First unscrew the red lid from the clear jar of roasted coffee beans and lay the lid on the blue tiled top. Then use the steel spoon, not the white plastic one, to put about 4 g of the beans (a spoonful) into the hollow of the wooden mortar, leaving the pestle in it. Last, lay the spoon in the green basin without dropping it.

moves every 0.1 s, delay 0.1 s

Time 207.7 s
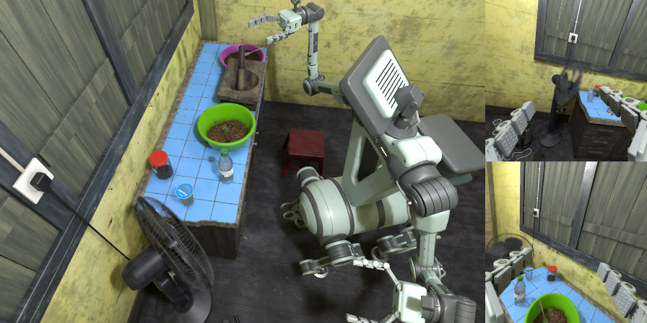C554 R510643495412507453453502588116e579722519 L562689290403507523518459589116e649753319

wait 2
R498501500
R495502499498499499500
R492503498497498498500e495501498
R489505497497498497500e492501497
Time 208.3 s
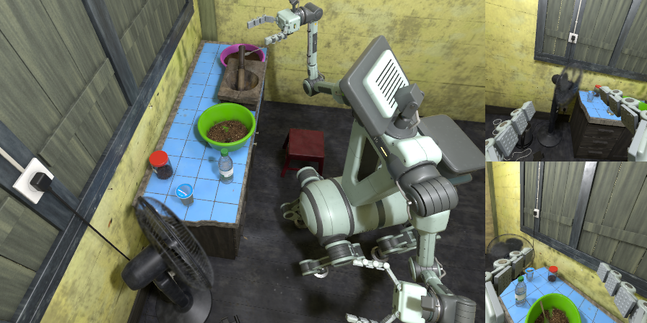C554 R508644494413507452452505588116e578723519 L562689290403507523518459589116e649753319

R485506496496498496500e491501496
R482507495495497496500e490501495
R479509493494497495500e489502495
R476510491494496494500e487501494
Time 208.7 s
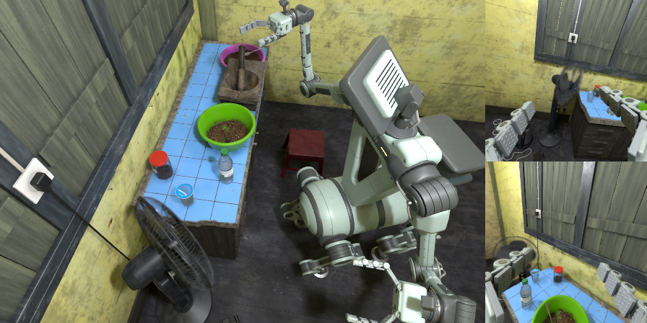C554 R500647492415509447449515585116e573723517 L562689290403507523518459589116e649753319

R474511488494496493500e485500493
R471514485494496492500e484501492
R469516482494495492500e483501491
R467517478494494491500e481500490
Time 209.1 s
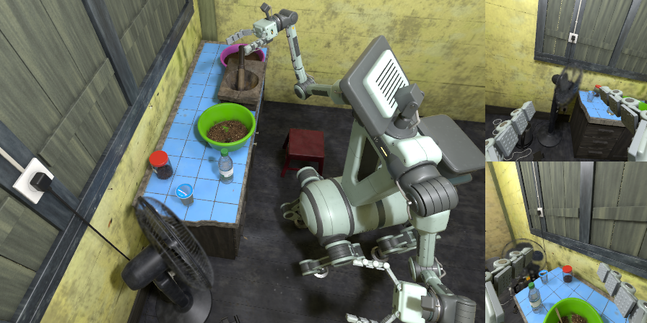C554 R487653485421514440445529579116e566723514 L562689290403507523518459589116e649753319

R466518474494495490500e480498490
R465519470495495489500e479497489
R465521466496495489500e478496488
R465523463497495488500e478495488
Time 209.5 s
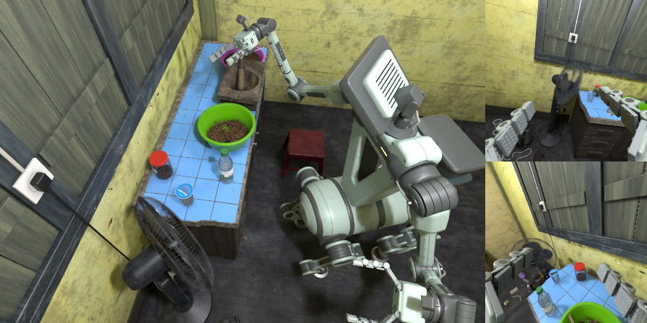C554 R471662472430522432445544571116e557722509 L562689290403507523518459589116e649753320

R466525459499495488500e477494487
R468525457500495488500e476492486
R470527454501496488500e477491486
R472529453503497488500e478490487
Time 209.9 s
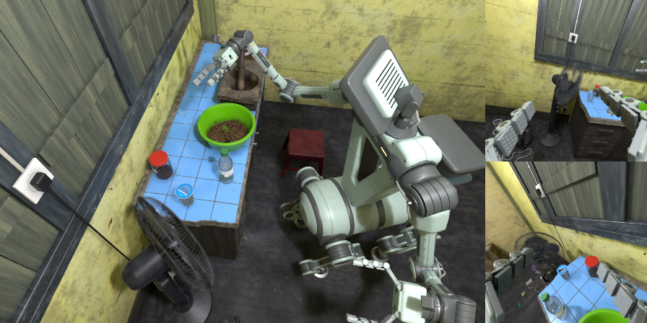C554 R455675450442536427450556566116e546718503 L562689290403507523518459589116e649753319

R475530454505497488500e478487487
R477531455506498489500e479486486
R479531457507499490500e480485486
R482532461508499490500e481484487
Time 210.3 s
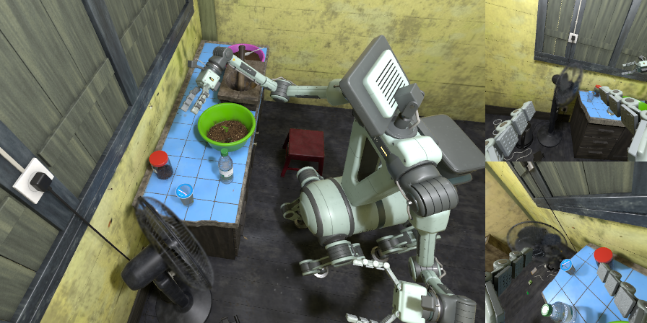C554 R445687432452551429457557570116e536711497 L562689290403507523518459589116e649753320

R484532466510500491500e482483488
R485533470511501492500e483482488
R486532476512502493500e484480489
R486530482513503495500e486480490
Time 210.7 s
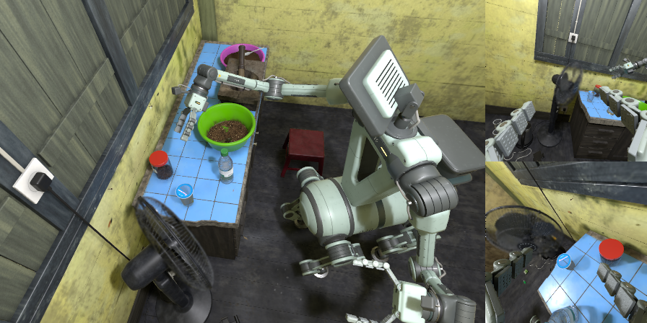C554 R438702419459568439465550579116e528703491 L562689290403507523518459589116e649753320

R486528487513504496500e487480490
R487526493513504497500e489481491
R487523499513505498500e490480492
R487520504512505499500e491482492
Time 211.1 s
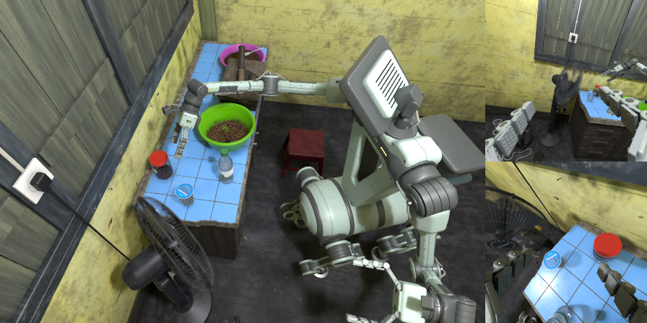C554 R432715415460582459473532591116e523694487 L562689290403507523518459589116e649753319

R487516507512505499500e492481492
R487513510512505500500e493481493
R488510513511505501500e495484495
R489508514510505501500e496487495
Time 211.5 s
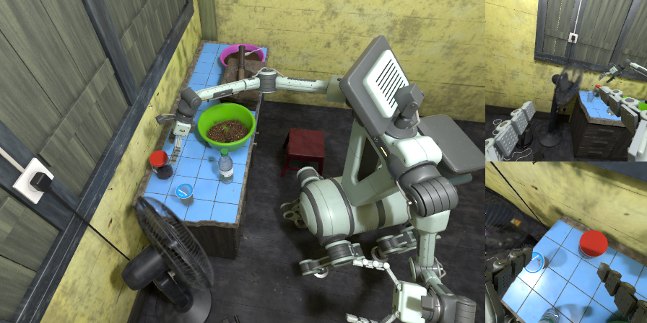C554 R426720420457588478480515597116e520686483 L562689290403507523518459589116e649753320

R489506514509505501500e497486496
R490504513508504502500e497487497
R492501513506503502500e498492498
R493501511505503501500e498492497
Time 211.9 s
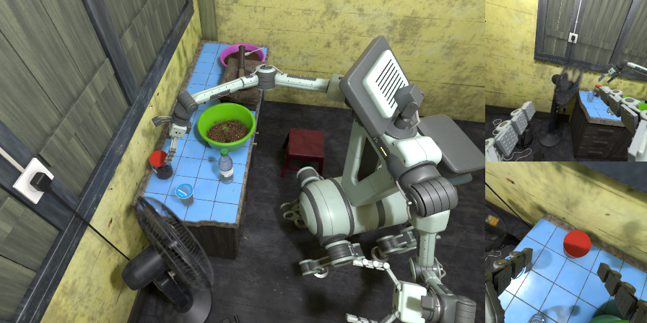C554 R422722426455588489485505599116e518681482 L562689290403507523518459589116e649753319

R494500509504502501500
R497500506503501501500
R498500504
R499500501501501500500
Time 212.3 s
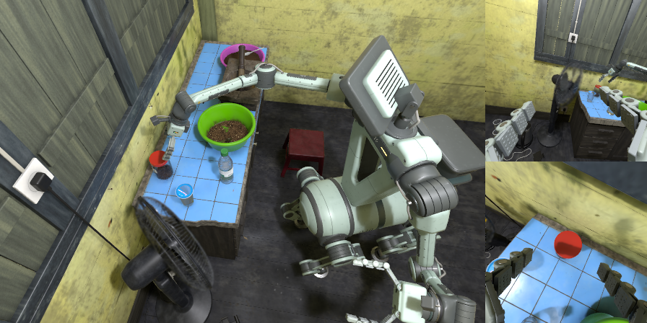C554 R420722429454588494488500599116e518679481 L562689290403507523518459589116e649753319

hold
hold
hold
R497505500500500500484
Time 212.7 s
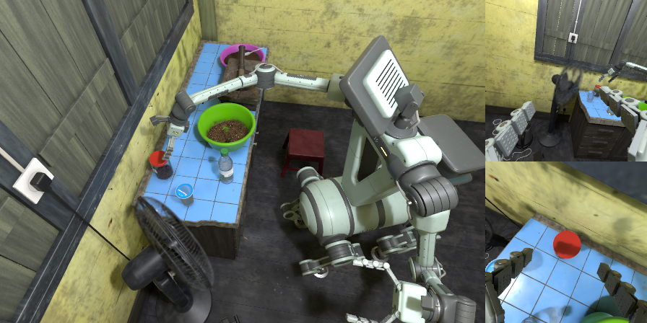C554 R420722428454588495488500599116e518679481 L562689290403507523518459589116e649753319

R493512499
R488520498
R485524498
R486523498499500501500
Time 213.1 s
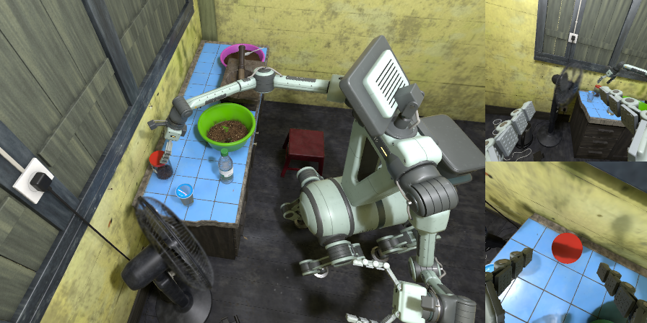C554 R415731428454589495488500599104e516682475 L562689290403507523518459589116e649753319

R488520498
R491516498
R493514499
R494511500
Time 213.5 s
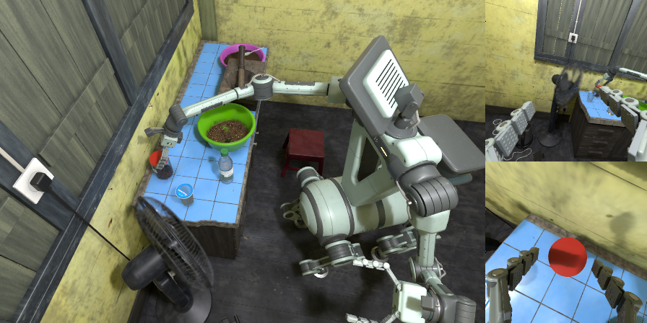C554 R411737427453588494488501599100e515685470 L562689290403507523518459589116e649753319

R495509500
R497505499
hold
hold
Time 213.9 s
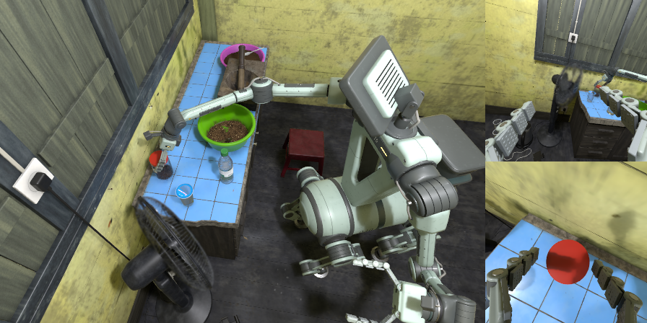C554 R410740427453588494488501599100e515686468 L562689290403507523518459589116e649753319

R500500500500500500467
hold
hold
hold
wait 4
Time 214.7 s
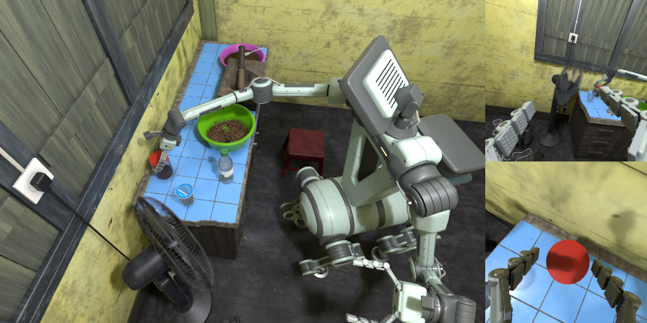C554 R410740427453588494488501599090e515686468 L562689290403507523518459589116e649753319

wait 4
R500500500500500500490
hold
hold
hold
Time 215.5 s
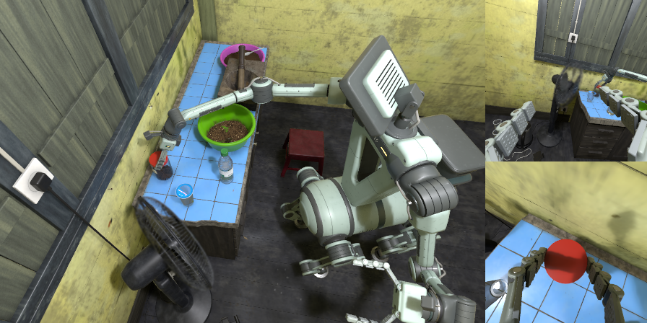C554 R410740427453588494488501599075e515686468 L562689290403507523518459589116e649753319

hold
hold
hold
R501497500 L494501506499501500500
R502494500 L487501513498503500500
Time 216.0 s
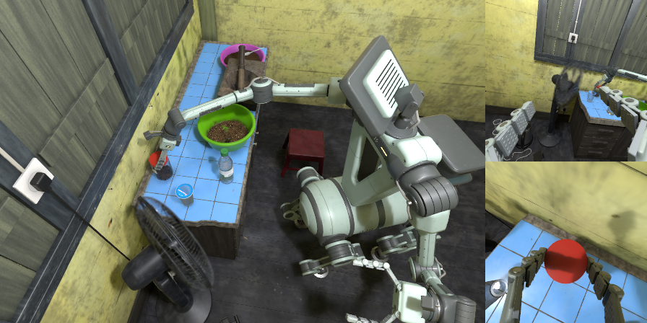C554 R410740427453588494488501599075e515686469 L560690291403507524519460589116e649753320

R503490500 L479502522498506501500
R504488498 L471504529497507501500
R505485498 L466504534496508501500
R506482498 L464504537495509502500
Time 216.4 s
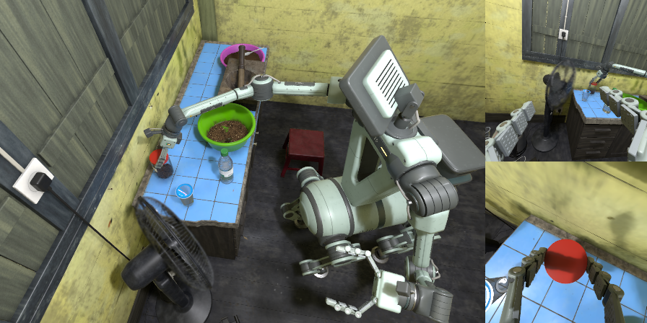C554 R412734426453588494488500599075e515684471 L548691303406507533529464589116e644754318

R506480498 L463505538495509502500
R507480498 L463505539495509501500e475502492
R509479497500499500500 L463504538495510501500e472501491
R510481497 L463504537495510501500e470500491
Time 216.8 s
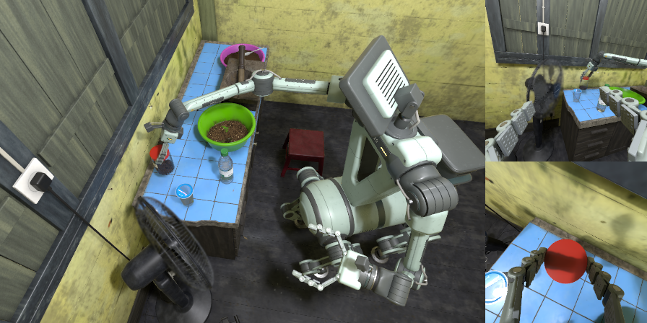C554 R416724425453588494488500599075e516680474 L529693323413508548544473585116e633755315

R511482497 L463505538496509501500e469500492
R513483496500499500500 L463505538496509501500e467499493
R516482496 L463504537495509501500e464498495
R519483495500498499500 L463505538495509501500e462496498
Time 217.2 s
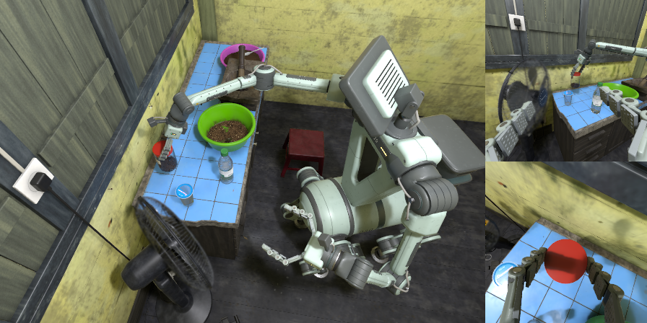C554 R421717424452588493487500599075e517678479 L515695338419510558555478581116e618754312

R521485494500498499500 L463505538495509501500e461496501
R522486494500498499500 L463505537495509501500e460494503
R522486494500498499500 L462505537496509502500e460493505
R523487493500498500500 L462505538496509502500e460491508
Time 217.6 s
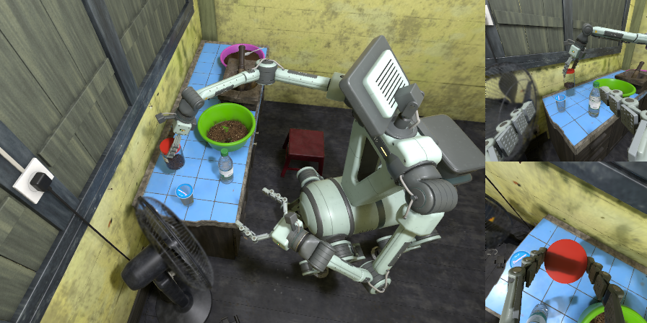C554 R432710421453588492483500599075e519676484 L496698357429513569568486572116e600752314

R523487493500498500500 L463505538495509501500e459489510
R522486493500498499500 L463504538495509501500e459487512
R522487494500498499500 L462505537495509501500e460485513
R522488494500498500500 L462506537495509501500e462483514
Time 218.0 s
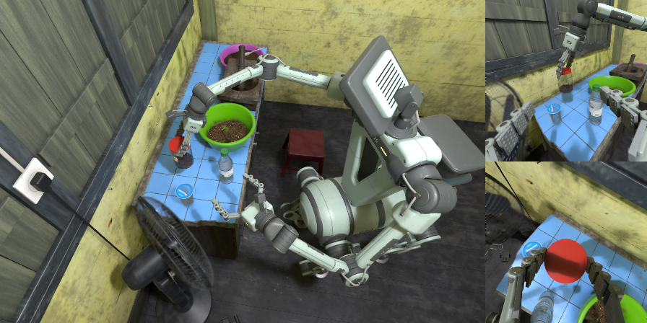C554 R441705418453588491481500598075e521674488 L481699372439517577577492563116e582746319

R520489494500498499500 L463507538496509501500e463481516
R516490495500498499500 L464509537496509501500e466481517
R513492496 L469514533495509502500e472483517
R510494497500499500500 L476519528495508502500
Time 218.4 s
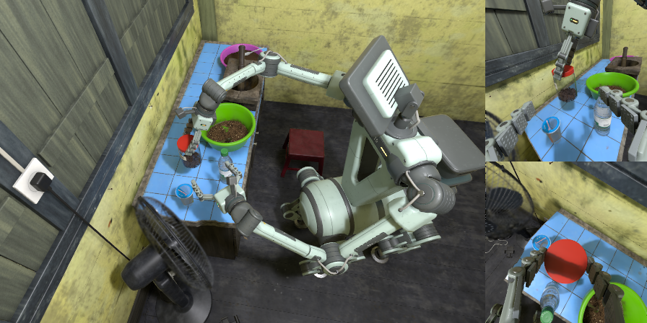C554 R449700416454588490478500598075e522672490 L465705389452522585587499550116e567737326

R508495498 L485519519497505501500
R505497499 L493516511498503500500
R503498499 L497508505
L499503501
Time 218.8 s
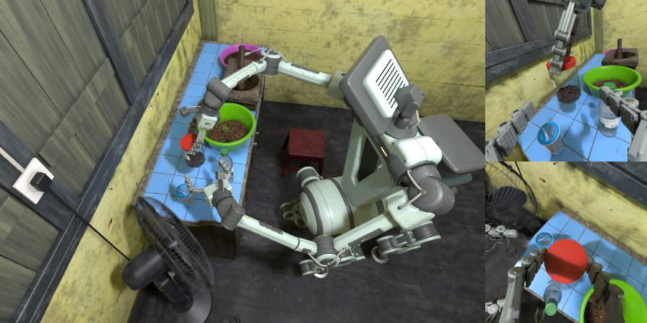C554 R451699415454588490478500597075e522672491 L462710394456524586589500546116e563735329

hold
hold
L496502507500500500486
L492504515
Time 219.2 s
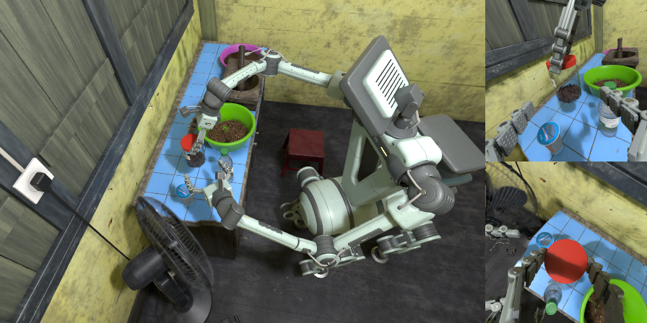C554 R451699415454588489478500597075e522672491 L461711395455524586589500546116e563735329

L488506524
L485508529500499500500
L485508528
L487507522e493495519
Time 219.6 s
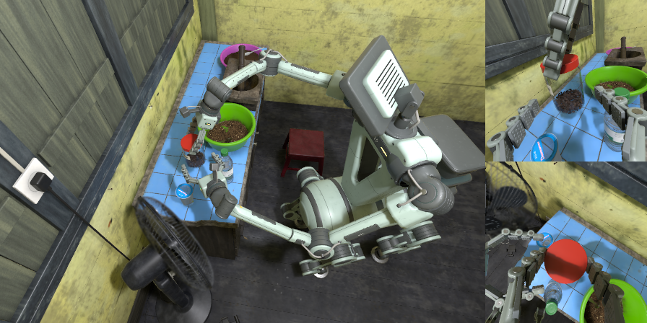C554 R451699415454588489478500597075e522672491 L455714406455524586589500546102e559732336

L490505518
L492504515
L494503513
L495503511
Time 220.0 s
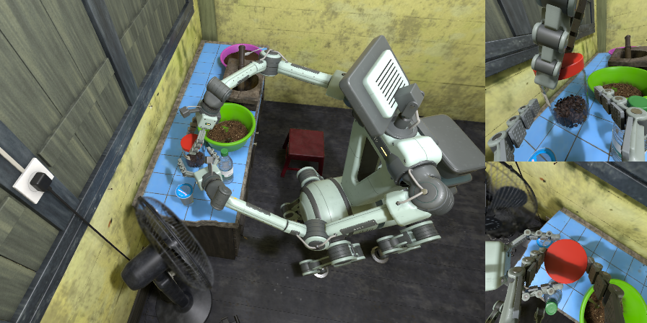C554 R451699415454588489478500597075e522672491 L451716414455524586589500546102e557730342

L497502505
L499500501
hold
L500500500501500500466
hold
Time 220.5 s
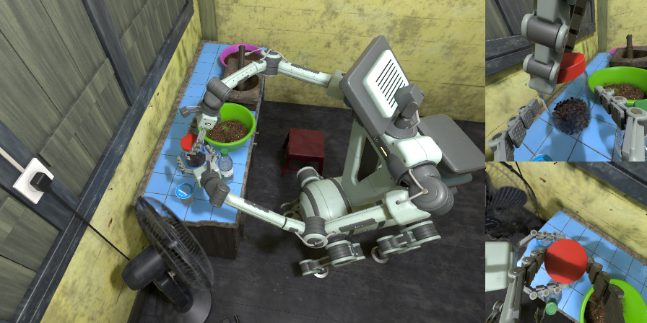C554 R451699415454588489478500597075e522672491 L450716415455524586589500547102e556730343

hold
hold
hold
hold
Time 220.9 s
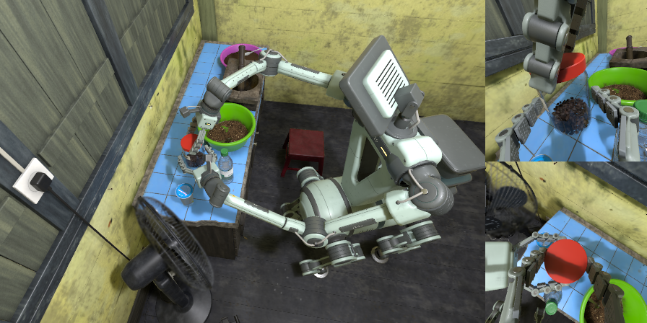C554 R451699415454588489478500597075e522672491 L451716415455524586589500546077e556730343

hold
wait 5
R501500500500499499515
R501500500499500499500
R501500500498504498500
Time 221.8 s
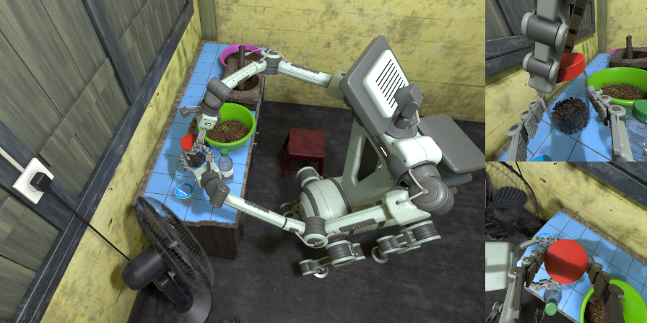C554 R451699415454588489477500597075e522672491 L451717415455524586588500547077e556730343

R500499499496508497500 L499499500500500500500
R500499499494515494500
R500499500491521492500 L501499501
R499499500490527491500
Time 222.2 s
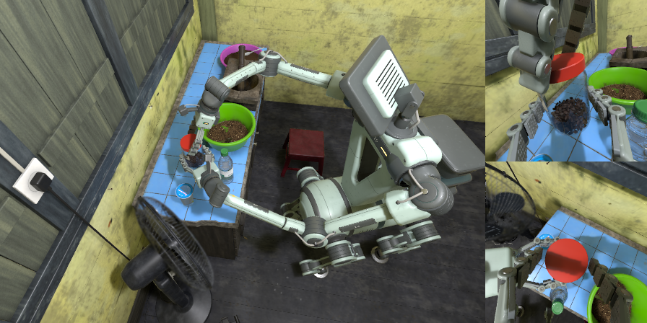C554 R451699415459591490500511599090e521672488 L451716415455524586588500547077e556730343

R499500501489531490500e495495489 L500500500
R500500500490532489500
R500499501491533489500
R500500499491533490500
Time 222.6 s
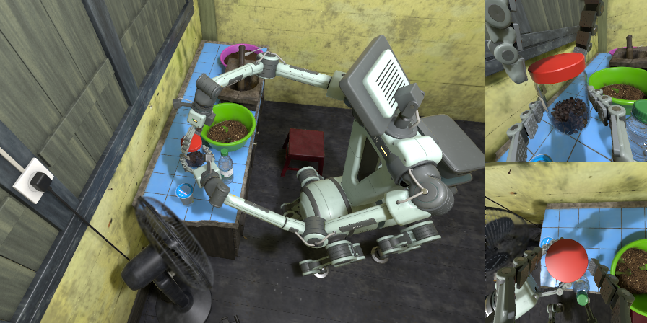C554 R451699415469595493543521588090e518670482 L451716415455524586588500547077e556730343

R500499500492534491500
R500499500494534491500
R500499499495534491500
R499499500496534491500
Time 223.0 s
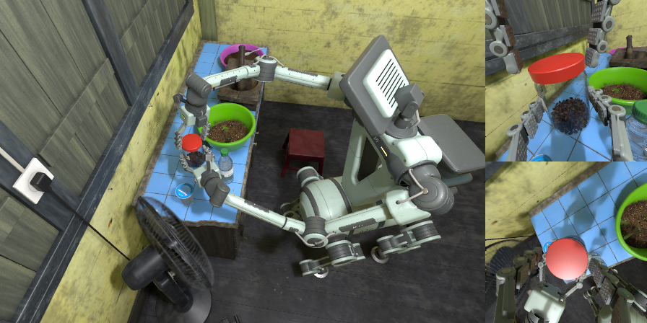C554 R451698415480598495584519551090e516669476 L451716415455524586588500547077e556730343

R499499500497534491500e497490486
R500499500498535491500e498487487
R500499501499534492500e499484489
R500499500499530493500
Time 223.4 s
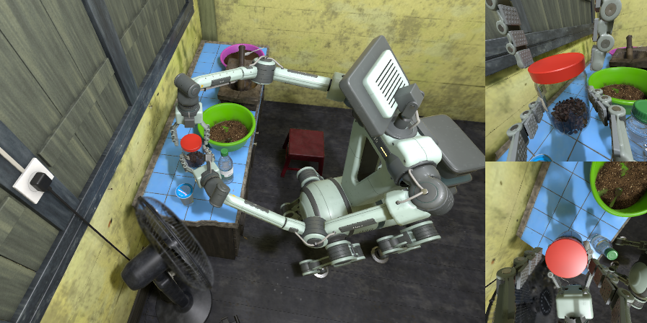C554 R451698415494600499600506493090e515664470 L451716415455524586588500547077e556730343

R500499500500525495500
R500500500501517496500
R500499500501510498476
R500499500500505499500
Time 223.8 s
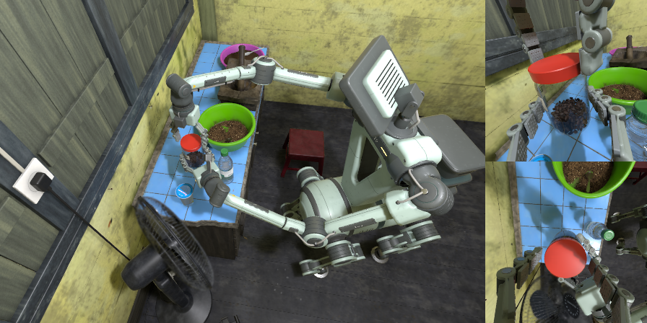C554 R451698415500600500594500467090e514662466 L451716415455524586588500547077e556730343

R500500500
hold
hold
R500500500500500500500
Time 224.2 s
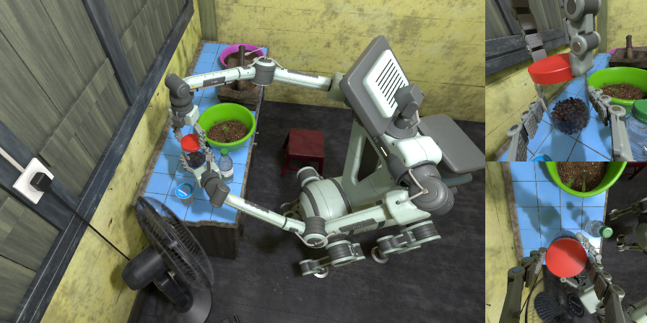C554 R451698415501600500593499464075e514662466 L451717415455524586589500547077e556730343

hold
hold
R501501500500494500500
R501500500500488500500
R501500500500481500500
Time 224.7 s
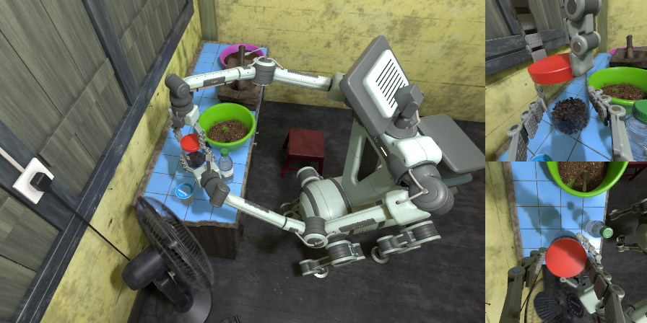C554 R450698415500600500595500468075e514662466 L451717415454524585588500548077e557730343

R501500500500473500500
R501500500500461500500
R500500500500450500500
R500500500500447499500
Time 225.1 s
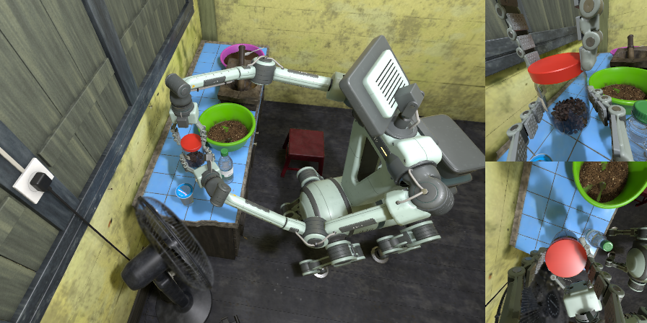C554 R451697415500600500599500517075e514662466 L451717415454524586588500547077e556730343

R500500500499447499500
R501500500499447500500
R501500500500447500500
R500500500500447500500
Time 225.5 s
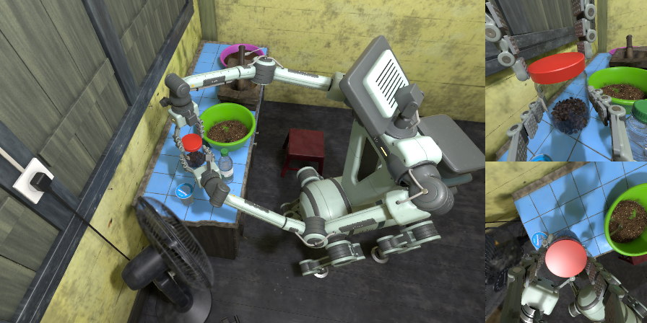C554 R451697415500600500546500589075e514661466 L451716415455524586588500547077e556730343

R500500500499447500500
R500499500499447500500
R500499500499448500500
R500499499499448500500
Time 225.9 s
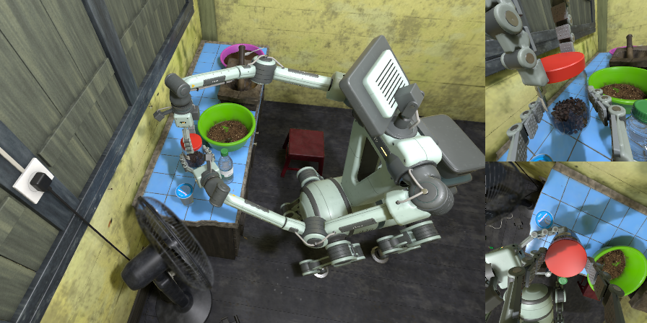C554 R450697415500600501477500597075e514661466 L451716415455525586588500547077e556730343

R501499500499447499500
R501499500499447499500
R501499500499447499500
R501499499499447499500
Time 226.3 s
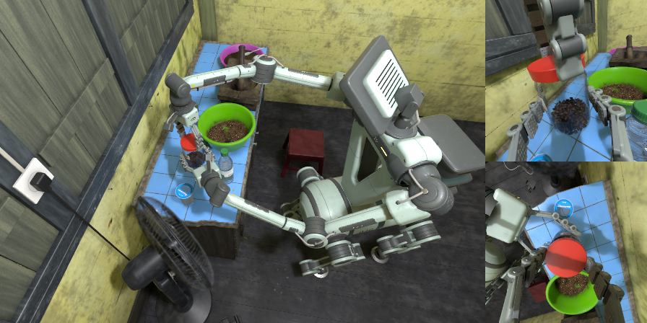C554 R450697415500600500409500541075e514660466 L451716415455524586588500547077e556730343

R501499499499447499500
R501499499499447499500
R501500500500447499500
R501500500500447499500
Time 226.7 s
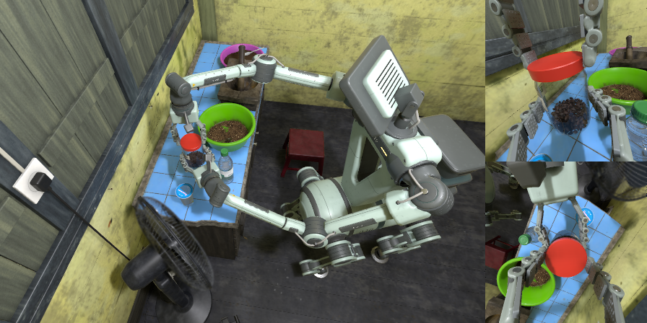C554 R450697415499600499404499471075e514660467 L451716415455524586588499547077e556730343

R501499500500447499500
R501499500501447499500
R501499500501447499500
R501500500501447499500
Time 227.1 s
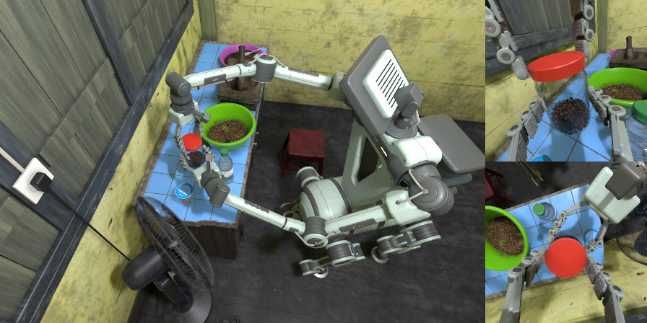C554 R450697415499600499456499410075e514660467 L451716415455524586588499547077e556730343

R501500500501449499500
R500499499500459500500
R500499499500471500500
R500497500500485500500
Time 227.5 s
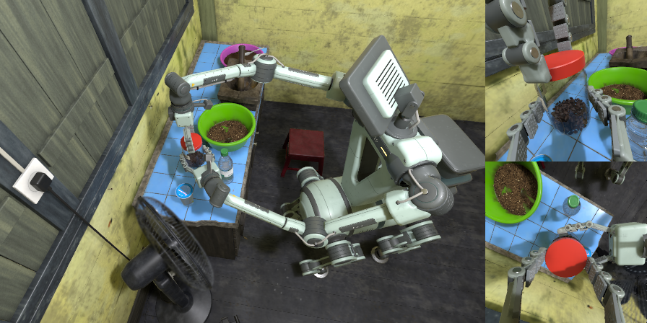C554 R451696415500600500523500403075e514660466 L451716415455524586589500547077e556730343

R500495500500495500500
R500496500
hold
hold
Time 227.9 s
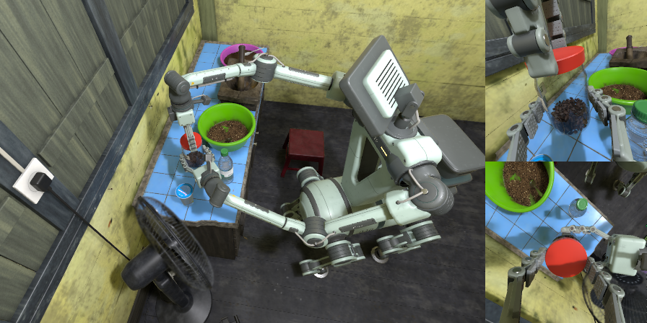C554 R451695415500600500532500405075e514659466 L451716415455524586588500547077e556730343

R501495500500505500500e501493500
R500489501500511500500e502487499
R498485505500518500500e503487499
R496485512500524500500
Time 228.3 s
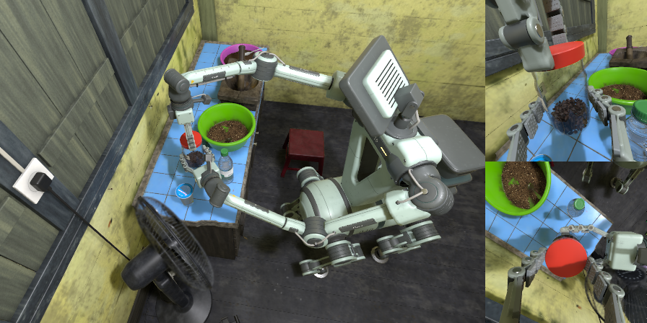C554 R450692416500600500520500402075e515655465 L451716415455524586588500547077e556730343

R492490523500530500500
R489496532500533500500
R487499535500534500500
R487499534501534500500
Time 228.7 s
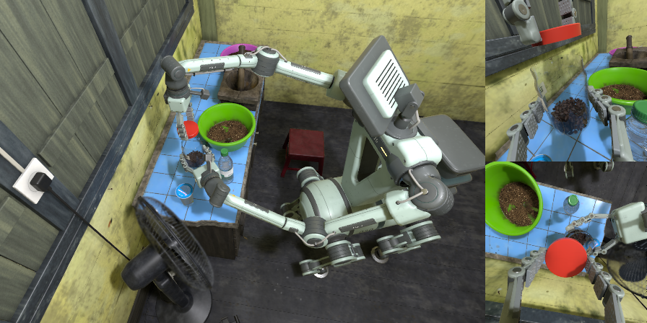C554 R447688427501600499473499404075e516653469 L451716415455524586588500547077e556730343

R489503532501534500500
R490509528500534500500
R491517523500534500500
R493524518501534500500
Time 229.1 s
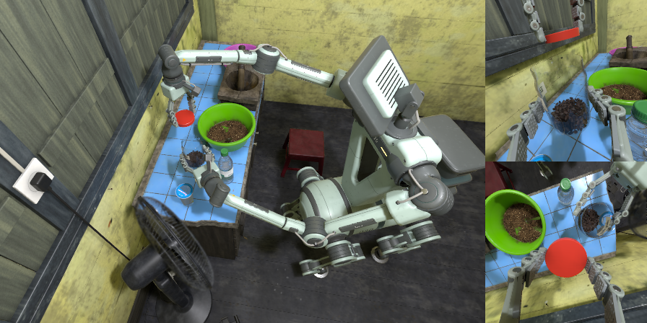C554 R442691440501600499428500431075e517655472 L451716415455524586588500547077e556730343

R495530515501534501500
R496534512500534501500
R496535511500534500500
R496535511500534500500
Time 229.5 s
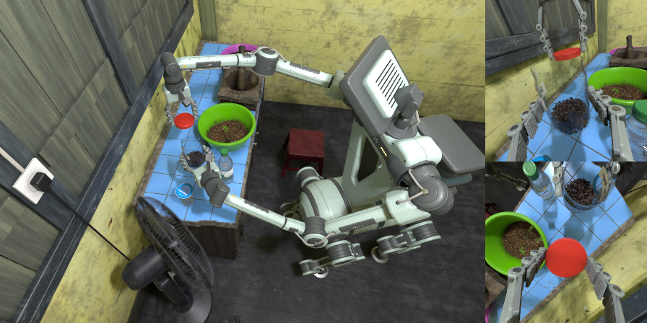C554 R439707447500600500401500484075e517662477 L451716415455524586588500547077e556730343

R496535511500534500500
R497535511500534500500
R496535511500534500500
R496535511500534500500
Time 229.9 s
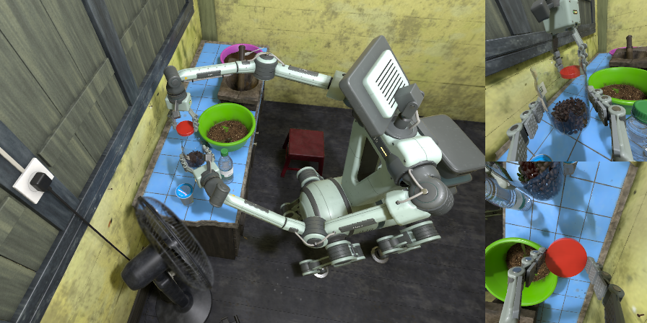C554 R438721452501600500404501530075e517670480 L451716415455524586588500547077e556730343

R496535511500534500500
R496536511500533501500
R497542509500528501500
R498548506500520500500
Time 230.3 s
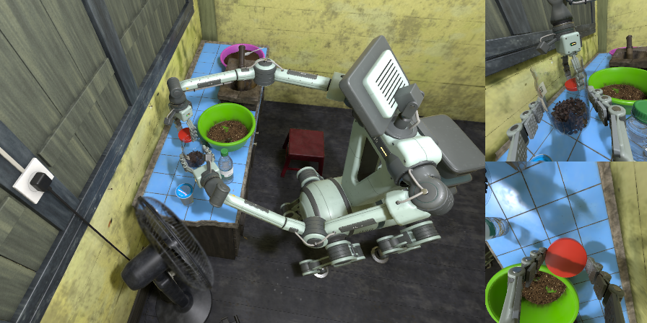C554 R436737456500600500431501573075e517677480 L451716415455524586588500547077e556730343

R499549503500511500500
R500545501
R500534500
R500523500
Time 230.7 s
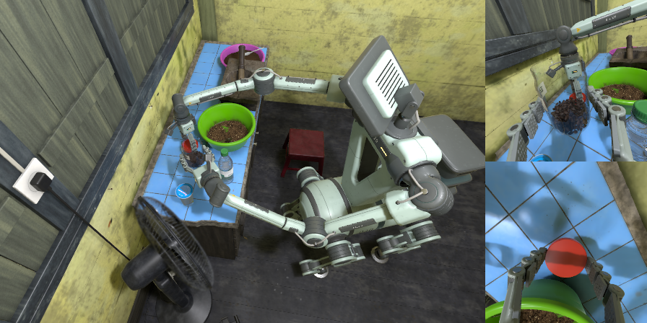C554 R436758458501600499443501582075e517686477 L451717415455524586588500547077e556730343

R500516500
R500512500500500500515
R500506500
hold
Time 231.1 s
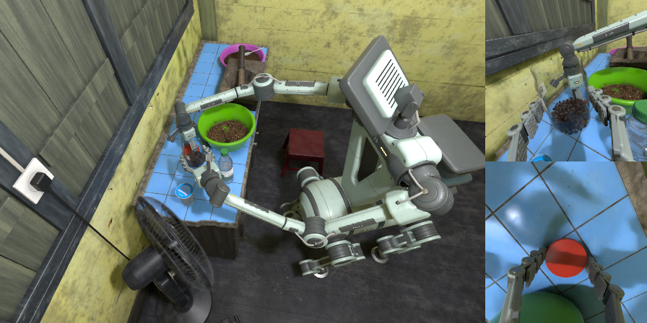C554 R435764458500600500443501582075e517689476 L451716415455524586588500547077e556730343

R500503500500500500500
hold
hold
hold
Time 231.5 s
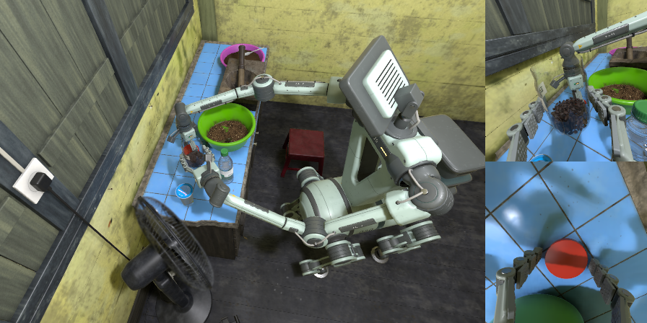C554 R435765458500600500443501582090e517689476 L451717415455524586588500547077e556730343

hold
R500492500
R499482500
R499469500
R499459500500501500500
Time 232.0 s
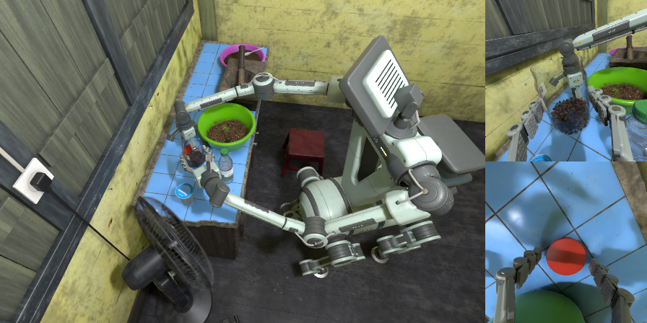C554 R435757458500600500443500582090e517685478 L450717415455524586589500547077e556730343

R500454500500505500500
R501455500500511500500
R501464500500521499500
R501473500500530499460
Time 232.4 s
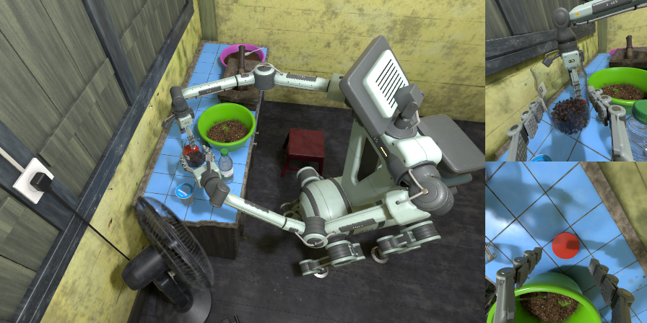C554 R435740458500600500454500589090e517677480 L451716415455524586589500547077e556730343

R503480500500533500460
R506483501500534500460
R513489501500534499500
R519496501500534500460
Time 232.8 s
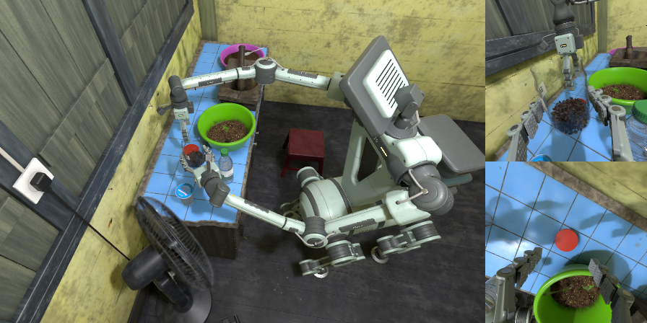C554 R437731458500600500504500600084e519674485 L451716415455524586589500547077e556730343

R522501502500534500460
R524502502500534499460
R524502502500533499472
R524502502500533500500
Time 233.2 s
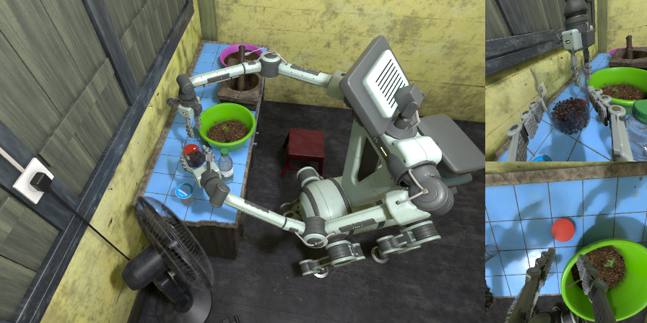C554 R447731459500600500553500585030e525675496 L450717415455524586589500547077e556730343

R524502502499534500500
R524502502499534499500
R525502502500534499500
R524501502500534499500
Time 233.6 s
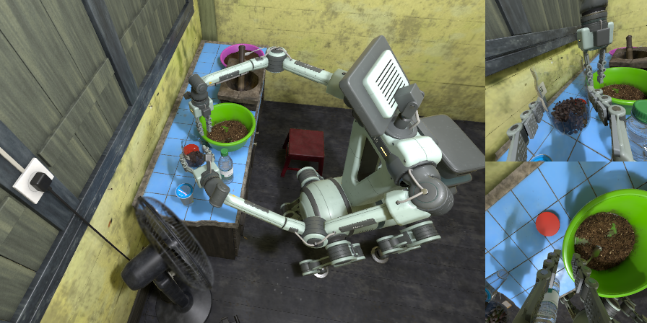C554 R458732460499600500588500547024e532676505 L451716415455524586589500547077e556730343

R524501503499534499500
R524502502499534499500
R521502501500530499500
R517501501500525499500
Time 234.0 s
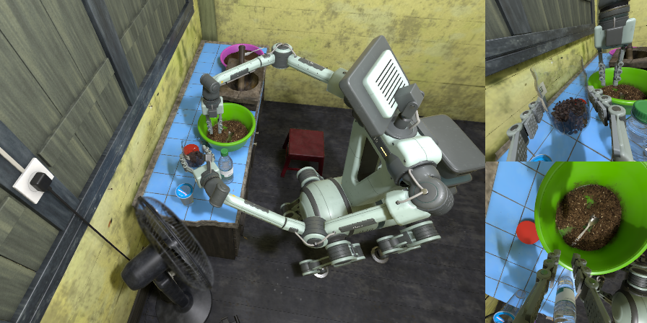C554 R470733460500600500600500492024e538677512 L451716415455524586589500547077e556730343

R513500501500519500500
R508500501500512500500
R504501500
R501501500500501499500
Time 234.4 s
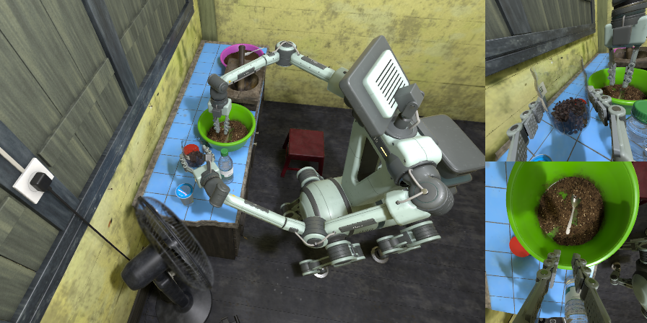C554 R474733461499600500596501473024e540677514 L451716415455524586588500547077e556730343

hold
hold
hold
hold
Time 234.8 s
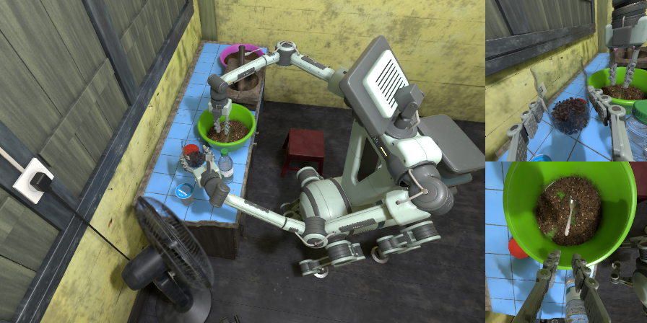C554 R474733461500600500596500473024e540677514 L451716415455524586588500547077e556730343

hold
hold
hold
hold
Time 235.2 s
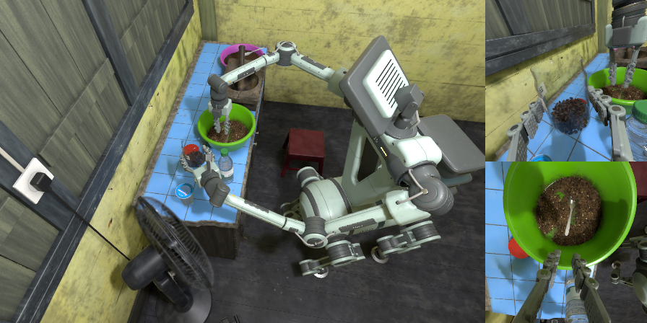C554 R474733461500600500596500473024e540677514 L451716415455524586588500547077e556730343

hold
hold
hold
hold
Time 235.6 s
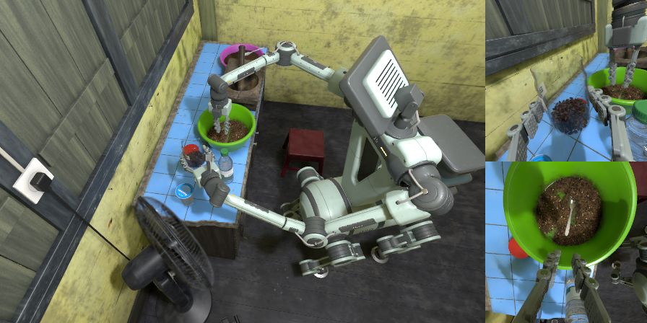C554 R474733461500600500596500473024e540677514 L451716415455524586588500547077e556730343

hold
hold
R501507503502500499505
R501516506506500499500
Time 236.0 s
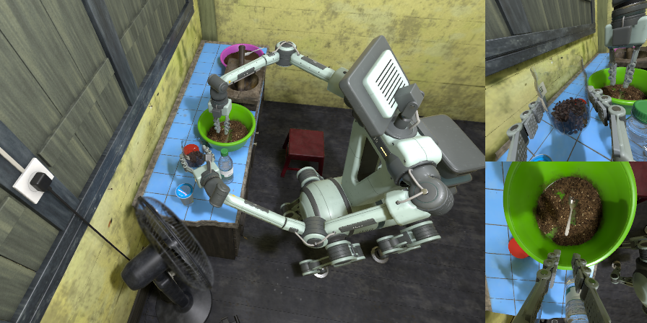C554 R474733461500600501596500473024e540678514 L451716415455524586588500547077e556730343

R501526509509499498500
R502531511512499497500
R502533512512499497500
R502532511511498497500
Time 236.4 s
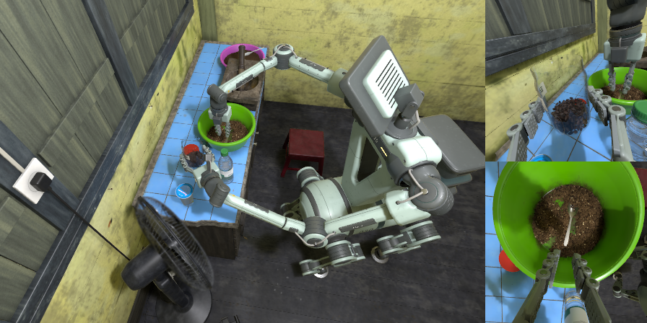C554 R475745465504599516597500474029e537681510 L451716415455524586588500547077e556730343

R501526510508499498500
R501520507505500499500
R501517505
R502516504
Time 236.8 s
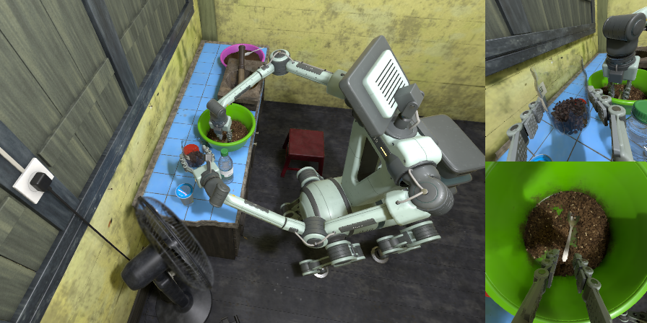C554 R475756469507596526597500475029e535685508 L451716415455524586588500547077e556730343

R501513504
R501510503e500501500
R501506502e499497500
Re499497500
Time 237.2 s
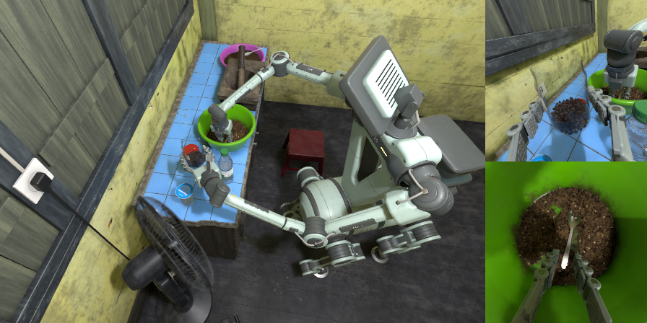C554 R476762471507596526597500475029e535685508 L450716415455524586588500547077e556730343

hold
hold
hold
hold
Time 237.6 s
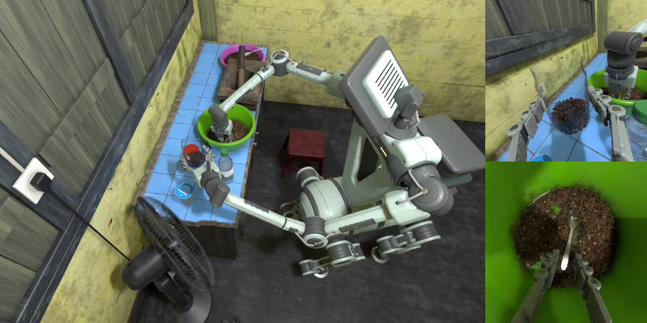C554 R476762471507596526597500475029e535685508 L451716415455524586588500547077e556730343

hold
hold
hold
hold
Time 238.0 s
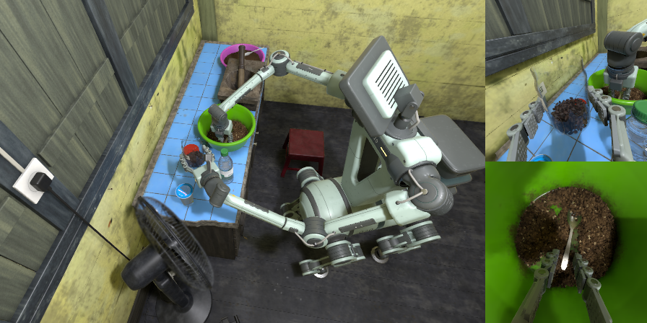C554 R476762471507596526597500475029e535685509 L451716415455524586588500547077e556730343

hold
hold
hold
hold
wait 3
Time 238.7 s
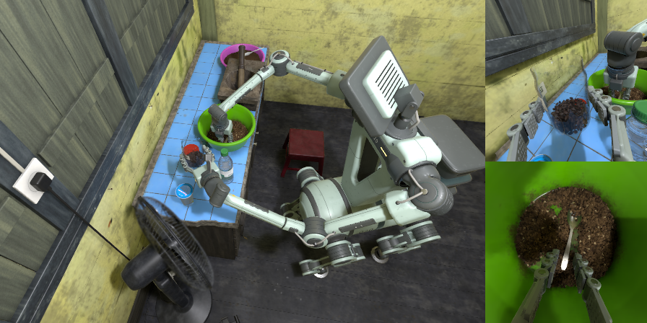C554 R476762471507596526597500475029e535685509 L451716415455524586588500547077e556730343

hold
hold
R500501500
R500503500
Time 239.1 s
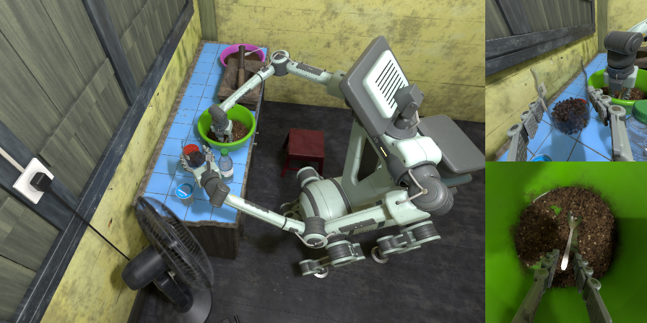C554 R476762471507596526597500475029e535685509 L451716415455524586588500547077e556730343

R500504501
R500504501
R500505502
R500506502
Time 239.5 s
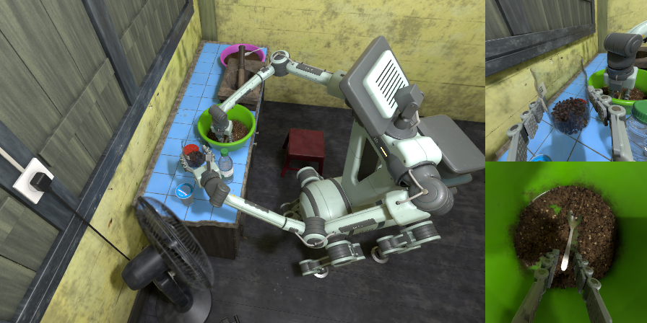C554 R476763471507596526597500475029e535685508 L451716415455524586588500547077e556730343

R500506502501500500490
R500505502501500500490
R500505502501500500490
hold
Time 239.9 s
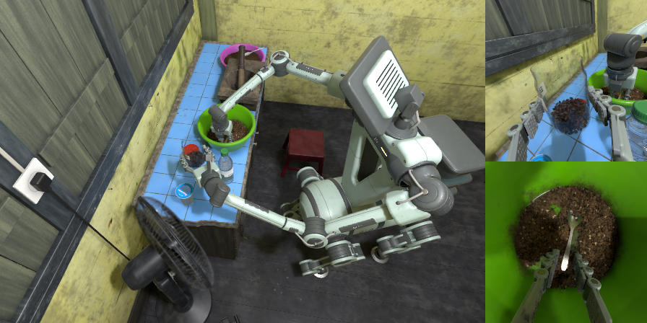C554 R476763471507596526597500475027e535685508 L451716415455524586588500547077e556730343

R500505501500500500490
R500504501500500500490
R500504501500500500490
R500504501500500500490
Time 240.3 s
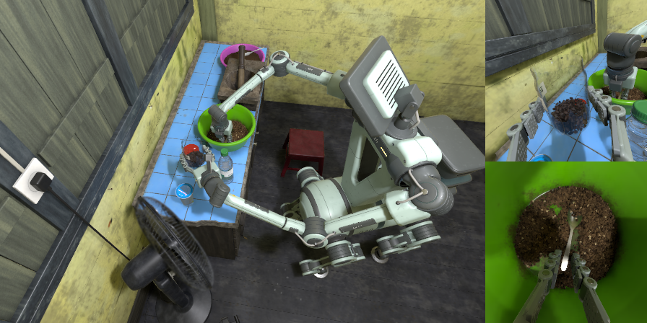C554 R476763471507596526597500475020e535685508 L451716415455524586588500547077e556730343

hold
R501504501501500500494
R501504501501500500494
R501504501500500500495
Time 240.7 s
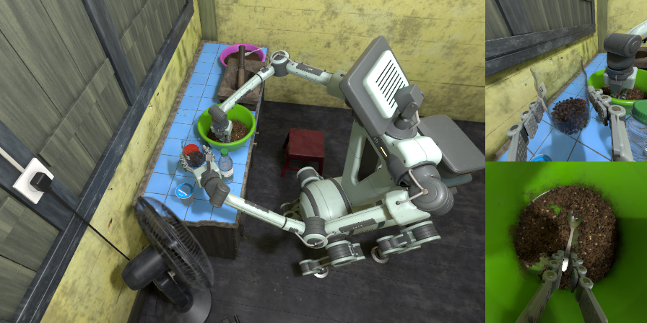C554 R476763471507596527597500475011e535685508 L451716415455524586588500547077e556730343

hold
hold
R501505501
hold
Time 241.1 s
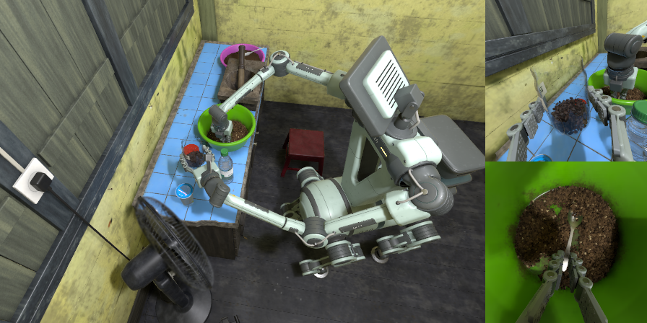C554 R476763471506596526597500475010e535685508 L451716415455524586588500547077e556730343

hold
hold
hold
hold
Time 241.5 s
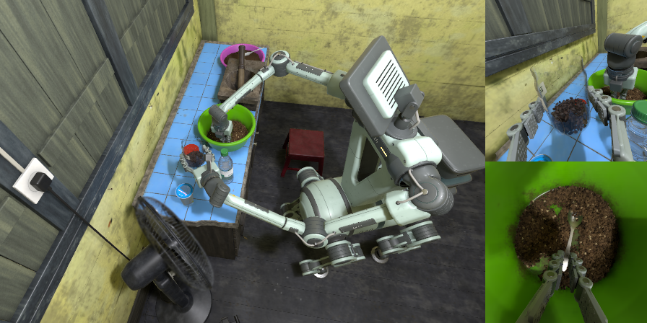C554 R476763471506596526597500475010e535685508 L451716415455524586588500547077e556730343

hold
hold
hold
hold
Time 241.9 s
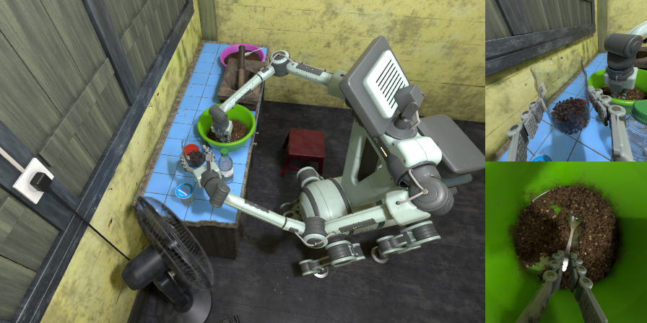C554 R476763471506596526597500475010e535685508 L451716415455524586588500547077e556730343

hold
hold
hold
hold
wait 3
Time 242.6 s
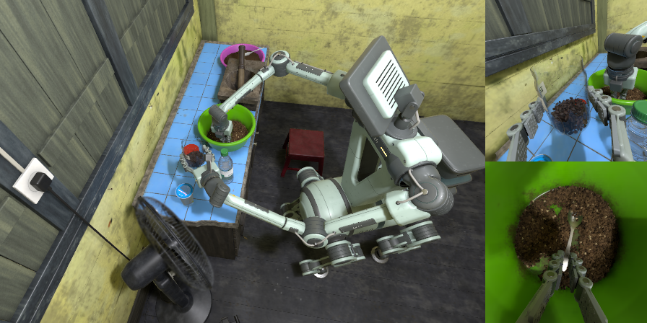C554 R476763471506596526597500475010e535685508 L451716415455524586588500547077e556730343

hold
hold
hold
hold
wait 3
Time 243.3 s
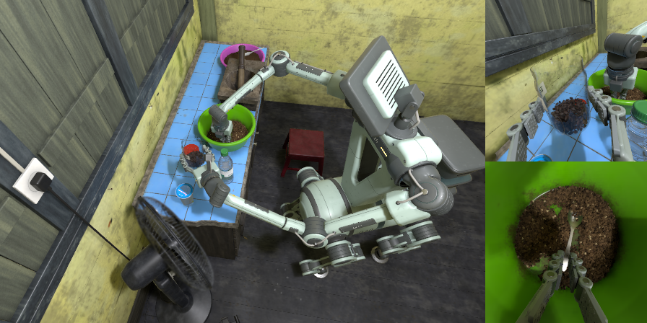C554 R476763471506596526597500475010e535685508 L451716415455524586588500547077e556730343

hold
hold
hold
hold
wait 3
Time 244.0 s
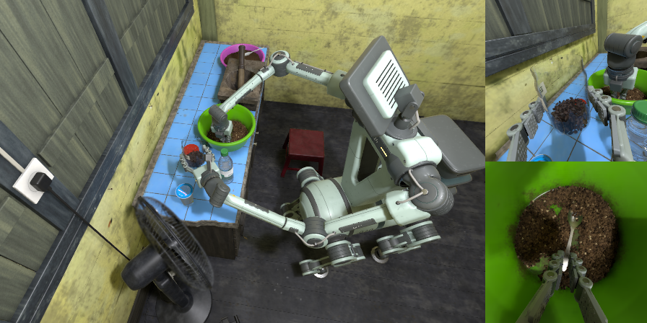C554 R476763471506596526597500475010e535685508 L451716415455524586588500547077e556730343

hold
hold
hold
hold
hold
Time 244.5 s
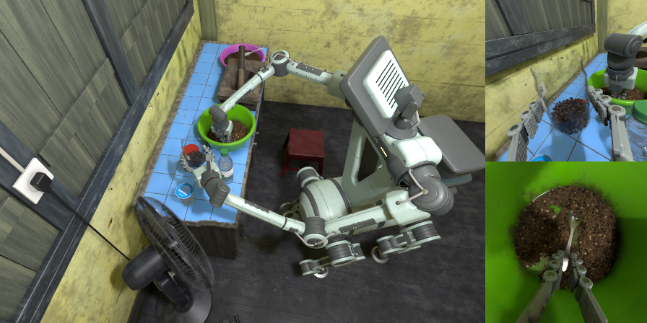C554 R476763471506596526597500475010e535685508 L451716415455524586588500547077e556730343

hold
hold
hold
hold
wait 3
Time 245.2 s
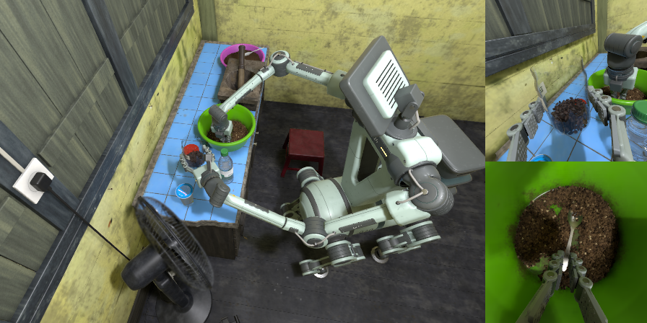C554 R476763471506596526597500475010e535685508 L451716415455524586588500547077e556730343

hold
hold
hold
hold
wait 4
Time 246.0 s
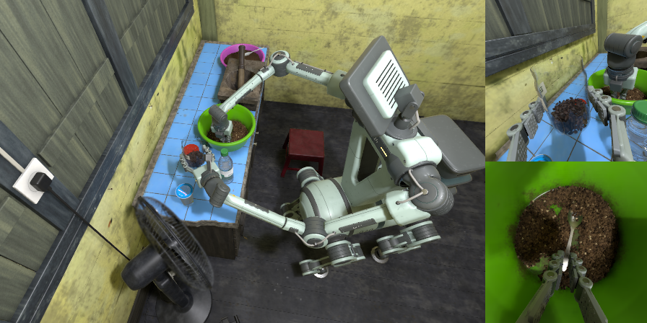C554 R476763471506596526597500475010e535685508 L451716415455524586588500547077e556730343

hold
hold
hold
hold
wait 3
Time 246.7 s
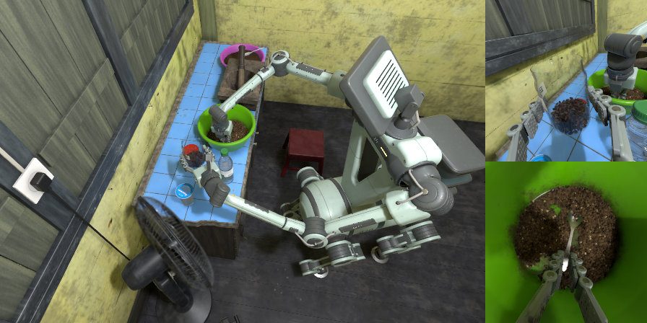C554 R476763471506596526597500475010e535685508 L451716415455524586588500547077e556730343

hold
hold
hold
R501497501
R500488501
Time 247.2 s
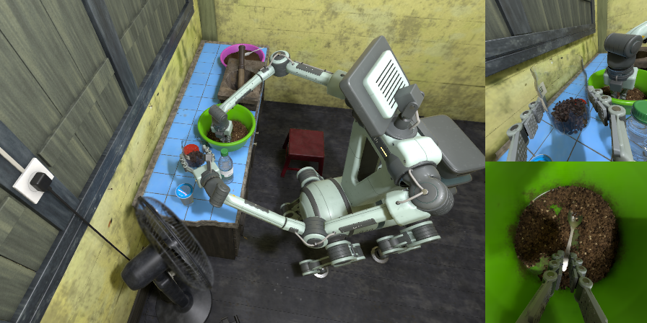C554 R476763471507596526597500475010e536685509 L451717415455524586588500547077e556730343

R500476501
R500470500
R500475500
R500482500
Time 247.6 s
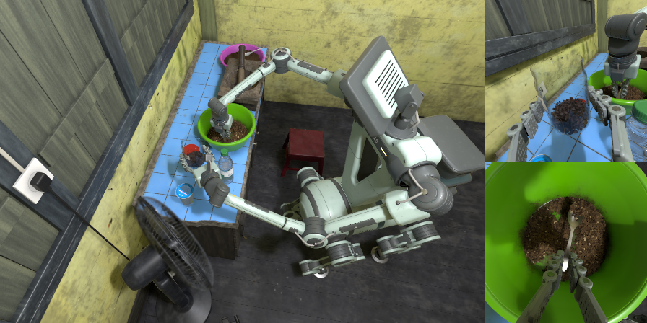C554 R476751471506596526597500475010e536682510 L451716415455524586588500547077e556730343

R500491500
hold
hold
hold
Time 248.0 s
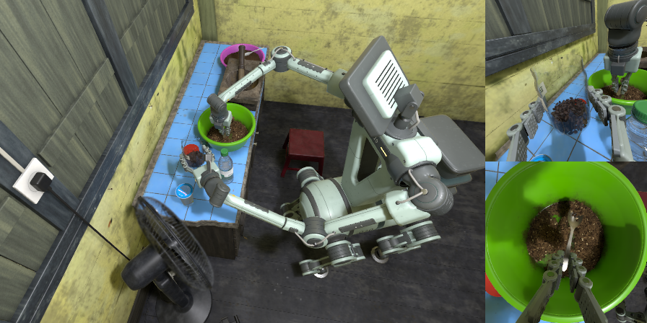C554 R476749471507596526597500475010e536681510 L451716415455524586588500547077e556730343

hold
hold
hold
hold
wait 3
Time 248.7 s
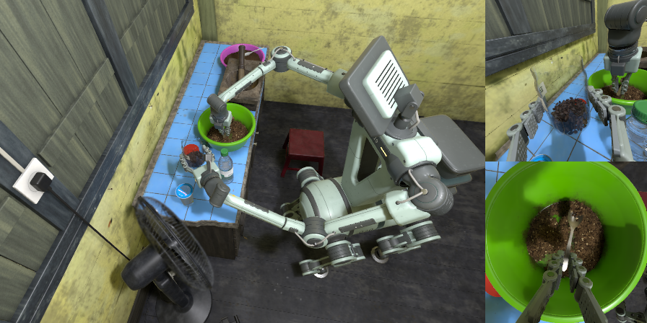C554 R476749471507596526597500475010e536681510 L451716415455524586588500547077e556730343

hold
hold
hold
hold
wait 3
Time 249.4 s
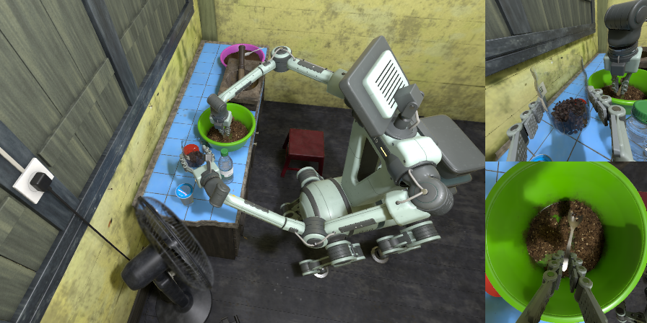C554 R476749471507596526597500475010e536681510 L451716415455524586588500547077e556730343

hold
hold
hold
hold
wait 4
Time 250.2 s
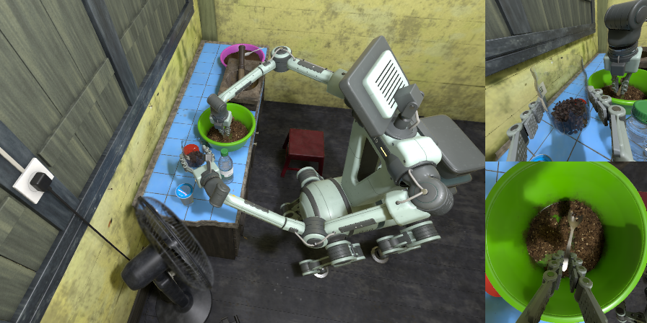C554 R476749471507596526597500475010e536681510 L451716415455524586588500547077e556730343

hold
hold
hold
hold
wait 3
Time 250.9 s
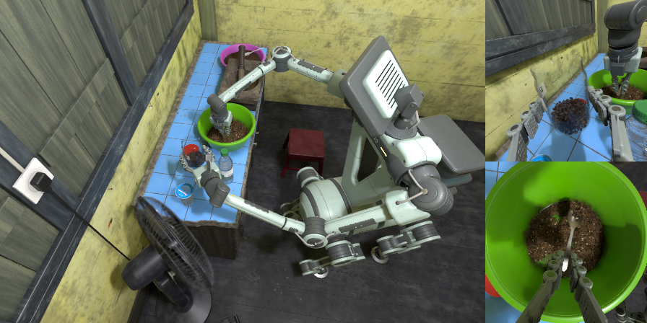C554 R476749471507596526597500475010e536681510 L451716415455524586588500547077e556730343

hold
hold
hold
hold
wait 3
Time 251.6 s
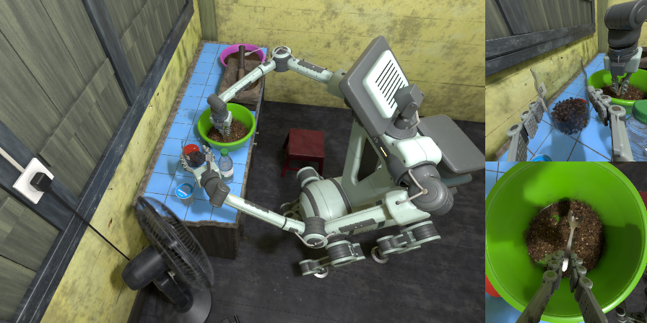C554 R476749471507596526597500475010e536681510 L451716415455524586588500547077e556730343

hold
hold
hold
hold
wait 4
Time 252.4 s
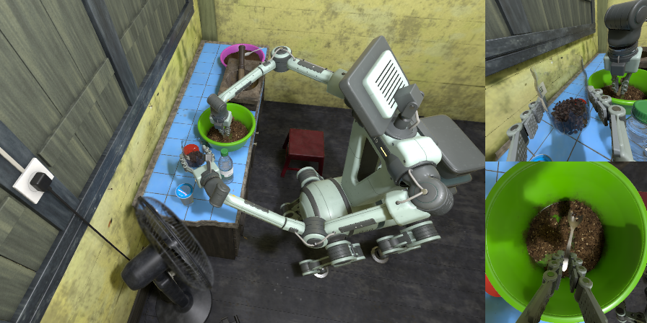C554 R476749471507596526597500475010e536681510 L451716415455524586588500547077e556730343

hold
hold
hold
hold
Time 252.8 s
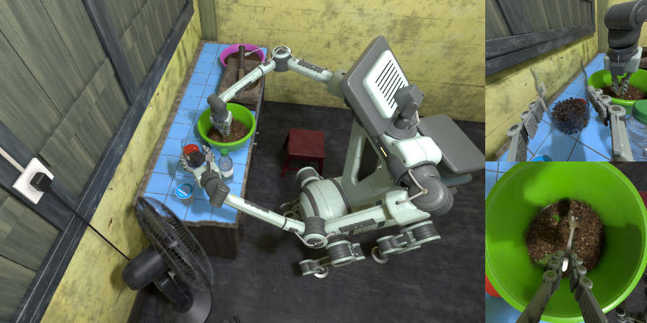C554 R476749471507596526597500475010e536681510 L451716415455524586588500547077e556730343

hold
hold
hold
hold
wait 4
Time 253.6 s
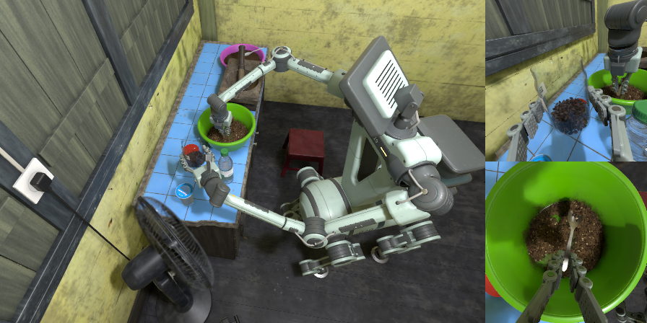C554 R476749471507596526597500475010e536681510 L451716415455524586588500547077e556730343

hold
hold
hold
hold
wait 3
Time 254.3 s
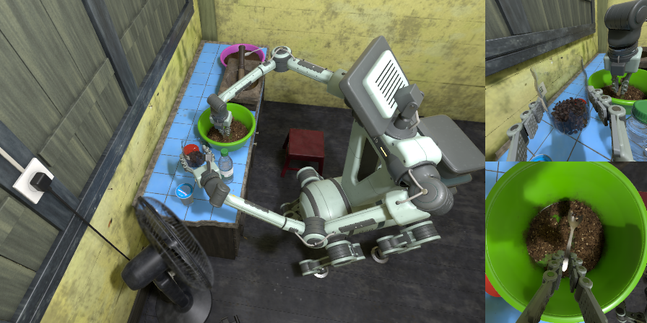C554 R476749471507596526597500475010e536681510 L451716415455524586588500547077e556730343

hold
hold
hold
hold
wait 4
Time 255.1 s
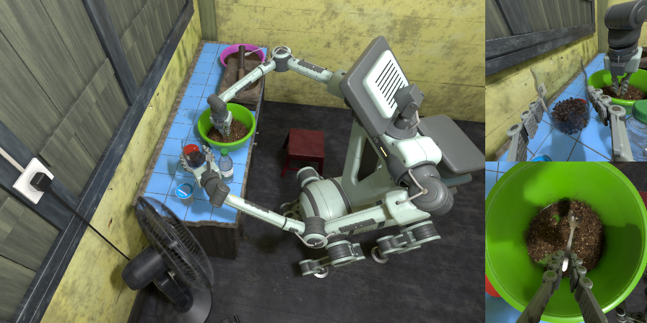C554 R476749471507596526597500475010e536681510 L451716415455524586588500547077e556730343

hold
hold
hold
hold
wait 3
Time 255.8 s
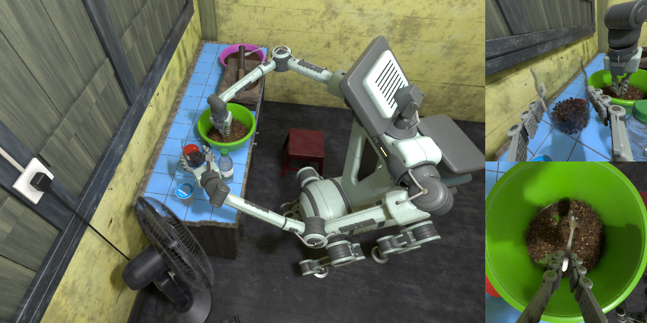C554 R476749471507596526597500475010e536681510 L451716415455524586588500547077e556730343

hold
hold
hold
hold
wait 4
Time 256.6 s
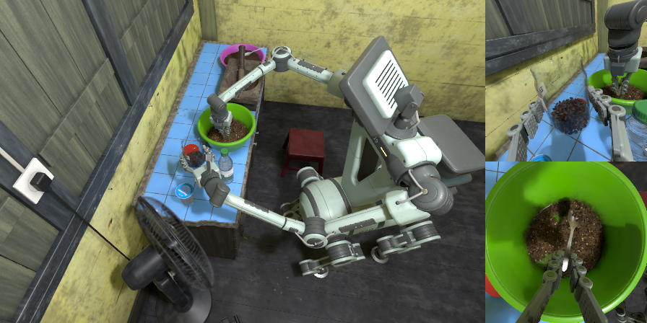C554 R476749471507596526597500475010e536681510 L451716415455524586588500547077e556730343

hold
hold
hold
hold
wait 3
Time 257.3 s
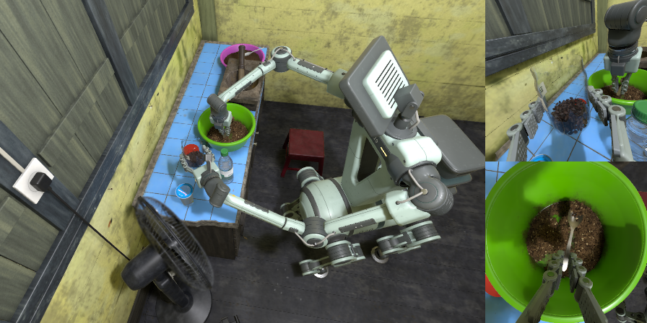C554 R476749471507596526597500475010e536681510 L451716415455524586588500547077e556730343

hold
hold
hold
hold
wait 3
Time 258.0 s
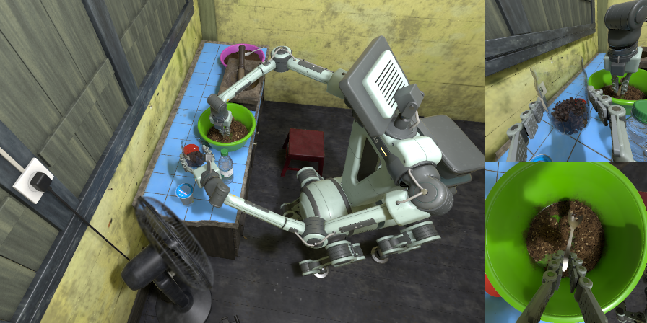C554 R476749471507596526597500475010e536681510 L451716415455524586588500547077e556730343

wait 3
R500497499497499500500
R501494497493498501500
R502491496488496503500
R502489497485495504500
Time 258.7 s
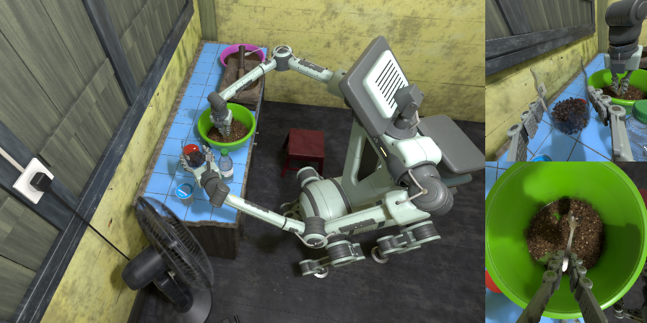C554 R476747470504599516598500478010e540680514 L451716415455524586589500547077e556730343

R502487497482495504500
R502486497480495504500
R503486498480494504500
R503487500480494504500
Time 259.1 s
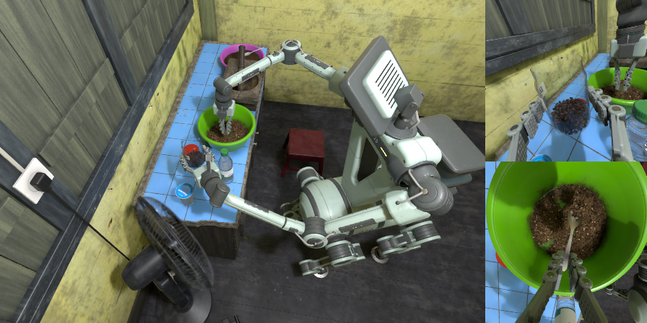C554 R477742469498600491599501485010e551679523 L451716415455524586589500547077e556730343

R503488501480494505500
R503489502480494505500
R503490503480494504500
R503492504480494504500
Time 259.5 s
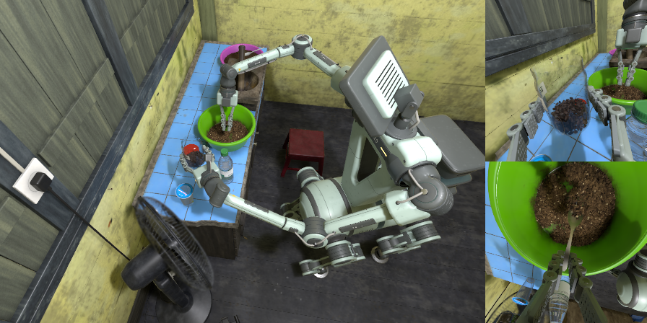C554 R479736469493592461600505494010e562678529 L451716415455524586589500547077e556730343

R503493505481494505500
R503493505481495505500
R502494505482495504500
R502496505484495503500
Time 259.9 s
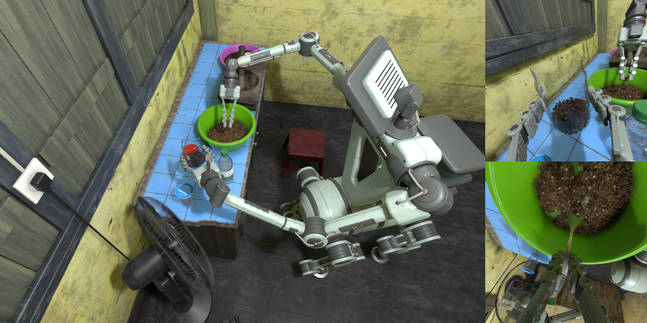C554 R480733472491573432599512501010e568677531 L451716415455524586588500547077e556730343

R501498504488496503500
R501499503493498502500
R501499501497499501500
R500500500
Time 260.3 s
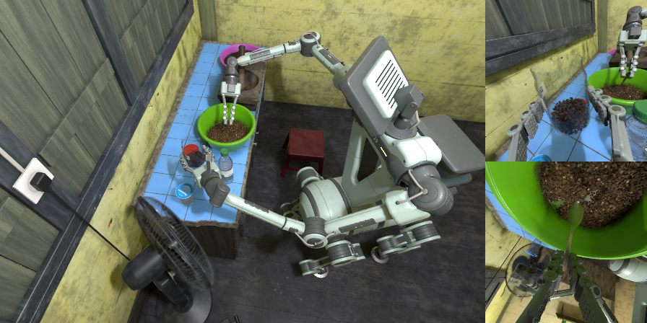C554 R480732473492564423599516502010e568678532 L451716415455524586588500547077e556730343

hold
hold
hold
hold
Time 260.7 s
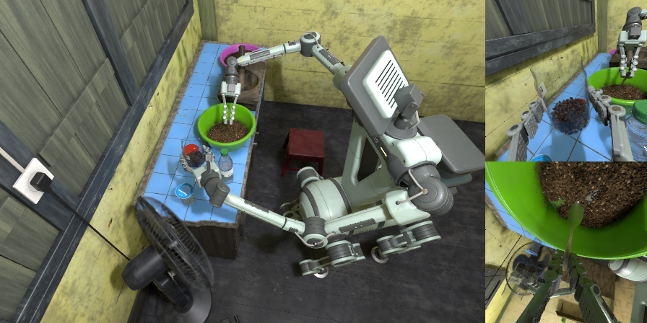C554 R480732473492564423599516503010e568678532 L451716415455524586588500547077e556730343

hold
hold
hold
hold
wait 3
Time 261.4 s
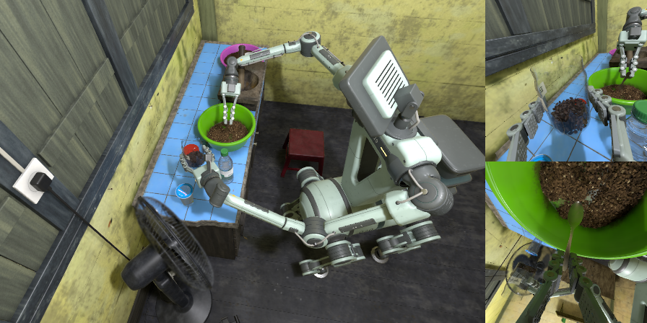C554 R480732473492564423599516503010e568678532 L451716415455524586588500547077e556730343

hold
hold
hold
hold
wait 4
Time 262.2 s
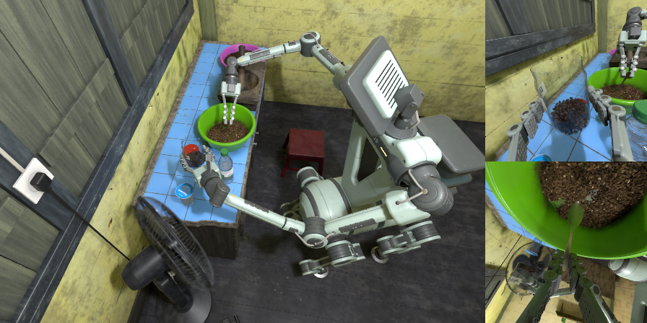C554 R480732473492564423599516503010e568678532 L451716415455524586588500547077e556730343

hold
hold
hold
hold
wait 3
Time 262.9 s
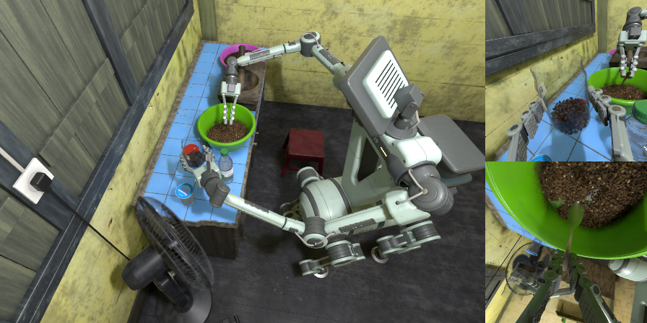C554 R480732473492564423599516503010e568678532 L451716415455524586588500547077e556730343

hold
hold
hold
hold
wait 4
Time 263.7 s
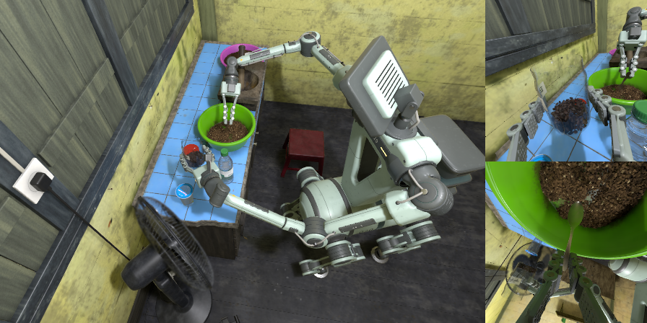C554 R480732473492564423599516503010e568678532 L451716415455524586588500547077e556730343

hold
hold
hold
hold
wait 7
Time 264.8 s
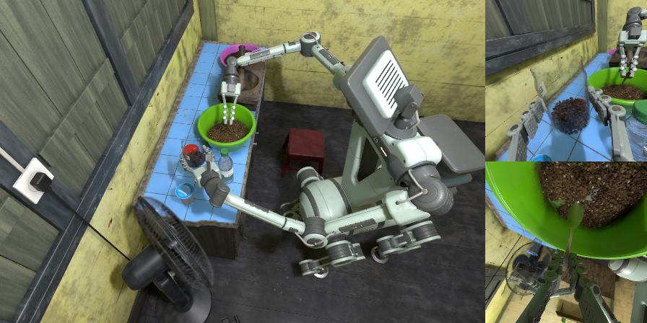C554 R480732473492564423599516503010e568678532 L451716415455524586588500547077e556730343

hold
R500497500502497503500 L500499500498500502500
R500493500504494506500 L499499501496501505500
R500488501507490510500 L498498502493502508500
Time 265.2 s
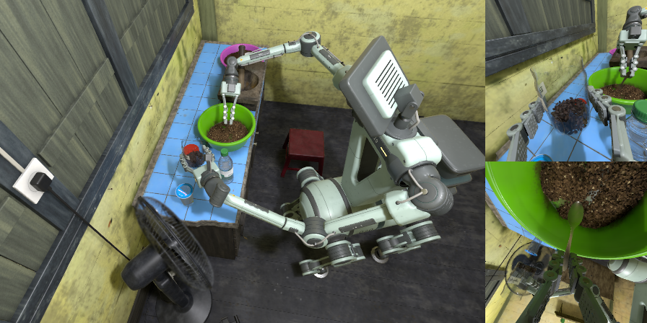C554 R480731473493566425598520508010e568678532 L450716415454525585589504546077e556730343

R500484501510486513500 L497498503491502511500
R500482501511484515500 L497497503490502512500
R500482500511483515500 L497497503490502512500
R500482501512482514500 L497497503489502513500
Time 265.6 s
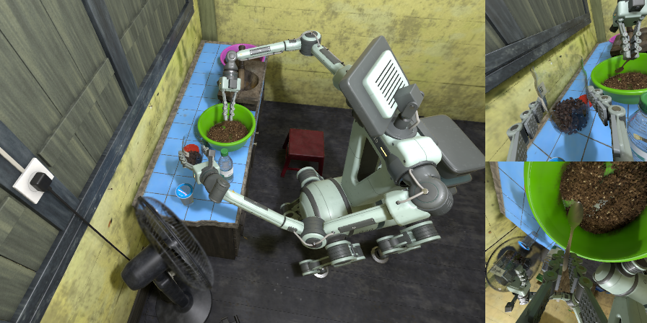C554 R480724474493574433588535531010e568676531 L449715417453529583588524542077e554727341

R500482500512481513500 L497497503489502513500
R501483499512480513500 L497497503489503512500e497495501
R503484496511479512500 L497497503489503512500
R505485493511479511500e492496497 L497497504490502513500
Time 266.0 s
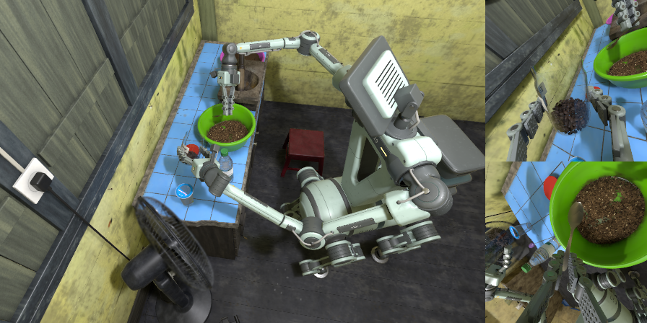C554 R481716473495584447566543562010e564676530 L448714418450533580582547532077e552725341

R507486490512478511500e491495497 L497497503490502513500
R508487488512476510500e489496495 L498497503489502513500
R508488487512476509500 L497497503489502512500
R508488487512476508500 L497497503490503512500
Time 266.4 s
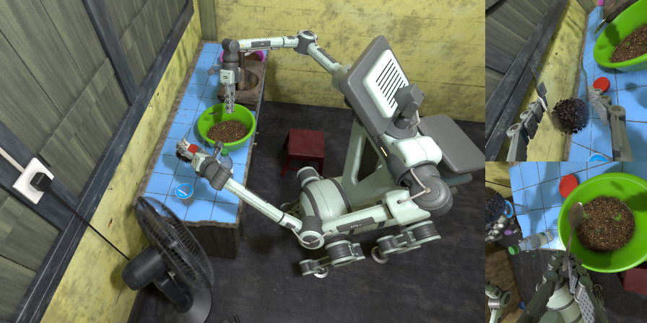C554 R484710468497593464527535589010e560674528 L446713420445536575570569518077e551723340

R509488487512475506500 L497497503490503513500
R509487487511475505500 L497497503489502513500
R509487487511475505500 L497496504489502513500
R509487487511474504500 L497496504489502513500
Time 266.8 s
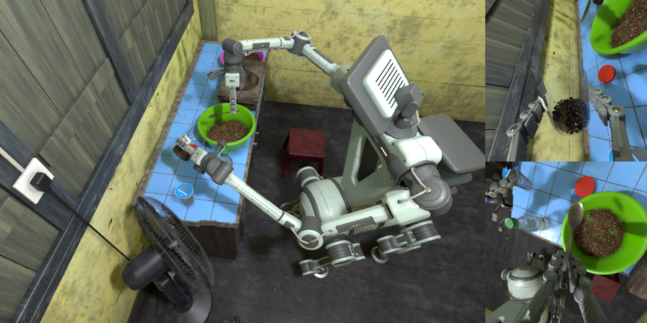C554 R488705463499598479493521597010e552673524 L445712421441537572557582505077e550721339

R508488486511474502500 L497497503489502512500
R504489485511476501500 L497497502490503512500
R499491484509478500500e478488482 L497498503490503513500e499498497
R489495483506485499500e481481482 L497498503490502512500
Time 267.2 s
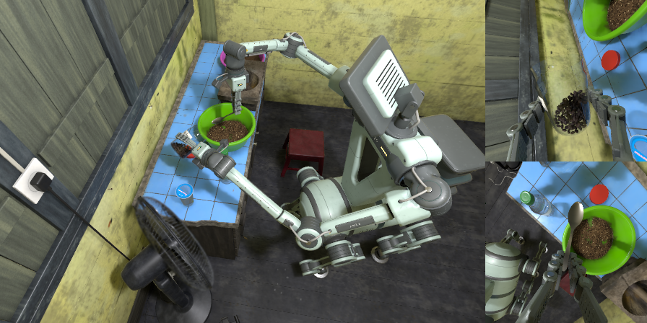C554 R490699457500600495455504589010e542669516 L443710422437536568540591488077e549719338

R481498483503493500500e482484482 L498497503491502511500
R481500486e486490485 L498497502493502508500
R486501490 L499498502496501505500
R493501495 L500500501498500502500
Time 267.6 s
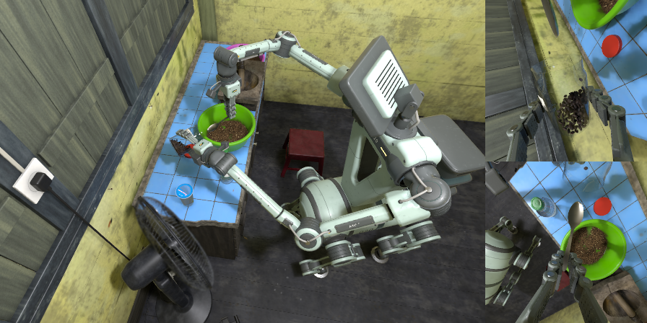C554 R482699450501600500446501584010e536664509 L442710424433535566525594475077e548718337

R498500499
L500499500
hold
hold
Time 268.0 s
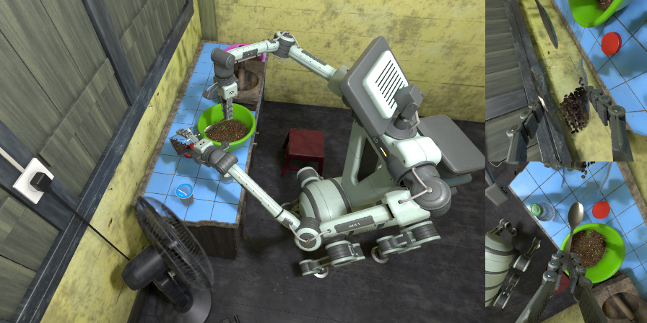C554 R482699449501600500446501584010e536664509 L442709424433535565524594475077e548718337

R500500500
hold
hold
hold
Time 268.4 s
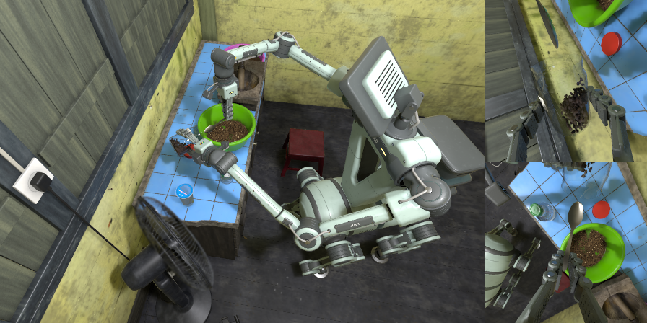C554 R482699449501600500446501584010e536664509 L442709424433535565524594475077e548718337

hold
hold
hold
hold
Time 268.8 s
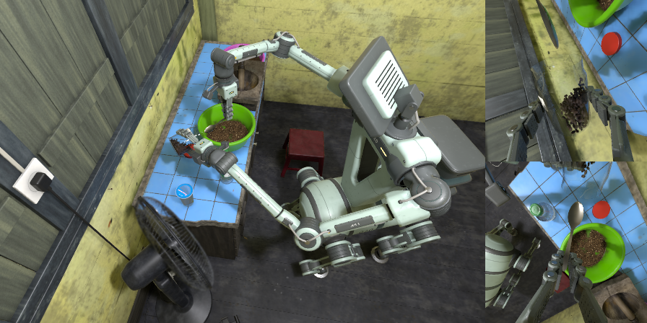C554 R482699449501600500446501584010e536664509 L442709424433535565524594475077e548718337

hold
hold
R491506494501501500500 L500500500500500501500
R481512488
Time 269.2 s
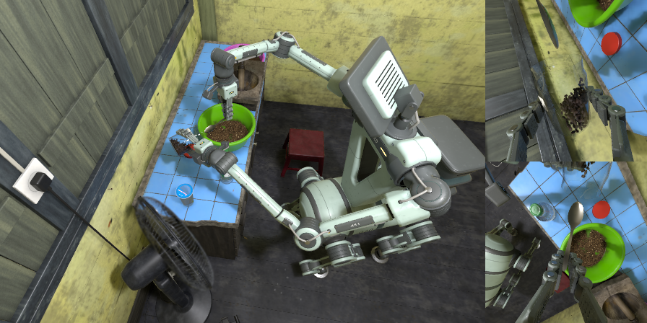C554 R481699449501600500446501584010e534665508 L442709424433535565524594475077e548718337

R479513486
R480510488499500502500
R481508487498500503500
R480508487498500503500
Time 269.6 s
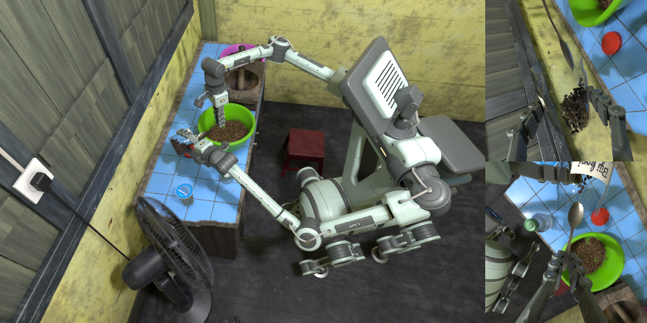C554 R471705442500600499447501585010e529666501 L442709424433535565524594475077e548719337

R479507487498500504500
R479507487497500505500 L500499500500500501500
R481507487497500506500 L500498500499500502500
R484506489497500506500
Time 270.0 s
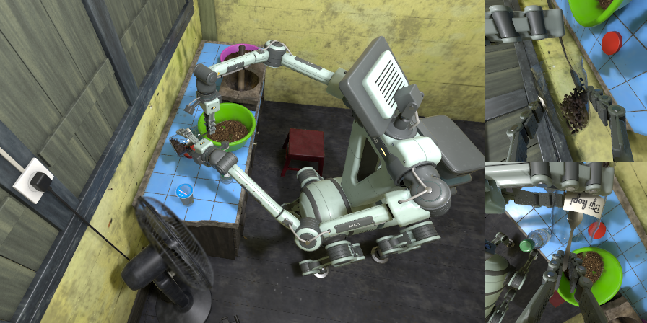C554 R463708437495600496447501585010e526667497 L442709424432534565523594475077e548719337

R489504493497500505500 L500498500499500502500
R495502497497500504500 L500497500498500503500
R499501500497500505500 L500496500497500505500
R500501500496500506500 L500495500496500506500
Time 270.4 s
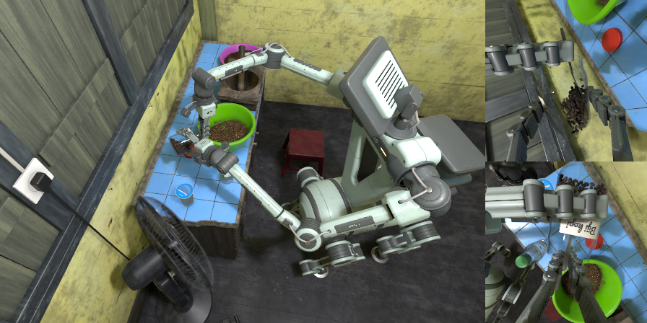C554 R459709435487599492447500585010e527669498 L442708424431533564519594472077e548719336

R500501500495500506500 L501495500496500506500
R500501500495500506500 L501495500496500507500
R500500500497500506500 L500496500497500506500
R500500500498500504500 L500497500497500504500
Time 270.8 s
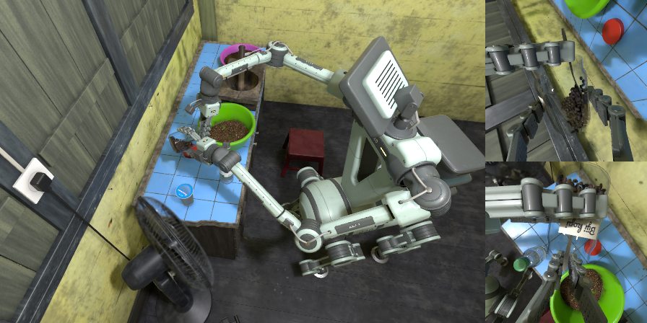C554 R459710435477596485447501585010e531671504 L442706424428530562509594466077e548719335

hold
hold
L500500500501500499500
R500499500 L500501500
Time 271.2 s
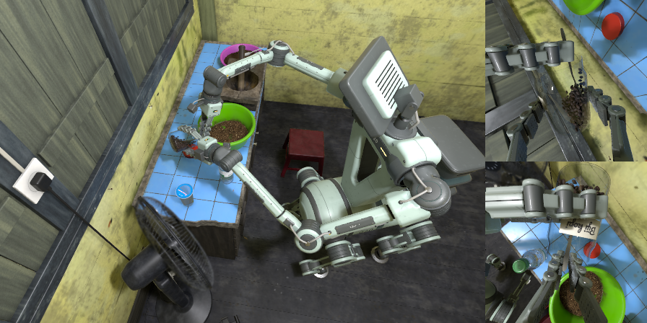C554 R459710435475596484447500585010e531671505 L442706424427529562507593464077e548719335

R501498500 L500502500501500498500
R502497501499500501500 L500502500502500497500
R502497501 L500502500502500497500e501501504
R501497501 L500502500502500496500
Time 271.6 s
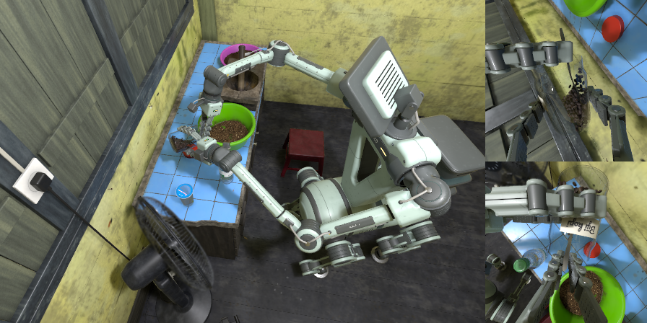C554 R459709435474595483447501585010e532671506 L442707424428530562511594467077e548719336

R501497501 L500503499503500496500
R502498501 L500503500503500496500
R502499501500500501500 L500502500502500497500
R502500501 L500501500502500497500
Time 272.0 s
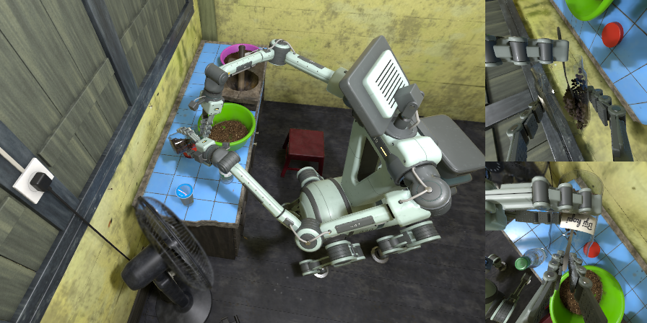C554 R460708435474595483447501585010e532670506 L442708424430532564517594470077e549719337

R503502502 L500502500
R505502503499500500500 L500502500501500498500
R508502505 L500501500501500498500
R510501507 L500500500501500498500
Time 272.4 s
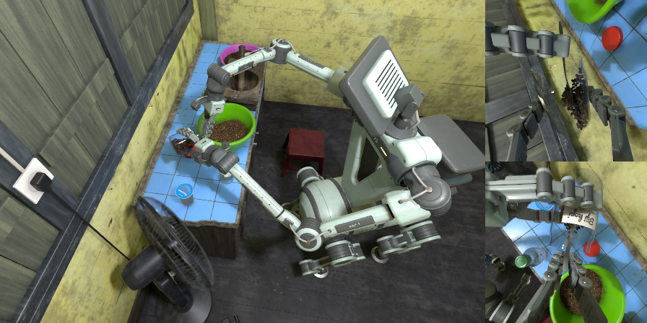C554 R462708436473595482447501585010e535671509 L442709424431534564520594472077e548718337

R513501508 L500501500501500498500
R516501510500500500500 L500501500502500498500
R518500512
R519499513500500500500 L500501500501500499500
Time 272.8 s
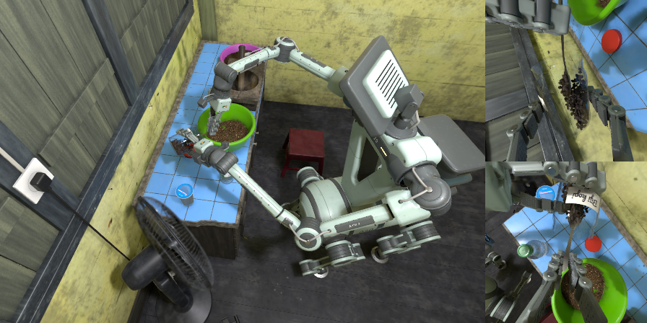C554 R468709440473595482447501585010e540671514 L442709424432534565523594474077e548718337

R521499514 L500501500501500498500
R523499515500500500500 L500501500
R524499515
R523498514 L500500500501500499500
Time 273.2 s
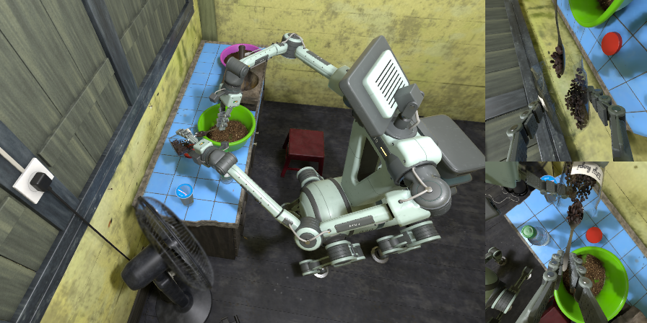C554 R478708447472594482447500585010e550672522 L442710424433535566524594475077e548718337

R514499509
R504500503500500500500 L500500500500500500500
hold
hold
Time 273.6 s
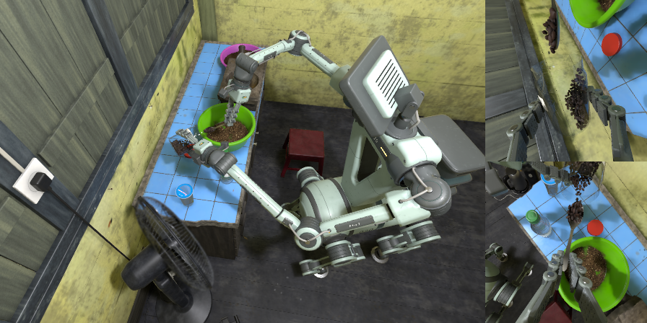C554 R483708450472594482447500585010e553672524 L442710424433535566525594476077e548718337

hold
hold
R500500501
R502500504
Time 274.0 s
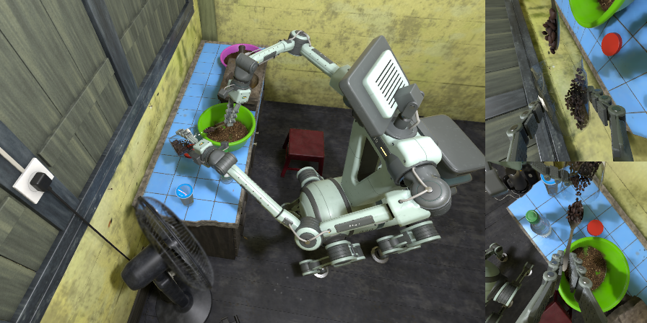C554 R483708450472594482447500585010e553672524 L442710424433535566525594476077e548718337

R505501509
R509503514
R511504520
R514504526
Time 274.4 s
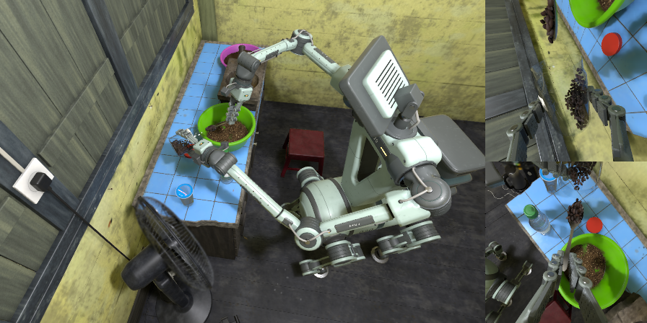C554 R486709455472594482447500585010e560672528 L442710424433535566525594476077e548718337

R516505531 L501500500500500499500
R516507536500499499500 L502501500503499497500
R516508540500498499500 L502501499506499493500
R514508542500498500500 L503502497510498489500
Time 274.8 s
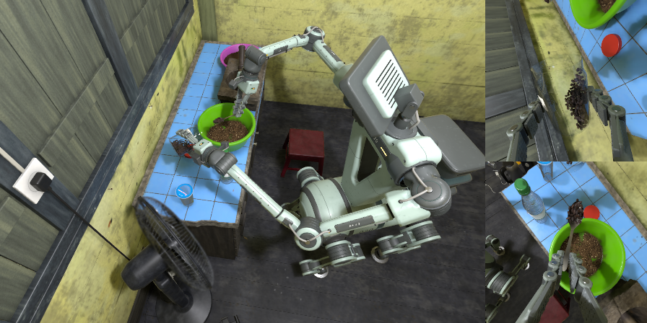C554 R493712470473594482446501584010e576672534 L443710424434535566529593479077e548719338

R514509543500497500500 L504503496512497486500
R512509543500497500500 L504504496513497484500
R512509543501497500500e531501504 L504503496514497483500
R512509543501497500500e530503503 L504503495514497483500
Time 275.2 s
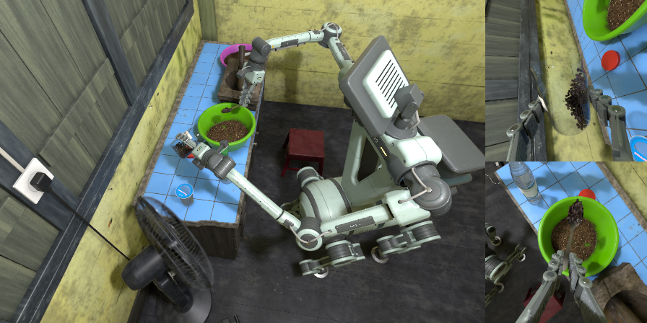C554 R499716489473594480442501582010e593671537 L444711422439537571550587498077e550721338

R512509543500497500500e527501501 L504504495514497484500
R512509543500497499500e523499500 L504503496514497484500e505507505
R511509543501497499500e520500499 L504504496514497484500e504507506
R511509543501497500500e518500499 L504504496513497484500e504506504
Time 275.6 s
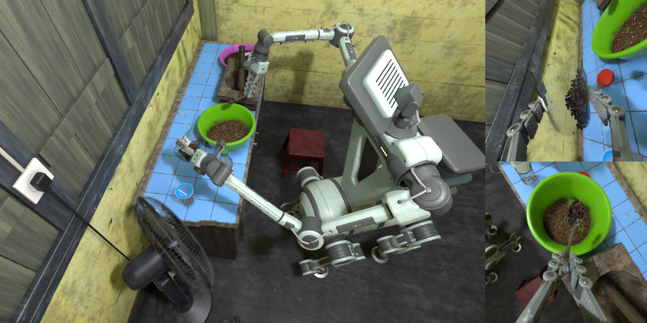C554 R504720508475594479438501579010e604672537 L446713420445535576570569518077e551724340

R512509543501497500500e516500499 L504503495513497484500
R512509543501497500500e513502499 L505503496514497484500
R511509543500497500500 L504503496514497484500
R511509543500497500500 L504503496514497484500
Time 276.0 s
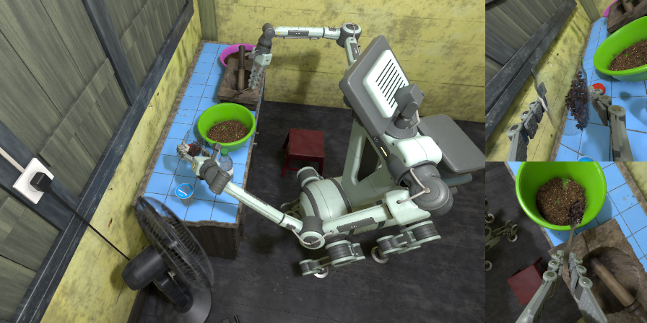C554 R509724528475594478435501576010e610672537 L448715418450532581583544534077e553726341

R512509543501497500500 L504503495514497484500
R512509543501497500500 L504503495513497484500
R511509542501497500500 L504502496512497485500
R511509542501497500500e496504501 L503502498510498488500
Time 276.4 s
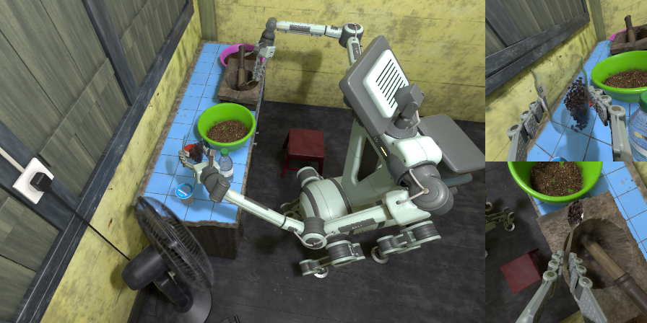C554 R515728547476594476431501572010e610671537 L450716416454527585589514544077e556729342

R510508540501497500500 L502502498507499492500
R509506534503497500500 L501501499504499496500
R508503527506498499500
R504498514512499500500 L500499500
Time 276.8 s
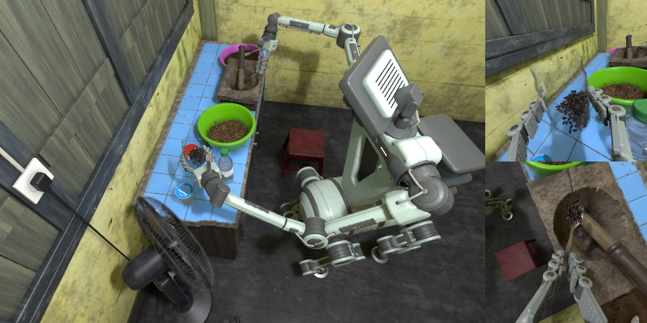C554 R519731564478595478428499569010e608672537 L451717415455524586588500547077e557730343

R501493502517500500500
R500489496519501500500
R500490495519501500500e517495497
R500491495518500501500e515495497
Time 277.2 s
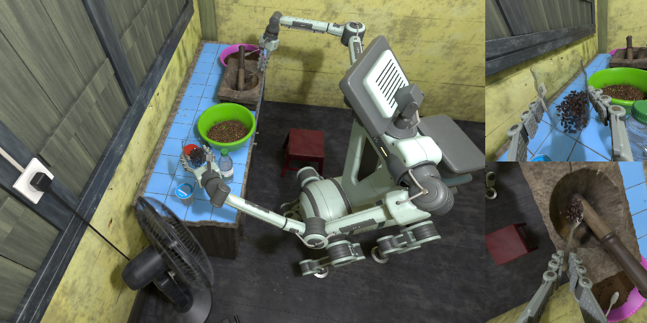C554 R520728565478598503428482567010e615669536 L451716415455524586588500547077e556730343

R500491494518500501500e510495498
R500492493518500500500
R500493493518501500500
R500494492519501500500
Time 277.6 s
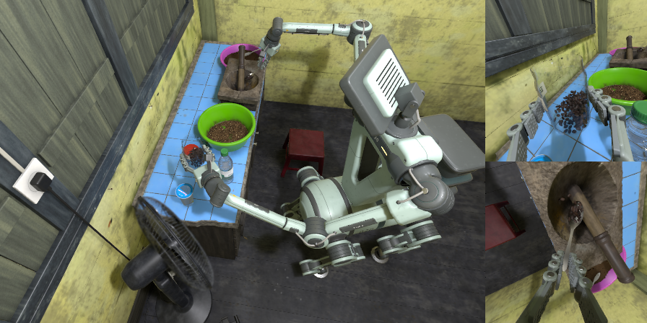C554 R520724562478591534428461558010e619666535 L451716415455524586588500547077e557730343

R500494491519500500500
R501495491518500499500
R501496491518501499500e490496501
R500496490519501500500e488499502
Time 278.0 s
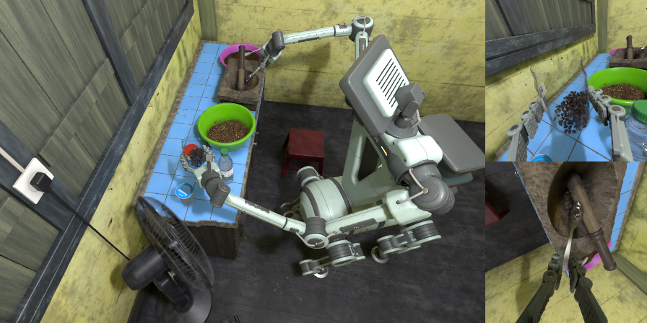C554 R520722558478580556428448546010e617663535 L451716415455524586588500547077e557730343

R499496490518500501500e487500502
R500497491515500500500
R500499493513501500500
R500499495510501500500
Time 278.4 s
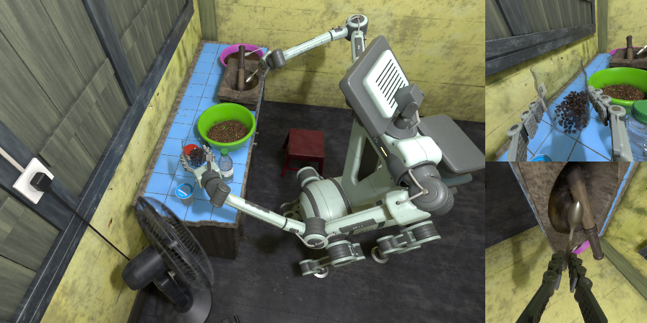C554 R520720554478562575429437531010e610663536 L451716415455524586588500547077e556730342

R500500496506500500500
hold
hold
hold
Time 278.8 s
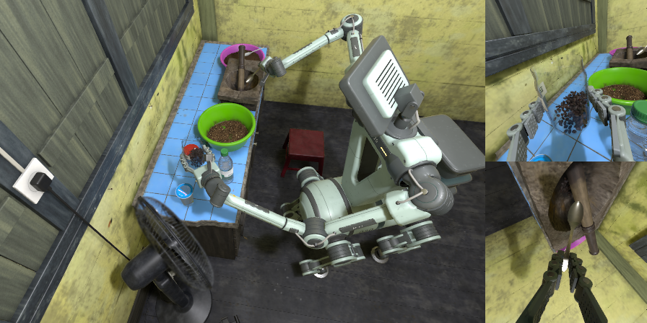C554 R520720553478556580429435527010e608663536 L451716415455524586588500547077e556730342

hold
R500500500501500500500
hold
R500499498499501500500
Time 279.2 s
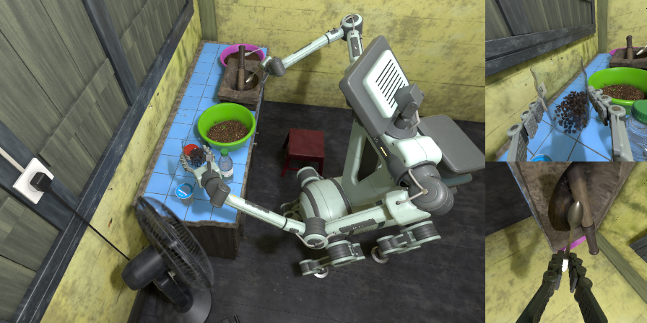C554 R520721553478555580429434526010e608663536 L451716415455524586588500547077e556730342

R497498493496502500500
R492496484492502501500
R486494472486504502500
R480493462481505503500
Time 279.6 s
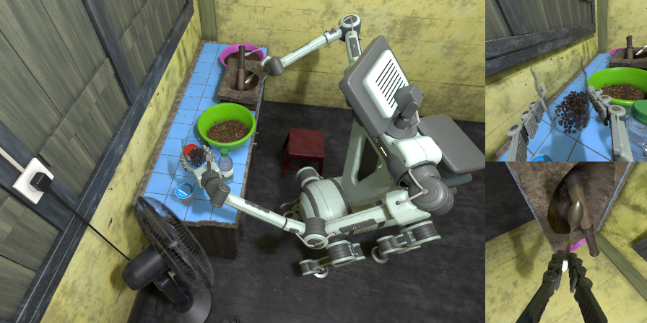C554 R517719547480563575431437534010e604665537 L451716415455524586588500547077e556730342

R477497456478506503500
R476502453476507504500
R475506452476507504500
R475508452476507504500
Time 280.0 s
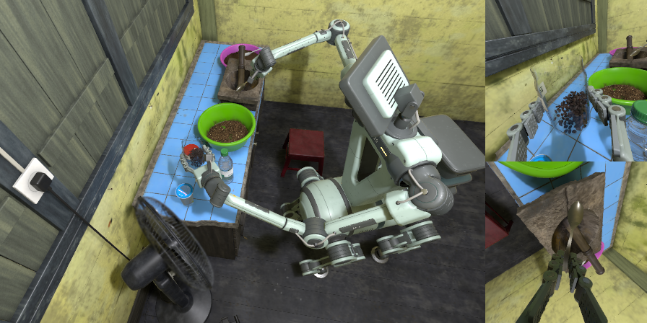C554 R507718527483584551439450561010e590670537 L451716415455524586588500547077e556730342

R475510452476507504500
R475510452475506504500
R476510452476506505500
R476512453476507505500
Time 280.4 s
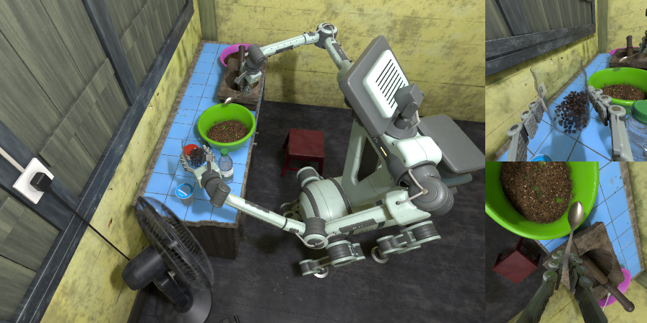C554 R496723505482596519448474582010e580672535 L451716415455524586588500547077e556730342

R478519458479506504500
R482527467482505503500
R489535479488503502500
R495541490494501502500
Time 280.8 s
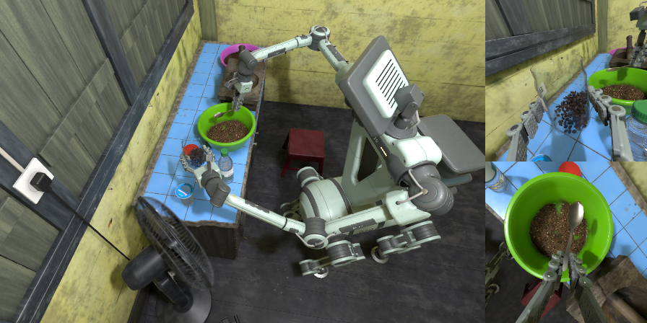C554 R487732488478597492457498590010e575673534 L451716415455524586588500547077e556730342

R499543497
R501542501
R501536502
R501528501
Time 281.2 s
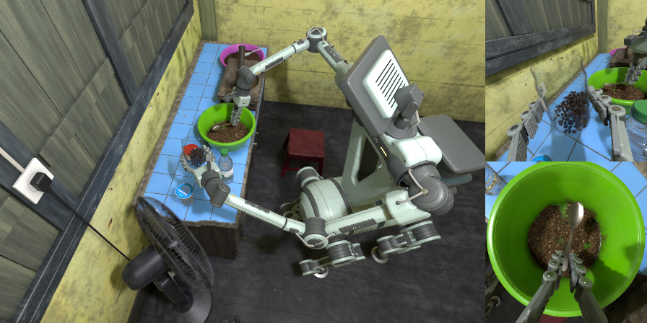C554 R486752487476597489457500590010e574675534 L451716415455524586588500547077e556730342

R501520501
R501515501
R501513501
R500512500
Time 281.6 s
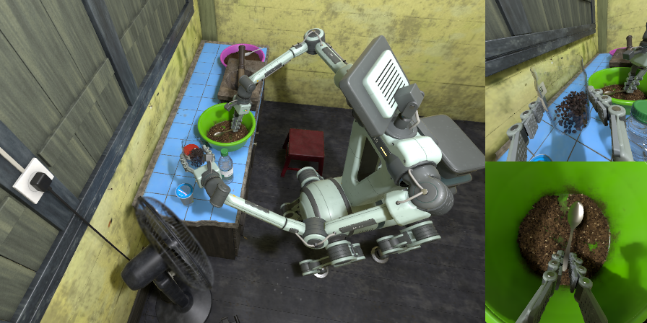C554 R486760487476597489457500590010e572676533 L451716415455524586588500547077e556730342

R500510500
R500507500500500500516
R500504500
hold
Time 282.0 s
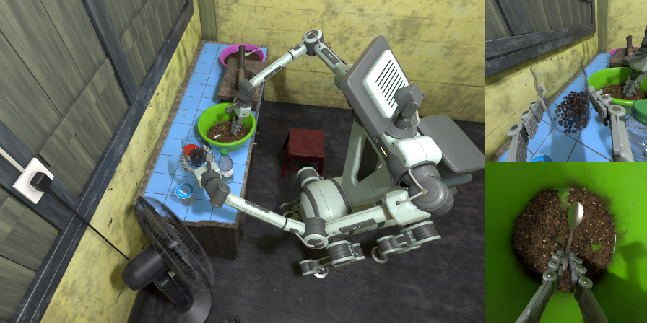C554 R486763487476596489457500590010e571677533 L451716415455524586588500547077e556730342

hold
hold
hold
hold
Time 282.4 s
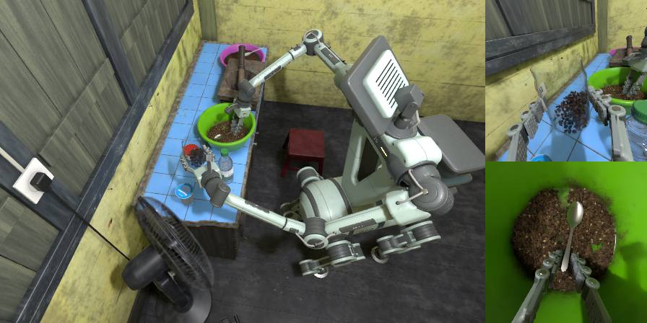C554 R486763487476596489457500590025e571677533 L451716415455524586588500547077e556730342

hold
hold
hold
hold
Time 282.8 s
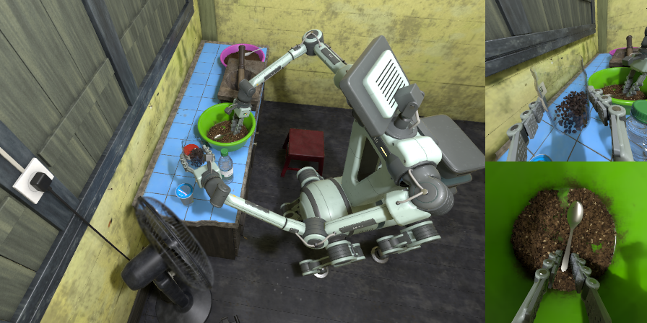C554 R486763487476596489457500590025e571677533 L451716415455524586588500547077e556730342

hold
hold
hold
hold
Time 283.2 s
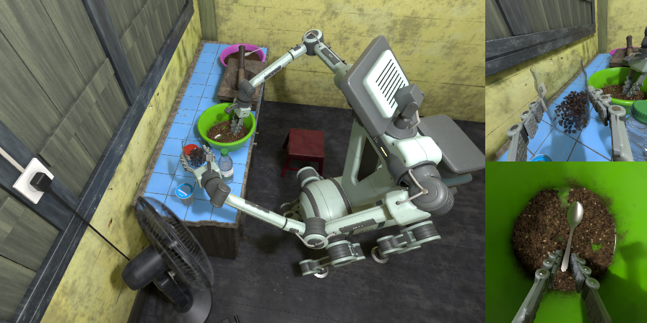C554 R486763487476596489457500590025e571677533 L451716415455524586588500547077e556730342

hold
hold
hold
hold
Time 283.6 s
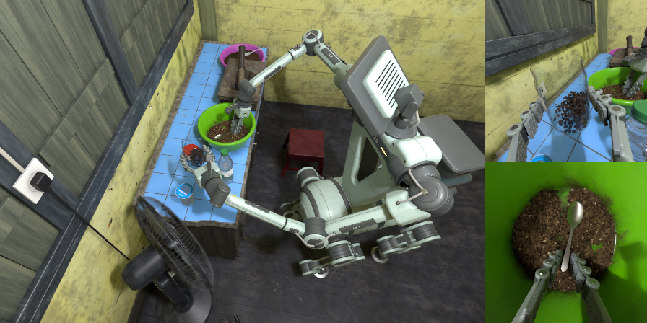C554 R486763487476596489457500590025e571677533 L451716415455524586588500547077e556730342

hold
hold
hold
hold
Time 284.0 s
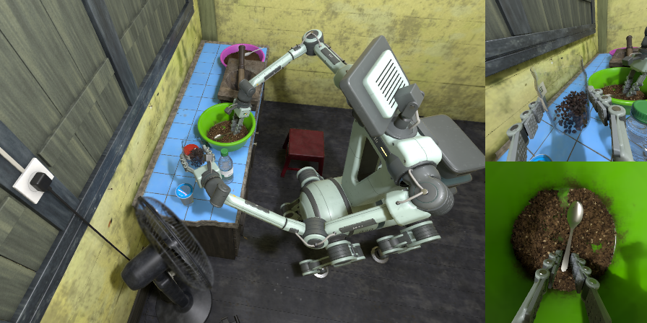C554 R486763487476596489457500590025e571677533 L451716415455524586588500547077e556730342

hold
hold
hold
hold
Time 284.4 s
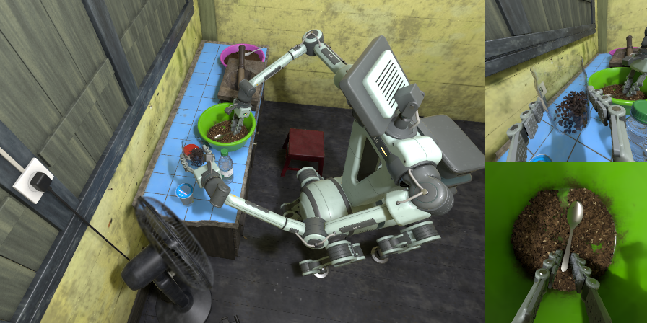C554 R486763487476596489457500590025e571677533 L451716415455524586588500547077e556730342

hold
hold
R501493501
R501483501
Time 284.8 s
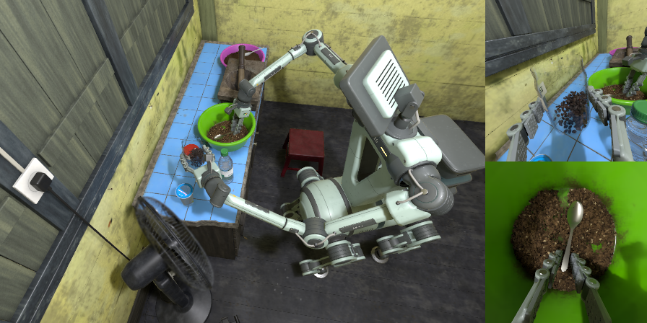C554 R486763487476597489457500590025e572677533 L451716415455524586588500547077e556730342

R500473500
R500465500
R501456500
R501449500500500500540
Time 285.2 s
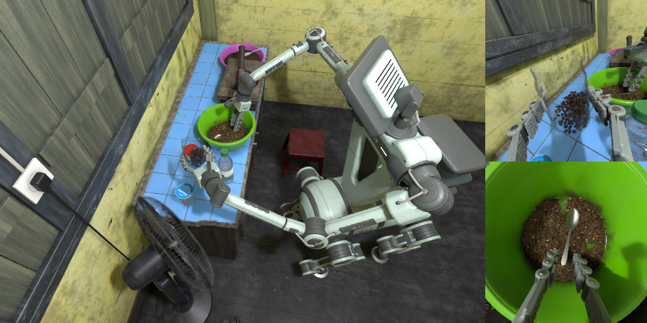C554 R487749487476596489457500590026e575674534 L451716415455524586588500547077e556730342

R499447495500501500540
R496449489499501500540
R491455477499502502540
R487462466499503503540
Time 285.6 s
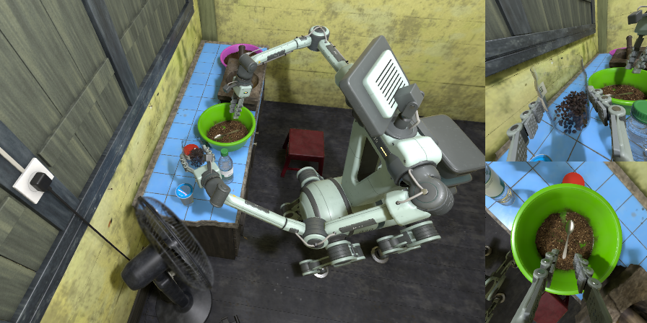C554 R486726484475596489459500591042e573673533 L451716415455524586588500547077e556730342

R484468460499504503540
R482471458499504503540
R481472456498504504500e462500482
R482473456498504504500e463497479
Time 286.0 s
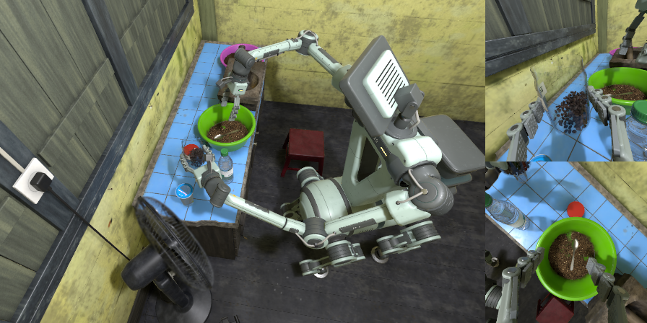C554 R477710463469594489465499594101e557675526 L451716415455524586588500547077e556730342

R482472456498503504500e462495476
R482473456499503504500
R482473457499504504500
R482472457498504505500
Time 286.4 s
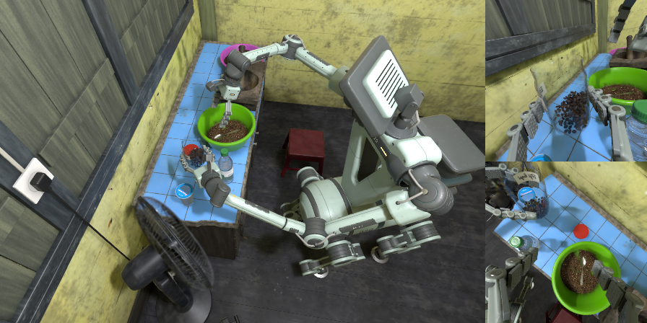C554 R469698444463592489470499595102e539672514 L451716415454524586588500547077e556730342

R483472457498504505500
R482473457498504504500
R480481458498503504500
R479491462499503504500
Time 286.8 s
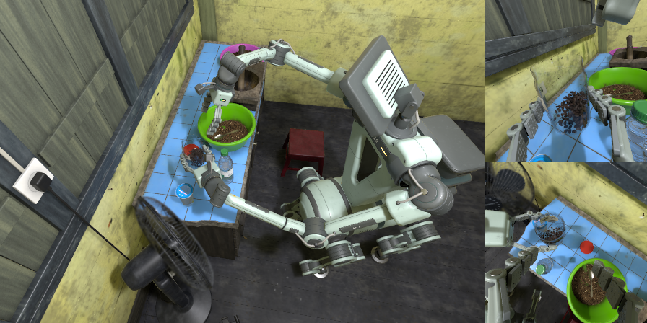C554 R462687427458590489476500597102e526668498 L451716415454524586588500547077e556730342

R481511475499502503500
R483528488
R486530496
R491523498
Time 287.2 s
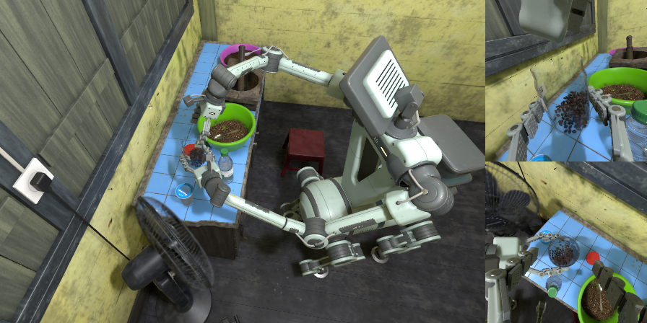C554 R454694417455589490478500598102e522671491 L451716415455524586588500547077e556730342

R493516499
R494513500
R497507499
hold
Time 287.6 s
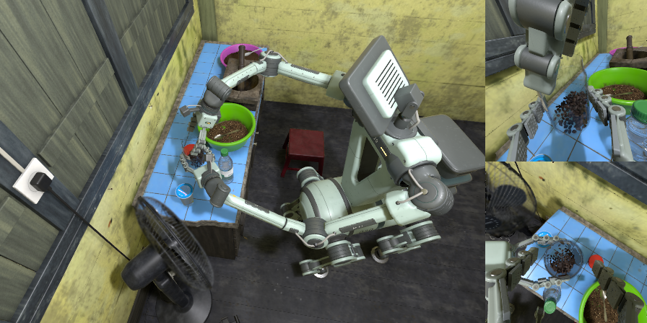C554 R451700416455588489478500597102e522673491 L451716415455524586588500547077e556730342

R500500500
R500500501500500500462
hold
hold
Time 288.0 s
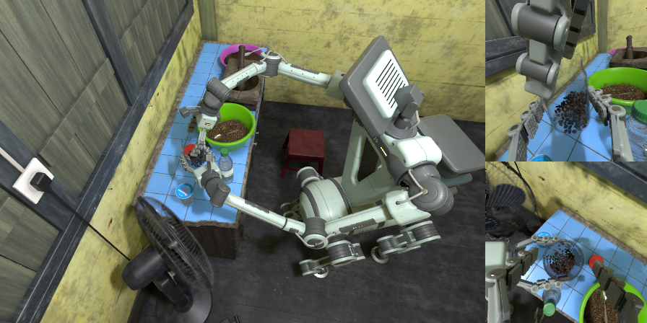C554 R451700416454588489478500597102e522674491 L451716415455524586588500547077e556730342

hold
hold
hold
hold
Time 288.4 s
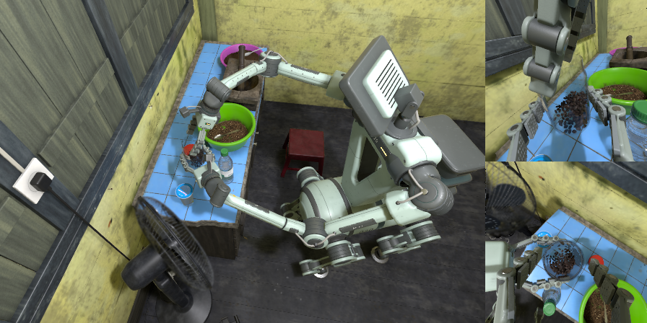C554 R451700416455588489477501597073e522674491 L451717416455524586588500547077e556730342

hold
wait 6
L500499499500500500529
hold
hold
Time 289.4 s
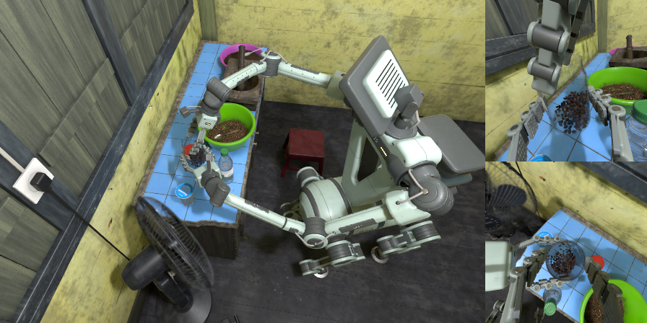C554 R451700416455588489477501597072e522673491 L451717416455525586589500547077e556730343

hold
hold
hold
hold
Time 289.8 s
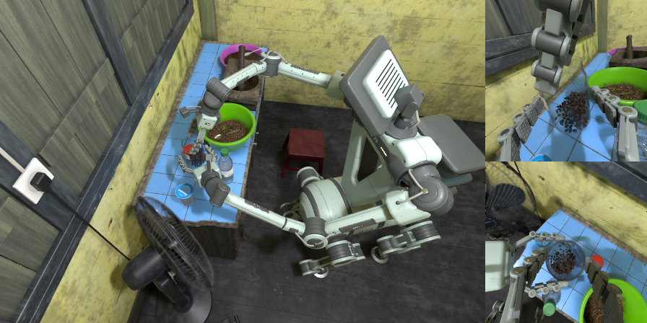C554 R451701417455588489478500597072e522674491 L451716415455524586588500547104e556730342

hold
L502499496
L505497491
R496501500 L510495482
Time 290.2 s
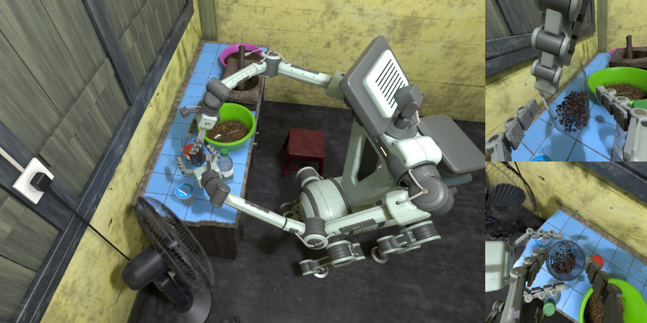C554 R451701416455588489478500597072e522674491 L452716413455524586588500547106e557731341

R490505502500501500500 L515493472
R480511505500502500500 L518489465
R469517509500503501500 L520483462e511507477
R461521511500504501500 L519480464
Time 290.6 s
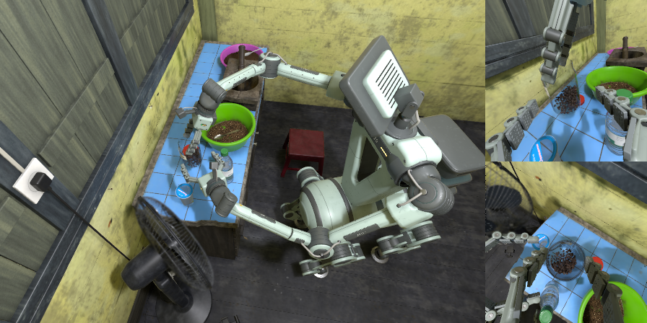C554 R442705419454589490480500598072e521675489 L459711399454524586588500547106e562734331

R456523512500504501500 L516477470
R455525511500504501500 L512479477
R457527511500504501500 L508484484
R462530511500503501490 L504491492
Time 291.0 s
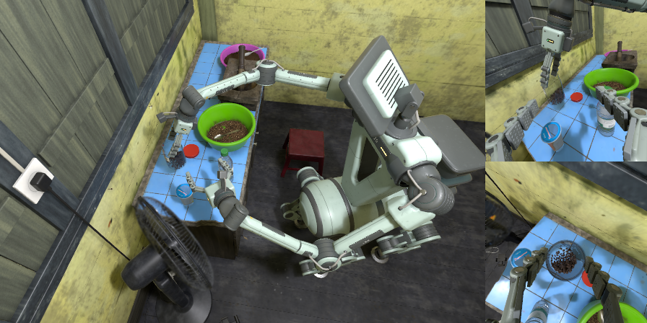C554 R425715423454589493486501599072e517678479 L465703389454524586588500547106e563734323

R470533509500502501500 L501496497
R477534507
R482534505
R488531504
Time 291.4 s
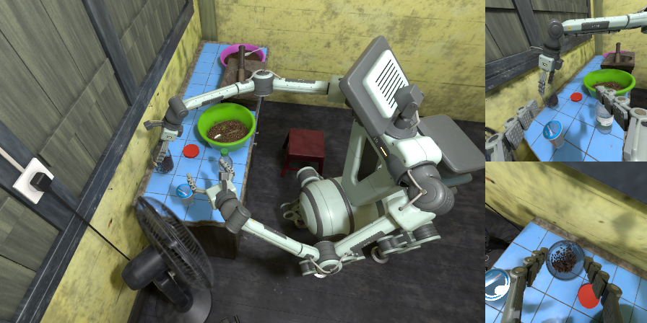C554 R412730427454589494488501599071e515683470 L465701387455524586588500547106e563733323

R493523502
R496516501
R498512500
R500509500501501500528
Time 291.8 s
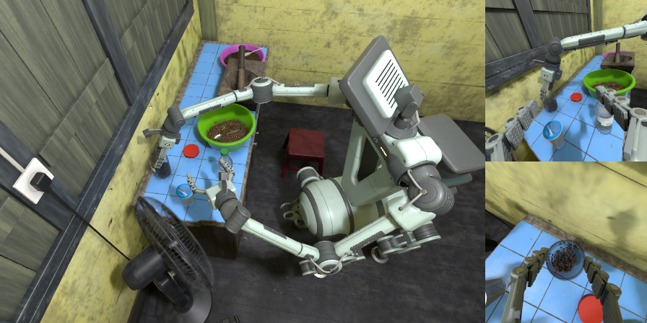C554 R409740428454588494488501599070e515687468 L465701387455524586588500547106e563733323

hold
R502505500500500499500 L500501500
hold
hold
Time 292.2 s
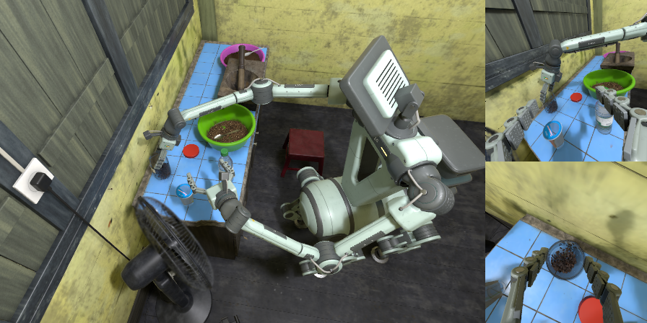C554 R409741428453588495489500599076e515687468 L466701387455524586588500547106e563733323

hold
hold
hold
hold
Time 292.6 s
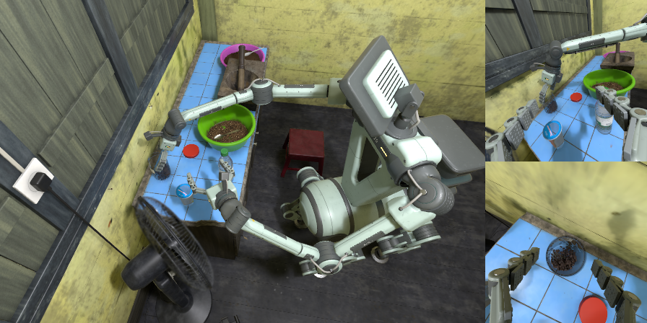C554 R409741428453588495489500599098e515687468 L465701387455524586588500547106e563733323

hold
hold
R503493501
R508485501
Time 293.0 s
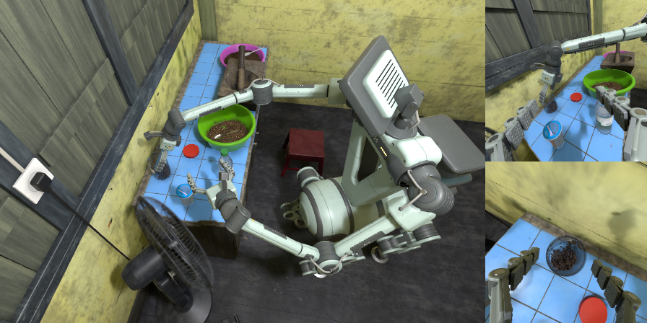C554 R410740428453588495489500599098e515687469 L465701387455524586588500547106e563733323

R515475502
R521470503
R529467504
R536468504
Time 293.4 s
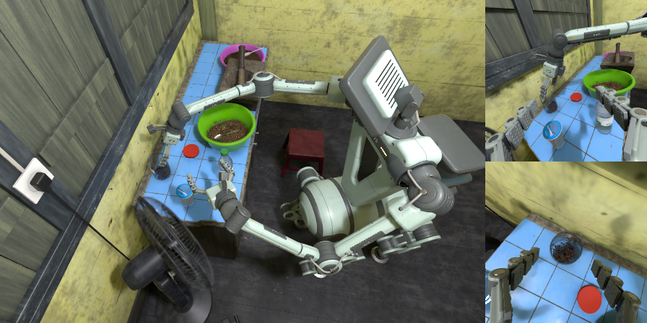C554 R417729429453588495489500599098e518683480 L465701387455524586588500547106e563733323

R537471504
R534475504
R526481503
R516488502e505493510
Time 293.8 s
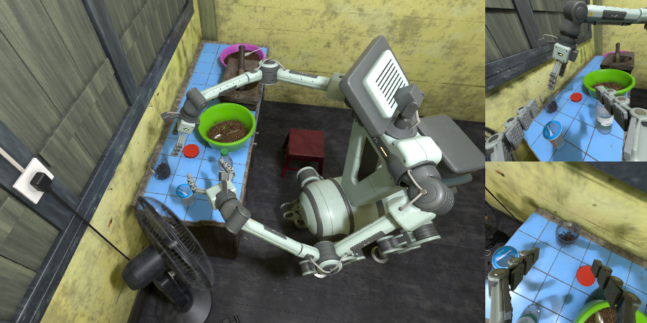C554 R433717431452588495489500599099e523680492 L466701387455524586588500547106e563733323

R508495501e503494506
hold
hold
hold
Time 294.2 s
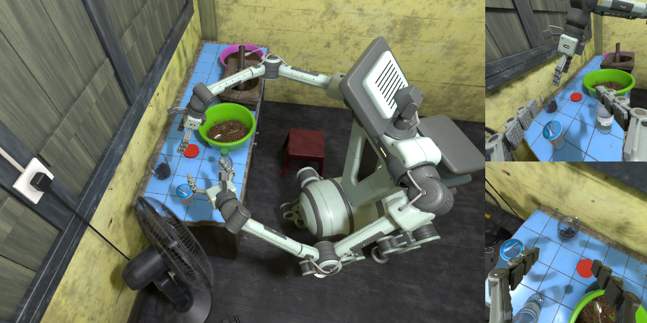C554 R436715431453588495489500599099e523678493 L465701387455524586588500547106e563734323

hold
hold
hold
hold
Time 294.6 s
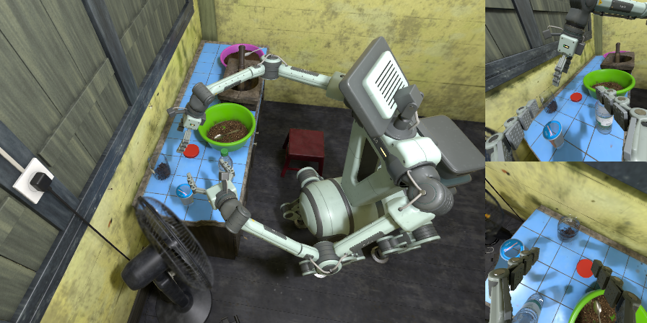C554 R436715431453588495489500599098e523678493 L465701387455524586588500547106e563734323

hold
hold
hold
hold
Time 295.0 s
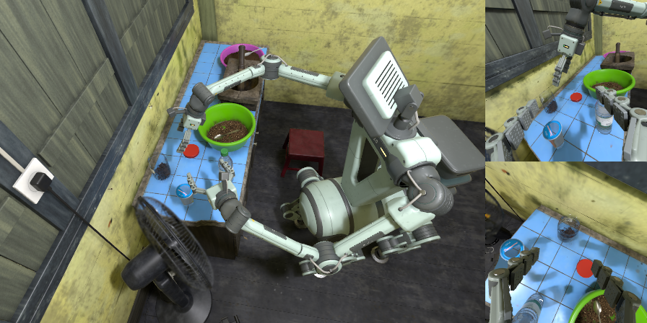C554 R436715431453588495489500599099e523678493 L465701387455524586588500547106e563734323

done
